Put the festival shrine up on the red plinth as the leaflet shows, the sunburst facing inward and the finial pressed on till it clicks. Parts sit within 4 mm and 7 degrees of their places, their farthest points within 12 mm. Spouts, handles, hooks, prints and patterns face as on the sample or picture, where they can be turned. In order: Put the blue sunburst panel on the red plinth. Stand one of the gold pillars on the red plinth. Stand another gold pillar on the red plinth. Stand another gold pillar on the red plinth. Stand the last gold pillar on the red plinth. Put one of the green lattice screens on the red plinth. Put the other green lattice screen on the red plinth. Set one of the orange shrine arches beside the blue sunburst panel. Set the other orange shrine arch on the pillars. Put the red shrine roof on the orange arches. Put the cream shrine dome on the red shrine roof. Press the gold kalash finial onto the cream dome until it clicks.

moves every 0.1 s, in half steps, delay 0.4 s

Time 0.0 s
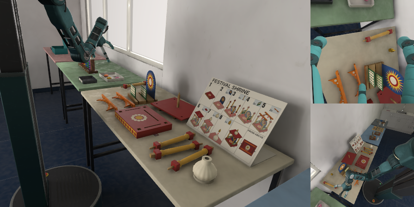C522 R416572648526586544596480482148t500416653i573542653m427542653e396560572

hold
Rt500506500i495497500m505497500
R502500498500502500500t500512500i490494500m510494500
R507504497498510500500t500511500i490494500m510494500
R511506494494518497500t500509500i491495500m509495500
R516508493492524497500t500506500i491495500m509495500
R522510492490530496500t500505500i491495500m509495500
R524514490490532496500t500505500i491495500m509495500
R524514488491534494500t500507500i491495500m509495500
R524514488489534494500t500508500i491495500m509495500
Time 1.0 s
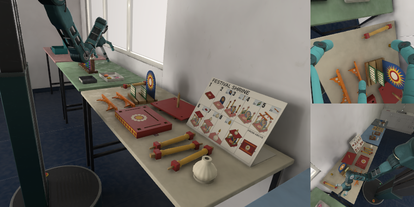C522 R418573646532587538593478471121t500431653i559534653m441534653e395560572

R526512488489534494500t500508500i490494500m510494500
R526512488491534494500t500508500i490494500m510494500
R524512490491536494500t500508500i490494500m510494500
R524512488490536496500t500508500i490494500m510494500
R526512488490534496500t500508500i489494500m511494500
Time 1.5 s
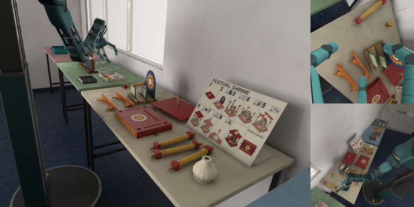C522 R425577643544588519580471448096t500440653i547527653m453527653e394560573

R526514488491534494500t500511500i489494500m511494500
R526514488491534494500t500512500i489493500m511493500
R524512488491534494500t500513500i494496500m506496500
R525512486489534494500t500513499i494497499m506497499
R524512488489534494500t500513499
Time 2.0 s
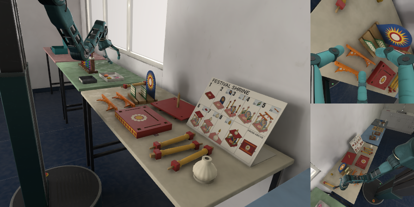C522 R432580639550586495558462428065t500452653i532519653m468519653e394558576

R526514488491534494500t500505498i491495497m509495497
R527514486491534494500t500516493i476486487m524486487
R527512486491534494500t500503501i500500501m500500501
R527512486491536494500t500509497i492495496m508495496
R527514484491536494500t500516493i486492491m514492491
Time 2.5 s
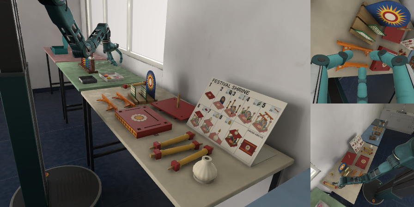C522 R439584635549582469530452418037t500472652i522513652m478513652e396555581

R527512484491534494500t500497502i508505503m492505503
R525512486491532494500
R522512488493530495500
R519508487494526497500i507504503m493504503
R514504492496516497500
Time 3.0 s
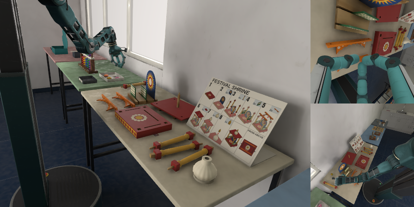C522 R446588630538576447499443418000t500488646i506503645m494503645e400550586

R507504495498508498500
hold
R500500500500502500500
R500500500
hold
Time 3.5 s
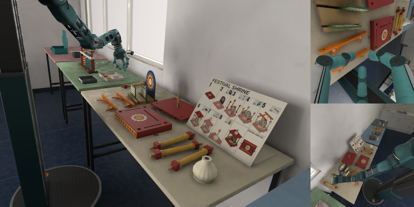C522 R451590627527571435479439424031t500476652i521512652m479512652e404544591

hold
B504500500
B515500500
B530500500
B544500500
B553500500
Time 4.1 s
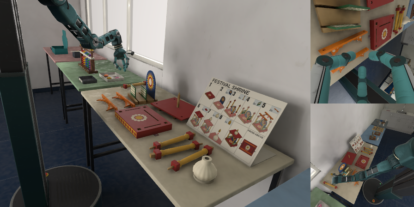C522 R451590627527571435477439424031t500476652i521512653m479512653e405544591

B557500500
B557500500
B553500500
B545500500
B533500501
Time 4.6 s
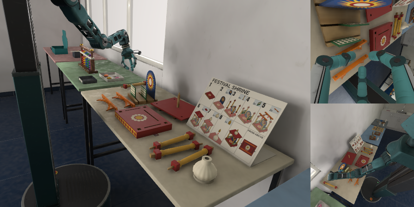C522 R467590634527571435477439424031t500476652i521512653m479512653e421544599

B519500501
hold
hold
hold
hold
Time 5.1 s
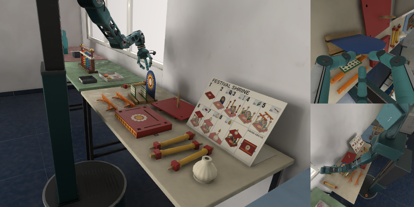C522 R494590646526571435478438424031t500476652i521512653m479512653e447544610

hold
hold
hold
hold
hold
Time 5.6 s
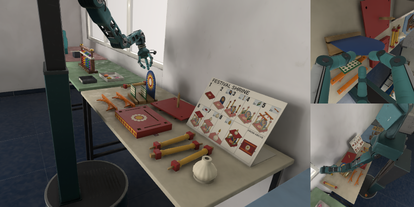C522 R492590645527571435477439424031t500476652i521512653m479512653e446544610

hold
R503506494
R504512489
R504520476
R506528467
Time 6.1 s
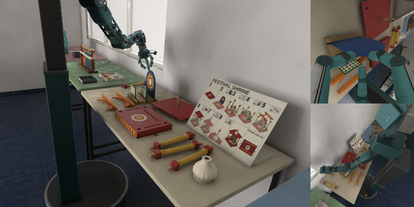C522 R493590645527571435477439424031t500476652i521512653m479512653e447544610

R509536463
R512536466
R513530472
R510524479
R504514487
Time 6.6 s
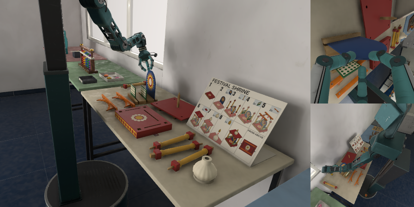C522 R494594641527571435478439424031t500476652i521512653m479512653e446548606

R501506492
hold
hold
hold
Rt500505500i496497500m504497500
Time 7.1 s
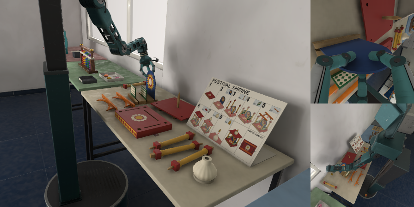C522 R497602634527571435478439424031t500476652i521512653m479512653e446552600

R500500500
Rt500505500i495497500m505497500
Rt500505500i495497500m505497500
Rt500505500i495497500m505497500
Rt500505500i495497500m505497500
Rt500505500i495497500m505497500
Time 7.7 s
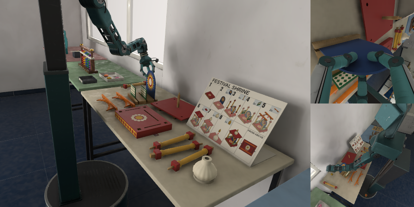C522 R497602633527571435478439424023t500481652i517510653m483510653e446552600

Rt500505500i495497500m505497500
Rt500505500i499499500m501500500
Rt500506500i500500499m500500499
Rt500506499
Rt500508496i490494495m512493494
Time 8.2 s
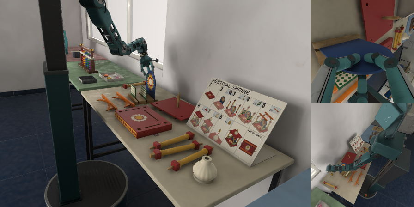C522 R497602633527571435478439424010t500487653i511506653m488507654e446552600

Rt500521486i473484480m530482478
R500500500t500531474i461478462m543475459
Rt500534470i461477455m545474451
Ri462478456
Rt500533472
Ri462478457
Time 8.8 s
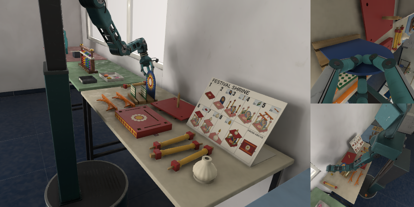C522 R497602633527571435478439424002t500493652i506504651m488507653e446552600

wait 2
R500496500
R500488500
R502476498
R508466491
R516460478
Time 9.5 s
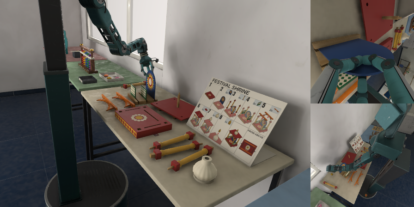C522 R497602633527571435478439424000t500495651i505503650m489506653e446552600

R526462458502498500500
R537470438504498501500
R546476421506498501500
R548482411506498499500
R543490404504498499500
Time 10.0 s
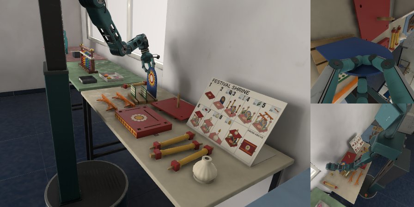C522 R500593629527572436478440423000t500495651i505503650m489507653e447554597

R536494401504496501500
R528494399504496501500
R520496398502496498500
R510496396502496498500
R502496395502494500500
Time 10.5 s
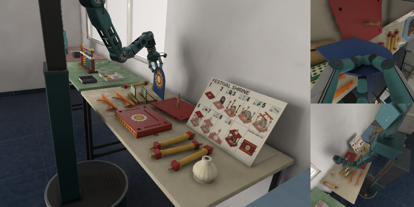C522 R511589607528575440480444420000t500495651i505503650m489507653e449560584

R492494395500494500500
R484494398498494500500
R473496400498496500500
R464498402498496500500
R457500409496496501500
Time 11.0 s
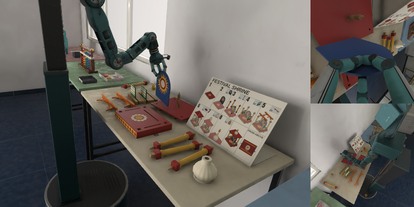C522 R515588579531577445484447417000t500495651i505503650m489507653e445566568

R454504415495496503500
R456506427
R463508445497498504500
R476506465
R487504481498500502500
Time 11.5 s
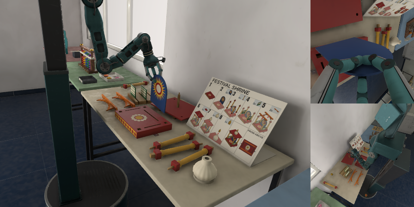C522 R506588552534577446489446417000t500495651i505503650m489507653e433570556

R495502493
hold
hold
hold
R499502504494502499500
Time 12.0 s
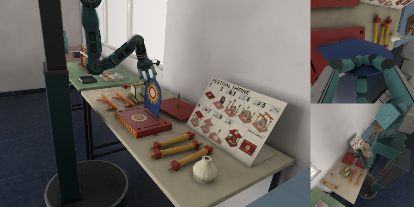C522 R498589541533577445491445417000t500495651i505503650m489507653e423571553

R499502506488502500500
hold
hold
hold
R500504500
R500510500498502500500
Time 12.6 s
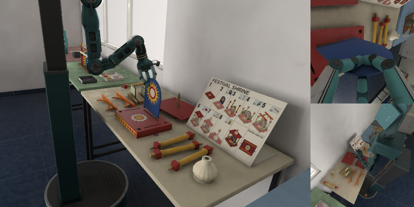C522 R498590541533574441490441420000t500495651i505503650m489507653e422571553

R500510500
R502508500
R500508500
R500508500
R498506500
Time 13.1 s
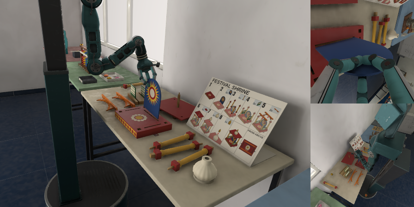C522 R498591541532573440490440421000t500495651i505503650m489507653e422571553

hold
R496500499
R496500497
R496500497
hold
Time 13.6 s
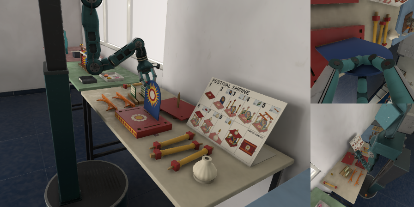C522 R498593541532573440490440421000t500495651i505503650m489507653e421571552

R500502500
R502502502
R502502502
R502502502
R502502500
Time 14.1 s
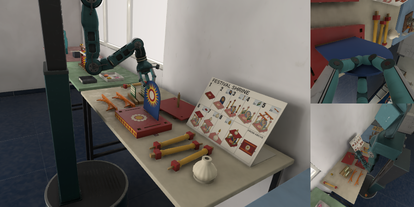C522 R498593541532573440490440421000t500495651i505503650m489507653e420571552

hold
hold
hold
R503498496
R505498493
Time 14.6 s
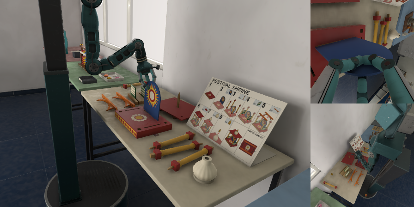C522 R498594541532573440490440421000t500495651i505503650m489507653e420571552

R505498493
R503500494
R500504498498500498500
R497508504496500497500
R494512509494500497500
R492514511493500495500
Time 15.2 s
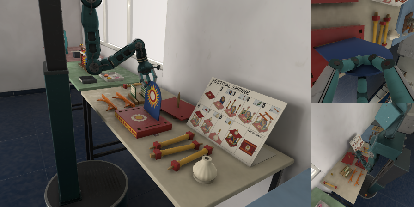C522 R499594540532573440490440421000t500495651i505503650m489507653e421571552

R492514511493500495500
R494512509492500497500
R494514509494498497500
R495514507
R497510504
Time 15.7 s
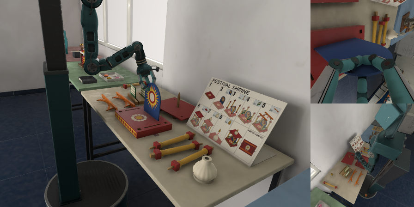C522 R498596541534570437488437424000t500495651i505503650m489507653e417571552

R500508502
R500506502
R500504500
hold
hold
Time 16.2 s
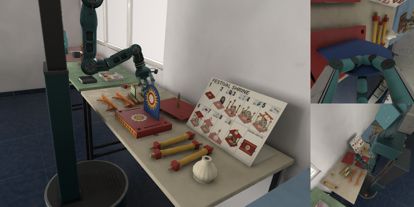C522 R497600543536567435487435425000t500495651i505503650m489507653e414571551

R500500500
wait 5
Rt500532472
Rt500531472i463479457
Rt500530473i464479459m543475454
Rt500516485i477486476m532481472
Rt500491498i503502497m506497493
Rt500474502i522513503m487508500
R500500500t500472504i524514505m484509501
Rt500478504i524514505m482510502
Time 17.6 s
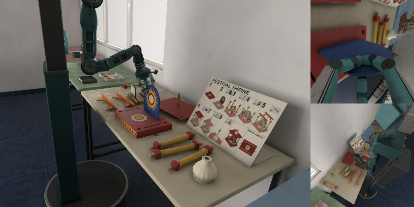C522 R497600543536567435487435425000t500495650i505503650m489507653e414571551

Rt500493501i510506502m492505501
Rt500501500i502501500m498501500
Ri498499500
Ri497498499
Rt500501500m501499500
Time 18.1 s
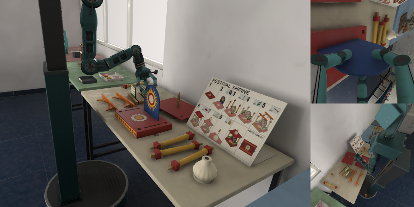C522 R497600543536567435487435425051t500465652i530517653m472516653e414571551

Rt500501500
hold
Rt500501500i499499500
hold
hold
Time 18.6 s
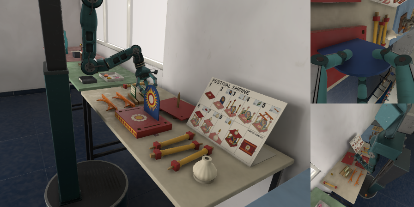C522 R497600543536567435487435425047t500468652i528516652m473515653e414571550

hold
R500498502
hold
R500498502
R497498504
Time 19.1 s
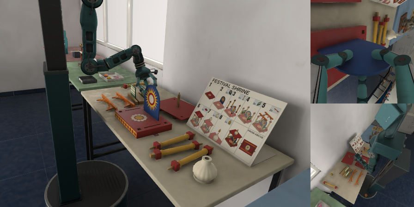C522 R497600543536567435487435425045t500469652i526515652m474515653e414571550

R497496504
R495494505
R491484515500502500500
R488476524
R486470532500498500500
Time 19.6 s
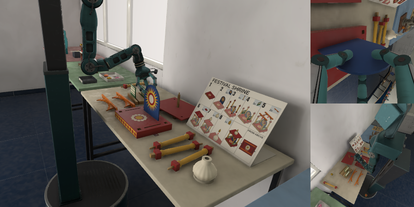C522 R497600544536567435487435425045t500469652i526515652m474515653e414571550

R487468538498492502500
R493476541495486503500
R499484538493478505500
R508494538491472506500
R513502539490468508500
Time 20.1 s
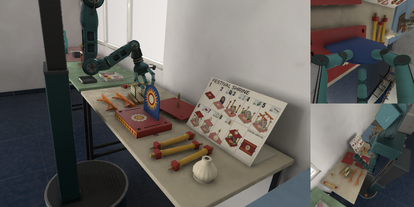C522 R493593551537567435489434426045t500469652i526515652m474515653e416571550

R516508535490466508500
R516510535490464508500
R516510535488464508500
R518512534489466506500
R521514532491466506500
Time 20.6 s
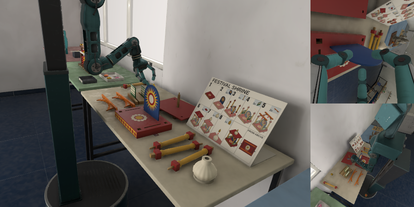C522 R495591561548564440510429431045t500469652i526515652m474515653e419571551

R519516532491466506500
R517516531490464508500
R517518531490464508500
R517518531493466507500
R517518531493466507500
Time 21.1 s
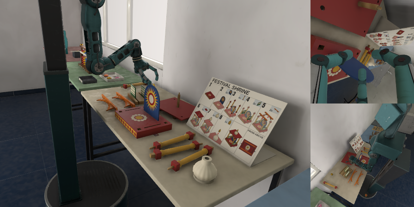C522 R501595571562563452535424446045t500469652i526515652m474515653e422571553

R517518531491464506500
R515518531491464506500
R513518531491464506500
R513518531491466506500
R513518531491466506500
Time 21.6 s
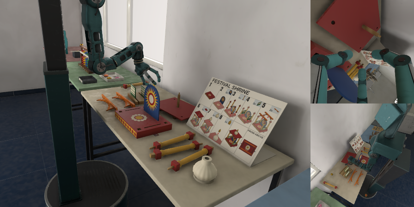C522 R506600580571564469555423468045t500469652i526515652m474515653e424571555

R513516531492464509500
R513516531492464509500
R511518528493466507500
R509516528491466506500
R509516530491464506500
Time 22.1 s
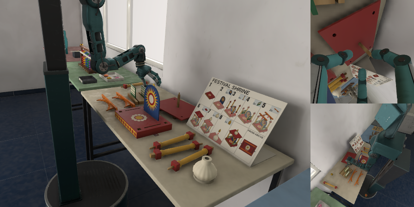C522 R509605589574566488566425496045t500469652i526515652m474515653e427571557

R507516530492464509500
R507514530492466509500
R505514529492466509500
R505514529492464509500
R505514527492464509500
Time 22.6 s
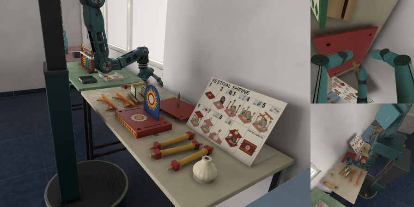C522 R512610598570571507568431525045t500469652i526515652m474515653e431570560

R503512527492464509500
R501512527492466509500
R501512529492466509500
R499514528492464509500
R499512528494464509500
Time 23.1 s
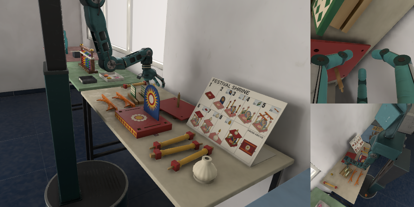C522 R513614606558578523560439552045t500469652i526515652m474515653e437569564

R497512528494466509500
R495510528492466509500
R495510528492464509500
R495510526494464509500
R494510525494466509500
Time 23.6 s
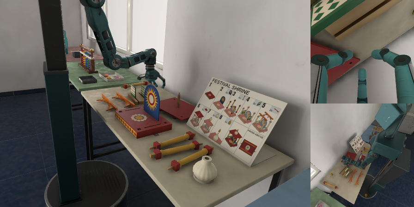C522 R513618614542584535544448573045t500469652i526515652m474515653e443567568

R492510525492466509500
R492510525492466509500
R494508525494466509500
R492508525494466509500
R492506523492466509500
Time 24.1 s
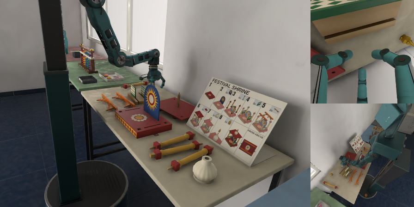C522 R510621622521589540521456587045t500469652i526515652m474515653e449564574

R493506519495470507500
R495504515495478505500
R496502509497486504500
R497500504
hold
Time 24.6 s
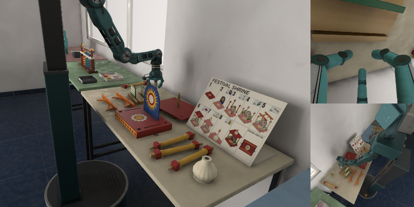C522 R508623628501593537495463593045t500469652i526515652m474515653e455559580

R500500500500500500500
hold
hold
B500500501
B500500509
B500500523
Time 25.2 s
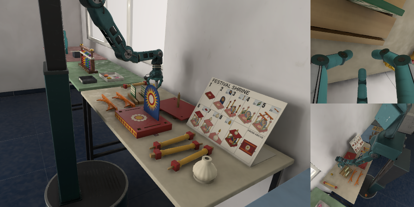C522 R507624630495593536487464592045t500469652i526515652m474515653e457557583

R500500502 B500500539
R497500504 B500500551
B500500561
B500500568
B500500572
B500500571
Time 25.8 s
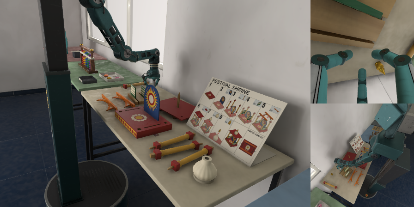C522 R499624638492593535480464591045t500469652i526515652m474515653e455557587

B500500568
B500500561
B500500552
B500500539
B500500524
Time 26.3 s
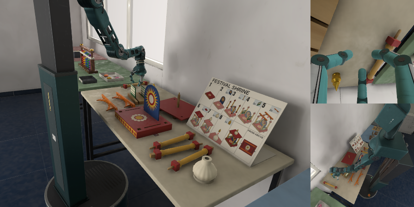C522 R471624660484593532457464583045t500469652i526515652m474515653e442557599

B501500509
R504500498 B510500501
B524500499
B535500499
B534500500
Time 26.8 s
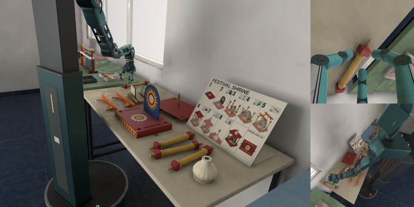C522 R453624670479593529444464575045t500469652i526515652m474515653e432557605

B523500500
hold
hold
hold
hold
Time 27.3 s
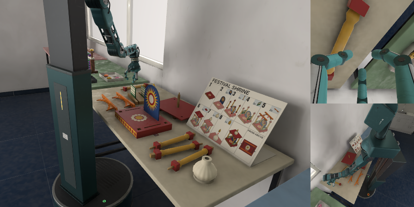C522 R463625681479593529445464575045t500469652i526515652m474515653e440557615

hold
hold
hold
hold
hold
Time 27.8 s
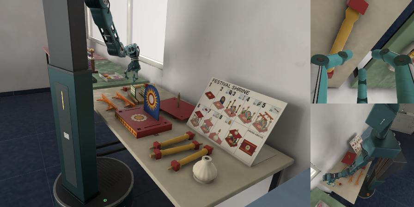C522 R462623680479593529445464575045t500469652i526515652m474515653e441557616

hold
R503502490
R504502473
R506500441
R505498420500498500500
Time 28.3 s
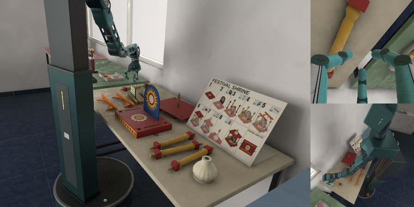C522 R462623681479593529445464575045t500469652i526515652m474515653e441557616

R505498430
R502500458
R502502484
R501502498
hold
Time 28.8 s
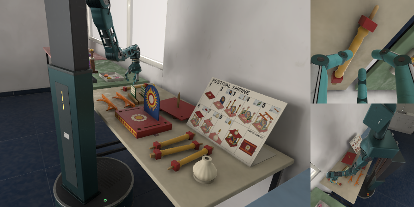C522 R463623666479593529444464575045t500469652i526515652m474515653e438564603

hold
R497502500
R498510503
R497522508
R494532513
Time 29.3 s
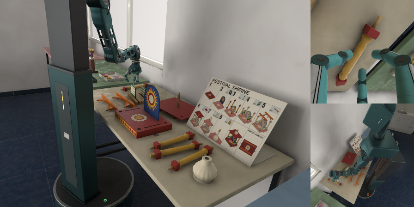C522 R464624664479593529444464575045t500469652i526515652m474515653e438565601

R492538514
R493538512
R493532509
R494526508
R496516505
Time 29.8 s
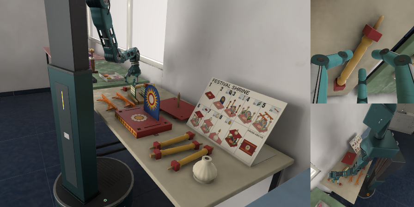C522 R462630666478593529444464575045t500469652i526515652m474515653e438564603

R498508503
hold
hold
Rt500500501
hold
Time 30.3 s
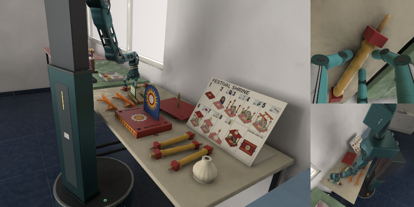C522 R461636668479593529444464575044t500470652i526515652m474515653e438563605

Ri494497500m506497500
Rt500518501
Rt500524496
hold
Ri495497499m505497499
Ri492495498m507496498
Ri489494498m509495497
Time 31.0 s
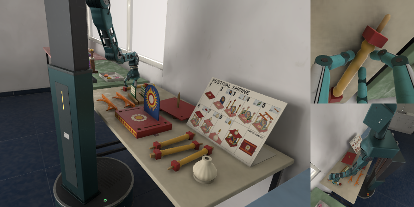C522 R461636668479593529444464575034t500477654i523513653m477513653e438563605

Ri487493496m511493495
Ri486492494m513492494
Ri484491492m514492493
hold
hold
hold
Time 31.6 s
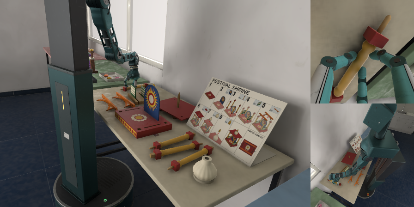C522 R461636668479593529444464575032t500478655i522513654m478513653e438563605

R500500500
R500496500
R501486498
R505474494497498500500
R511468480492492497500
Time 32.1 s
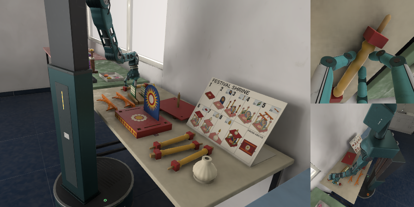C522 R461636668479593529444464575030t500477655i520512652m480512652e438563605

R516466467487486494500
R520474452479482494500
R525480446477478494500
R524486450477480494500
R521490458481484495500
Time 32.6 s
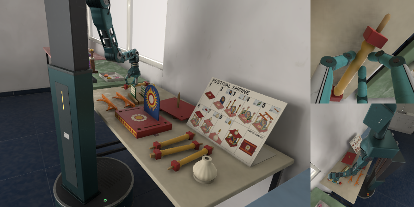C522 R463630664479595522439470573028t500476656i518510652m481511651e438564604

R512494472488488496500
R506498487494494498500
R501498496
hold
R500500500
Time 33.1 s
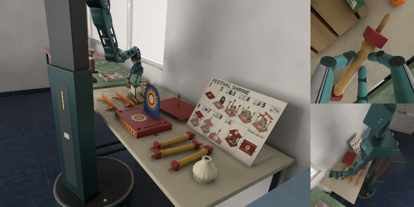C522 R469626652481598502427485567028t500476656i518510651m481511651e438564603

hold
hold
R500490500e500490500
R500474500e500474500
R500458500e500462500
R500450500e500458500
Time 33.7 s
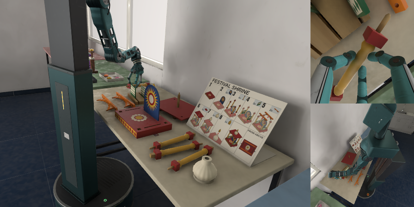C522 R469626650482598500426486566028t500476656i518510651m481511651e438564602

R500448500e500458500
R500454500e500458500
R500460500e500458500
R500468500e500458500
R500484500e500470500
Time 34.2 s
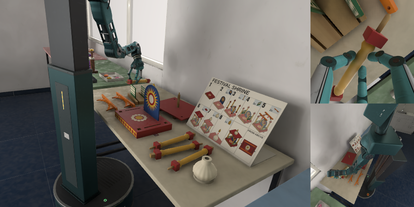C522 R469616650482598500426486566028t500476656i518510651m481511651e438557602

hold
R500500500
hold
hold
R502498497500498500500
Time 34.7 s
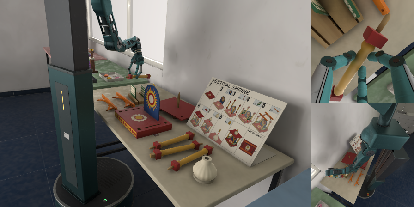C522 R469608650482598500426487566028t500476656i518510651m481511651e438546602

R505496491496496499500
R512492476487494500500
R520488462482490501500
R527484450475486503500
R532482441470482502500
R534482435468482502500
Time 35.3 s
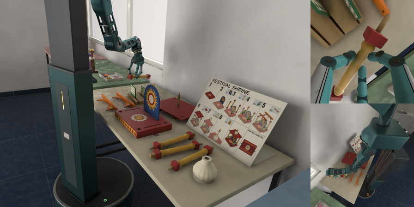C522 R469608649482598499425487565028t500476656i518510651m482511651e438546602

R534482432466482501500
R532480434466480501500
R531480435466480501500
R531480435466482501500
R531482435468482502500
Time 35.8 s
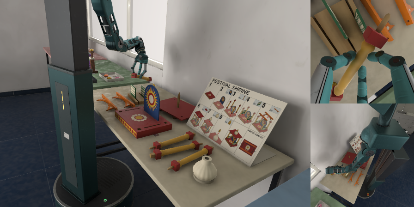C522 R477604635482594472417501556027t500476656i518510651m482511651e441546603

R532482434468480502500
R530482434466480501500
R528482436466480501500
R525482436468480502500
R523482436468482502500
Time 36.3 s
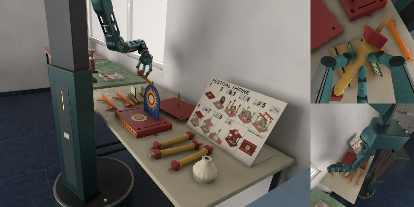C522 R486598616488580442408514538027t500476656i518510651m482511651e442546601

R517484437468482502500
R513484439468480505500
R506484441468480505500
R499486440468480505500
R490488441468480505500
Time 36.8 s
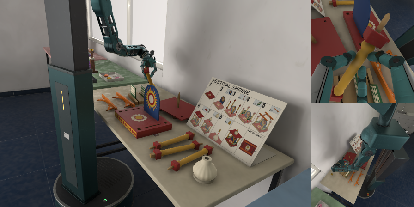C522 R494593597499558419403520515027t500476656i518510651m482511651e440549594

R485490445469480506500
R481494447469480506500
R480496448471480508500
R480498451471482508500
R481502459477486507500
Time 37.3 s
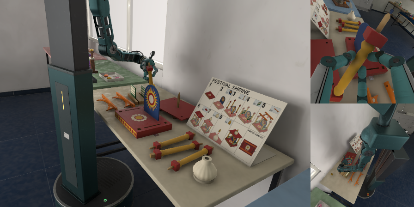C522 R495588578515528405402515489027t500476656i518510651m482511651e430553580

R485504468481488505500
R491502480488492503500
R495502491
hold
R500500500500500500500
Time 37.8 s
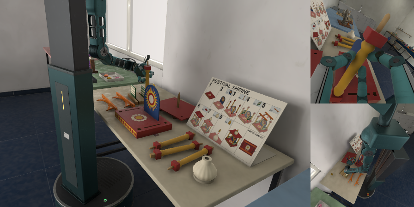C522 R491586567529507404404504472027t500476656i518510651m482511651e422553570

hold
hold
R498504499
R498508499499498502500
R497510500
R497512500
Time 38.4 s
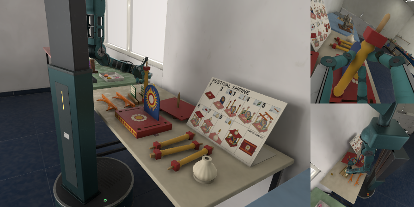C522 R489587564532502405405501468027t500476656i518510651m482511651e420553567

R498512499
R500512500
R500510500
R500506500
hold
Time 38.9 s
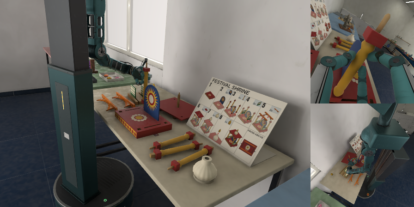C522 R489589563533502406406500467027t500476656i518510651m482511651e420553567

hold
R500502500
R500504500
R500508500
R500510500
R500512500
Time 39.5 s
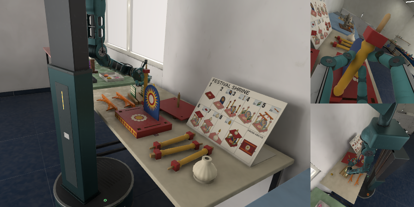C522 R489591563533502406406500467027t500476656i518510651m482510651e421553568

R500514500
R500514500
R501514498
R501514498
R500514500
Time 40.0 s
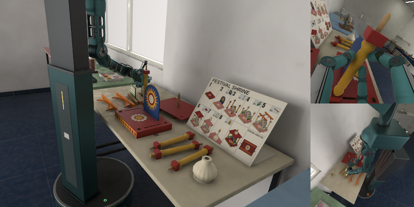C522 R489592564533501406406501467027t500476656i518510651m482510651e421553569

R500514500
R500514500
R500512500
Ri505503502m494503503
Ri510506503m489506505
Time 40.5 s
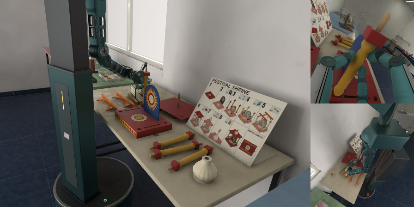C522 R489595564533501406406501467026t500476656i517510651m483510651e423553571

Ri513508504m485509506
Ri512507503m487508504
R498502499t500512495i504502501m495503501
R497498498t500502499i496498499m504498499
R498492499t500496501i492496498m508496498
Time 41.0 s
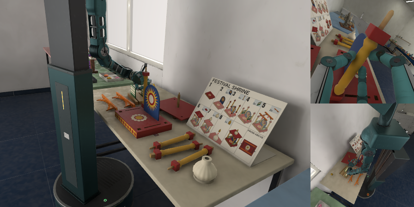C522 R489596564533501406406501467033t500478655i523513653m477513654e423553571

R498480499t500496501i494497498m506497498
R500468500t500496500i497498498m502499498
R500462500i501500499m499501499
R500464500t500494499i505503500m496502500
R500474500t500490497i508505500m495503499
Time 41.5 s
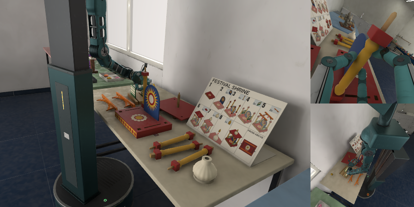C522 R489596563533502406406501467040t500478655i527515654m473515655e423553571

R500486500t500492497m498501499
Rt500498498i502501500m501499499
Rt500503500i498499500
Ri496497500m502499500
Rt500502500i495497500
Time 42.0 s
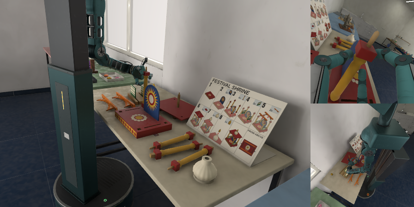C522 R489587563533502406406500467050t500468653i530517653m471517653e419553566

Rt500497500i500500499m498501500
R499500502i501501500
R498500503
R496500502
R496500505
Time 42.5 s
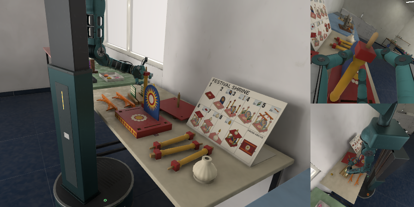C522 R489587563533502406406500467046t500469653i528516653m473516653e419553566

R495500509
R495500516
R495498529501504498500
R500496541505508497500
R513496541512516492500
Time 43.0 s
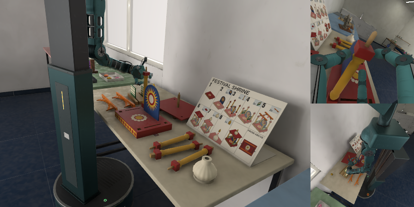C522 R488587564533502406406500467051t500466653i529517653m471517653e419553566

R527494534517524488500
R533492529518528487500
R536492526518528487500
R537492521521528486500
R536490516521528486500
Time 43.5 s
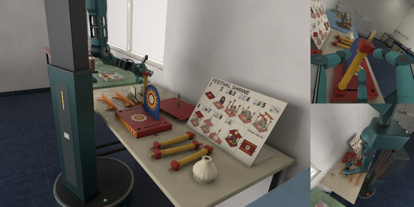C522 R489586573525506403403506476052t500466653i529517653m471517653e425553573

R535490507518528487500
R537490499518528487500
R536488490521528486500
R535488482521526486500
R534486471521526486500
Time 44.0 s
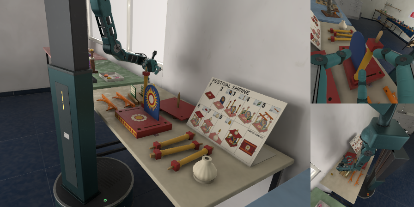C522 R499584579498524403403522508052t500466653i529517653m471517653e442549591

R534484463521526486500
R534484458521526483500
R532482454521526483500
R531482448521524486500
R529480444521524486500
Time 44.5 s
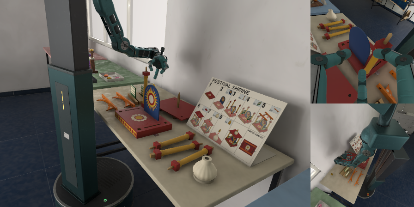C522 R507582574479543412411529535052t500466653i529517653m471517653e451546593

R529476441522524485500
R527476440522524485500
R527476437521524483500
R525474436522524482500
R522472433524522483500
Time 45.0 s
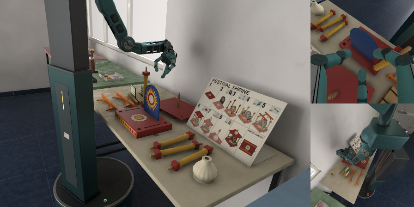C522 R515577560467563430427531562052t500466653i529517653m471517653e459544588

R522472433522522485500
R522472431521522483500
R520470429522522482500
R518468430522524482500
R518468430522524482500
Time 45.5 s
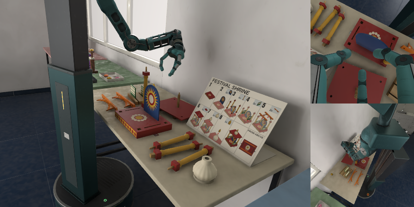C522 R522571543465582454448524582052t500466653i529517653m471517653e468541578

R518468430522522482500
R516468428522522482500
R515468427522522482500
R513468429522522482500
R512466430522524482500
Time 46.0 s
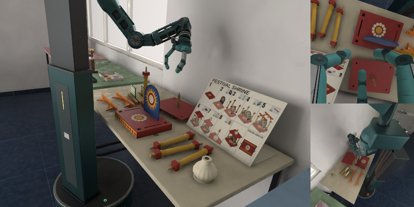C522 R528563525473594480471512595052t500466653i529517653m471517653e477535565

R512466430522522482500
R511468432522522482500
R510470436521520483500
R506478454514514488500
R503486474506510492500
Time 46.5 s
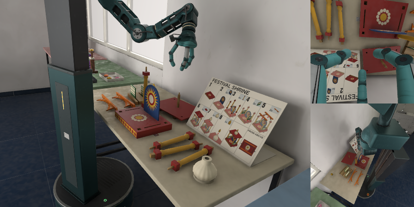C522 R532554506488599506493493600052t500466653i529517653m471517653e483524547

R502494491
R503498500501500498500
hold
hold
R498500499 B500500501
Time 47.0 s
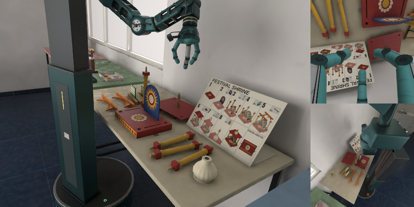C522 R534548494501598521506479598052t500466653i529517653m471517653e484514532

B500500511
B500500527
B500500539
R500498506 B500500536
B500500521
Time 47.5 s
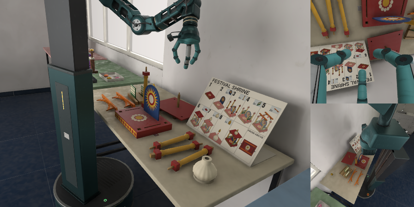C522 R535548494501598521505479598052t500466653i529517653m471517653e484514532

hold
B500500500
R500500494 B500500501
R500500497 B500500504
B500500507
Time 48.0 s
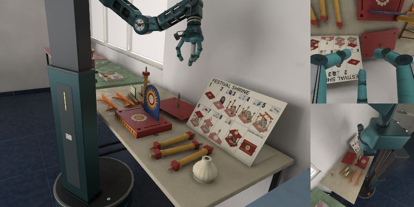C522 R541548508499598521495479598052t500466653i529517653m471517653e486514540

B500500508
B500500509
B500500511
B500500512
B500500513
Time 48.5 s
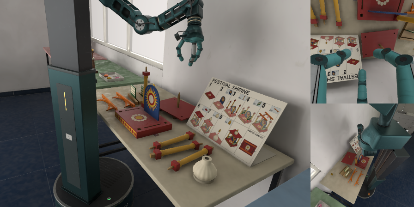C522 R541548509499598521493479598052t500466653i529517653m471517653e486514541

B500500514
B500500515
B500500515
B500500516
B500500517
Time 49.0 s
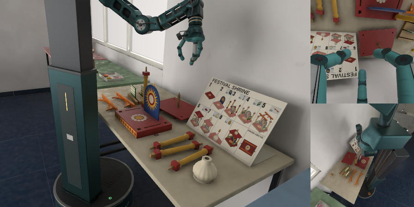C522 R543548515498598521489479597052t500466653i529517653m471517653e487514544

B500500517
B500500517
B500500517
B500500518
B500500518
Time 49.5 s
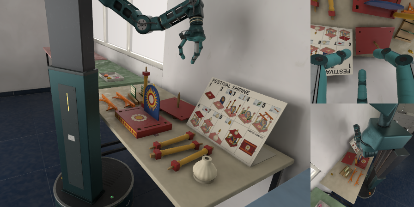C522 R545548523496598521483479596052t500466653i529517653m471517653e487514549

B500500517
B500500516
B500500516
B500500516
B500500515
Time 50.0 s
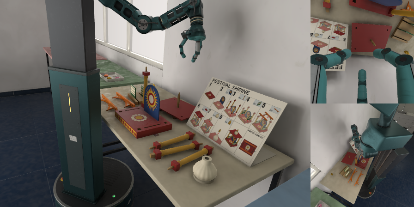C522 R547548532495598520477479595052t500466653i529517653m471517653e488514554

B500500514
B500500513
B500500512
B500500511
B500500509
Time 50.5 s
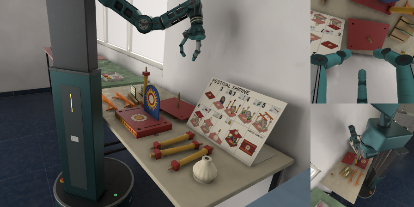C522 R549548540494598520471479593052t500466653i529517653m471517653e488514558

B500500508
B500500507
B500500506
B500500504
hold
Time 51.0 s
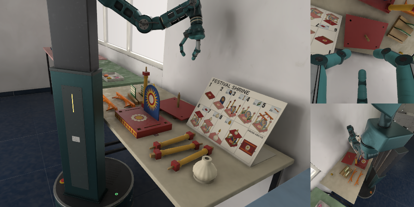C522 R549548546493598520467479592052t500466653i529517653m471517653e488514562

hold
hold
hold
hold
hold
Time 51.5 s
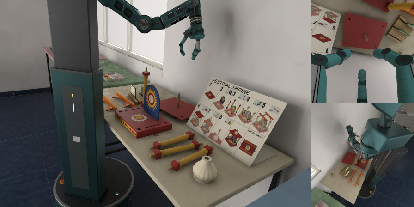C522 R549548548493598520466479592052t500466653i529517653m471517653e488514563

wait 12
R505498527500490500500
R508498550500482500500
R505498540
R501500515498496501500
hold
hold
hold
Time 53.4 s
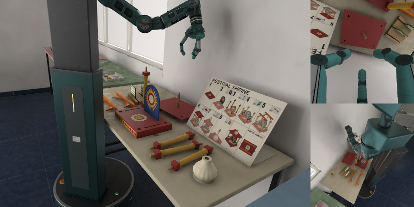C522 R550548553491598519460479589052t500466653i529517653m471517653e488514566

hold
B498500500
B491500500
B482500500
R498500492502500499500 B472500500
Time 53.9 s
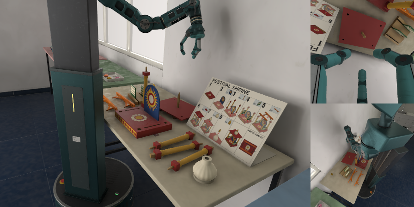C522 R550548555491598518458479589052t500466653i529517653m471517653e488514567

B463500500
R497498490 B455500500
B448500500
B443500500
B438500500
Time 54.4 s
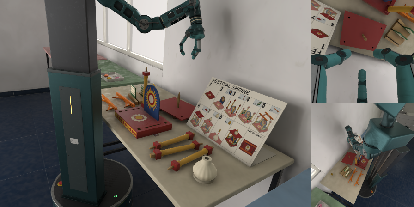C522 R549548549491598518458480589052t500466653i529517653m471517653e486514560

B435500500
B433500500
B432500500
B432500500
B434500500
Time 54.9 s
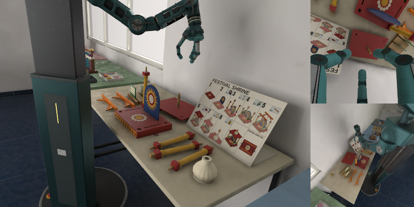C522 R542548520491598519458479589052t500466653i529517653m471517653e479514532

B439500500
B443500500
B449500500
B457500500
B465500500
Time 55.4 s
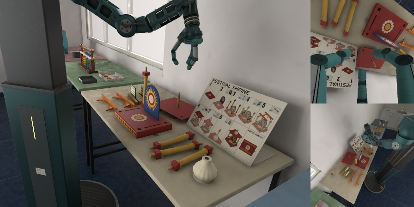C522 R532548484491598519458479588052t500466653i529517653m471517653e470514496

B473500500
B483500501
B492500501
hold
hold
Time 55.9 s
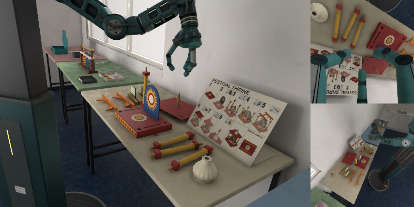C522 R526548458491598519458479588052t500466653i529517653m471517653e463514470

hold
hold
hold
hold
hold
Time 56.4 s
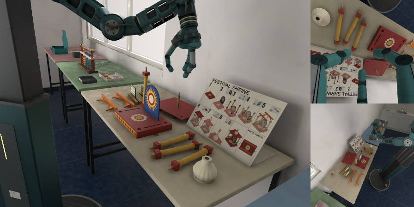C522 R525548454491598519458479588052t500466653i529517653m471517653e462514466

hold
hold
R500502500
R499510498e500510500
R499518498e500520500
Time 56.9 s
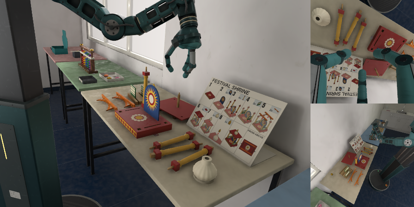C522 R525548454491598519458479588052t500466653i529517653m471517653e462514466

R500526500e500528500
R501532502e500534500
R499540503e500540500
R498546501e498544501
R500550500e497544499
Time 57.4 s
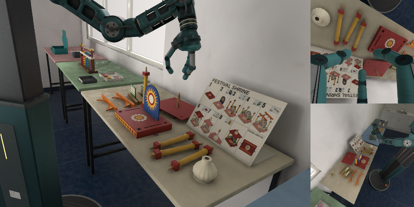C522 R525551454491598519458479588052t500466653i529517653m471517653e462518466

R499548498e498542501
R500538500e500540500
R500538500e500540500
R500538500e500540500
R500540500e500540500
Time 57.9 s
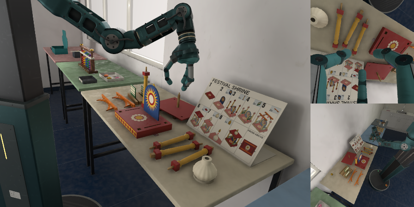C522 R525562454491598519458479588052t500466653i529517653m471517653e462527466

R500542500e500540500
R500540500e500540500
R500538500e500540500
R500540500e500540500
R500540500e500540500
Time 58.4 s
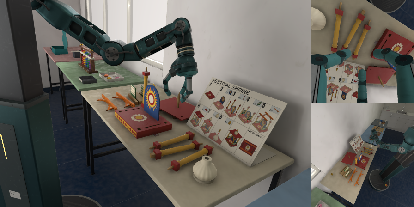C522 R525573454491598519458479588052t500466653i529517653m471517653e462538466

R500538500e500540500
R500540500e500542500
R500540500e500542500
R498542501e500542500
R498538501e500540500
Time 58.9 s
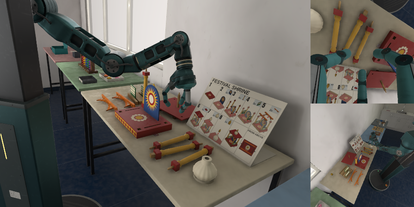C522 R525584454491598519458479588052t500466653i529517653m471517653e462549466

R500540500e500540500
R500542500e500540500
R500538500e500540500
R500540500e500542500
R500540500e500542500
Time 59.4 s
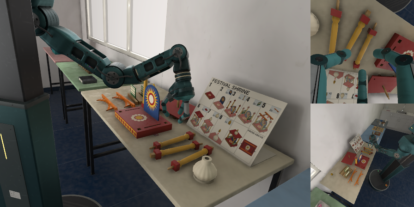C522 R525595454491598519458479588052t500466653i529517653m471517653e462560466

R500540500e500542500
R500542500e500542500
R500542500e500542500
R500542500e500542500
R500540500e500542500
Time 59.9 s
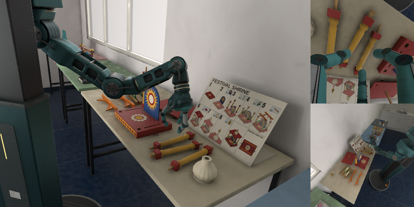C522 R525607454491598519458479588052t500466653i529517653m471517653e462572466

R498536501e500540500
R498528501e502536499
R500520500e502526499
R500512500e502514499
hold
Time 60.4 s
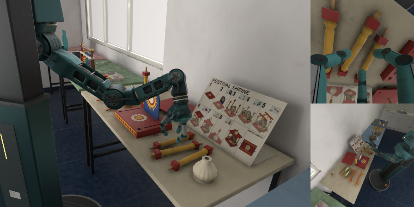C522 R525619454491598519458479588052t500466653i529517653m471517653e462585466

hold
R497506499
R497512499
R496522502500502500500
R495534503
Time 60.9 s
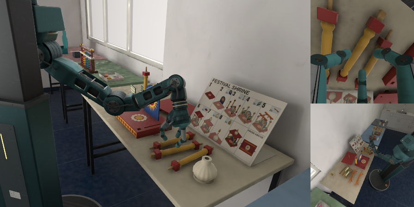C522 R525623454491598519458479588052t500466653i529517653m471517653e462589466

R494542506
R495542507
R495536507
R496528505
R499518503
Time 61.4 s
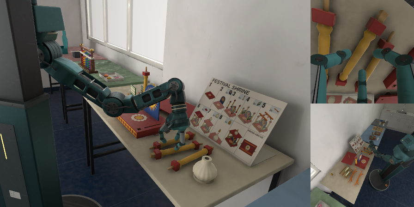C522 R524627454491598519459479589052t500466653i529517653m471517653e461591466

R499510503
hold
hold
hold
Rt500519501i491495500m509495500
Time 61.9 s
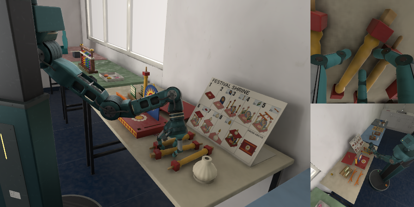C522 R523636456491598519459479589052t500466653i529517653m471517653e458595467

Rt500525497
Rt500526495
Rt500531487i493496499m506497499
Rt500532484i489494497m509495497
Ri484491495m513492495
Rt500530484i480489492m517490493
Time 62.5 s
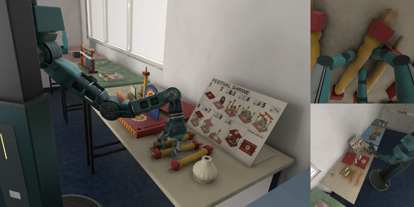C522 R523637456491598519459479589036t500478654i525514653m476514653e458596467

Ri478487490m521488491
Ri477487489m523487489
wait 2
R500498500
R500494500
R502482499
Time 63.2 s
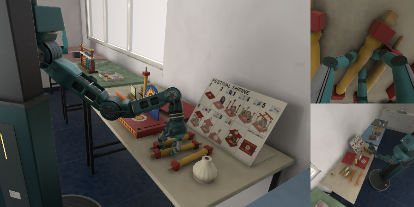C522 R523636456491598519459479589033t500480655i524514654m476514654e458595467

R503470501503500496500
R506458503505500488500
R510452506507498483500
R514450513511496478500
R517452523515496472500
R516458530517496468500
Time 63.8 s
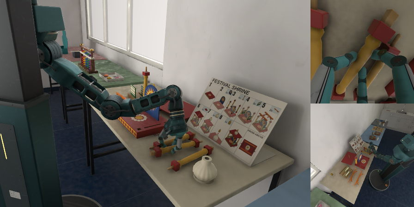C522 R523633456492598519459479589033t500480655i523513654m477513654e458595467

R514462535519498467500
R513468541519498467500
R512470544517496468500
R508476545517496468500
R506480546517498468500
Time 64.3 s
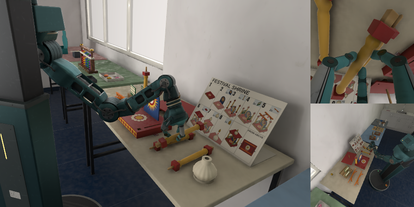C522 R528620461514594530451480585032t500480655i523513654m477513654e456598466

R501482549519498467500
R497484549519498467500
R492486549517498468500
R490486549517498468500
R486488550519500467500
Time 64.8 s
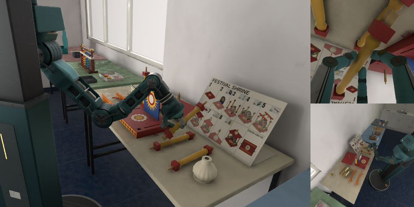C522 R531612475542578547443483580032t500480655i523513654m477513654e446608468

R483490550519500467500
R481490549517498468500
R479490550517498468500
R477494551517500468500
R474498550519500467500
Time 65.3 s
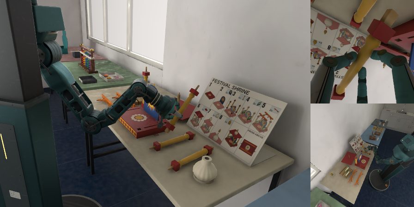C522 R530608488560556557438487577032t500480655i523513654m477513653e434616472

R473500548519498467500
R473504548517498468500
R477508542515498474500
R481508533512498480500
R488504520507498487500
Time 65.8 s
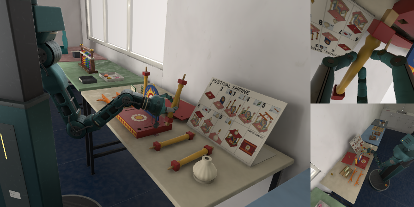C522 R524605502572525565435494575032t500480655i523513654m477513653e416625475

R494504510503498494500
R498500505
hold
hold
hold
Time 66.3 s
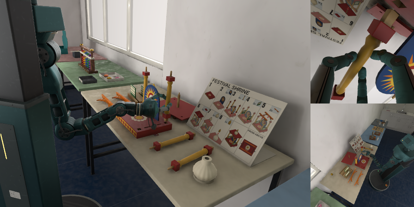C522 R519606512574501568432499574032t500480655i523513654m477513653e403628476

R499504498499502498500
R499508498
R499512498
R499514498500502500500
R499514498
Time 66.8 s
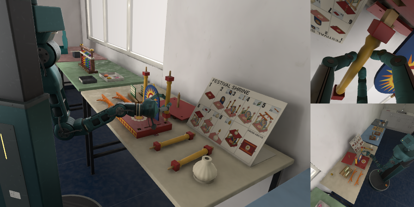C522 R518606512574500568432500574032t500480655i523513654m477513653e403628476

R500510500
R500508500
R500508500
hold
hold
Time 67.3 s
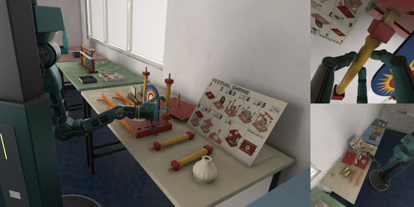C522 R518609512575500567433500575032t500480655i523513654m477513653e401628476

hold
R500506500
R500508500
R500510500
R502514499
R502518499
R500520500
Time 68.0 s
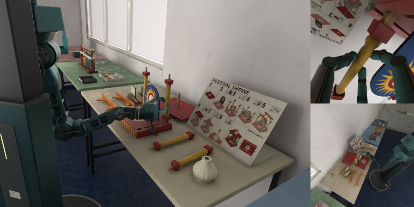C522 R518610512575499567433500575032t500480655i523513653m477513653e401628476

R500520500
R502520499
R502520499
R500520500
R500518500
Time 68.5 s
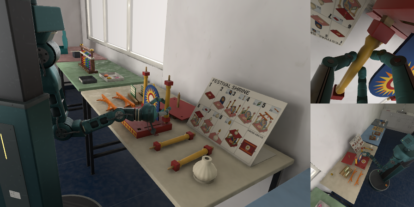C522 R518612512574499567433501574032t500479655i522513653m478513653e400628476

R502516499
R502516499
hold
R502516499
hold
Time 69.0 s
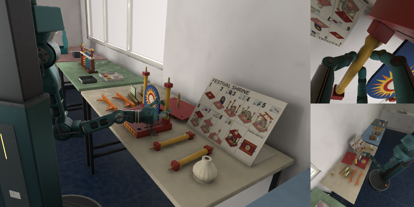C522 R518614512574499567433501574031t500479655i522513653m478513653e400628476

hold
R502512499t500517493i499499500m501500500
R502508499t500501500i500500501
R502504499t500499500i501500500m499500500
R500502500t500499499i501501499m499500499
Rt500499499i502501499m498501499
Rt500499499i503502500m498501500
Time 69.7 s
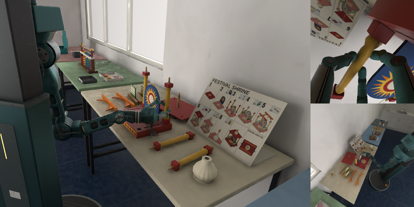C522 R518614512574499567433501574033t500479656i523513654m478513653e400628476

R499500498t500491498i507504500m493504500
R497500499t500486497i512507499m488507499
R496500500t500490498i510506499m490506499
R494498501t500497499i504502500m496502500
R493498499i499500500m502499500
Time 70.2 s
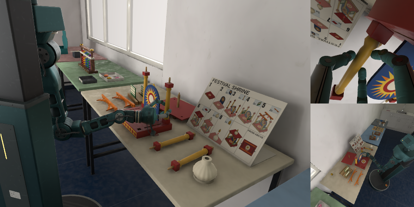C522 R518615512575500567433500575039t500475655i525515653m475514653e400628476

R492500498m504498500
R485500490498500501500i499499500m504498500
R481500476496502502500
R485500463491504509500i498499500
R492498455487506514500i498499500
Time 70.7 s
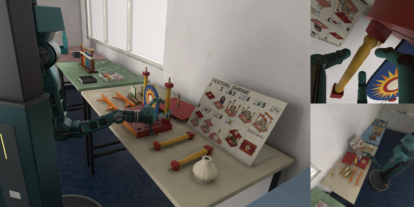C522 R517614511575500567433500575057t500465653i533519653m468519653e398628476

R502498452481506519500i498499500
R510502451476506524500
R516502449475506525500
R519504447476506527500
R520504449476506527500
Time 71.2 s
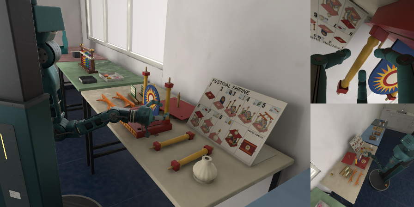C522 R513615503576511564436501577053t500465653i531518653m470517653e395629475

R521504450475506525500
R521504450473506526500
R521506450474504527500
R521508450476504527500
R521506450475506525500
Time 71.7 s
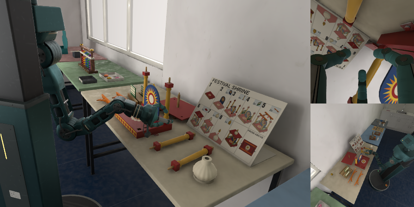C522 R518616488573543553439505579053t500465653i530517653m470517653e407627474

R519506451473506526500
R519506451474506527500
R521506450476506527500
R521506450475504525500
R519506451475504525500
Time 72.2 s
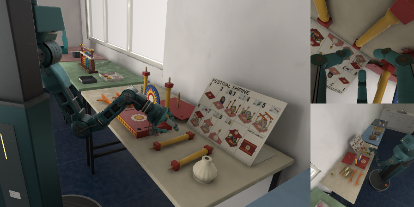C522 R523619474561571536441510580053t500465653i530517653m470517653e424622472

R518506452473506526500
R518506452473506526500
R519506451475506525500
R519506451475504525500
R516506453475504525500
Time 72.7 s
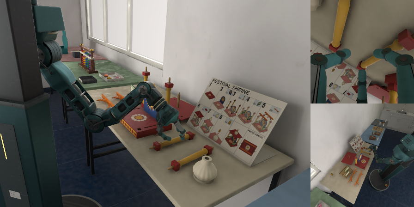C522 R528622460542590514442514580053t500465653i530517653m470517653e440613470

R513504461477504521500
R509502470483504516500
R506502481490502510500
R503502489
R501500497498500501500
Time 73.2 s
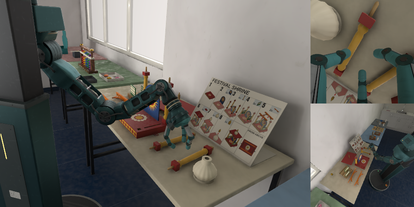C522 R532624446519598490441519579053t500465653i530517653m470517653e452602470

hold
hold
hold
R500504500
R501512497
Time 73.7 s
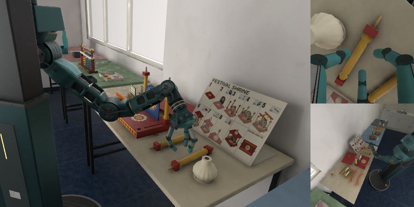C522 R533624442512598484441520578053t500465653i530517653m470517653e456598470

R503524496
R504532495
R503540494
R504542491
R503536494
R503526496
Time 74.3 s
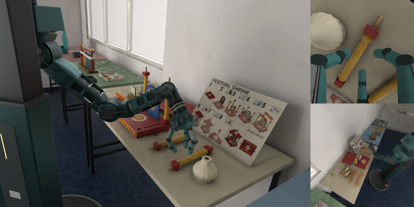C522 R534627442512598484441521578053t500465653i530517653m470517653e455599470

R501516497
R501508497
hold
hold
hold
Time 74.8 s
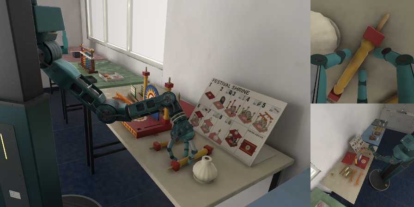C522 R535637440512598484441520578053t500465653i530517653m470517653e454600469

Rt500520500i491495500m509495500
Rt500525497
Rt500526495i492495500
Rt500529488i493496499m506497499
Rt500530486i488493497m510494498
Ri484491495m514492496
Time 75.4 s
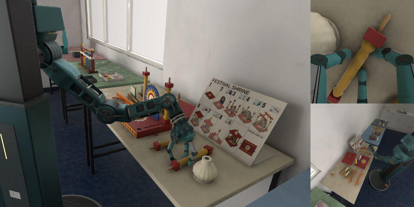C522 R535637440512598484441521578048t500469653i529517653m472516653e454601469

Ri480488493m518489494
Ri478488491m521488491
Ri477487489m523487489
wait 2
R500500500
R500496500
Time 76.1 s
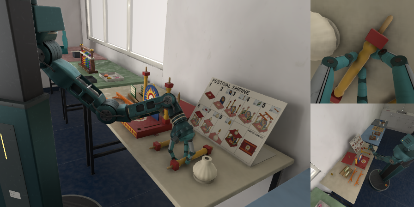C522 R535637440512598483441521578034t500480655i524514654m476514654e454601469

R501486502
R505476504497498499500
R507468514493494499500
R509466525487490498500
R511470537483484498500
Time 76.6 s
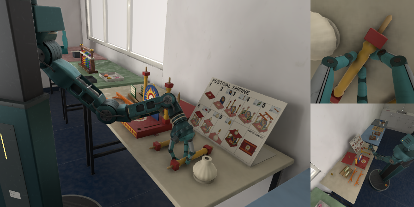C522 R535637440512598484441521578032t500479655i522513653m478513653e454601469

R511478542478482498500
R507484539480484497500
R501490531484486499500
R499496519490490498500
R500498509495496498500
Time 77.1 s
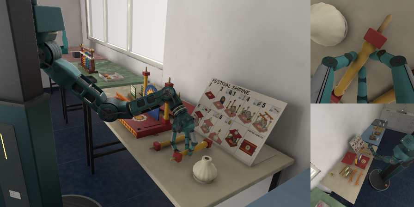C522 R537629445515596476436528571031t500479655i522512653m478512653e454600473

hold
hold
hold
hold
R498492501e499492498
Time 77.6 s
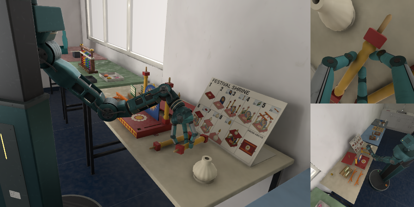C522 R538627452519592465429538560031t500479655i521512653m478512653e452602478

R498482501e500482500
R500474500e500474500
R499470498e499468498
R500462500e499460498
R500454500e500456500
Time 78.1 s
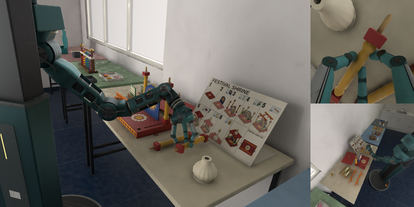C522 R538626452519592465429537560031t500479655i521512653m478512653e452602478

R500446500e502454499
R498444501e504454500
R498452501e502456499
R500458500e500458500
R500460500e500458500
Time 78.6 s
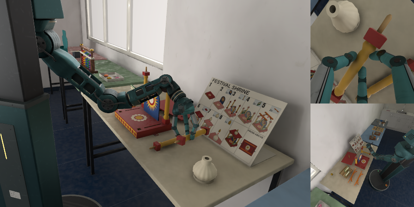C522 R538615452519592465429537560031t500479655i521512653m478512653e452592478

R500458500e500458500
R500456500e500458500
R500458500e500458500
R500458500e500458500
R500456500e500458500
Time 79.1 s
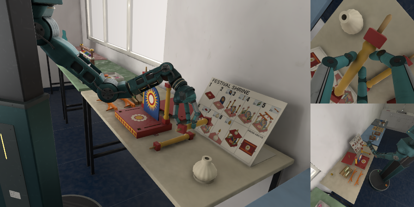C522 R538602452519592465429537560031t500479655i521512653m478512653e452580478

R500458500e500460500
R500460500e500460500
R498458501e500460500
R498458501e500460500
R500460500e500460500
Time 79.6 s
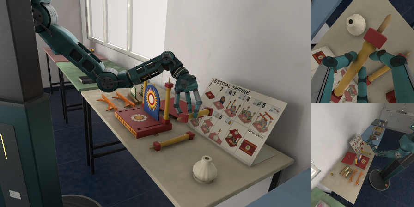C522 R538590452519592465429537560031t500479655i521512653m478512653e453566478

R500460500e500460500
R500460500e500460500
R500460500e500460500
R498460501e500460500
R498458501e500460500
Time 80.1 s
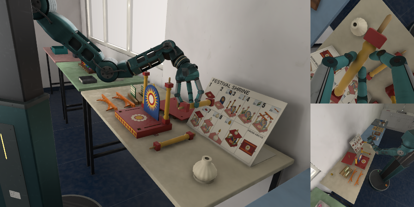C522 R538580452519592465429537560031t500479655i521512653m478512653e453557478

R500460500e500460500
R500460500e500460500
R500458500e500458500
R500458500e500458500
R500458500e500460500
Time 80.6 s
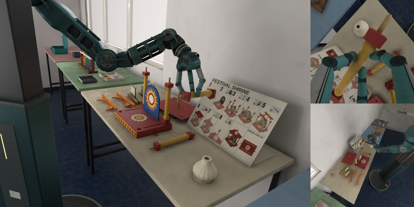C522 R538569452519592465429537560031t500479655i521512653m478512653e452546478

R498460501e500462500
R498464501e497462499
R500472500e497464499
R500480500e497474499
R499490498e499488498
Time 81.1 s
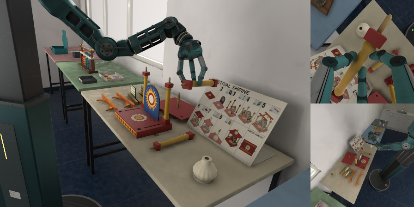C522 R538557452519592465429537560031t500479655i521512653m478512653e453535478

hold
hold
hold
hold
R497500504500498500500
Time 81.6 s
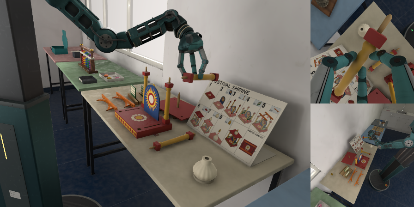C522 R538552451519592465429537560031t500479655i521512653m478512653e452527478

R494502506496496500500
R486508512489494501500
R477514521483490502500
R469520528475484504500
R465526532471480504500
R461526534469480505500
R459526533469480505500
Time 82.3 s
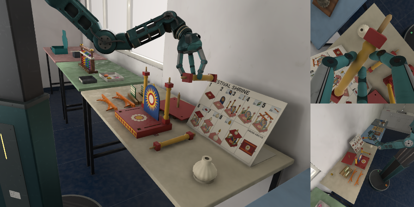C522 R537553453520591462427539556031t500479655i521512653m478512653e450529479

R461528532469480505500
R461528532469480505500
R461526532471480504500
R459526533471480504500
R459528533469480505500
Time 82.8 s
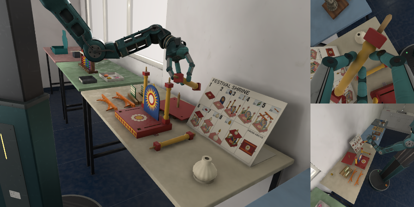C522 R527559461524579443418548531031t500479655i521512653m478512653e436539485

R458528531469480505500
R460528530469480505500
R460526530471480504500
R460526530471478504500
R457526530469478505500
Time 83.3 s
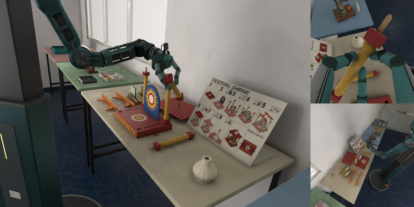C522 R516566469534561428412548500031t500479655i521512653m478512653e421547486

R457526530469480505500
R459526529471480504500
R459526529472480506500
R459526529470480507500
R458526527469480505500
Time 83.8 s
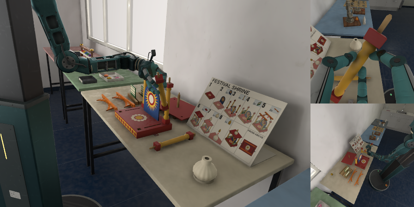C522 R506573477547540421414540469031t500479655i521512653m478512653e407551484

R458526527471478504500
R458526527471478504500
R461526525471480504500
R467522522475484504500
R473518517480486504500
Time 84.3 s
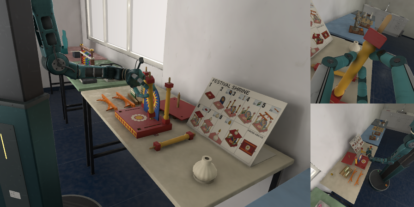C522 R494580486561519423421522443031t500479655i521512653m479512653e397553480

R483510511488490502500
R491504505494496501500
hold
hold
hold
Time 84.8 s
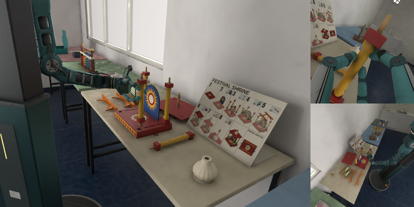C522 R485586492573504432432503427031t500479655i521512653m479512653e391554475

R502504499
R502510499
R502514499
R502514499
R501512502
R501512502
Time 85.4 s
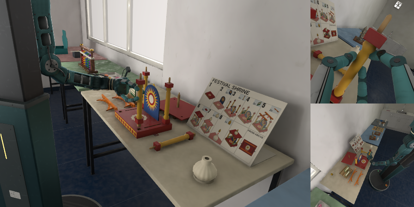C522 R484587493574502433433501426031t500479655i521512653m479512653e391554475

R500508500
R499510498
hold
hold
R500504500
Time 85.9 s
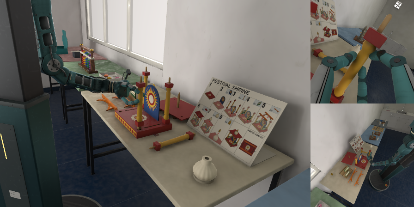C522 R484590493574501433433501426030t500479656i521512653m479512653e392553477

R500498500
R500492500
R500488500
R499490498
hold
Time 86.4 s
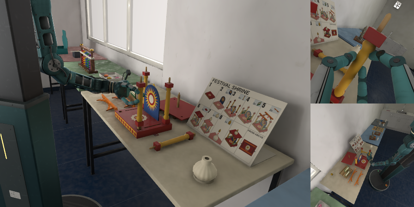C522 R484590493574502433433501426029t500478656i520512653m479512653e392554477

hold
hold
R500504500499498498500
R498508501499496498500
R498510501
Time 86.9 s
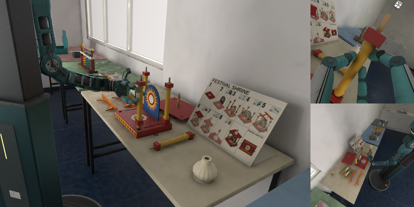C522 R484588493574502433433501426029t500478656i520511652m479512653e391554476

R500510500
R500510500
R500508500
hold
R500504500500500500500
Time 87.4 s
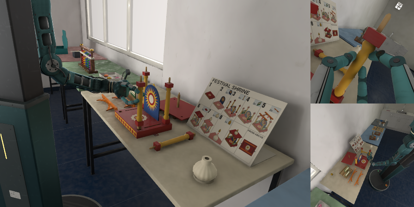C522 R484589493576501435435501424029t500478656i520511652m479512653e391554476

hold
hold
hold
R500504500
R500508500
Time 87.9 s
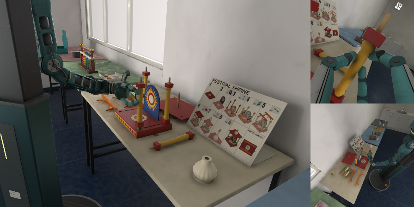C522 R484591493576501434434501424029t500478656i520511652m479512653e392554477

R500512500
R500514500
R500514500
R500514500
R502516499
R502516499
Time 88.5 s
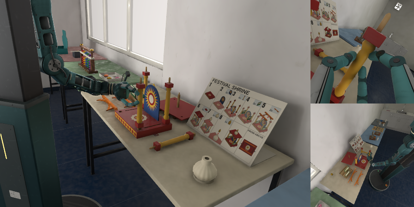C522 R484592493576500434434501424029t500478656i520511652m480512653e393553477

R499516498
R500516500i502501500m500500499
R500514500i503502500
R500512500i503502500
hold
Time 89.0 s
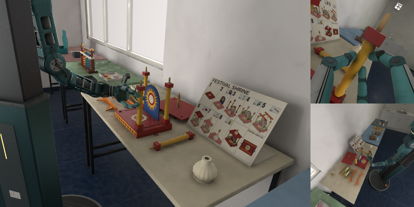C522 R484594493576500434434501424029t500478656i519511652m480512653e394553479

R500512500i498499500m504498499
Ri495497499m506496498
hold
Rt500523489i498499500m502499500
R500508500t500508497i499500500m501500500
R500504500t500499500i501500500m499500500
R500502500t500499500i502501500m499501500
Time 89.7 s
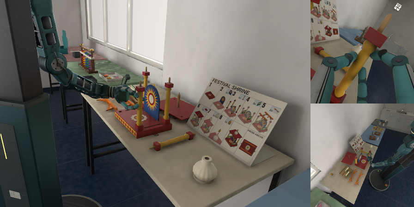C522 R484595493575499434434501425033t500479656i523513653m478513653e395553480

R500498500t500499500i502501500m498501500
Rt500499499i503502500m497501500
Rt500495498i505503499m495503499
R497500499t500487496i509505499m489506499
Rt500488497m489507499
R495500498t500493498i505503500m494504500
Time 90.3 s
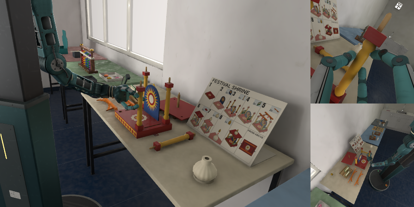C522 R484595493576501434434501424038t500476656i525514653m475514653e394553479

R493500499t500499500i501500500m500500501
R494500501t500502500i498499500m503498500
R492500506i496498500m504497500
R485498515503500501500m504498500
R478496527505502502500
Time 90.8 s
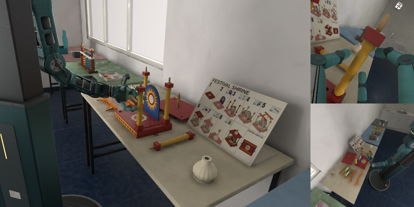C522 R483595493576501435435501424060t500464652i533519652m465520652e394553478

R478492539511508503500
R482486548519512506500
R491480552525516509500
R502476551529518512500
R510470549529518512500
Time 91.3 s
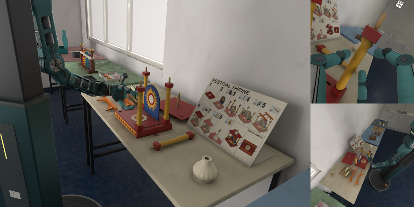C522 R480595496575503434434502425053t500466652i530517652m469518653e393553478

R517468545529518512500
R521466543530520514500
R522466542532520513500
R524468541532518513500
R523470540530518514500
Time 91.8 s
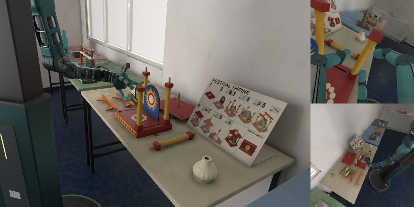C522 R478590509564525427423512437053t500466652i530517652m470517653e397552487

R521474536530518514500
R518480534530516514500
R512486527526514511500
R509492520521512509500
R505496513513508507500
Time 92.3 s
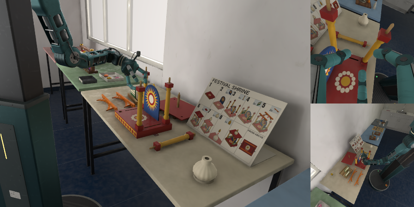C522 R483582521546553429412517456053t500466652i530517652m470517653e406549499

R502498508506504503500
hold
R500500500
hold
hold
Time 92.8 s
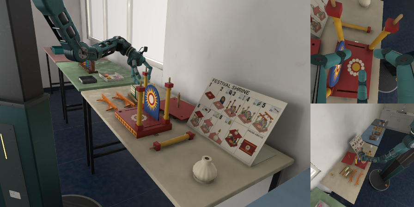C522 R486579528531572438406516471052t500466652i530517652m470517653e413544506

B500500497
B500500490
B500500478
B500500466
R501500497 B500500456
R502500496 B500500447
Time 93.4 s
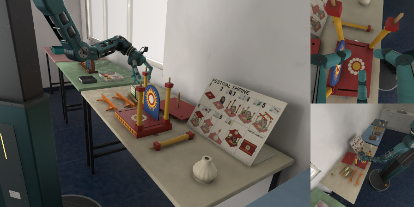C522 R487579528530572438405516472052t500466652i530517652m470517653e413544506

B500500439
R502500499502502499500 B500500432
B500500428
R500500500500500500500 B500500425
B500500423
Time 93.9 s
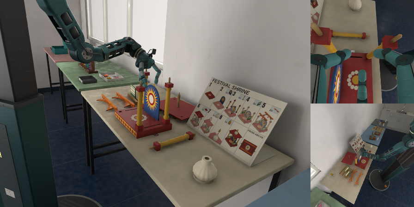C522 R497579511520572434402516487052t500466652i530517652m470517653e420544501

B500500422
B500500424
B500500427
B500500432
B500500439
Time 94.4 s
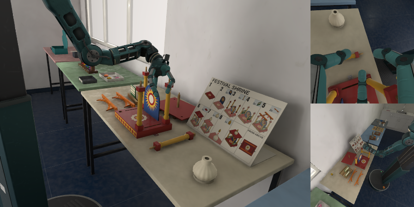C522 R508579477501572431403516516052t500466652i530517652m470517653e431544490

B500500447
B500500456
B500500466
R499500502 B500500477
B500500489
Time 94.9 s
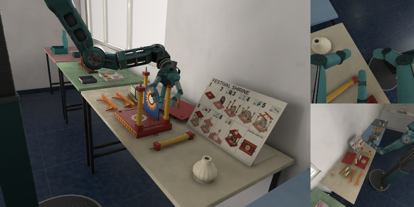C522 R510579445483572433410516540052t500466652i530517652m470517653e439544477

R499498504 B505500498
B518500501
R503500503 B531500501
B537500500
R513506506 B531500500
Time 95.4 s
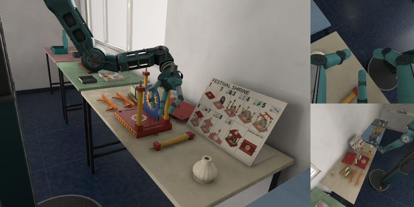C522 R508579433477573435414516549052t500466652i530517652m470517653e441544470

B517500500
hold
hold
hold
hold
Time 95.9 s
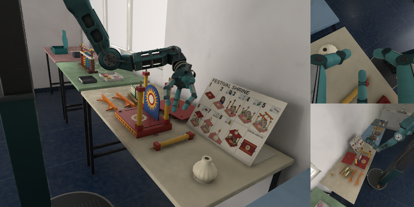C522 R523580443476572435414516548052t500466652i530517652m470517653e454544478

hold
hold
hold
hold
hold
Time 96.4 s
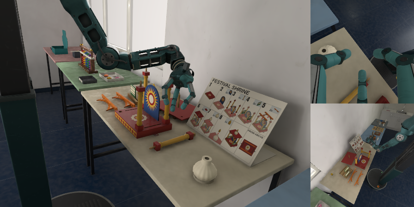C522 R521578441477573435414516548052t500466652i530517652m470517653e454544478

R498502501502500499500
R502510507504502499500
R504524514511508497500
R500536521518512495500
R497546526525514493500
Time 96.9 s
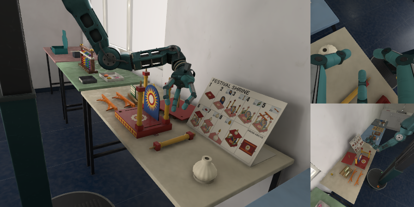C522 R521579441477573435414516548052t500466652i530517652m470517653e455544478

R495554530530518490500
R496558534532520489500
R498560535532520489500
R498560535532518489500
R498560535532518489500
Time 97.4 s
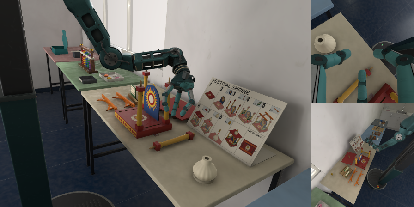C522 R521588447475583450420511559052t500466652i530517652m470517653e456544478

R496560534532520489500
R494558534532520491500
R494558534530518490500
R496558534531518488500
R497552530528516489500
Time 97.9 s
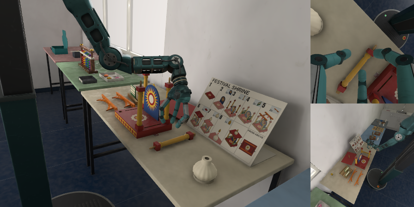C522 R521605458478596482433499574052t500466652i530517652m470517653e456544476

R499540525521514492500
R497524516514508496500
R498512508507504498500
R499504502502502499500
hold
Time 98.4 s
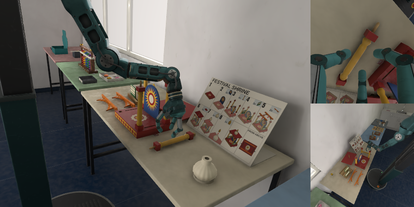C522 R520620467487598512445482582052t500466652i530517652m470517653e454545474

R500500500
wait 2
R500504500
R499510502
R501522504
R500534508
R498540508
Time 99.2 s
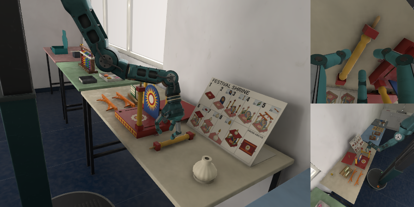C522 R520623469489598517448479583052t500466652i530517652m470517653e453545473

R498540508
R496536507
R498528506
R497518503
R499508502
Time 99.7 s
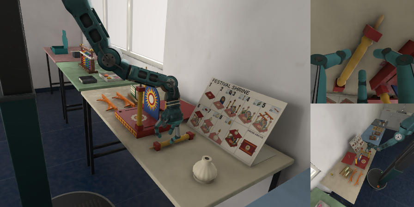C522 R519630471489598517447479583052t500466652i530517652m470517653e456544474

hold
hold
hold
Rt500519501i491495500m510494500
Rt500524497
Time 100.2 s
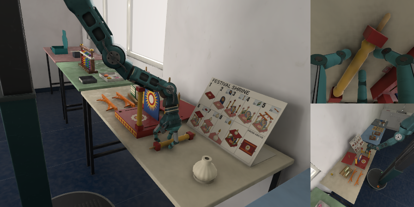C522 R519637472489598517447479583052t500466652i530517652m470517653e460542474

Rt500525495m508495500
Rt500529488i493496499m506497499
Rt500530487i489493498m509495498
Ri484491496m513492496
Ri481489494m517490493
Ri479488492m520488491
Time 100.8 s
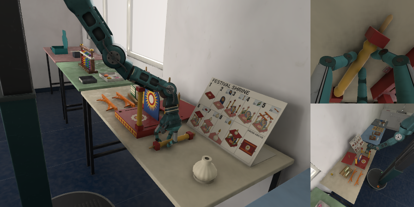C522 R519637472489598517447479583036t500479654i525515653m475514654e460542474

Ri477487489m522487489
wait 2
R500500500
R501494498
R501482498500498500500
R501468498498498501500
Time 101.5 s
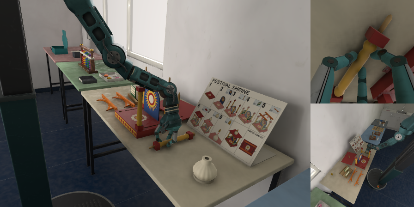C522 R519636472489598517447479583033t500480655i524514654m477513654e460541474

R501452498490496505500
R502440494485492510500
R502434492479488515500
R501432490474488517500
R503428488472486519500
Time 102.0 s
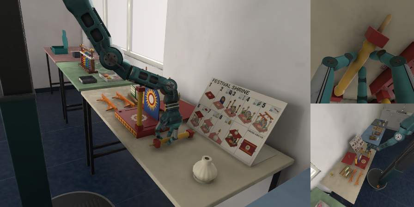C522 R519630471487598514446481582031t500479656i522513653m479512653e456544475

R501428488472486519500
R501428490472486519500
R497430489471486521500
R498430487470486518500
R497432489472486519500
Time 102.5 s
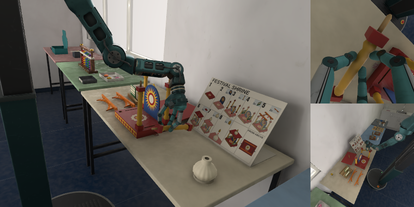C522 R519613468473596491440491579031t500479656i522512653m479512653e459542478

R497432489472488519500
R495434488469488520500
R493436488469486520500
R491440489472488519500
R484446489472488519500
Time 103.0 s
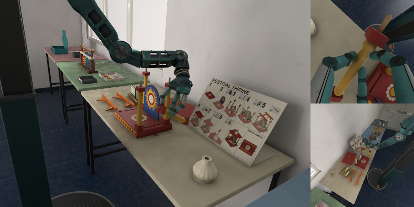C522 R518593464460583461430500572031t500479656i522512653m479512653e464538484

R479452486471488521500
R469464485471488521500
R461474484472490519500
R456484485474492517500
R460492488479492515500
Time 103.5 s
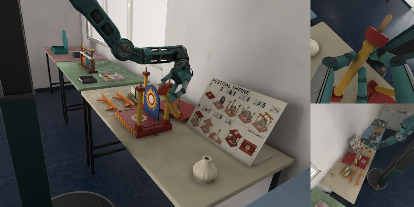C522 R515576460453561436422505562031t500479656i522512653m479512653e465536488

R471498492487496509500
R485502496494498505500
hold
hold
hold
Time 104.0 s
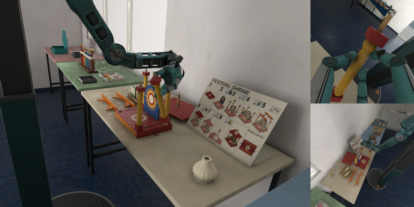C522 R504570456452536420416506554031t500479656i522512653m479512653e457542488

hold
hold
B500500505
B500500513
B500500524
B500500533
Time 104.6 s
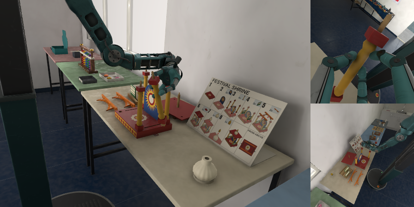C522 R503570455452535420416506553031t500479656i522512653m479512653e455543488

R499498502 B500500542
B500500550
R499500502 B500500557
R499500502 B500500563
B500500568
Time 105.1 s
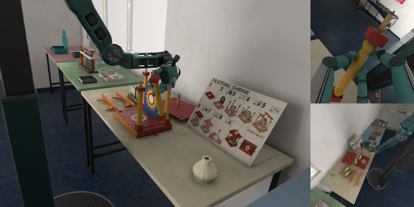C522 R504570464458535416412506546031t500479656i522512653m479512653e454543491

B500500573
B500500576
B500500579
B500500581
B500500581
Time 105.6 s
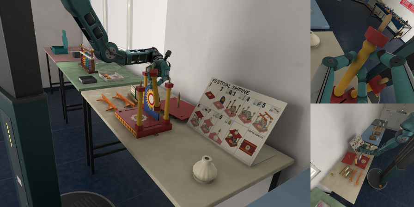C522 R501570488479535409403506524031t500479656i522512653m479512653e446543503

B500500579
B500500576
B500500573
B500500569
B500500563
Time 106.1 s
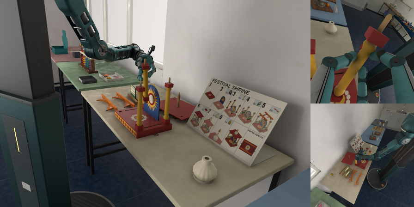C522 R488570518507535407400506494031t500479656i522512653m479512653e432543515

B500500556
B500500549
B500500541
B500500532
B500500522
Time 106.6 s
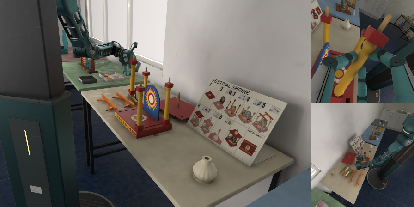C522 R471570539531535412405506469031t500479656i522512653m479512653e417543522

R502500499 B500500513
B502500505
B510500501
R502500499 B524500499
B538500500
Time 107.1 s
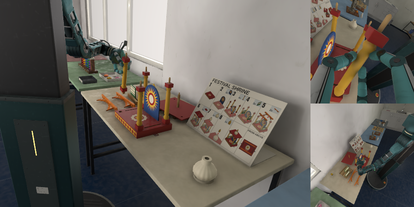C522 R460570548542535416410506457031t500479656i522512653m479512653e408543524

B549500500
B556500500
B559500500
B557500501
B551500501
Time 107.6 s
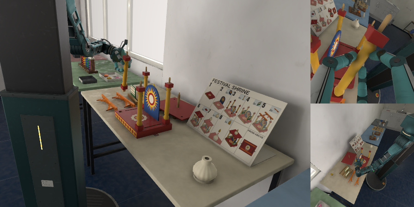C522 R461570558543535417410506456031t500479656i522512653m479512653e408543533

B542500501
B530500501
B516500500
B504500494
B499500480
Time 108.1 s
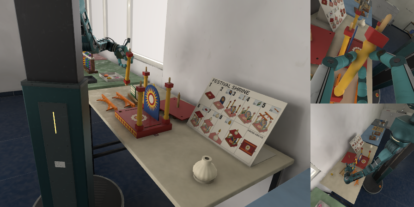C522 R462571593543535417410505456031t500479656i522512653m479512653e409543568

B498500461
B499500447
R503502503 B500500442
B501500446
R501500502 B501500456
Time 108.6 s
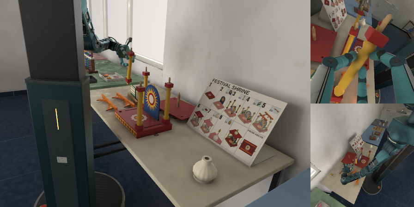C522 R466570592538535414408506461031t500479656i522512653m479512653e412543571

B500500473
hold
R496498500
hold
hold
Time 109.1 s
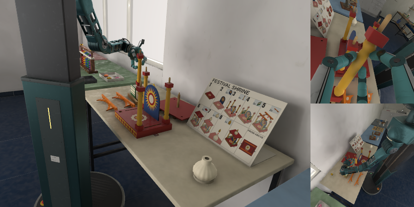C522 R480570580523535409403505478031t500479656i522512653m479512653e422543568

hold
hold
hold
hold
hold
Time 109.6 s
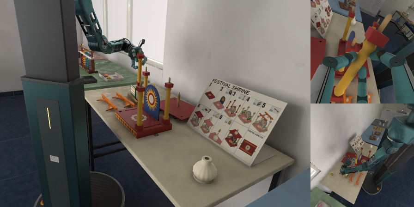C522 R480570579522535409403506478031t500479656i522512653m479512653e423543568

hold
R498502496
R492504490497498499500
R481512474493496499500
R470520457487496498500
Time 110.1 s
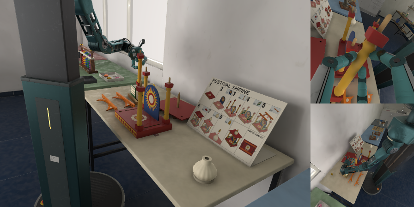C522 R480570579522535409403506478031t500479656i522512653m479512653e423543568

R457530442482494496500
R448536430477492496500
R444538423477492496500
R445536421478492498500
R446536422478492498500
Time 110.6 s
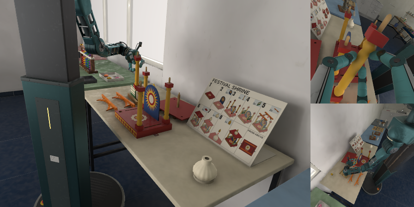C522 R475573572525528407403505475031t500479656i522512653m479512653e419546563

R452534428480492497500
R462528443483494498500
R472522458487496498500
R485514476493498499500
R492506490
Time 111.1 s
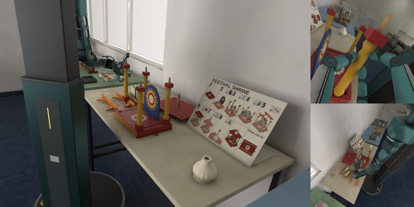C522 R460583551534508406406502466031t500479656i522512653m479512653e409553543

R497502499500500500500
R500500500
hold
hold
R500504500
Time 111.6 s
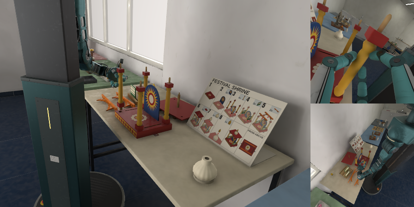C522 R455587543537500407407500463031t500479656i522512653m479512653e406553535

R498508501
R498510501
R500512500
R500512500
R500510500
R500508500
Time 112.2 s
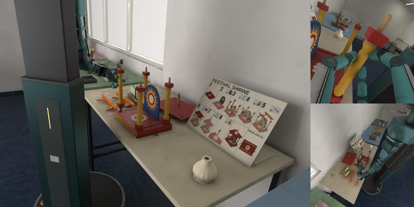C522 R455588543537500407407500463031t500479656i522512653m479512653e407553535

R500506500
hold
R500502500
hold
hold
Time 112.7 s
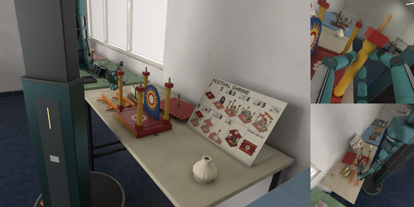C522 R455591543537500407407500463030t500479656i521512653m479512653e407553537

R500504500
R500506500
R500508500
R500510500
R500512500501500502500
R500514500
R502516499
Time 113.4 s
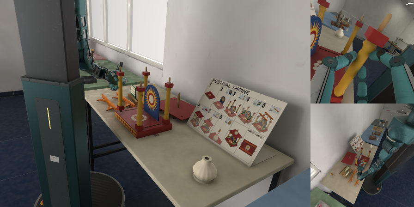C522 R455592543537500407407500463030t500479656i521512653m479512653e407553538

R502516499
R500514500
R501514502
R501514502
R500514500
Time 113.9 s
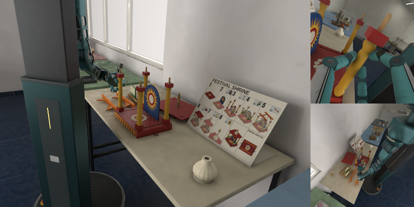C522 R455594543537499407407500463030t500478656i521512653m479512653e407553540

hold
Ri502501500m498501501
Ri504502500m495503501
Ri504503500m494503501
Ri502501499m496502500
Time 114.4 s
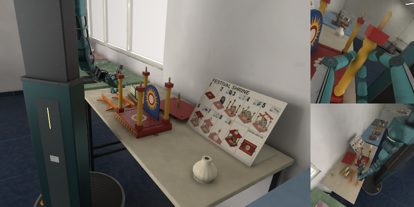C522 R455596543537499407407500463027t500477656i519511652m481511652e408553542

Rt500515494i499500500m501500500
R499502498t500498500i498499500m504498499
R497500499t500497500m503498499
R500498500t500498500i499500500m501499500
Rt500499500i501501500m499500500
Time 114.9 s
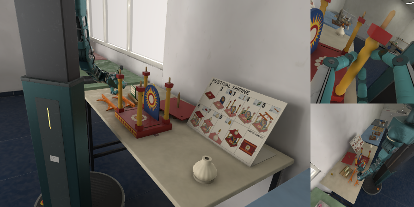C522 R455597544537500407407500463035t500480656i524514652m475514653e408553543

R500498500t500498499i502501500m498501500
Rt500491498i508504500m493504500
R497500499t500485496i512507500m489506499
R496500500t500490497i509505500m492505499
R494500501t500497498i503502499m497502499
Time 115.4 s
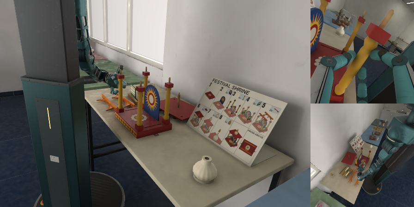C522 R455597543537500407407500463037t500475656i524514653m476514653e408553542

R495500503t500502500i498499500m502499500
R496500505i496498500m503498500
R496500514t500502500
R493502524503500501500
R495502537508500502500
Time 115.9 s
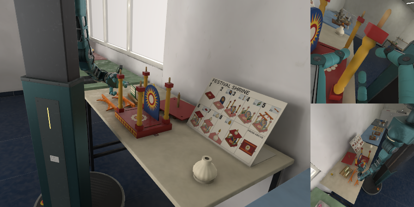C522 R454596544537500407407500463058t500464652i533519652m467519652e408553542

R504504548515500506500
R512506555521500509500
R521506555527500512500
R527508554532500512500
R529508553535500513500
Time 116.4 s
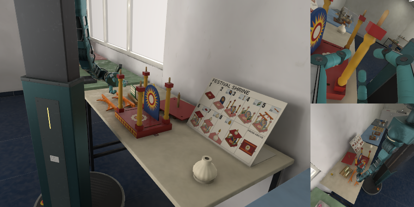C522 R453597550537504407407500463053t500466653i530517653m470517652e408552546

R527506554535500513500
R528506551533500514500
R528508551533500514500
R528508551535498513500
R529506553535498513500
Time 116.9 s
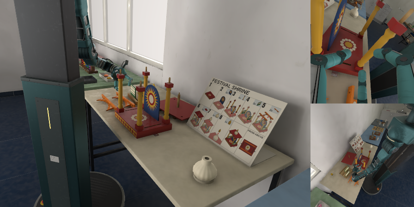C522 R459600565535534413407500463053t500466653i530517653m470517652e410551551

R528506551535500513500
R527506549535500513500
R529506548533498514500
R530506550532498512500
R528506551534500511500
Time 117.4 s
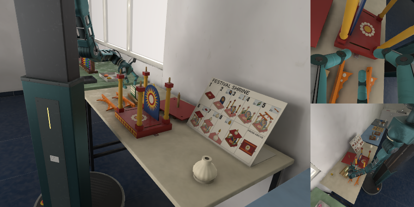C522 R466603580529564429407500463053t500466653i530517653m470517652e413550553

R527506549535500513500
R528504546535498513500
R528504546535498513500
R528506546535500513500
R526506547535500513500
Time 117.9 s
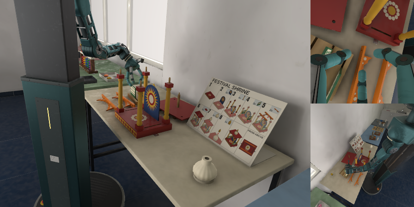C522 R474605594519586452407500462053t500466653i530517653m470517652e417549556

R525506546534500511500
R525506541531500510500
R520504532525500509500
R513502523517500506500
R505502513509498504500
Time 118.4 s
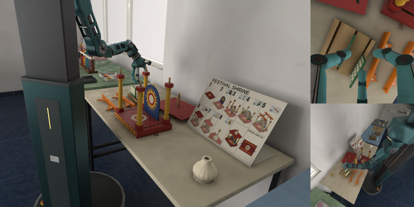C522 R482607610507599486408501462053t500466653i530517653m470517652e424547557

R503500505505498502500
R501500502
hold
hold
hold
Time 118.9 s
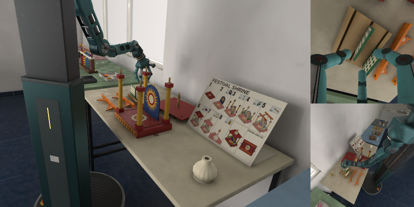C522 R485608616501600500408501461053t500466653i530517653m470517652e427546557

Rt500506500i495497500m504497500
R500504500t500511500i490494500m509495500
R500508500t500505499i494496498m506497499
R500510500t500517493i478487489m522487490
R500510500t500503500i497499500m502499500
R500510500t500500501i502501502m499500501
R500512500t500508497i490494496m510494496
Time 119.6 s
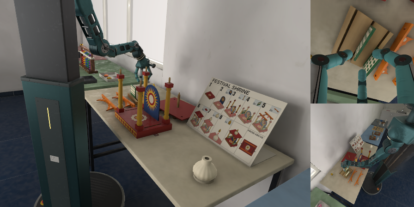C522 R485608616501600501408501461044t500471653i526515653m473516652e427546557

R501512502t500498501i503502502m498501502
R501512502t500506498i492496497m507496497
R500516500t500493503i509505504m492505504
R502526499
R502536499i507504503
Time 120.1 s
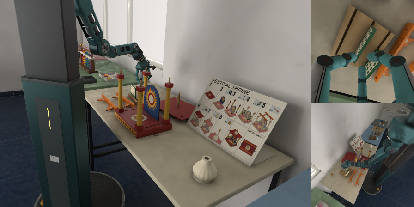C522 R485611616501600500408501461024t500479651i517510650m483510650e427546557

R500538500t500498501
R500534500
R500522500500500500500
R500512500
hold
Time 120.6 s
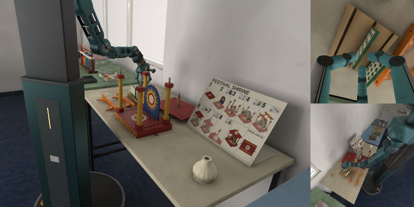C522 R485617616501600500408501461028t500478652i519511652m481511652e428546558

hold
hold
Rt500504500i496498500m503498500
hold
Rt500505500i496498500m504498500
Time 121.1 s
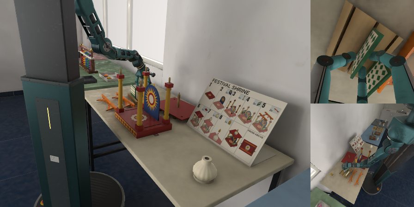C522 R485623616501600500408501461030t500477652i520512652m480511652e429545560

Rt500504500i496497500m504498500
Rt500504500i496498500m504498500
Rt500504500i496497500m504498500
Rt500504500i495497500m504498500
Rt500504500m504498500
Rt500502500i495497500m504498500
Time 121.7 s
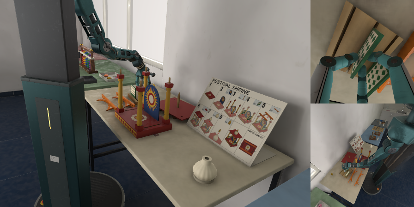C522 R485623616501600500408501461020t500482652i516509652m484509652e429545560

Rt500499500i495497500m504498500
Ri494497499m499500500
Rt500502499i497498498m501499499
Rt500518492i481489486m518489488
Rt500531480i467481468m534480470
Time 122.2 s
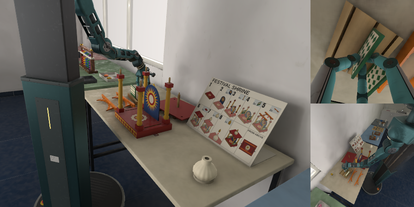C522 R485623616501600500408501461010t500486653i511506653m489507653e429545560

Rt500539470i459476453m540477457
Ri461477455m537479460
Rm537479458
Rt500537471
hold
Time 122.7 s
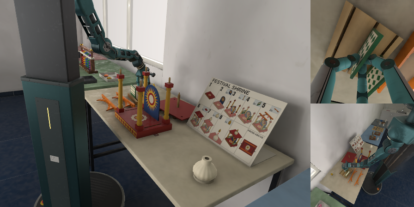C522 R485623616501600500408501461001t500487653i506503651m494503650e429545560

hold
R500496500
R500492500
R500484500
R499472498500502500500
R497462490500506500500
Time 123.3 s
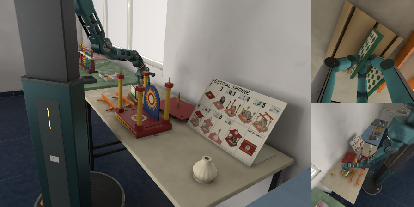C522 R485623616501600500408501461000t500487652i505503651m495503650e429545560

R495454482500512500500
R493452470500522500500
R489454458502528499500
R485454451502532499500
R480454447502536499500
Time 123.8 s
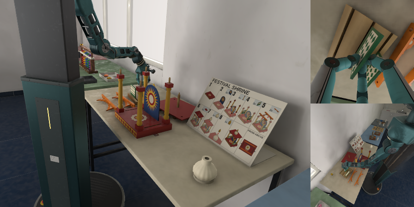C522 R485616615501600500407501464000t500487652i505503651m495503650e428546558

R475456445502536499500
R471460443500536500500
R466464441501536502500
R463468441503536501500
R463474436503536501500
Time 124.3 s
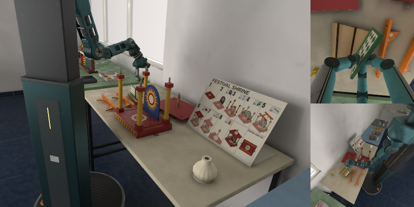C522 R481603602503600502400503493000t500487652i505503651m495503650e421550549

R464480435501534502500
R471486434503534501500
R480492434503536501500
R494500435504536503500
R507510439504536503500
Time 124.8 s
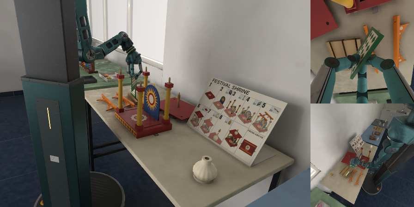C522 R471594585504600504404502527000t500487652i505503651m495503650e413553539

R519522444501536502500
R526532447500534500500
R527542453500534500500
R522548461500534500500
R515548469501530497500
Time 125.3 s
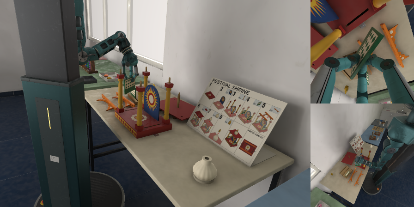C522 R469594568504600507418499557000t500487652i505503651m495503650e406554530

R510546476498526496500
R507540484499522498500
R507530492499518498500
R503518496
R501508497500504500500
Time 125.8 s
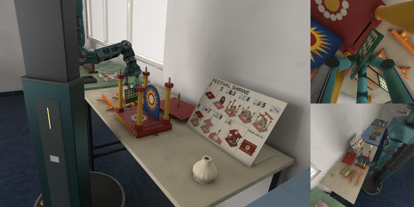C522 R474606557507600506439499580000t500487652i505503651m495503650e406554530

R499502498500502500500
hold
hold
hold
R502504499
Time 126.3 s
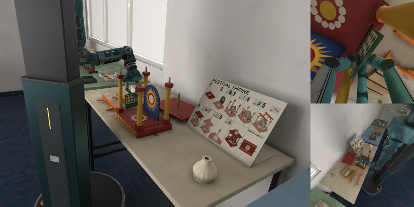C522 R476612555508600505449500586000t500487652i505503651m495503650e407554531

R504508498499500503500
R504508500
R504506500
R502508499
R500508500
R498506501
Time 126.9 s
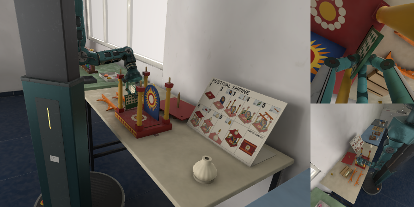C522 R476613555507600505449500586000t500487652i505503651m495503650e407554531

hold
R496502502
hold
R497502504
hold
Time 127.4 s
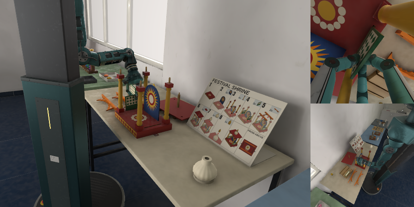C522 R476615555507600505449500586000t500487652i505503651m495503650e408554532

R500502500
hold
R501502497
R501504497
hold
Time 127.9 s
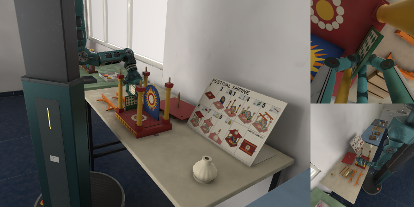C522 R476615555507600504449500586000t500487652i505503651m495503650e408554532

hold
hold
R497498499
R494498497
R493498495
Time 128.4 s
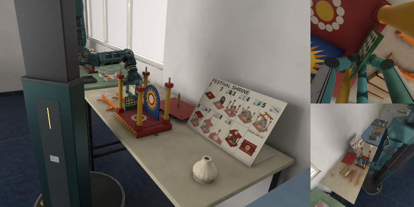C522 R476616555507600505449500586000t500487652i505503651m495503650e408554531

R494500497
R496504497499500503500
R500508500497500504500
R504510503497500506500
R504510503495500507500
R505510502495500507500
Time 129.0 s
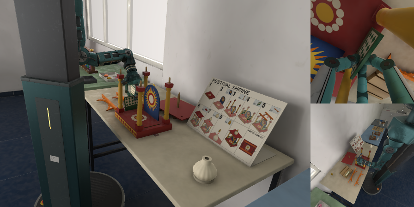C522 R475615554507600505449500586000t500487652i505503651m495503650e406554531

R506510503495500507500
R505512504497500506500
R504512503
R503510501
R503508501
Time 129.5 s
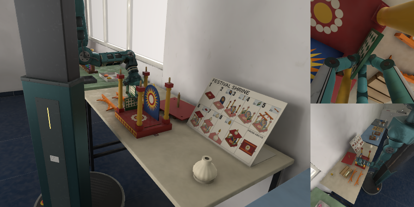C522 R476618555502600502449500586000t500487652i505503651m495503650e410553533

R501506502
R500504500
hold
hold
Rt500530480i468482469m530483471
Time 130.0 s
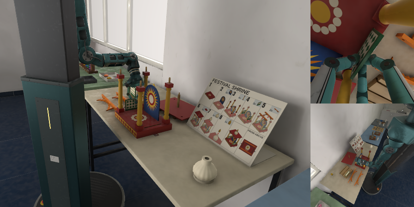C522 R477621555499600500449499586000t500487652i505503651m495503650e413553535

Rt500511495i487493492m512493493
R500502500t500499500i501500500m500500501
Rt500499500m499501500
Rt500499499i501501499m499501499
Rt500499499i501501499m499501499
Rt500495499i506503500m495503500
Rt500494500i510506501m492505502
Rm491505502
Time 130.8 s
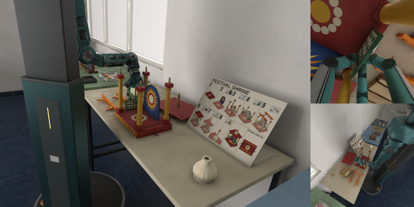C522 R477621555499600500449500586005t500484653i507504652m493504651e413553535

Rt500499501
Rt500502500i502501501
hold
hold
R500498500
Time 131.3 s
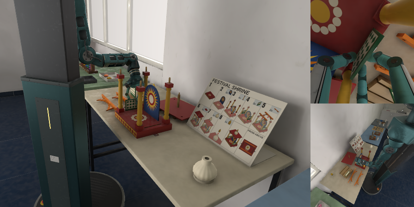C522 R477621555499600500449499586022t500478652i516509652m485509652e413553535

hold
hold
hold
R500498500
R500494500
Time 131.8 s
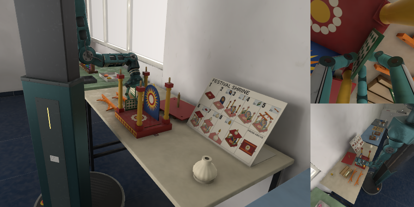C522 R477621555499600500449499586023t500480652i517510653m483510652e413553535

R500494500
R500492500
R498478501
R498464501498498501500
R498456501499492503500
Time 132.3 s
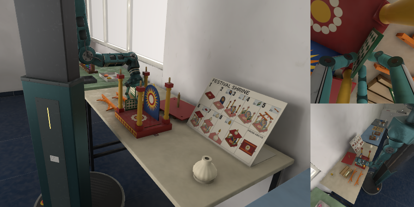C522 R477620555499600500449499586023t500480652i517510653m483510652e413553535

R495452503499488503500
R489452506499480503500
R485454515497474504500
R479460525498468505500
R473466538498464505500
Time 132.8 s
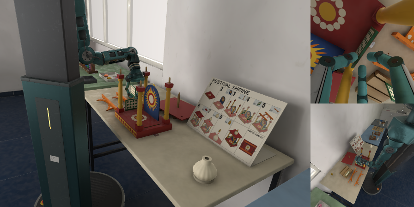C522 R476612555498600500446499584023t500480652i517510653m483510652e412553535

R468478550499464503500
R467490557501462502500
R470498562501462502500
R478504567502462499500
R486508569502462499500
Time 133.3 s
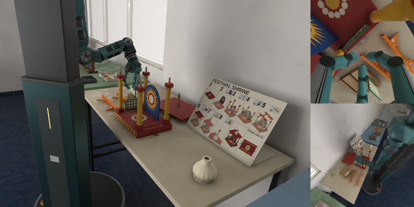C522 R470601564495600497422499563023t500480652i517510653m483510652e410553534

R493510570503464501500
R498510572504464500500
R501510572504462498500
R504510573504462498500
R504512573504462500500
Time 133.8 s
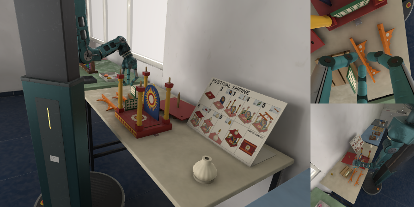C522 R464601580497600496406498534023t500480652i517510653m483510652e410553536

R504512573504462500500
R504510573504462498500
R505510571504464498500
R504510569504464498500
R503510560504468498500
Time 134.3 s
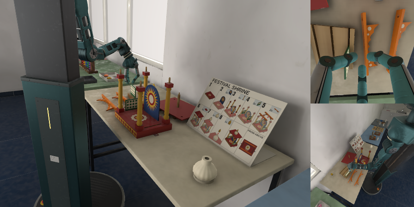C522 R465605600499600497400499499023t500480652i517510653m483510652e414552544

R502508549502476499500
R501504531502484499500
R501502515
hold
hold
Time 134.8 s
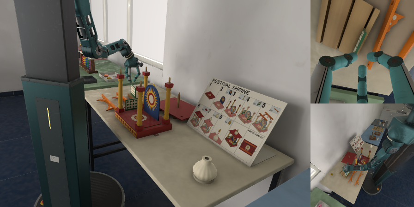C522 R466608618501600499406500467023t500480652i517510653m483510652e418549554

hold
R500504500500498500500t500497500i503502500m497502500
R500510500
R500524500t500497500
R500536500
R500542500
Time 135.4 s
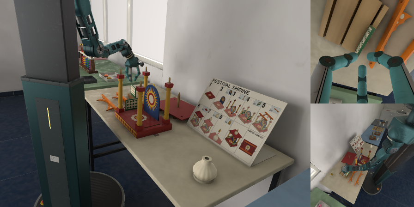C522 R466608622501600500407501462023t500480652i517510653m483510652e419548556

R501544502
R501540502
R500532500
R500520500
R500510500
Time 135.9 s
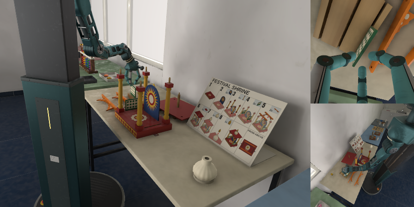C522 R466615622501600500408501461030t500477652i520512653m480512652e419548557

hold
hold
hold
Rt500504500i495497500m504498500
hold
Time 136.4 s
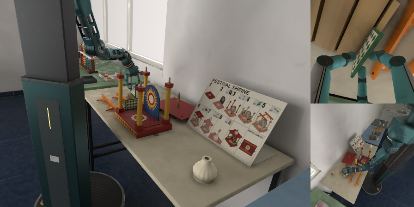C522 R466623622501600500408501461030t500477652i520512653m480512652e420547559

Rt500504500
Rt500504500i495497499m504498500
Rt500504500i495497499m504498500
Rt500504500i495497500m504498500
Rt500504500m504498500
Rt500504500i496498500m504498500
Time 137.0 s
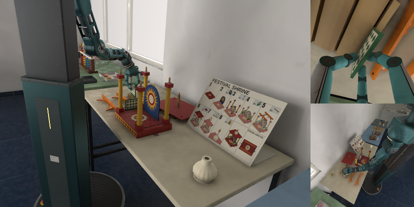C522 R466623622501600500408501461020t500482652i515509653m484509652e420547559

Rt500500501i498499500m504498500
Rt500499500i500500499m504498500
Rm505497500
Rm505497500
Rm505497499
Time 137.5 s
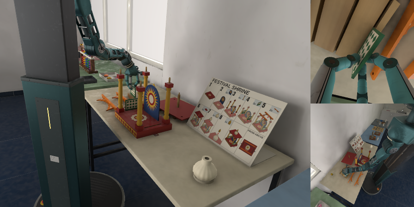C522 R466623622501600500408501461010t500486653i510506653m488507653e420547559

Rt500509496i492495496m510494494
Rt500524487i474485481m526485478
Rt500535475i463478463m537479459
Rt500537471i462478458m539477454
Rm539477454
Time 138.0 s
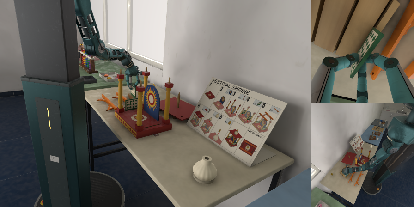C522 R466623622501600500408501461008t500484653i510506652m493504653e420547559

Rt500536472
R500500500
hold
R500498500
R500496500
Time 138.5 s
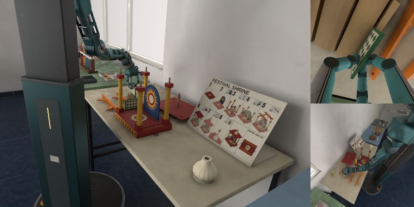C522 R466623622501600500408501461000t500487651i505503649m495503651e420547559

R500488500
R502476499500502500500
R505468497501506502500
R514462492503510501500
R525464484503518501500
R535472476505526502500
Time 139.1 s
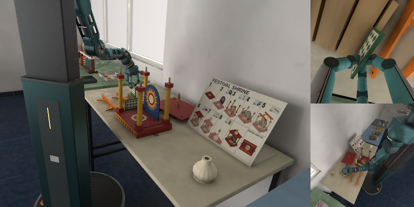C522 R466621622501600500408501461000t500487652i505503649m495503651e420548558

R544476471505532502500
R547478470505536502500
R547478470506536503500
R547478470506536503500
R549478469505536502500
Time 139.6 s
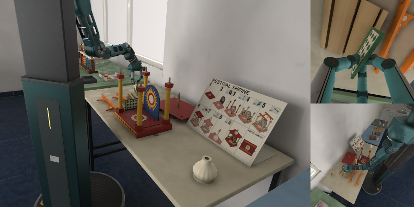C522 R473612618500600503403501477000t500487652i505503649m495503651e421548556

R549478469505536502500
R548478467505536502500
R548478467505536502500
R548478467505536502500
R547478465505536502500
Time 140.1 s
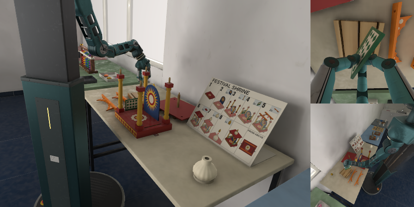C522 R486606609500600510401498512000t500487652i505503649m495503651e426547555

R547480465505536502500
R549478464507536501500
R546478463505536502500
R547478465505536502500
R546478463505536502500
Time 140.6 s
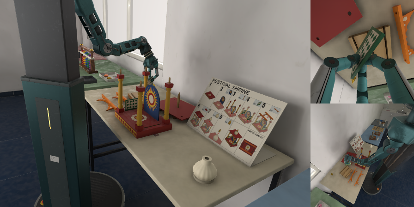C522 R499600600502599516411495545000t500487652i505503649m495503651e432545555

R546478463505536502500
R544480464505536502500
R544478464505536502500
R545478462505536502500
R544478460505536502500
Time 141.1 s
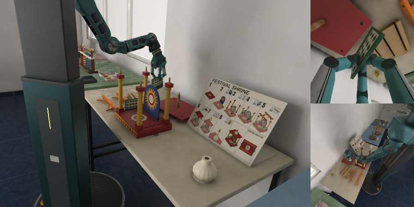C522 R512594590507598520431490572000t500487652i505503649m495503651e441542554

R542480461505536502500
R542480461507536501500
R540480460507536501500
R539480458505536502500
R539482458505536502500
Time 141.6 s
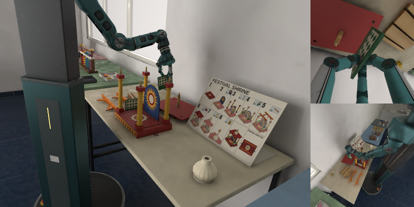C522 R525588580513597523460484590000t500487651i505503649m495503651e451537553

R537482459505536502500
R534484458505536502500
R534486458505536502500
R529488461505534502500
R523490467505528502500
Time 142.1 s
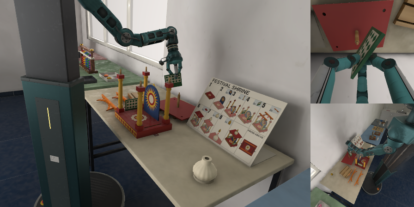C522 R536584568519595523493478597000t500487651i505503649m495503651e460530550

R517492477503520501500
R509496488500510500500
R504498495500504500500
hold
hold
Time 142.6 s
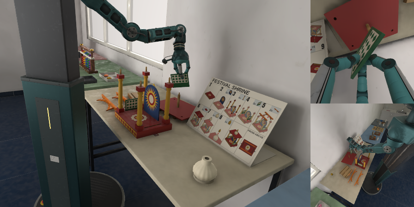C522 R544580558525594521522473594000t500487651i505503649m495503651e469523547

hold
B496500500
B484500500
B468500500
B455500500
B450500499
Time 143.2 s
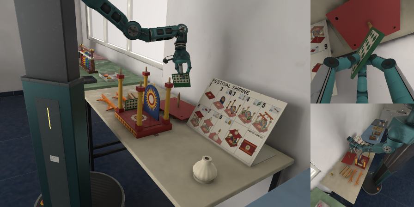C522 R545580557525594521525473593000t500487651i505503649m495503651e471521546

B451500499
B459500499
B473500500
hold
hold
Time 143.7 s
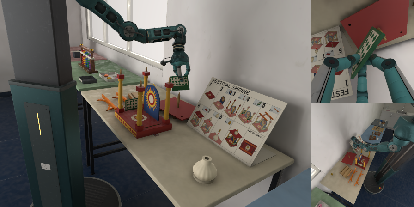C522 R540580540525595521525473593000t500487651i505503649m495503651e466521529

hold
hold
hold
hold
R498498496
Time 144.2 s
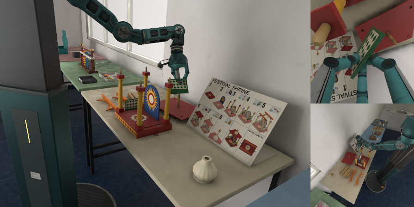C522 R537580528526594521525472593000t500487651i505503649m495503651e463521517

hold
hold
hold
R500498496500502500500
R500496491502504499500
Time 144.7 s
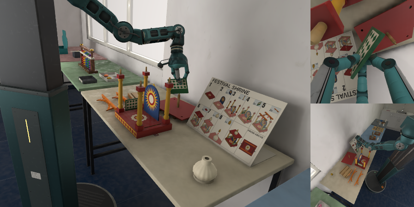C522 R537580528526594521525473593000t500487651i505503649m495503651e463521517

R505496484503512496500
R508496477503520496500
R510496472504528495500
R509494466506532494500
R507496462506534494500
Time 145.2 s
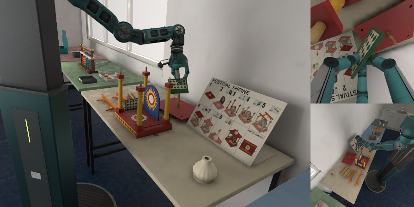C522 R537579528526594521527472592000t500487651i505503649m495503651e463522517

R505496463506536494500
R501498465506536494500
R500500466506536494500
R499502469507536496500
R498504471507534496500
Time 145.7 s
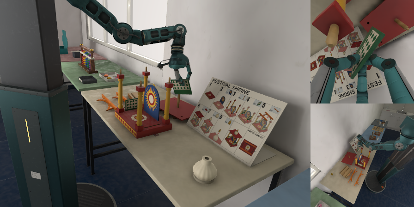C522 R540578519535592517548467581000t500487651i505503649m495503651e463522513

R495506471509534495500
R493506470509536495500
R492506473506536494500
R491508475506534494500
R491508475509534495500
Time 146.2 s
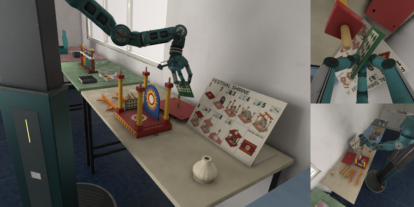C522 R540579510544589509570460558000t500487651i505503649m495503651e462524508

R489508476509536495500
R487510477506536494500
R487510480506536494500
R483510482508534493500
R481510483508534493500
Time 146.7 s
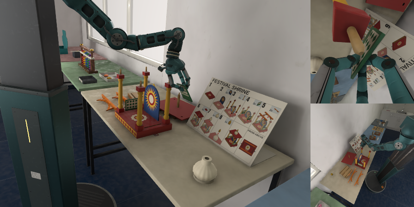C522 R538581502550587499583452529000t500487651i505503649m495503651e459528504

R481510486507536496500
R480510488507536496500
R477514492508536498500
R476516493508536498500
R473516492506534499500
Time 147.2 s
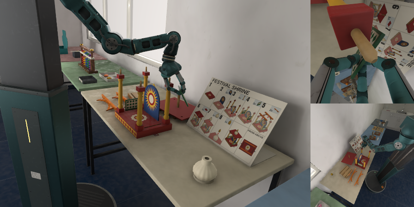C522 R534583496553584487585447496000t500487651i505503649m495503651e453533502

R470516491507534501500
R464518492511534503500
R459522493512534505500
R458526494512532509500
R455530497513532511500
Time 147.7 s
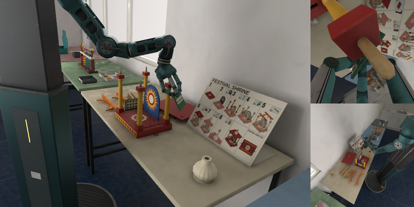C522 R528587494548584476577446465000t500487651i505503649m495503651e448537501

R454536503516528516500
R455538506518524520500
R458540511517522523500
R462542514518520524500
R468542520521516525500
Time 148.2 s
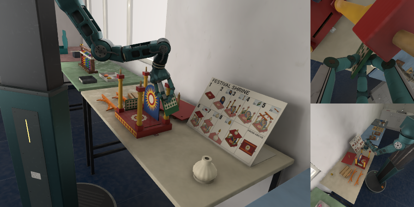C522 R515595492532591472563458435000t500487651i505503649m495503651e442541499

R473540522521514525500
R479534520519512522500
R485524518516508516500
R490516510509506509500
R496508505505502504500
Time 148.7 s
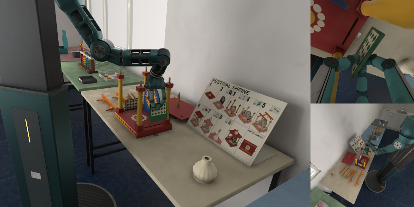C522 R505605496508598483556482419000t500487651i505503649m495503651e444540497

hold
hold
hold
R497504499
R497510499
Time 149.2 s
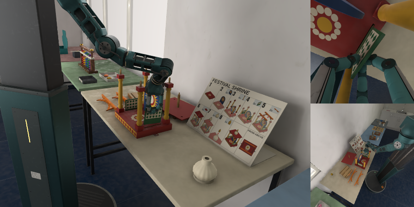C522 R500612500494600495551499414000t500487651i505503649m495503651e450536495

R500510500
R500508500499502498500
R500508500
R500508500500500500500
R502504499
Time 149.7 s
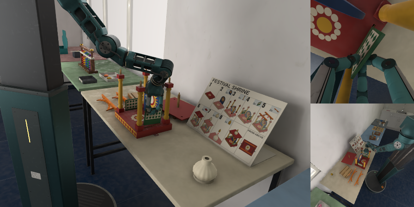C522 R500613500494600495552499414000t500487651i505503649m495503651e450535495

hold
R502502499
R501502497
R503502496i464479460
hold
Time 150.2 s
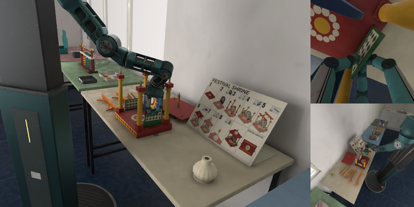C522 R500615499495600495551498414000t500487651i505503649m495503651e451535495

R500500500
R498502501
R499502503
R499502503
hold
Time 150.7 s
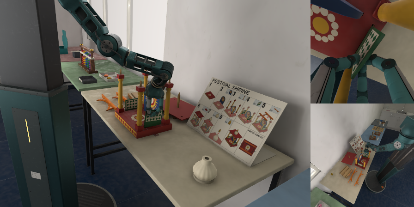C522 R501615499494600495551499414000t500487651i505503649m495503651e452534494

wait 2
R504500503
R506500503
R507500505
R505500504
R501502502501500497500
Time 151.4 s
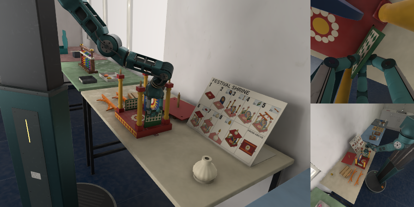C522 R501616499495600495551498414000t500487651i505503649m495503651e452534495

R500506500502500495500
R497510499503500494500
R496510497505500493500
R495510496505500493500
R494512497505500493500
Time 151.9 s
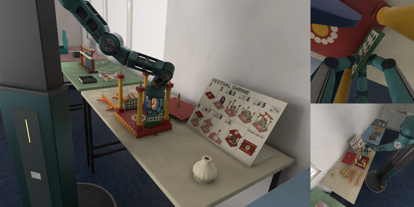C522 R502616500495600495551498414000t500487651i505503649m495503651e453533495

R494514497
R495514498501500497500
R496510497
R497508499
R500506500
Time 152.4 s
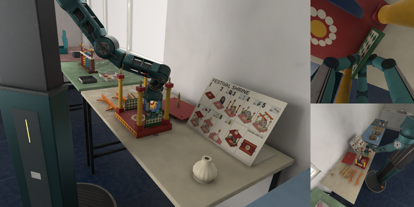C522 R501619499501600499551498414000t500487651i505503649m495503651e448537494

R500504500
hold
hold
Rt500520489i478488483m524486481
Rt500501500i499500500m501500500
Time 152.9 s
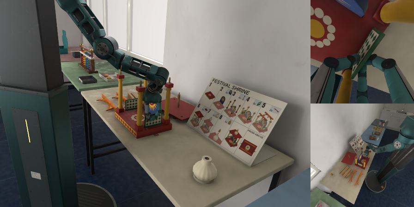C522 R500621499502600499551498414000t500487651i505503649m495503651e448537494

R498502501t500499500i501500500m499500500
Rt500499500i501501500m499501500
R498502501t500499499i501501499m499501499
R500500500t500498499i501501499m499501499
R501500502t500494500i506504501m491505500
R502498504t500493500i507504502m488507500
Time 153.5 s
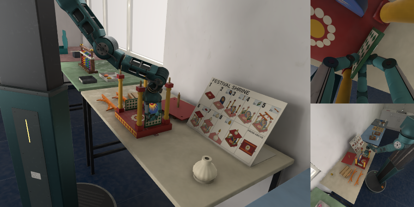C522 R500621499503600499551498414005t500484652i507504650m493504652e448537494

R505496504t500496501i507504503m491505501
R506494506t500501500i505503502
R505494504t500503500m500500501
R501492502
R500478500
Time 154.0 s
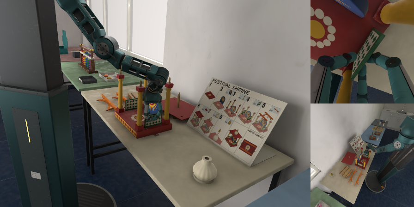C522 R500621500502600499551498414020t500478652i513507651m485509651e448537494

R498466501501500497500
R504456498500500496500
R507454496498498492500
R515454494498498488500
R518456492498498483500
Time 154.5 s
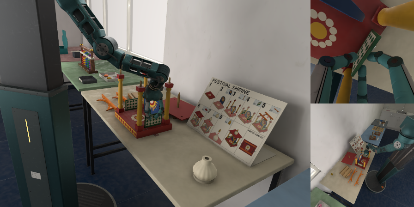C522 R501616500503600499551498414023t500480652i517510652m483510653e446539494

R524454489498498480500
R526450488497498479500
R535440485495498475500
R543432483495496471500
R548422483496494468500
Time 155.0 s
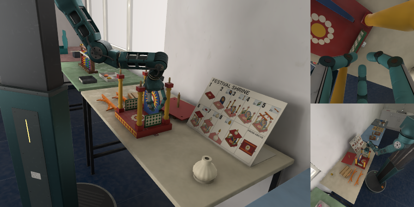C522 R505605499515599498552490415023t500480652i517510652m483510653e441542495

R551416485497494465500
R552414499496494468500
R548416512497492470500
R540420535496488472500
R531430556494486476500
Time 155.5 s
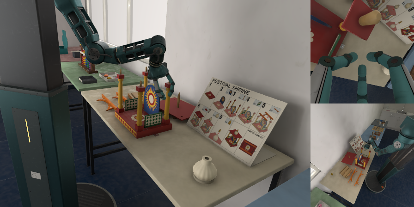C522 R517586495540591496550474417023t500480652i517510652m483510653e439543494

R516446575494484481500
R501460589493482483500
R487476596493482488500
R478488601493480492500
R471496600493480495500
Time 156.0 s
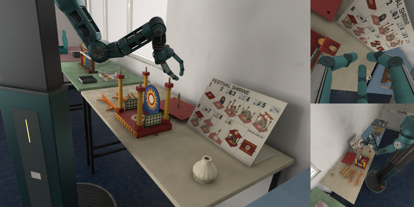C522 R528564503563578498549458424023t500480652i517510652m483510653e442541496

R464500600492482498500
R461504599492482498500
R458506598492480498500
R454508596493480499500
R454510594492480502500
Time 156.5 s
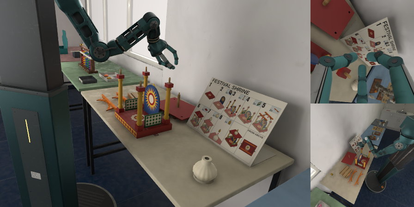C522 R523559530569572504558448437023t500480652i517510652m483510653e439543507

R450514591492480502500
R446518589492480502500
R442524585490480503500
R439526579489478506500
R435532572489476506500
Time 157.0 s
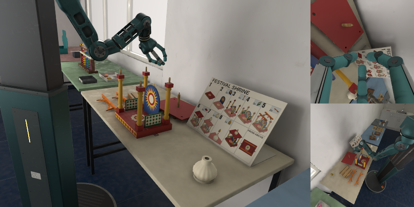C522 R511561557568572511568443453023t500480652i517510652m483510653e433544517

R430540564490476508500
R426550552489476508500
R424556544487476509500
R423560533486474512500
R422562525487474514500
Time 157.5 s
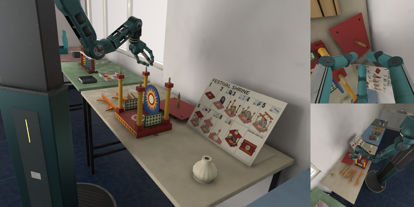C522 R494569579563576517577442473023t500480652i517510652m483510653e428544526

R420564517487474514500
R419566510485474515500
R420568503485474515500
R420568500485474515500
R421568498485476515500
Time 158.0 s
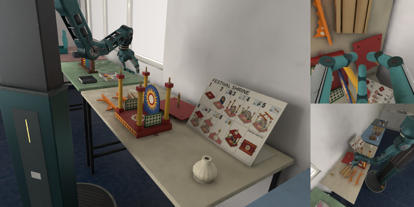C522 R473586589550584520586449500023t500480652i517510652m483510653e420546528

R422568495485476515500
R421568493485474515500
R423564492485474515500
R432554492487478514500
R446544493490484510500
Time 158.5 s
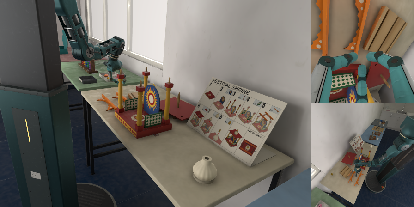C522 R450605590533593517589463527023t500480652i517510652m483510653e414548528

R468528495493490508500
R486512499
R496504500
hold
hold
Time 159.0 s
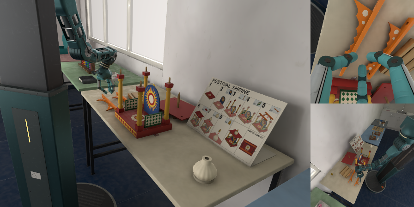C522 R432620587520597511585477548023t500480652i517510652m483510653e410548529

hold
R500502500t500494500i505503500m495503500
R501506502
R503512501
R504518500
R505522502
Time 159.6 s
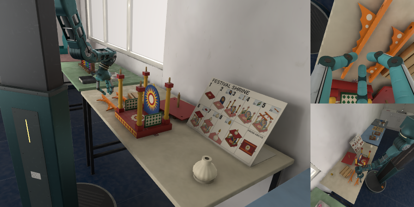C522 R430621587518598511585479549023t500480652i517510652m483510653e410548530

R506526503
R506534503
R506538503
R506536503
R506528503
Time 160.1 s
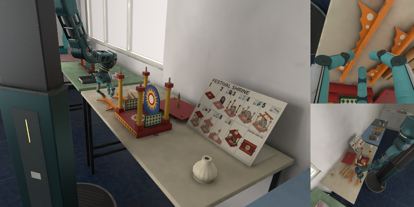C522 R432626588518598511585479549034t500474652i522512652m478513653e411547532

R504520503
R501510502
hold
R500500500
hold
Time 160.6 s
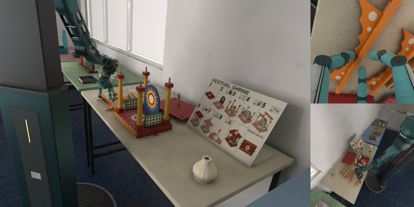C522 R433635589518598511585479549034t500474652i522513652m478513653e414544537

hold
Rt500502500i498499500m503498500
Rt500504500i496497500m505497500
Rt500504500
Rt500504500i496497500m505497500
Rt500504500i496497500m505497500
Rt500504500i496497500m505497500
Rt500499500i495497500m501499500
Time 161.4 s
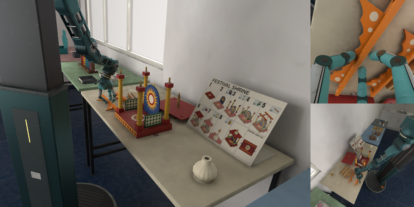C522 R433635589518598511585479549029t500477652i519511653m481511653e414543538

Rt500499500i495497500m500500499
Ri494497499
Ri494497499
Ri494496499
Ri494496499
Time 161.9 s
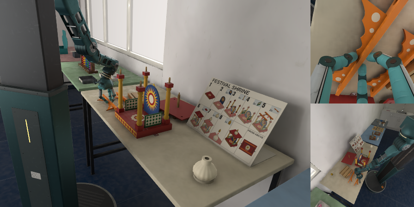C522 R433635589518598511585479549020t500480653i515509653m485508653e414543538

Rt500508497i490494494m508495496
Rt500523488i473484478m526485482
Rt500531481i466480467m533481472
Rt500528483i468482470m527484476
Rt500529482i469482470m526485477
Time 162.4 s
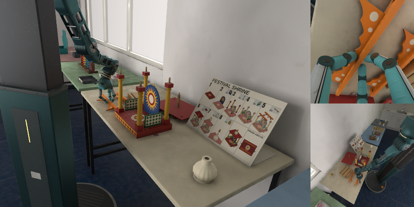C522 R433635589518598511585479549018t500478653i510506654m485509652e414543538

Rt500530482i469482470m526485477
Rt500531481i468482468m527484475
hold
Rt500532479i467481466m528484473
Rt500533479i466480465m529483472
R500502500t500533478i466480464
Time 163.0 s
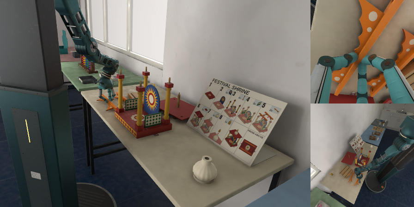C522 R433635589518598510585480549005t500481652i505503650m494503647e414543538

R500496500t500534478i465480463m530483471
R503484501t500535477i465480462m530482470
R509470504503500496500t500535476i464479461m531482469
R523454508508498493500t500536476i464479460m531482468
R537442514512498489500t500536475i463479459m531482467
R554436519515498485500t500537474i463478457m532482466
R567432522520496482500
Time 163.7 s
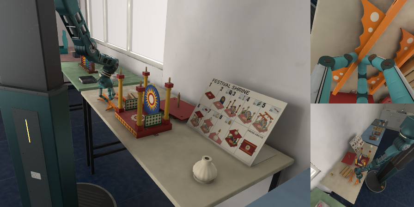C522 R434632589518598511585479549004t500481652i505503650m495503647e414544537

R573430524522496481500
R574428523522498481500
R572428520521498480500
R570428516521496480500
R570426512521496480500
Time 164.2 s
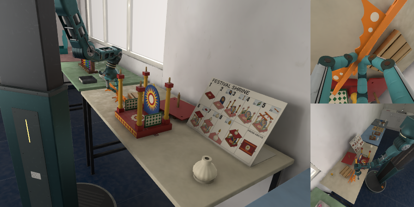C522 R448616594530592525579462547004t500481652i505503650m495503647e413547531

R571424504521498477500
R571424495521498477500
R568424487520498478500
R564424476519500476500
R560424467518502474500
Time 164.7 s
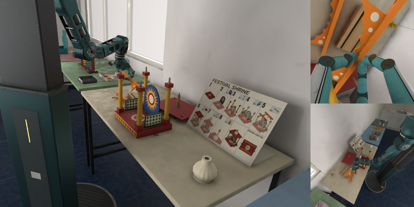C522 R468595599544578543569439540004t500481652i505503650m495503647e416547528

R553426455516502475500
R547430444514502476500
R543436433513504477500
R538442424513506477500
R537452418513506477500
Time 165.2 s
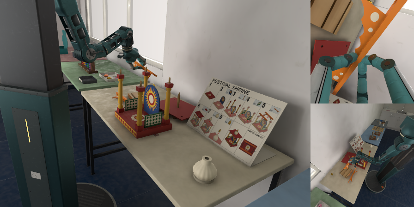C522 R486573593559558556553420527004t500481652i505503650m495503647e418549522

R536462412511508478500
R536478407510508476500
R535490406510508476500
R530502406510510476500
R525514409507510476500
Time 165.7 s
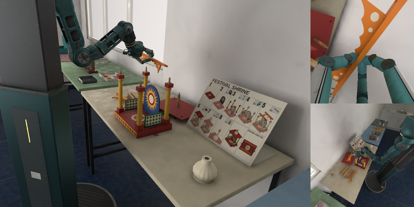C522 R498557573572537559535408515004t500481652i505503650m495503647e414551512

R512526418507510476500
R498530430506510478500
R488532449505508484500
R483532468504506486500
R483528482503506489500
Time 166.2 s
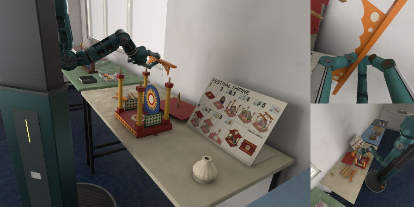C522 R506556547582515556514401505004t500481652i505503650m495503647e403553503

R485520490503504494500
R491512496501502497500
R496506497
hold
R500500500
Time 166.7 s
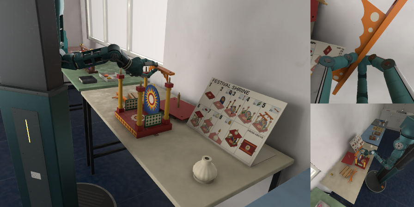C522 R503564537586501551501400500004t500481652i505503650m495503647e389553500

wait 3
R500496500502500499500
R499488503501500497500
R499478503
R502466504498500496500
R505458504497498495500
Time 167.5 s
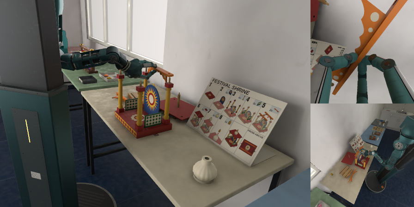C522 R502565536586500550500400500004t500481652i505503650m495503647e387553500

R507466505492498498500
R506482503490500503500
R503510501490502510500
R500534500492502514500
R497540499493502513500
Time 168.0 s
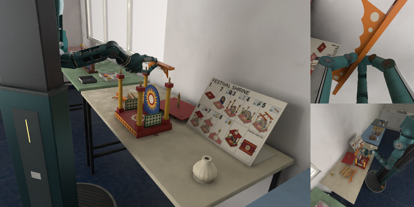C522 R503557537586498551497400502004t500481652i505503650m495503647e388553500

R496532497496500509500
R496520497498500505500
R497510499
hold
hold
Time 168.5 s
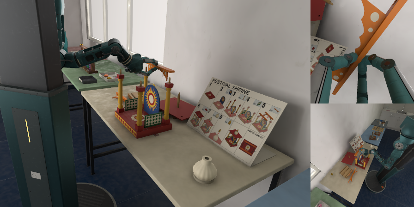C522 R503563537586511550507401510004t500481652i505503650m495503647e391553500

hold
R498502501497500499500
R497504504494500497500
R497506506493500495500
R497510504
R498512501497500499500
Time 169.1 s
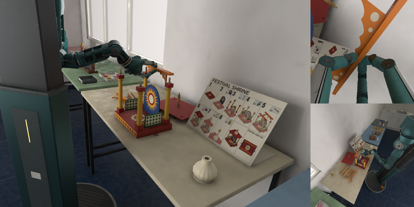C522 R502565537586512550508401511004t500481652i505503650m495503647e390553500

R500510500
R501508497
R503506494
R505502493
R507500492
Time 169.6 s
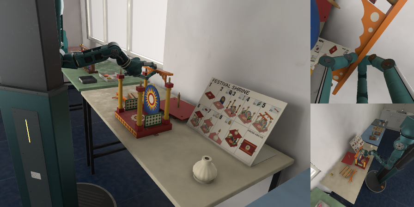C522 R502567538586512549506401515004t500481652i505503650m495503647e389553499

R505504493503500501500
R502508495506500503500
R501510497506500503500
R500510500504500503500
R498510501504500503500
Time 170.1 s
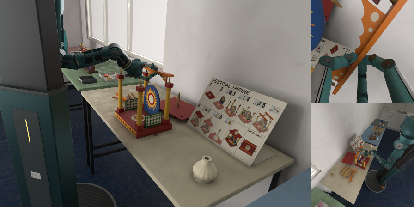C522 R503568536586512549506401515004t500481652i505503650m495503647e390553500

R498510501
R498512501
R498512501500498500500
R498512501
R497512499
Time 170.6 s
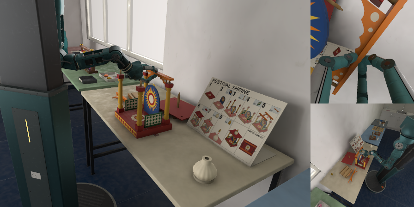C522 R503572536586512550508401510004t500481652i505503650m495503647e390553500

R498510501
R500508500
R500504500
hold
R500504500
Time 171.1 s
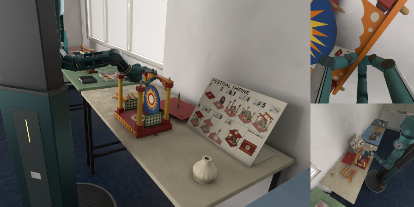C522 R503575536585512550508401510004t500481652i505503650m495503647e389553500

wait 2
Rt500534478i466480464m529483472
R500502500t500519489i483490484m513493489
Rt500500499i509505500m490506503
R500500500t500492501i519511503m481511506
Rt500490502
Rt500490502i514508503m487507504
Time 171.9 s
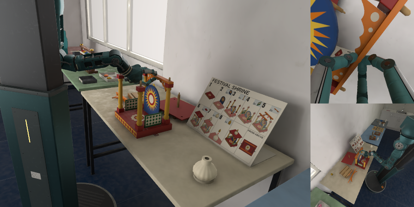C522 R503575536586512551508401510004t500481652i505503650m495503647e389553500

R497498499t500497501i506503501
Rt500501500i502501500
R497500499
R496500497
R495498496
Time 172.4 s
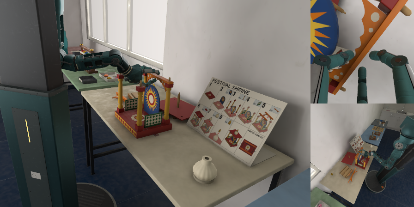C522 R503575536585512550508401510038t500471653i523513652m477513653e389553500

R493498495
R484496491
R472494486499498503500
R467486486497496504500
R472478490497494506500
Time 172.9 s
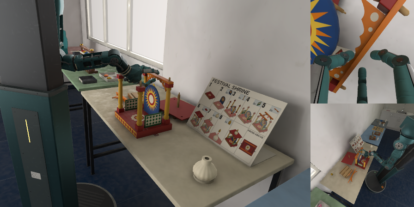C522 R502575536585512550508401510039t500473653i524514652m476514653e388553500

R479470503492492511500
R482464517489490513500
R478460535488486516500
R471460550486484521500
R461468570485484522500
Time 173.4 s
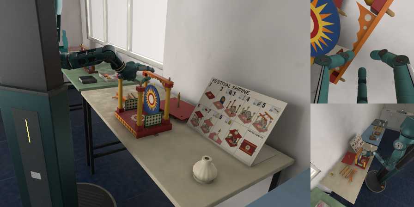C522 R494571533583517553512402513039t500473653i524514652m476514653e383552500

R454480582484486520500
R449494590486488519500
R443508588486490519500
R437524580486490517500
R431536570485490515500
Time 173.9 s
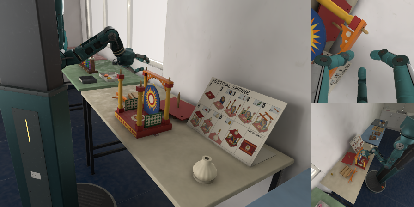C522 R485562546571538559526408528039t500473653i524514652m476514653e391553500

R424546558487490514500
R420554549487490514500
R419558540487492514500
R418560534487492514500
R418560529487490514500
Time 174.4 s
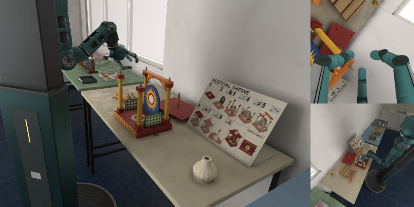C522 R468568568559557558537418543039t500473653i524514652m476514653e399554502

R416560526485490515500
R415560524484492513500
R415560524484492513500
R412560523484492516500
R411558521484492516500
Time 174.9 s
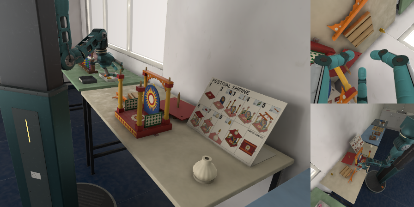C522 R445585578547570554543429556039t500473653i524514652m476514653e398554501

R410554520483492514500
R409552518481492515500
R408548519480492518500
R407546517479492516500
R407544517477490517500
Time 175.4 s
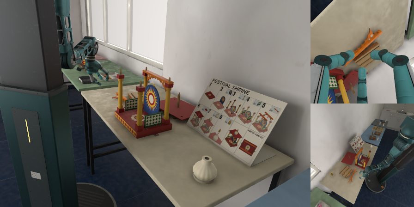C522 R421602583534583544547444569039t500473653i524514652m476514653e398553505

R407542517477490517500
R419536515481492515500
R433528512484494513500
R458516507489496508500
R480506502
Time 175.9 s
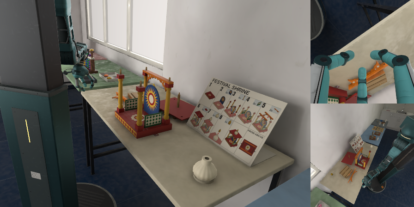C522 R395615588519594528547466581039t500473653i524514652m476514653e397552518

R493502499
hold
hold
B500500499
B500500492
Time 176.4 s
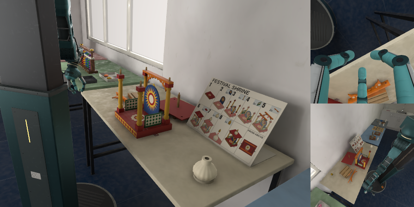C522 R381621589511598518546479586039t500473653i524514652m476514653e393549530

B500500479
R503500501 B500500464
R504500500 B500500451
B500500440
B500500433
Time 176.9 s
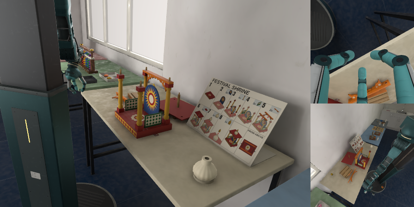C522 R383621590511598518547479585039t500473653i524514652m476514653e394549530

B500500429
B500500428
B500500431
B500500436
B500500444
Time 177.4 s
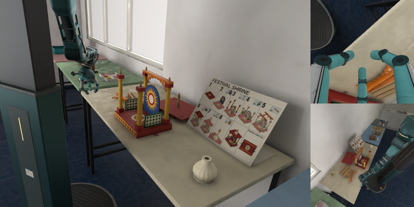C522 R406621589514598516564479573039t500473653i524514652m476514653e403549529

B500500455
B500500469
B500500484
R497500501 B504500496
B516500501
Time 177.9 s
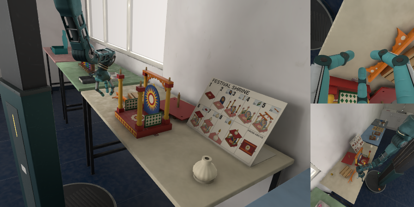C522 R432621583518598512580479556039t500473653i524514652m476514653e414549524

B532500501
R506502506499500502500 B544500501
B550500500
R507504507 B548500500
B541500500
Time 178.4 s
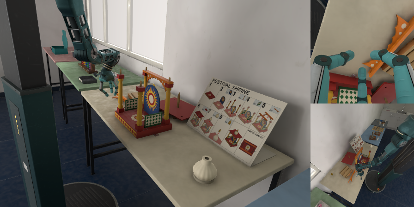C522 R439620585519598512582478552039t500473653i524514652m476514653e422549528

B526500500
B510500500
hold
hold
hold
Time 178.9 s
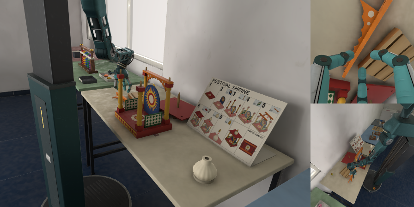C522 R457621602517598511583480552039t500473653i524514652m476514653e436549543

hold
Rt500502500m501499500
R501506503t500503499i498499499m503498499
R499510502t500507498i493496498m508495497
R500524504500498500500t500502499i499499499m502499499
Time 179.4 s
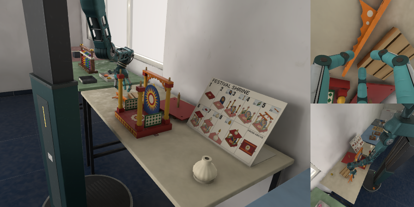C522 R456620602518598511583479552039t500473653i524514652m476514653e438549544

R502536508t500499501i500500501m499501501
R505544510t500497501
R508546510m498501501
R506538506
R503528502
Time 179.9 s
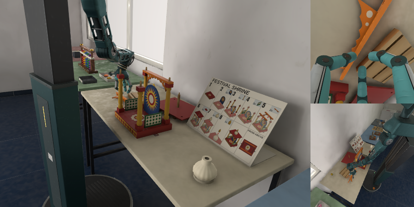C522 R457626603518598511582479553031t500477652i521512651m480511652e439547547

R502518501
R502510501
hold
Rt500498501
hold
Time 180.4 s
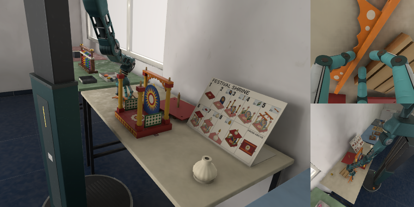C522 R458635605518598511582479553034t500475652i522513653m478513653e441545553

hold
Rt500503501i495497500m505497500
Rt500504501
Ri495497500
Rt500504500i495497500m505497500
Rt500505500i495497500m505497500
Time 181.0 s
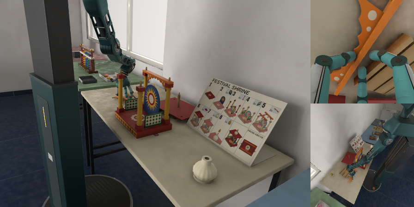C522 R458635605517598511582479553033t500476652i522513653m478513653e442544554

Ri495497500m505497500
Rt500505500i494497499m500500499
Rt500506500i493496499m500500499
Ri493496499
R501504498t500507499i492495498
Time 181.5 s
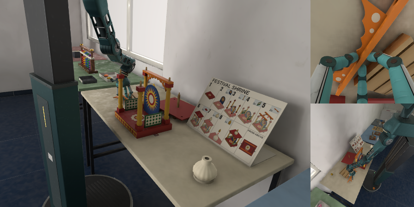C522 R458635605518598511582479553020t500482652i516509653m484509653e442544554

Rt500502499i491495498
Ri490494497
Rt500504499i491495497
Rt500519491i476486484m519489489
Rt500532480i461478465m535480472
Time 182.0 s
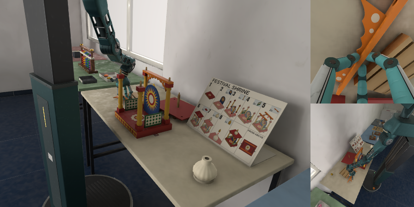C522 R458635605517598511582479553017t500485654i514508655m484509653e442544554

Rt500541468i453473446m542476457
Ri456475449m538478460
R498508496500500500500i461477453m533481464
Rt500545467i461478454
hold
hold
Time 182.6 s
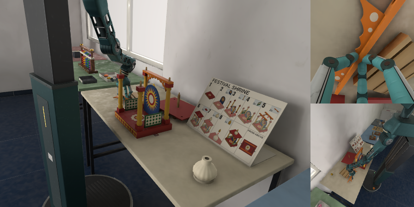C522 R459634605517598511582480553005t500482654i506503652m494504648e442544554

R498506496
R498500496
R500484500502500497500
R505464503506502494500
R517440511512502491500
R530426516519504488500
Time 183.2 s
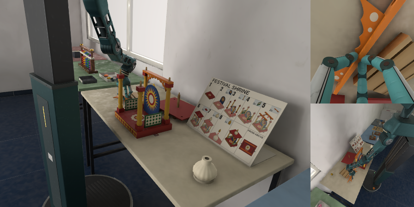C522 R459634605516598511582481553004t500481655i505503651m495503648e442544554

R536426518523504486500
R535438515520504487500
R526460511512502491500
R515480507508502495500
hold
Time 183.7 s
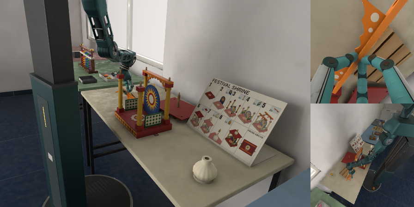C522 R462622608522596519582471550003t500481655i505503651m495503647e439548546

hold
R500500500
hold
B499500500
B494500500
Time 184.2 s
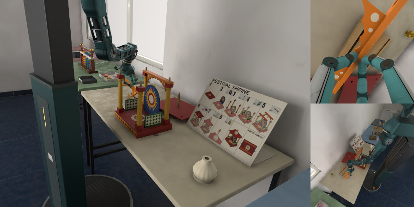C522 R468613610529591529580460544003t500481655i505503651m495503647e438549541

B485500500
B474500500
B464500501
B455500501
B447500501
B441500500
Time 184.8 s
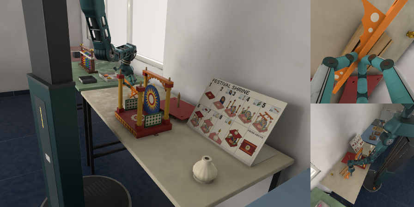C522 R466613608529591528580461544003t500481655i505503651m495503647e436549540

B438500500
B435500500
B434500501
B434500501
B437500501
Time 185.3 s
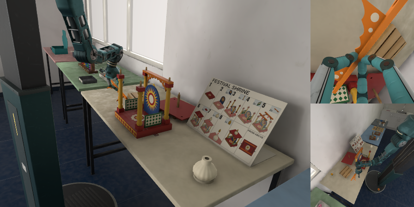C522 R446613588529591529580460545003t500481655i505503651m495503647e418549521

B442500501
B448500500
B455500500
B464500500
B474500500
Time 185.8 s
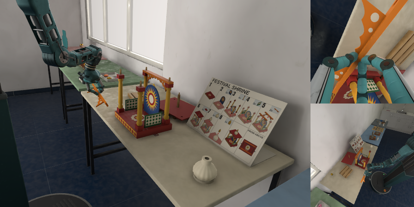C522 R420612562529591529580460545003t500481655i505503651m495503647e393549496

B485500500
hold
hold
R508498503500500500500 B500500500
R511490497502500497500
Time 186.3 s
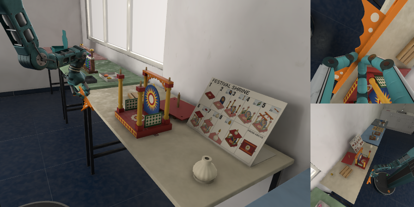C522 R406612547529591529580460545003t500481655i505503651m495503647e377549480

R521474489506500490500
R537456483512502484500
R555440480514502481500
R568432479517502477500
R571428476519504474500
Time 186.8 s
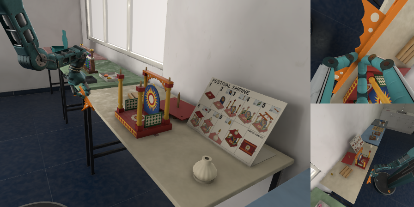C522 R408611547531590530579458544003t500481655i505503651m495503647e376550478

R568426474517504473500
R566422473517504473500
R566422473517504473500
R568424474517504473500
R570426475517504473500
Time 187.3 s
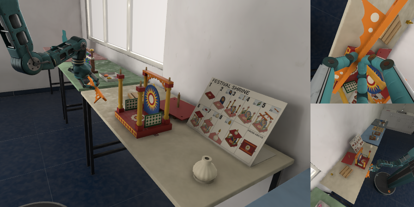C522 R425593542549576542569437534003t500481655i505503651m495503647e375552469

R571428476515504472500
R573430475515504472500
R576436472514506471500
R578444469513506468500
R576460465511506467500
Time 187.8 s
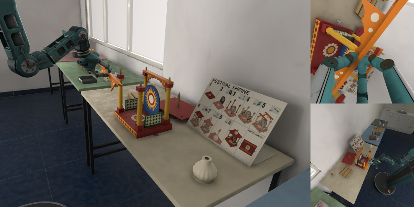C522 R444571535567554551552417520003t500481655i505503651m495503647e374553464

R568480460507506469500
R549504460504504472500
R527522460500504474500
R504532467498502480500
R492536476498500485500
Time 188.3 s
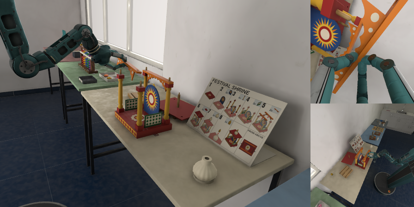C522 R467556525582524552524403508003t500481655i505503651m495503647e375553461

R487532483497500489500
R490524489497500493500
R494514494
R497508498
hold
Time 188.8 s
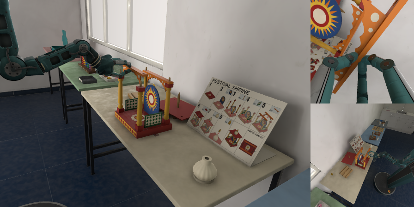C522 R470562517585510551507401508003t500481655i505503651m495503647e368554456

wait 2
R498502499
R497506498500502500500
R497510498
R497510498499502497500
R497510498
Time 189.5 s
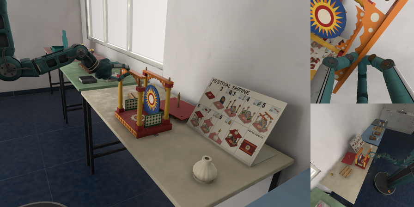C522 R468565516585509551505401509003t500481655i505503651m495503647e365554454

R498512499
R500512500
R500510500
R500510500
R500510500
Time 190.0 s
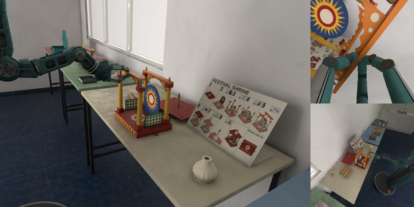C522 R468567516586508550504401509003t500481655i505503651m495503647e364554453

R500510500
R498510499
R498512499
R500510500
R500510500
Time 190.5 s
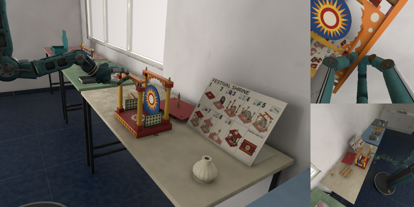C522 R468570516586509550504401510003t500481655i505503651m495503647e363554453

R500510500
R500510500
R500508500
R500506500
hold
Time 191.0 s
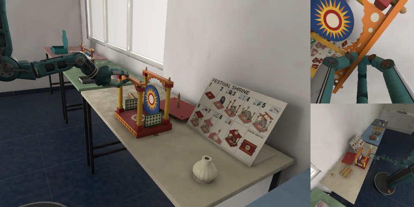C522 R468573516586508550504401509003t500481655i505503651m495503647e363554453

R500502500499500502500
hold
hold
Rt500543468i462478455m531482466
Rt500535476i470483469m523486478
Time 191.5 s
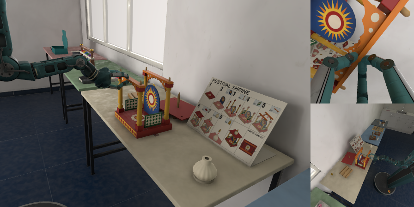C522 R468575516586508550504401509003t500481655i505503651m495503647e363554453

Rt500512491i494497492m502499497
Rt500493498i517510501m483510505
Rt500489499i521512503m480512506
Rt500487500i521512504
R499498502t500492500i512507502
Rt500498500i504502500
Rt500501500
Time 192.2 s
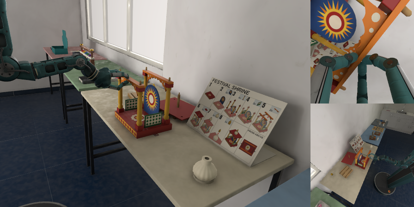C522 R468576516586509550505401510014t500480652i511506649m489506649e363554453

Ri499499500
hold
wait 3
R498500499
R497500498
R497498498
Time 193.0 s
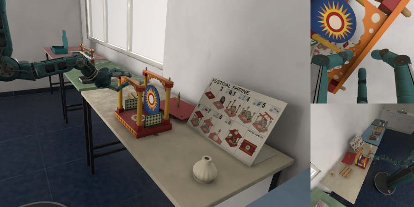C522 R467575516586509550505401510042t500470652i526515653m475514653e363554453

R497498498
R493498496
R485498490
R478498486498498499500
R475494484495494497500
R475488484490490496500
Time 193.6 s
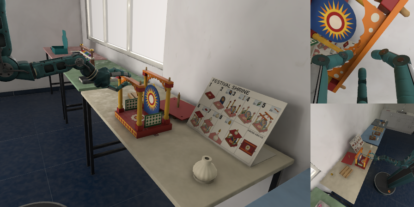C522 R467575515586509550505401510042t500470652i526515653m475514653e363554452

R485486486484484495500
R496484491481478493500
R503484495476476492500
R505482496475474491500
R505482496476474492500
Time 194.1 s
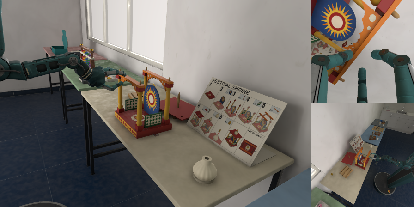C522 R461573512583510554502401515042t500470652i526515653m475514653e357553449

R505482496476476492500
R507482497476474490500
R509484496476474490500
R511484497476474492500
R510486499476476492500
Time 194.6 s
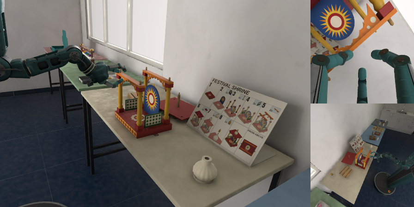C522 R461569510570518569489407536042t500470652i526515653m475514653e358553451

R510488499478476491500
R510488499478474491500
R510490499476474492500
R512492500475474491500
R514492500475474491500
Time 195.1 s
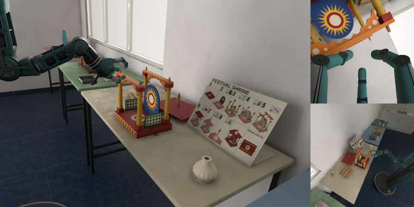C522 R463565510554530579471419551042t500470652i526515653m475514653e366554454

R514494500476474492500
R513498501476474492500
R512500503478476491500
R511500502481480493500
R509500501484484495500
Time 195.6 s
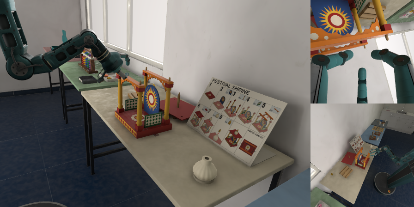C522 R466563510536545582451435558042t500470652i526515653m475514653e376553457

R504502500490490496500
R502502501496494500500
R500500500498498499500
hold
R500500500500500500500
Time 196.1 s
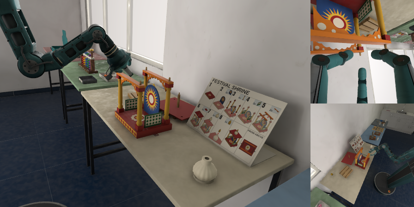C522 R468563510524558578436449557042t500470652i526515653m475514653e386551460

hold
hold
B505500500
B514500500
B525500500
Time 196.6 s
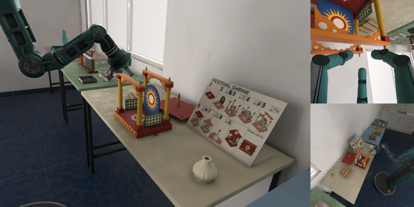C522 R468564510523558578435449557042t500470652i526515653m475514653e387551460

B534500500
B543500500
B552500501
B558500501
B562500501
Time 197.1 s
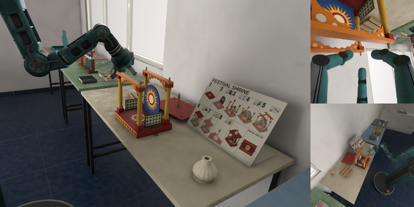C522 R473563515523558578435449557042t500470652i526515653m475514653e391551464

B565500500
B567500500
B566500501
B564500501
B560500501
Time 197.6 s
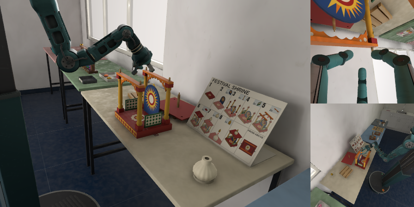C522 R494563537523558578435449557042t500470652i526515653m475514653e410551484

B555500500
B547500500
B539500500
B529500500
B519500500
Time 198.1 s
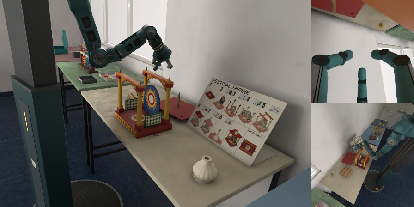C522 R521564565522558578435449557042t500470652i526515653m475514653e439551514

B508500500
hold
hold
hold
hold
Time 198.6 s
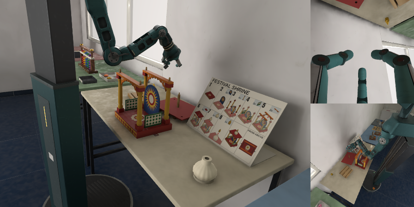C522 R531564576522558578435449557042t500470652i526515653m475514653e449551524

hold
hold
hold
hold
hold
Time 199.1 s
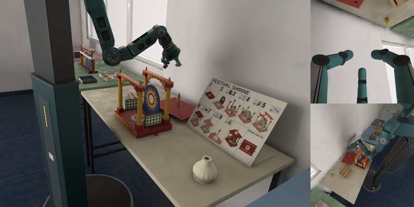C522 R530564575523558578435449556042t500470652i526515653m475514653e449551524

R500502500
R503506502496496500500
R504512500492492497500
R507516500488486497500
R509524501482482495500
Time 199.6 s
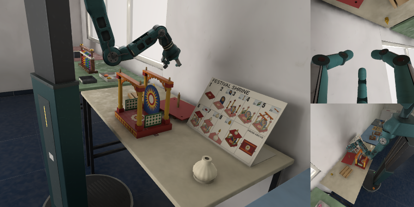C522 R530563575523558578435449556042t500470652i526515653m475514653e449551524

R511530502478478493500
R512532500475476494500
R512532500474474493500
R512534500477474492500
R512534500477476492500
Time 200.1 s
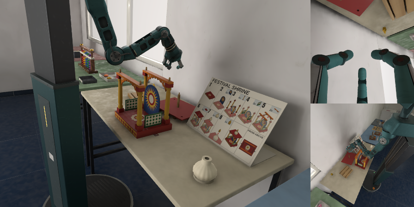C522 R532568575515566573427458554042t500470652i526515653m475514653e452550525

R512532500475476494500
R511532502475476494500
R511532502477476492500
R512534500475476491500
R512532500474474493500
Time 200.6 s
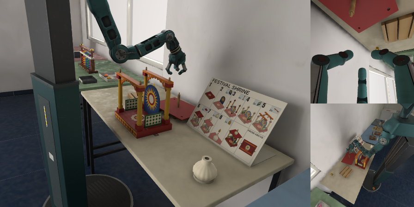C522 R535578575504581558413474542042t500470652i526515653m475514653e457548528

R509532501475474494500
R511532502477476492500
R509534501477476492500
R509532501475476494500
R511532502475476494500
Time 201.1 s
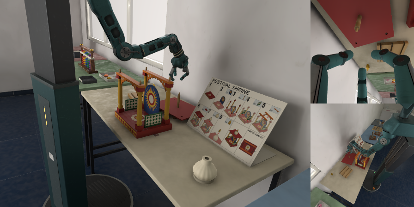C522 R538588574498593537404488524042t500470652i526515653m475514653e462546532

R512534500477476492500
R509532501478476493500
R506526502482480495500
R506520499484484495500
R503512499490490496500
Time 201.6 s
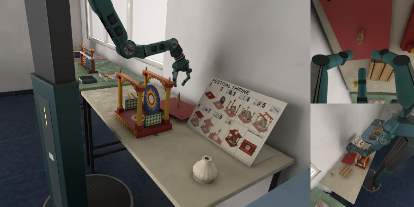C522 R541597574497599515400497502042t500470652i526515653m475514653e465543536

R500506500497496498500
R500502500498498499500
hold
hold
R500508500
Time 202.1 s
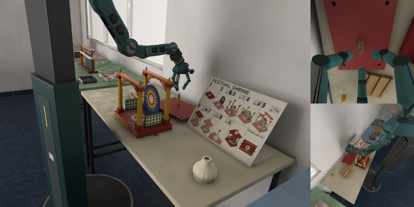C522 R542603573500600500401500487042t500470652i526515653m475514653e466541539

R500520500
R500538500
R500554500
R501560498
R503556499
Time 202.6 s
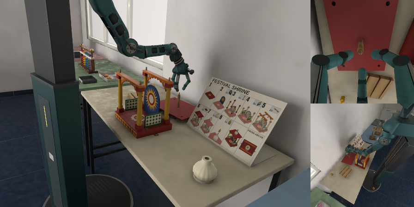C522 R542604573501600500401500487042t500470652i526515653m475514653e466541540

R500546500
R499536502
R500522500
R500512500
hold
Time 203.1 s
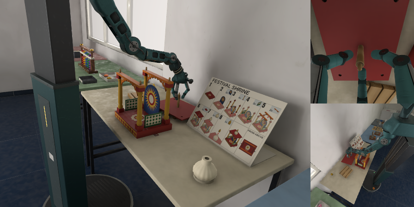C522 R542619573500600499401500487042t500470652i526515653m475514653e470539541

hold
hold
Rt500504500i495497500m505497500
hold
Rt500504500i495497500
Rt500504500i495497500m505497500
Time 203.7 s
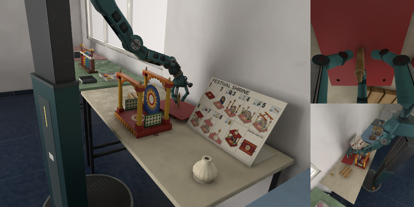C522 R542623573501600500401501487042t500470652i526515653m475514653e472537543

Rt500504500i495497500m505497500
Rt500504500i495497500m505497500
Rt500504500i495497499m505497499
Rt500504501i495497500m505497500
Rt500504500i495497500m505497500
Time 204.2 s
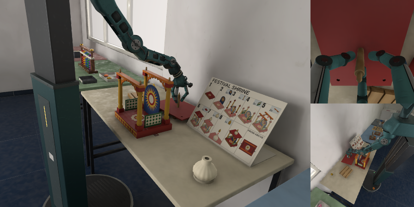C522 R542623573501600500401501487029t500476652i519511653m481511653e472537543

Rt500499500m504498500
Ri495497500m505497500
Ri499500500m505497500
Rt500502499i498499499m501499499
R500500500t500517493i481489487m518489487
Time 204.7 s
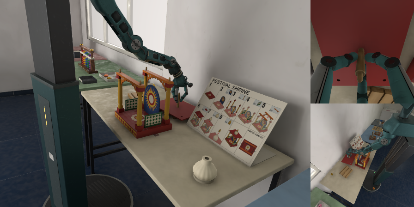C522 R542623573501600500401501487014t500481653i512507653m489506653e472537543

Rt500528485i468482473m530482473
Rt500529483i467481471m532482471
hold
Ri469482473m530483473
hold
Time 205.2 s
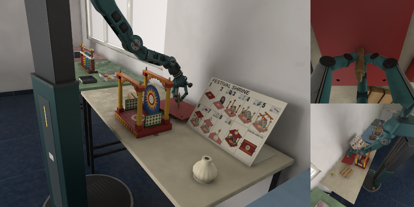C522 R542623573501600500401500487009t500481652i509505652m492504652e472537543

hold
hold
hold
R502496501
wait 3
R498496499
R500492500
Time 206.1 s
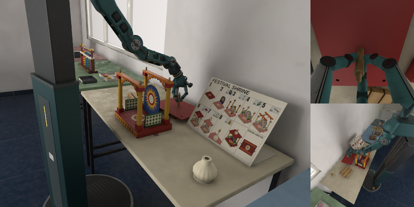C522 R542623573501600500401501487008t500481652i508505651m493504651e472537543

R502480501m529483474
R504464505503502499500
R507446511504504498500t500530481i468481471m531482472
R511426516505504496500m530482472
R514412523506506494500t500532479i466480468m532481469
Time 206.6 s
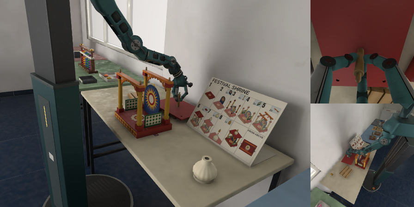C522 R542622573501600500401500487008t500481652i508505651m493504651e472538542

R512406526506508494500t500535476i463479463m535479464
R509404527505508496500t500538472i461477457m538478458
R505402527505508496500
R499400528504508498500m537478459
R493400526503506499500
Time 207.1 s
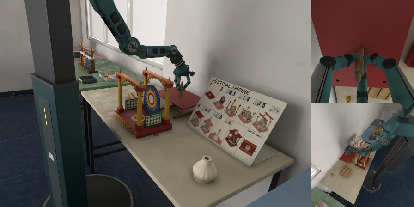C522 R545604578504600504400505491008t500481652i508505651m493504651e468540541

R489400524502504501500
R486402522501502503500
R479404522497500505500
R472410518496500507500
R470426514496500507500
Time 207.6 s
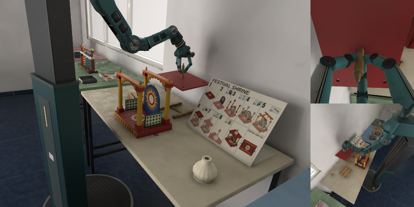C522 R545577585507599507400507498007t500481652i508505651m494504651e469538545

R473444509497500505500i461477458m537478460
R481466504496500502500
R490482501
R496492500499500502500
hold
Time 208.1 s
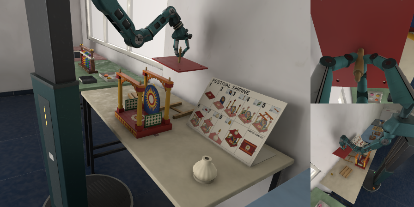C522 R539554590503600505400503499007t500481652i508505651m494504651e474532552

Rt500538471i461477458m536478461
Ri461477458m536478461
Ri461477458m536478461
Rm536478461
Rm536477461
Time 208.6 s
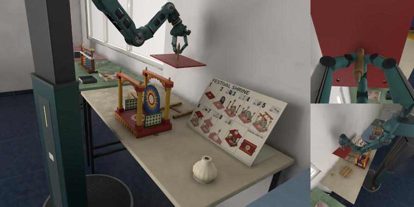C522 R536551590502600504400502499007t500481652i508505651m494504651e474530554

Rm536477461
Ri462477458m536477461
R498500499m536477461
Rm536477461
Rm536477461
R500496500m536477462 B500500505
Rm536477462 B500500519
Ri462477459m536477462 B500500538
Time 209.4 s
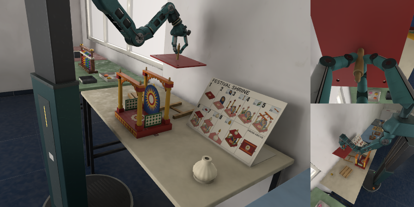C522 R536551590502600504400502499007t500481652i508505651m494504651e474530554

R496498502t500539471i462477459m536477462 B500500551
R495498504i462477459m536477462 B500500554
Ri462477459m536477462 B500500546
Ri462477458m536477462 B500500530
Ri462477458m536477462 B499500511
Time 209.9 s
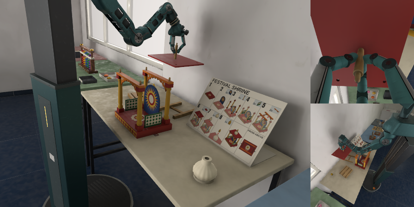C522 R532551597501600504400501493007t500481652i508505651m494504651e471530558

R505498494t500539470i462477458m535477462 B492500500
Rm535477462 B480500498
Rm535477462 B468500499
Rm535477462 B457500499
Ri462477459m535477463 B449500500
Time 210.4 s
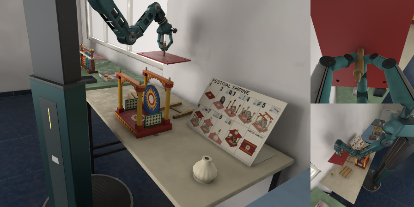C522 R516552613501600504402502479007t500481652i508505651m494504651e463531565

Ri462477459m535477463 B442500500
Ri462477459m535477463 B438500500
R501498499i462477459m535477463 B436500500
Ri462477459m535477463 B437500500
Ri462477459m535477463 B441500501
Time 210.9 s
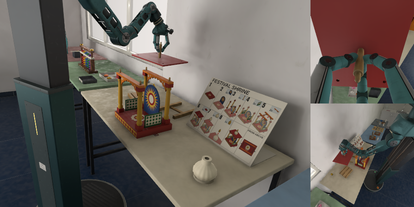C522 R507552597501600504402501480007t500481652i508505651m494504651e453530549

Ri462477459m535477463 B446500501
Ri462477459m535477463 B454500500
Ri462477459m535477463 B464500500
Ri462477459m535477464 B476500500
Ri462477459m535477464 B488500500
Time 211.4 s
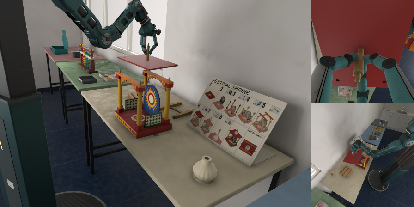C522 R487551565501600504402502480007t500481652i508505651m494504651e431531516

Ri462477459m535477464 B497500494
Ri462477459m535477464 B501500479
R503500503i462477459m535477464 B501500461
Rt500539469i462477459m534477464 B500500449
R502494491i462477459m534477464 B500500449
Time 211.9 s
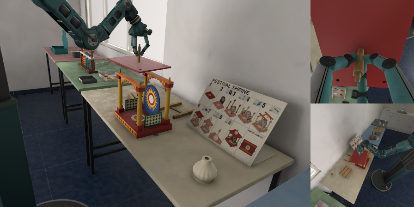C522 R479551552501600504402502480007t500481652i508505651m494504651e425531506

Ri462477459m534477464 B500500458
Ri462477459m534477464 B500500476
R496500507i462477459m534477464
Ri462477459m534477464
Ri462477459m534477464
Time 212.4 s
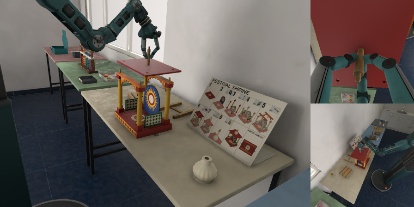C522 R495551535501600504400502495007t500481651i508505651m494504651e435530497

R498496499i462477459m534477464
Ri462477459m534476464
Ri462477459m534476464
Ri462477459m534476464
Ri462477459m534476464
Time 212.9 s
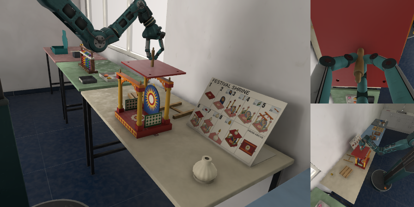C522 R497552533502600503400502498007t500481651i508505651m494504651e435531496

Ri462477459m534476464
Ri462477459m534476464
R488498492498500499500i462477460m534476465
R467498481497500498500i462477460m534476465
R454504475494502498500i462477460m534476465
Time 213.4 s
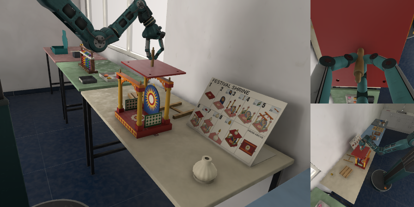C522 R497551533501600504400502497007t500481651i508505651m494504651e435531496

R450512477494502498500i462477460m534476465
R463512483496500499500i462477460m534476465
R484506492i462477460m534476465
Ri462477460m534476465
Ri462477460m534476465
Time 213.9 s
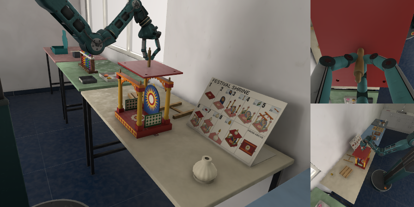C522 R492552530503600501400503498007t500482651i508505651m493504651e431534495

R500498500i462477460m534476465
R497500501498500499500t500540469i462477460m534476465
R497504501i462477460m534476465
R498508499i462477460m534476465
R501510498i462477460m534476465
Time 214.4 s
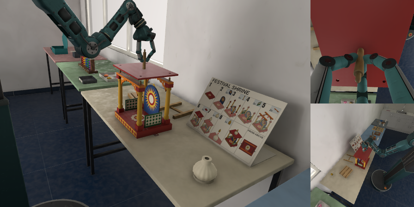C522 R487554528503600499400503498007t500482651i508505651m493504651e428537493

R503510499i462477460m534476465
R500508500i462477460m534476465
R498508499i462477460m534476465
R498508499t499540468i463477460m534476465
R500510500i463477460m534476465
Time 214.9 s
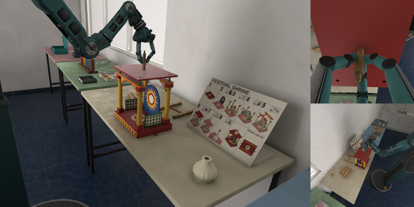C522 R487556528503600499400503498007t500482651i508505651m493504651e427538493

R500510500i463477460m534476465
R500508500i463477460m533476465
R500508500i463477460m533476465
R499508502i463477460m533476465
R499508502i463477460m533476465
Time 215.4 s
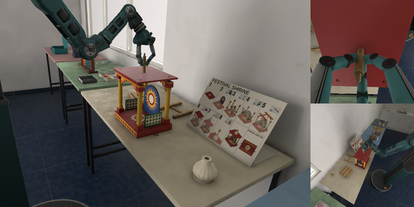C522 R487559528503600499400503498007t500482651i508505651m493504651e426539492

R500506500i463477460m533476465
R498504499i463477461m533476466
R498506499i463477461m533476466
Ri463477461m533476466
Ri463477461m533476466
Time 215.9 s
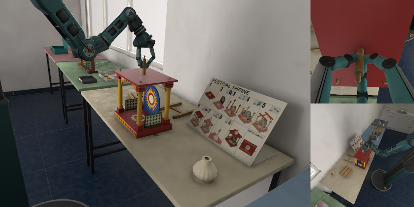C522 R487562528503600499400503498007t500482651i508505651m493504651e425539491

Ri463477461m533476466
R500506500t500531480i471482475m526482478
R500504500t500510495i490494494m508494495
Rt500499500i500500501m499500500
R500502500t500499500i501501500
Rt500499500i501501500m499501500
R500500500t500499499i502501499m498501499
Rt500494500i507504500m492504500
R503498499t500486500i517510500m481511500
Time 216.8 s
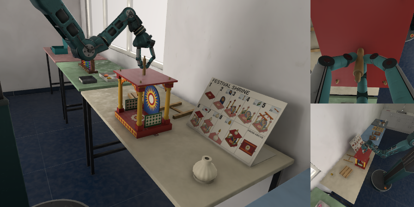C522 R487562528504600499400504498011t500479652i509505652m492505651e425539491

Rt500482501i519511501m479512502
R504498501t500481500i519511500m480512501
R504496501t500482501i517510501m483510501
R503494499t500483500i517510500m484509500
R500490500t500483500i517510500m483510500
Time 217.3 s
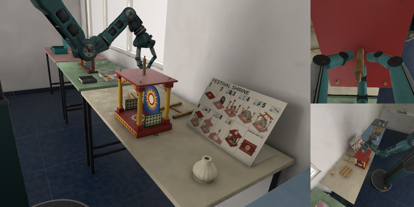C522 R487562528503600499400503498042t500466652i523513652m477513652e425539491

R500478500t500486500i514508500m486508500
R499466502t500493500
R497454501t500499500
R498444499t500503500
R504442493
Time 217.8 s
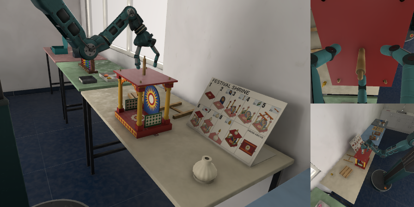C522 R488560528503600499400503498093t500441652i546526653m455526653e426539492

R512442482500504500500
R523452460499508497500
R537464440499510497500
R546478425499512497500
R553490415499514494500
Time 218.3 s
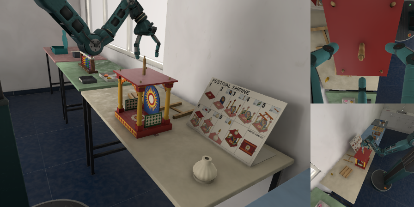C522 R488546527504600499400504498104t500439653i552530653m448530653e431534495

R555500412499514494500
R553508411499512494500
R551514411497512493500
R551516411497514493500
R550516413499514494500
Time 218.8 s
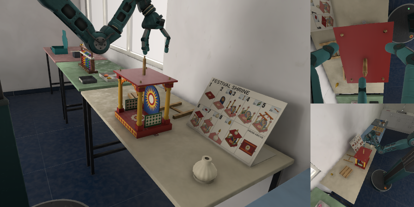C522 R500539508507600498401507510104t500439653i552530653m448530653e439531490

R551516411499512494500
R551518411497512493500
R551516411497512493500
R551516411497512493500
R548518412500512493500
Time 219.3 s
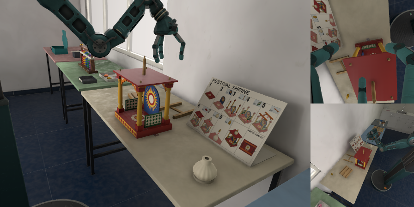C522 R514543484511599495403512522104t500439653i552530653m448530653e444532477

R547518414500512493500
R546516415497512493500
R538514427497510493500
R529510445499508494500
R519504467499506497500
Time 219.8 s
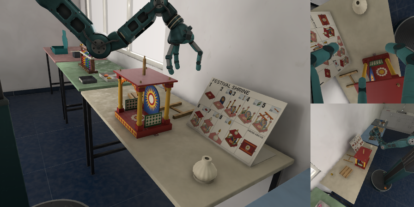C522 R528548459516598493407517532104t500439653i552530653m448530653e447531466

R509502487
hold
hold
hold
R498500499
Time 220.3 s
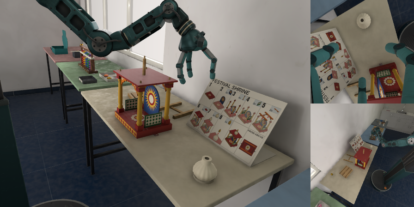C522 R537551444518598491410521539104t500439653i552530653m448530653e451528458

hold
R500506500
R500516500e499516502
R499526502e500530500
R499532502e500538500
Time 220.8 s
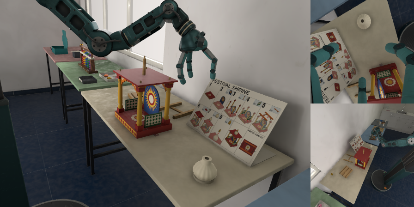C522 R537551443519598490410521539104t500439653i552530653m448530653e451528458

R502538501e500540500
R500548500e497546501
R500556500e494548501
R500550500e496546499
R500542500e498544499
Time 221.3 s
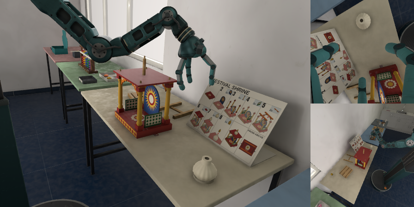C522 R537557444519598490410521539104t500439653i552530653m448530653e451533458

R500540500e500544500
R500544500e497546501
R500546500e497544501
R500542500e497542501
R500536500e500540500
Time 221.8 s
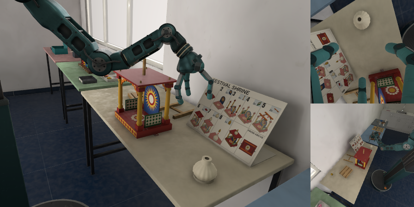C522 R537572444519598490410521539104t500439653i552530653m448530653e451548458

R500538500e500542500
R500542500e498544499
R500544500e497544501
R500542500e497544501
R500542500e500544500
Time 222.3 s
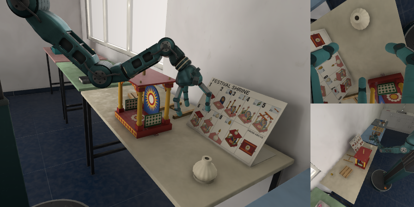C522 R537582444519598490410521539104t500439653i552530653m448530653e450557458

R500542500e500544500
R500542500e497544501
R500542500e497542501
R500542500e497542501
R500542500e497542501
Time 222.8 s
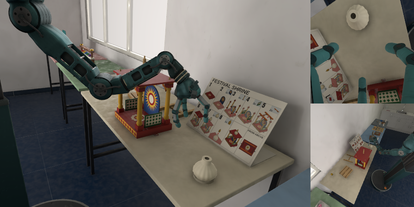C522 R537594443519598490410521539104t500439653i552530653m448530653e450569458

R500538500e500542500
R500532500e502540501
R500524500e503536499
R499514502
R499506502
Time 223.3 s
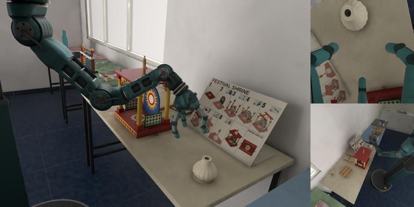C522 R537606443519598490410521539104t500439653i552530653m448530653e450580458

hold
hold
hold
R503502492499502497500
R510504480
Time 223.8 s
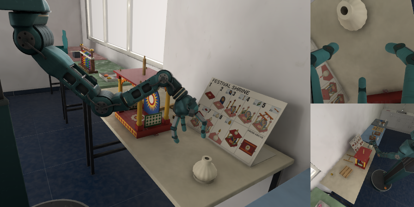C522 R537610444519598490410521539104t500439653i552530653m448530653e451587458

R521510457499506497500
R534514434499510494500
R539516422499510494500
R536514426499510494500
R525508447
R513504473499504497500
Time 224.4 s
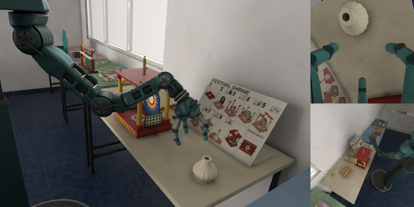C522 R539611439520597489412523541104t500439653i552530653m448530653e452586456

R504502491499502497500
R501500498
hold
hold
hold
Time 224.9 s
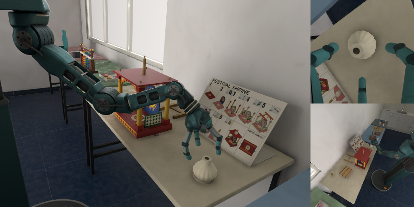C522 R547615423523597487416526547104t500439653i552530653m448530653e456580449

hold
R501500503
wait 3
R501508498
R504520498
R509538494
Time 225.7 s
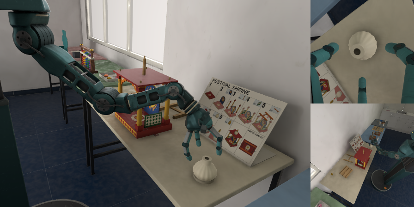C522 R547615423523596487416527547104t500439653i552530653m448530653e456580449

R513552492
R514556493
R512554493
R509544494
R508534495
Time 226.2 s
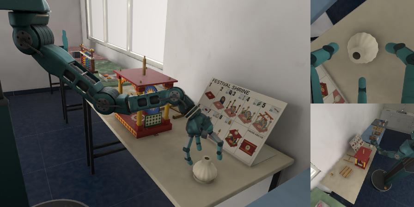C522 R549621422523596487416526547104t500439653i552530653m448530653e456580449

R507522497
R503514499
hold
hold
hold
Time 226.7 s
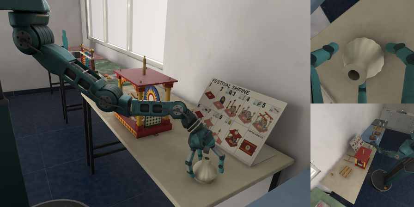C522 R552633420523596487416526547104t500439653i552530653m448530653e458577448

hold
Rt500505500i496498500m504498500
hold
Rt500505500i496498500m504498500
Ri496498500m504498500
Ri496498500m504498500
Rt500501500i496498500m504498500
Rt500503500i496498500m504498500
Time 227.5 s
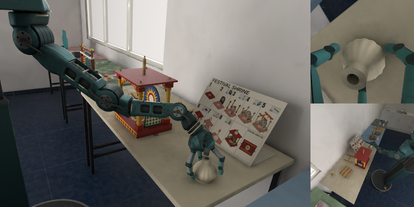C522 R552634420523596487416527547098t500443653i549529653m451528653e459576448

Rt500504500i496498500m504498500
Rt500505500i499500500m504498500
Rt500505500m504497500
Rt500505500i501501500m500500499
Rt500507499i490494498m509495498
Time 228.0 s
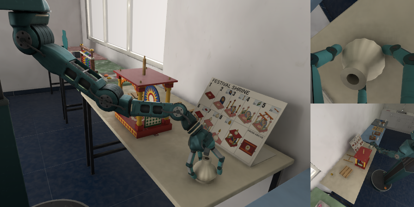C522 R552634420523596487416527547087t500447653i544526653m456525653e459576448

Rt500524494i469482490m530483490
Rt500538487i452473477m547473477
Rt500542484i449471472m551471471
hold
Ri450472473m551471471
hold
Ri450472473
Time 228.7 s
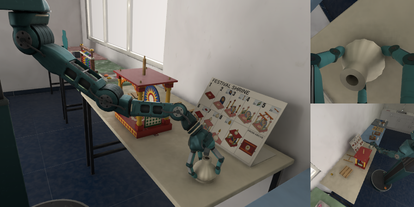C522 R552634420523596487416527547078t500454652i541524652m459524652e459576448

R500498500
R500494500
R501486503
R498472511
R495456526500498500500i450473473
R491442547499494502500i450473473
R488434566499492502500i450473473
R488432578499492502500i450473473
R486438577501492503500i450473473
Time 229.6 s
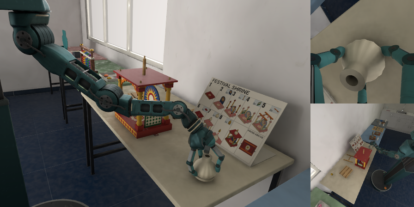C522 R552631421523596487416527547077t500454652i541524652m459524652e458577448

R488446566502494501500i449473473
R491462547502496501500i449473473
R494478524i449473473
R498490511500498500500i449474473
R499496504i449474473
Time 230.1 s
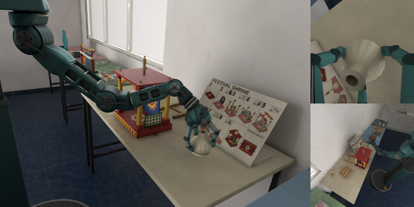C522 R549614438523597488413526542077t500454652i541524652m459523652e456581456

Ri449474473
Ri449474473
Ri449474473
Ri449474473 B496500500
Ri449474473 B484500500
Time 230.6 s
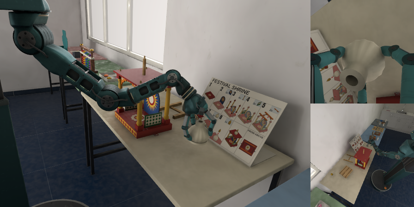C522 R547609445523597489412526540077t500454652i541524652m459524652e457581459

Ri449474473 B469500500
Ri449475473 B456500500
Ri449475473 B448500500
Ri449475473 B446500500
Ri448475473 B451500500
Ri448475473 B462500500
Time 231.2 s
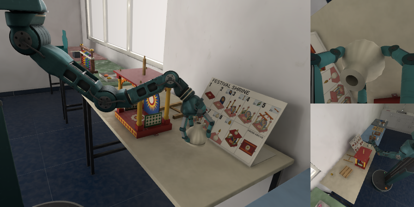C522 R544610441523597489412525539077t500454652i541524652m459524652e452581454

Ri448475473 B476500500
Rt500540485i448475473
R504502505499500502500i448475473m552471470
Ri448475473m552471470
Ri448475473m552471470
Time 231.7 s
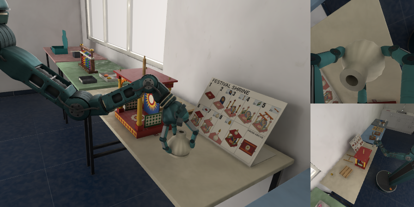C522 R524608421524597489412526540077t500454652i541524652m459524652e434581435

Ri448475473m552471470
Ri448476473m552471470
Ri448476473m552471470
Rt500539485i448476473m552471470
Ri448476473
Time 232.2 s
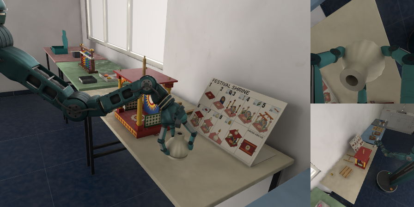C522 R524609420523597489412525539077t500454652i541524652m459523652e433581434

Ri448476473
R497496501i448476473m552471469
R498494506i448476473m552471469
R499488516500498500500i448476473m552471469
R499472535500496500500i448476473m552471469
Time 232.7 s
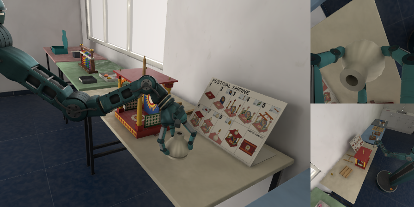C522 R523609420523597489412525539077t500454652i541524652m459523652e433581434

R496456554499494502500i448476473m552471469
R494444572499494502500i448476473m553471469
R491438583499492502500i448476473m553471469
R491432587499492502500i448476473m553471469
R491432587501492503500i448476473m552471469
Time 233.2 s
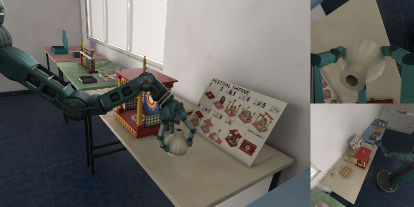C522 R523606423523597490411525538077t500454652i541524652m459523652e433580435

R488430588502492501500i448477473m552471469
R485432586500492500500i448477473m552471469
R483432584499490502500i448477473m552471469
R483432584499490502500i448477473m552471469
R480432585500492500500i448477473m552471469
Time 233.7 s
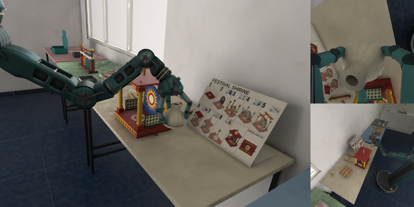C522 R521587448522597491408524531077t500454652i541524652m459523652e438571450

R476432585502490501500i448477473m552471469
R475432582502490501500i448477474m552471469
R473430582501490498500i448477474m552471469
R470432583501490498500i448477474m552471469
R468434582501490498500t500538486i448477474m552471469
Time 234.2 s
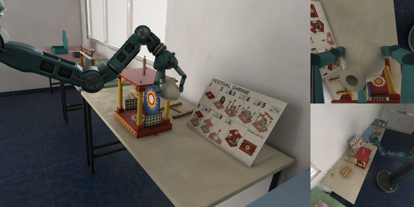C522 R516571469523597492406524524077t500454652i541524652m459523652e439562461

R465436580501490498500i448477474m552471469
R461436582501490498500i448477474m553471469
R458440583501488498500i448477474m553471469
R454450585502488497500i448478474m552471469
R450462584502488497500i448478474
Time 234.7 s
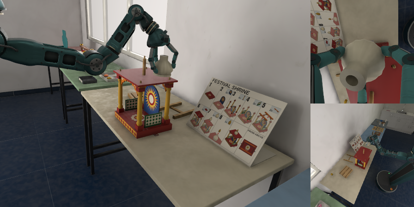C522 R509552492524597495404524515077t500454652i541524652m459523652e438548475

R447474582501488498500i448478474m552471469
R451486571501490498500i448478474m552471469
R461496553499492497500i448478474m552471469
R478500531501496498500i448478474m552471469
R488502514i448478474m552471469
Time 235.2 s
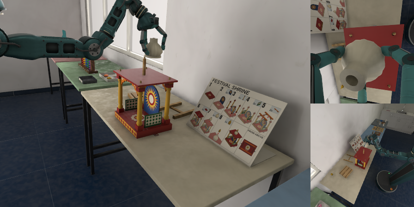C522 R497538515527596499404527505077t500454652i541524652m459523652e431537489

Ri448478474m552471469
Ri448478474m552471469
Ri448478474m552471469
R500498500i448478474m553471469
R500500500i448478474m553471469
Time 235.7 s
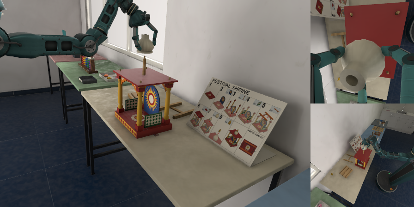C522 R488537528528596501404528499077t500454652i541524652m459523652e425536496

R500504500498498499500i448478474m552471469
R500508500i448479474m552471469
R500510500i448479474m552471469
R500510500i448479474m552471469
R500510500i448479474m553471469
R500510500i448479474m553471469
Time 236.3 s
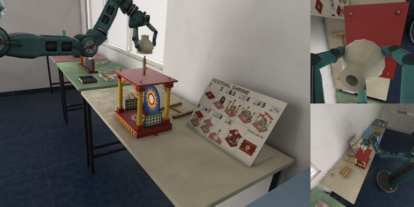C522 R488538528528596500404528498077t500454652i541524652m459523652e425536496

R500510500i448479474m552471469
R500510500t500537486i448479474m552471469
R500510500i448479474m552471469
R498510499i448479474m553471469
R498510499i448479474m553471469
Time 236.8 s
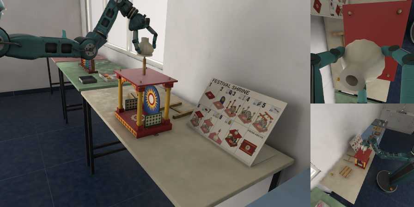C522 R488541528528596500404528498077t500454652i541524652m459523652e424539496

R500510500i448479474m552471469
R500510500i448479474m552471469
R498508499i448479474m552471469
R498506499t500537487i448480475m552471469
Ri448480475m553471469
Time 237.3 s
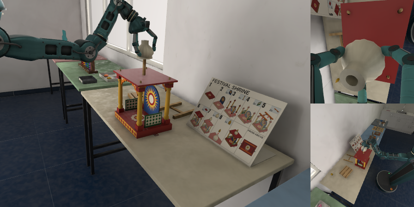C522 R488544528528596500404528498077t500454652i541524652m459523652e424542495

R500500500i448480475m553471469
Ri448480475m552471469
Ri448480475m552471470
Ri448480475m552471469
Ri448480475m553471469
R499498497i448480475m553471469
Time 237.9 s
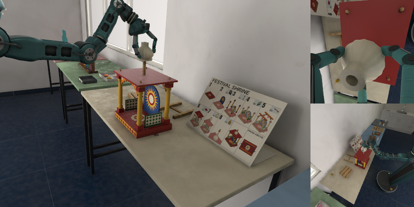C522 R488546528528596500404528498077t500454652i541524652m459523652e424544495

Ri448480475m552471469
Ri448480475m552471469
Ri448480475m552471469
Ri448480475m553471469
Ri448480475m553471469
Ri448480475m552471469
R500504500i448481475m552471469
R500514500i448481475m552471469
R498526499i448481475m553471469
R498536499t500536487i448481475m553471469
R500540500i448481475m552471469
R500540500i448481475m552471469
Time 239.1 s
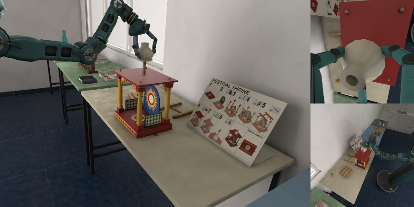C522 R488547527528596500404528498077t500454652i541524652m459523652e424544495

R500540500i448481475m552471469
R498538499i448481475m553471469
R498530499i448481475m553471469
R500524500i448481475m552471469
R500520500i448481475m552471469
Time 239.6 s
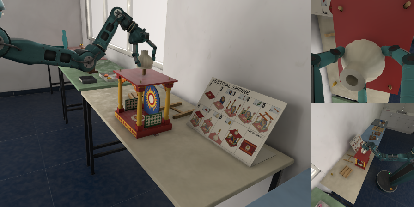C522 R488557527528596500404528498077t500454652i541524652m459523652e422552493

R500512500i448481475m552471469
R500506500i448481475m553471469
R500504500i448482475m553471469
Ri448482475m552471469
Ri448482475m552472469
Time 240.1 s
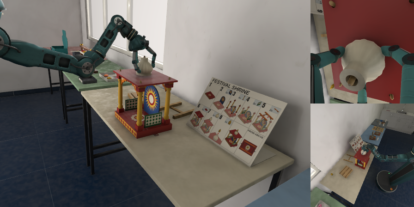C522 R488564527528596500404528498077t500454652i541524652m459523652e421558492

Ri448482475m552471469
Ri448482475m553471469
Rt500521495i468488491m533482489
Rt500502500i497499500m504498500
R498498499t500499500i501500500m499500500
Rt500499500i501501500m499501500
Rt500499500i501500500m499500500
Rt500498500i501501500m499501500
Rt500491500i506504500m494503500
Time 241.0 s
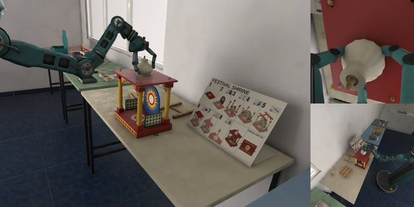C522 R488565527528596500404528498080t500453652i542524652m458524652e421559492

Rt500492500i507504500m493504500
Ri504502500m495503500
Rm498501500
hold
hold
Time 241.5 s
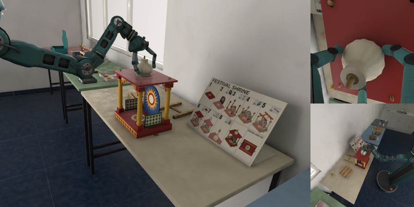C522 R488565527528596500404528498090t500447652i546527652m454527652e421559492

R500498500
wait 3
R500498500
R499496502
R497496501
R497494501
R496488499
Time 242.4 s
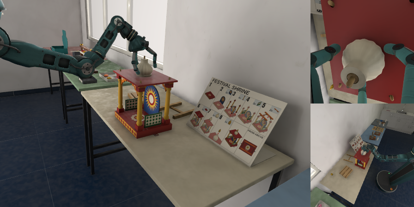C522 R488565527528596500404528498097t500443652i549528652m451528652e421559492

R493478500
R488464500
R487452498
R484446495
R480446487500496500500
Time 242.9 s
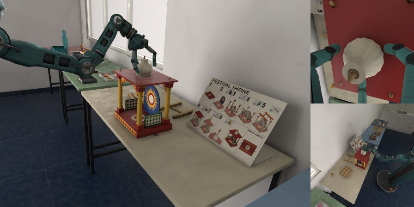C522 R487563527528596500404528498097t500443652i549528652m451528652e421558492

R479454477499494502500
R481466471499492502500
R484480473499492504500
R490494482
R495498490499498502500
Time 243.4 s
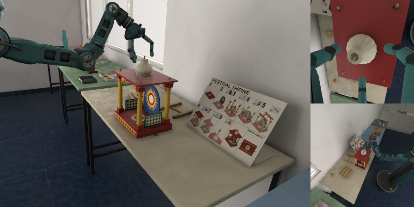C522 R482548525528596501404528496097t500443652i549528652m451528652e422551494

hold
hold
hold
B500500504
B500500517
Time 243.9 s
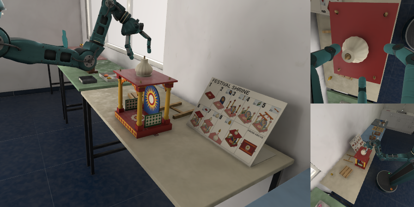C522 R480546520527596502404527492097t500443652i549528652m451528652e423551493

R499500502 B500500536
R497500505 B500500549
B500500552
B500500544
B500500528
B501500510
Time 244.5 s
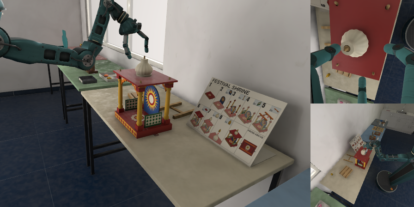C522 R473546529526596503405526485097t500443652i549528652m451528652e416551500

R504500496 B506500500
B515500498
B524500498
B531500499
B539500500
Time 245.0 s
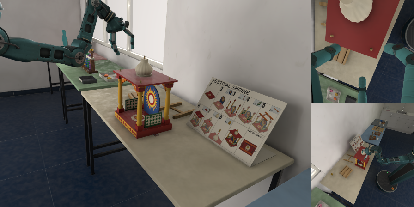C522 R459546543526596506407527474097t500443652i549528652m451528652e408551505

B546500500
B552500500
R503502503 B557500500
B562500500
B566500500
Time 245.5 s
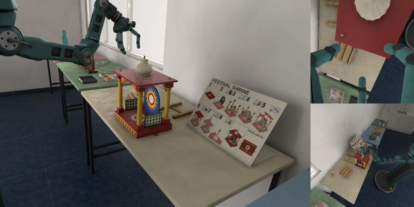C522 R467546554526596506407527475097t500443652i549528652m451528652e416551517

B568500500
B569500500
B570500499
B569500499
B567500500
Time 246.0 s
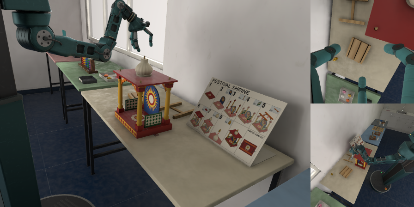C522 R485546580526596506407527475097t500443652i549528652m451528652e434551544

B564500500
B560500500
B555500500
B549500500
B543500500
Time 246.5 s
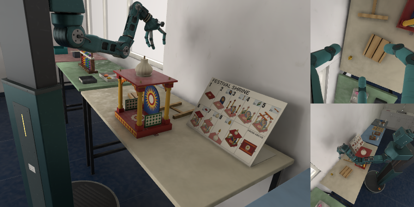C522 R506546612526596506407526475097t500443652i549528652m451528652e455551575

B535500500
B527500500
B520500500
B512500500
B504500503
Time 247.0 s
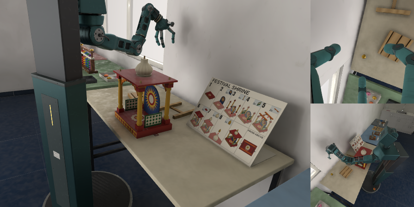C522 R522546637526596506407526475097t500443652i549528652m451528652e470551600

B499500513
B499500525
B500500529
R499502504 B500500519
hold
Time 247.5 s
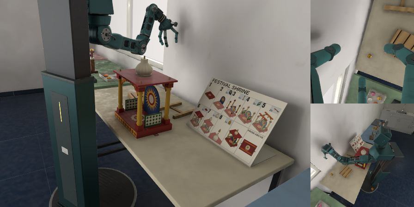C522 R527546645526596506407526475097t500443652i549528652m451528652e475551608

hold
hold
R500498497
hold
hold
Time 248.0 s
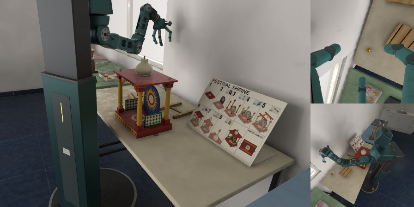C522 R517546652525596508409527468097t500443652i549528652m451528652e469551611

hold
hold
R500504500t500505500i496498500m504498500
R498514504499498501500t500510500i491495500m509495500
R500538511498494504500t500513500i489494500m511494500
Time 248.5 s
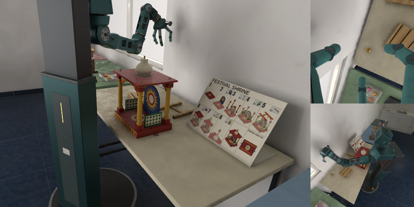C522 R517546652525596508409527468097t500443652i549528652m451528652e469551611

R501560518498490507500t500512500i489494500m511494500
R502582523498486510500t500511500i490494500m510494500
R499596525497484511500t500511500i490494500m510494500
R493602528497484511500t500504500i494496499m506496499
R489604529497484511500t500517495i478487492m522487492
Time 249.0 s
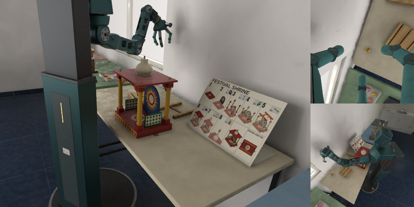C522 R517550653524597508409525466081t500452652i542524652m458524652e469553611

R483604529495484510500t500502500i498499500m502499500
R479602530497484508500t500511497i487493496m513493496
R476600530497486508500t500494503i508505504m492505504
R475600532494486508500
R476600533494486505500
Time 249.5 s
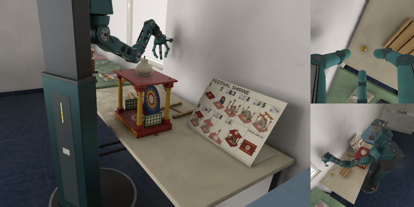C522 R516575660513599507413514453048t500467651i527516651m473516651e468565606

R479596533495486507500
R482584528495488507500
R486566523498492504500
R492542515500496503500
R498520507
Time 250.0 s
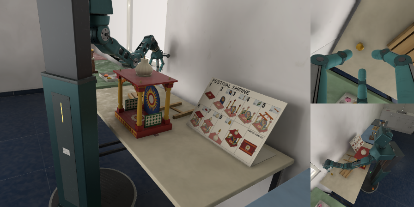C522 R510603668504600502420505441047t500468652i527516652m472516652e463573603

R500506503500498500500
hold
hold
R500506500
R500518500
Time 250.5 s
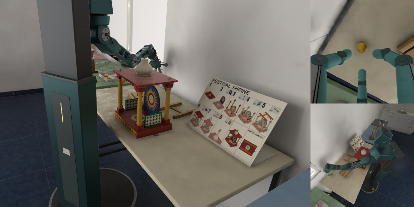C522 R506619674500600500424500435049t500467653i528516652m471517653e462572605

R500536500
R500550500
R500556500
R500552500
R500544500
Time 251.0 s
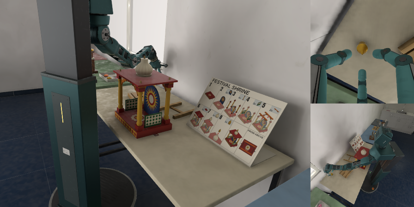C522 R506621674500600500424500435049t500467653i528516652m471517653e462572605

R500534500
R500522500
R500512500
hold
hold
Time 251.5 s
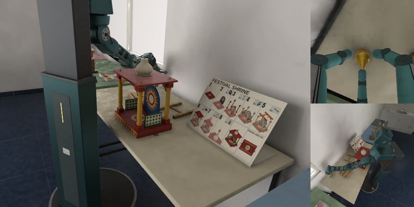C522 R506635674500600499424499435049t500467653i528516652m471517653e462573604

hold
Rt500505500i496498500m505497500
hold
Rt500505500i496498500
Rt500505500i496498500m505497500
Rt500505500i496498500m505497500
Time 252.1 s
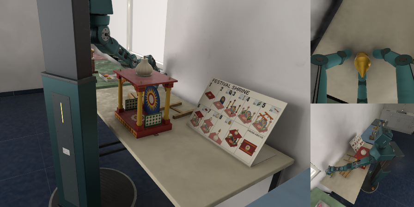C522 R506638674500600500424500435049t500467653i528516652m471517653e462572604

Rt500505500i496498500
Rt500505500i496498500m505497500
Rt500505500i496498500m505497500
Rt500505500i496497500m505497500
Rt500507497i491495496m509495496
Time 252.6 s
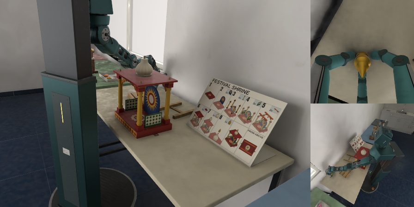C522 R506638674500600500424500435035t500475653i523513652m478513653e462572604

Rt500522488i473484482m527484481
Rt500534477i460477465m540477463
Rt500536474i457475460m542476458
Rm541476460
Rt500534476
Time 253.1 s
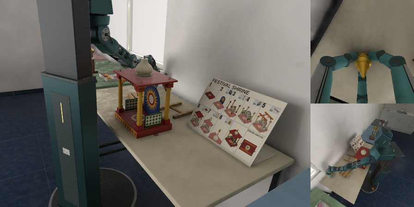C522 R506638674500600500424500435026t500480653i520511653m482510653e462572604

hold
hold
R500496500
R500490500
R503476497500502500500
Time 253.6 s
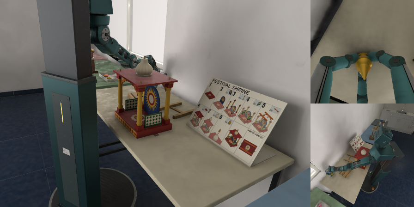C522 R506638674500600500424500435021t500483651i518511651m485509651e462572604

R506460492500504500500
R513436485500508500500
R519416477499512501500
R527404470499516501500
R530402467499518501500
R530398464499520501500
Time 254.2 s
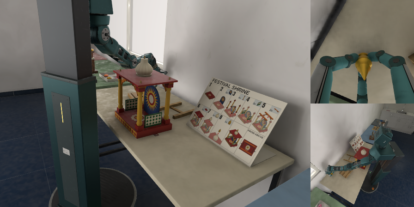C522 R507633673500600500423500436021t500483651i518511651m485509651e462574604

R530398464499520501500
R528398463499520501500
R529400460499518501500
R526400460500518500500
R527400459500520500500t500533477i457476460m541478461
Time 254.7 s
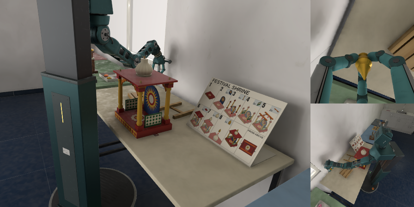C522 R514608665499600500414499448021t500483651i518511651m485509651e466571603

R527400459500520500500i457476460m541478461
R527400459499518499500i457476460m542478461
R527402459499518499500i457476460m542478461
R529406457500518500500i457476460m542478461
R527418461500516500500i457476460m542478461
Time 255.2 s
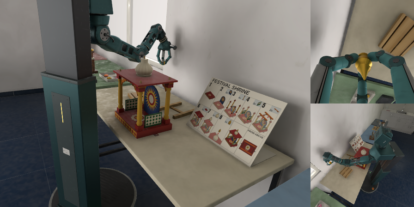C522 R521580654499600500406499465021t500483651i518511651m485509651e474561604

R524434467499514499500i457476460m542478461
R516460479497508500500i457476460m542478461
R507480490499504501500i457476460m542478461
R503494497500502500500i457476460m542478461
Ri457476460m542478461
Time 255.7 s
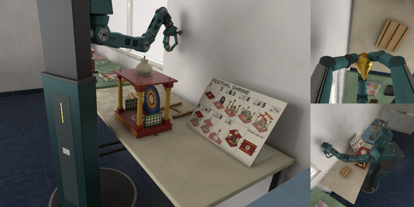C522 R529554643500600501402500481021t500483651i518511651m485509651e482544604

Ri457476460m542478461
Ri457476460m542478461
Ri457476460m542478461
Ri457476460m542478461 B496500500
Ri457476460m542479461 B488500500
Ri457476460m542479461 B478500500
Ri457476460m542479461 B470500499
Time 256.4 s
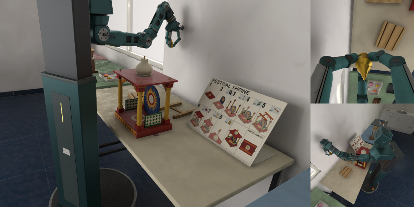C522 R531549640500600500401500486021t500483651i518511651m485509651e484539604

Ri457476460m542479461 B462500499
Ri457476460m542479461 B455500499
Ri457476460m542479461 B449500500
Ri457476460m542479461 B443500499
Ri457476459m542479461 B439500499
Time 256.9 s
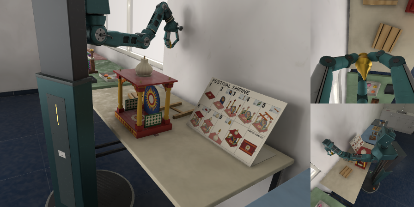C522 R527549633500600500401500486021t500483651i518511651m485509651e480539596

Ri457476459m542479461 B435500499
Ri457476459m542479461 B432500499
Ri457476459m542479461 B431500499
Ri457476459m542479461 B431500499
Ri457476459m542479461 B431500499
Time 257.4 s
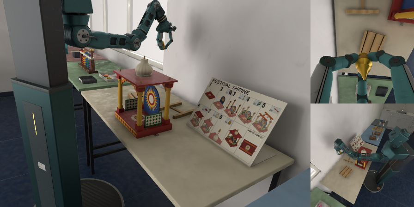C522 R514549607500600500401500486021t500483651i518511651m485509651e466539571

Ri457476459m542479461 B433500499
Ri457476459m542479461 B436500499
Ri457476459m542479461 B441500499
Ri457476459m542479461 B446500499
Ri456476459m542479461 B452500499
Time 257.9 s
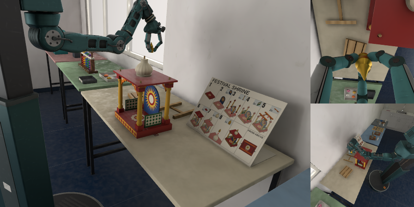C522 R495549573500600500401500486021t500483651i518511651m485509651e448539537

Ri456476459m542479461 B458500499
Ri456476459m542480461 B466500500
Ri456476459m542480461 B474500500
Rt501532478i456476459m542480461 B483500500
Rt501532478i456476458m543480461 B491500500
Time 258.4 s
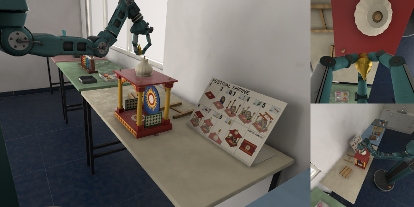C522 R479548543500600500401500487021t500483651i518511651m485509651e431539506

Rt501532478i456476458m543480461
Rt501532478i456476458m543480461
Rt501532478i456476458m543480461
R500498500t501532478i456476458m543480461
Rt501532478i456476458m543480461
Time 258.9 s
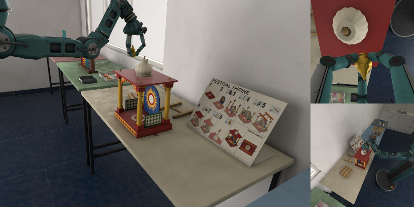C522 R474548534500600500401500487021t500483651i518511651m485509651e427539499

Rt501532478i456476458m543480461
Rt501532478i456476458m543480461
Rt501532478i456476458m543480461
Rt501532478i456476458m543480461
Rt501532478i456476457m543480461
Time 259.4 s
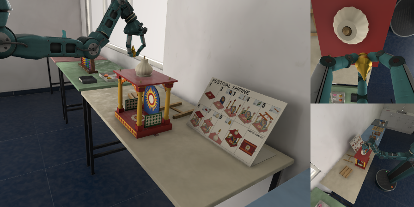C522 R474548534500600500401500487021t500483651i518511651m485509651e427539499

R501496499t501532478i456476457m543480461
R507490499499502501500t501532478i456476457m543480461
R523476495497504503500t501532478i456476458m543480461
R541458491494508503500t501532478i456476458m543480461
R553452480493512501500t501532478i456476458m543480461
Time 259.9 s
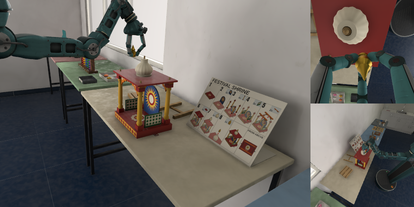C522 R474548535500600500401500487021t500483651i518510651m485509651e427539499

R556456469496514498500t501532478i456476457m543480461
R545468472500512497500t501532478i456476457m543480461
R526484481500508497500t501532478i456476458m543480461
R512496492t501532478i456476458m543480461
R504498499500500497500t501532479i456476458m543480461
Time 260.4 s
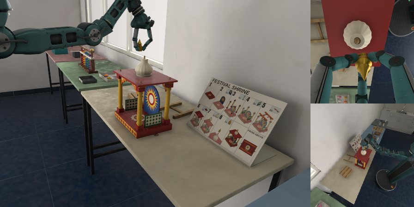C522 R484540531498600496400497494021t500483651i518510651m485509651e430524497

Ri456476457m543480461
Ri456476457m543480461
Rt501532478i456476457m543480461
R499502499t501532479i456476458m543480461
R499508501t501532479i456476458m543480461
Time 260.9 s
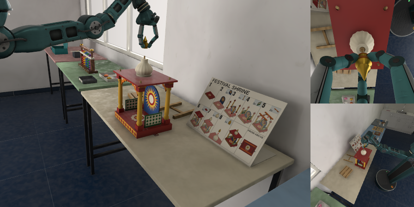C522 R489536528500600496400500499021t500483651i518510651m485509651e432517493

R499510501i456476457m543480461
R500510500t501532479i456476457m543480461
R500512500i456476457m543481461
R499512499t501532479i456476458m543481461
R500510500t501532479i456476458m543481461
R500510500t501531479i456476457m543481461
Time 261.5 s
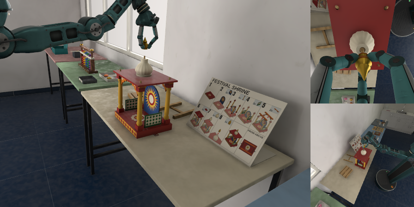C522 R489538528500600496400500498021t500483651i518510651m485509651e432519494

R500512500t501531479i456476457m543481461
R500512500t501531479i456476457m543481461
R500510500t501531479i456476457m543481461
R499510499t501531479i456476457m543481461
R499510499t501531479i456476457m543481461
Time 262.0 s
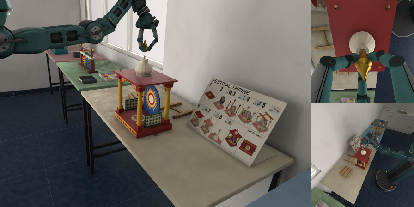C522 R489541528500600496400500498021t500483651i518510651m485509651e432522494

R500510500t501531479i456476457m543481461
R500510500t501531479i456476457m543481461
R500510500t501531479i456476457m543481461
R500510500t501531479i456476457m543481461
R500508500t501531479i456476457m543481461
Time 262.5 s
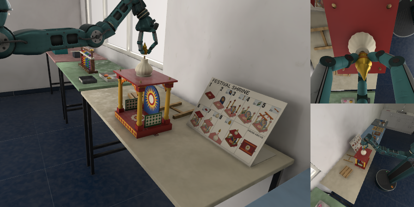C522 R489544528500600496400500498021t500483651i518510651m485509651e432526494

R500508500501502501500t501531479i456476457m543481461
Rt501531479i456477458m543481461
R500502500500500500500t501531480i456477458m543481462
Rt501531479i456477457m543481461
Rt501531479i456476457m543481461
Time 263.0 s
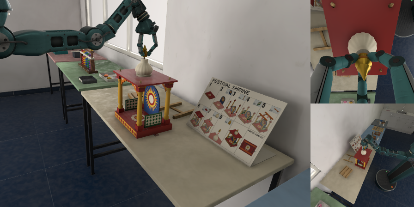C522 R489547528500600496400500498021t500483651i518510651m485509651e432528494

Rt501531479i456477457m543481461
R499500499t501531479i456477458m543481461
R499504499t501531479i456477458m543481461
R500508500t501531480i456477458m543481462
R500510500t501531480i456477458m543481462
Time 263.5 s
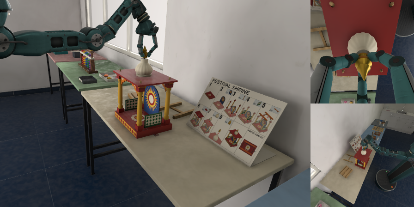C522 R489547528499600496400499499021t500483651i518510651m485509651e433529494

R500510500t501531480i456477458m543481462
R500512500t501531480i456477458m543481462
R500516500t501531480i456477458m543481462
R500520500t501531480i456477458m543481462
R500522500t501531480i456477459m543482462
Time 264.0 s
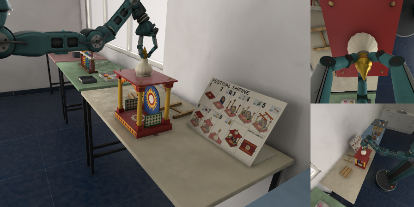C522 R489549528500600496400500499021t500483651i518510651m485509651e433530494

R500524500t501531480i456477459m543482462
R500526500t501531480i456477459m543482463
Rt500534476i458476462m541477461
hold
hold
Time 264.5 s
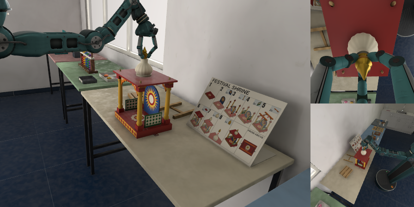C522 R489549528501600497400501499021t500483651i518510651m485509650e433531494

hold
R500528500
R500532500
R500538500
R500540500
R500544500
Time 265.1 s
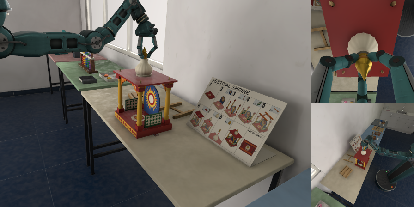C522 R489549528501600497400501499020t500483650i518511651m485509650e432532494

R501546501
hold
hold
R501538501
R501532501
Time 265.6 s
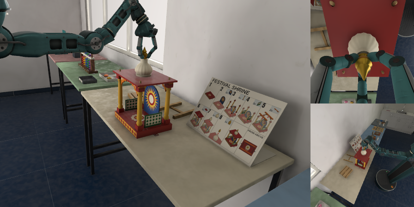C522 R489549528502600498400502499020t500483650i518511651m485509650e432533494

R501522501
R501512501
R501506501
R501502501
R501500501
hold
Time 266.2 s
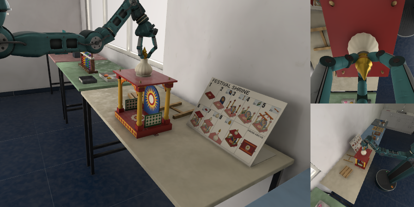C522 R489549528501600497400501499020t500483650i518511651m485508650e432532494

hold
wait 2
R500502500
hold
hold
Rt500518490i475485485m524486485
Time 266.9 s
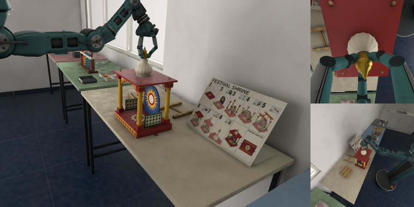C522 R489549528499600496400499499020t500483650i519511651m485508650e433530494

Rt500501500i499500500m501500500
R501502501t500499500i501500500m499500500
Rt500499500
Rt500499499i501500499m499500499
Rt500498499i501501499m499501499
Rt500490500i507504500m491505500
Rt500489502i508505501m489506502
Ri506503501m492505502
Ri501501501
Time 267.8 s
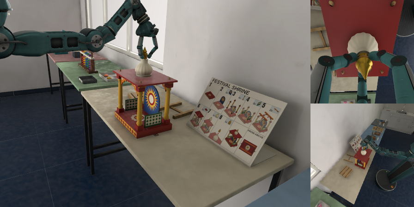C522 R489549528499600496400499499026t500480651i521512652m483510651e433530494

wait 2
R500498500
hold
R497498500
hold
R496500501
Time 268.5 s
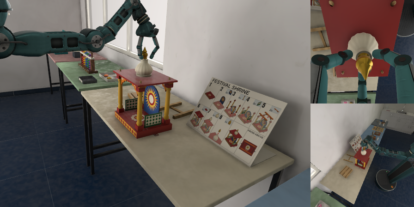C522 R489549528499600496400499499046t500469652i528516653m473515652e433530494

R494498500
R496494498
R499492499
R500484500
R500470503
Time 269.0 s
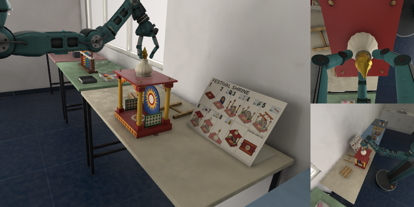C522 R489549528499600496400499499046t500469652i527516653m473515652e432530494

R500456503
R498444504501500499500
R490440512503500497500
R478442523504500493500
R466446537509500489500
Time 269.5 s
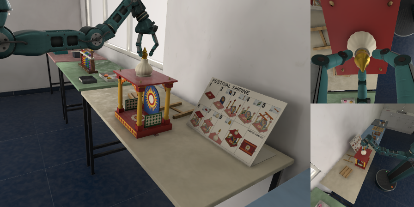C522 R488545528499600496400499499046t500469652i527516653m473515652e432527494

R456454552513500485500
R450458561515500483500
R446460562515500483500
R450464555515500483500
R459470547512500486500
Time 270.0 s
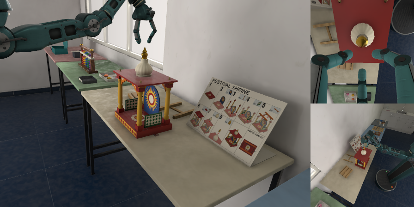C522 R484530533504600500400504499046t500469652i527516653m473515652e429515497

R472478535507500490500
R485488519506500495500
R494496508
hold
hold
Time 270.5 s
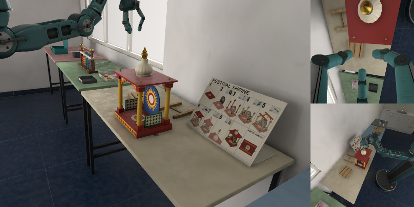C522 R471519549520597513402520501046t500469652i527516653m473515652e418516506

hold
hold
hold
hold
hold
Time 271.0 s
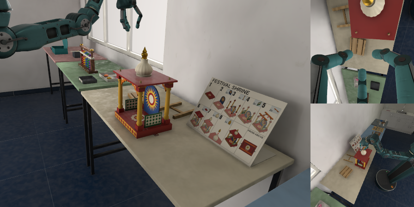C522 R469518552522596516402522501046t500469652i527516653m473515652e416516507

hold
hold
hold
hold
hold
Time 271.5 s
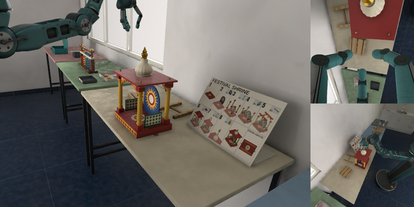C522 R469518552522596516402522501046t500469652i527516653m473515652e416516507

done
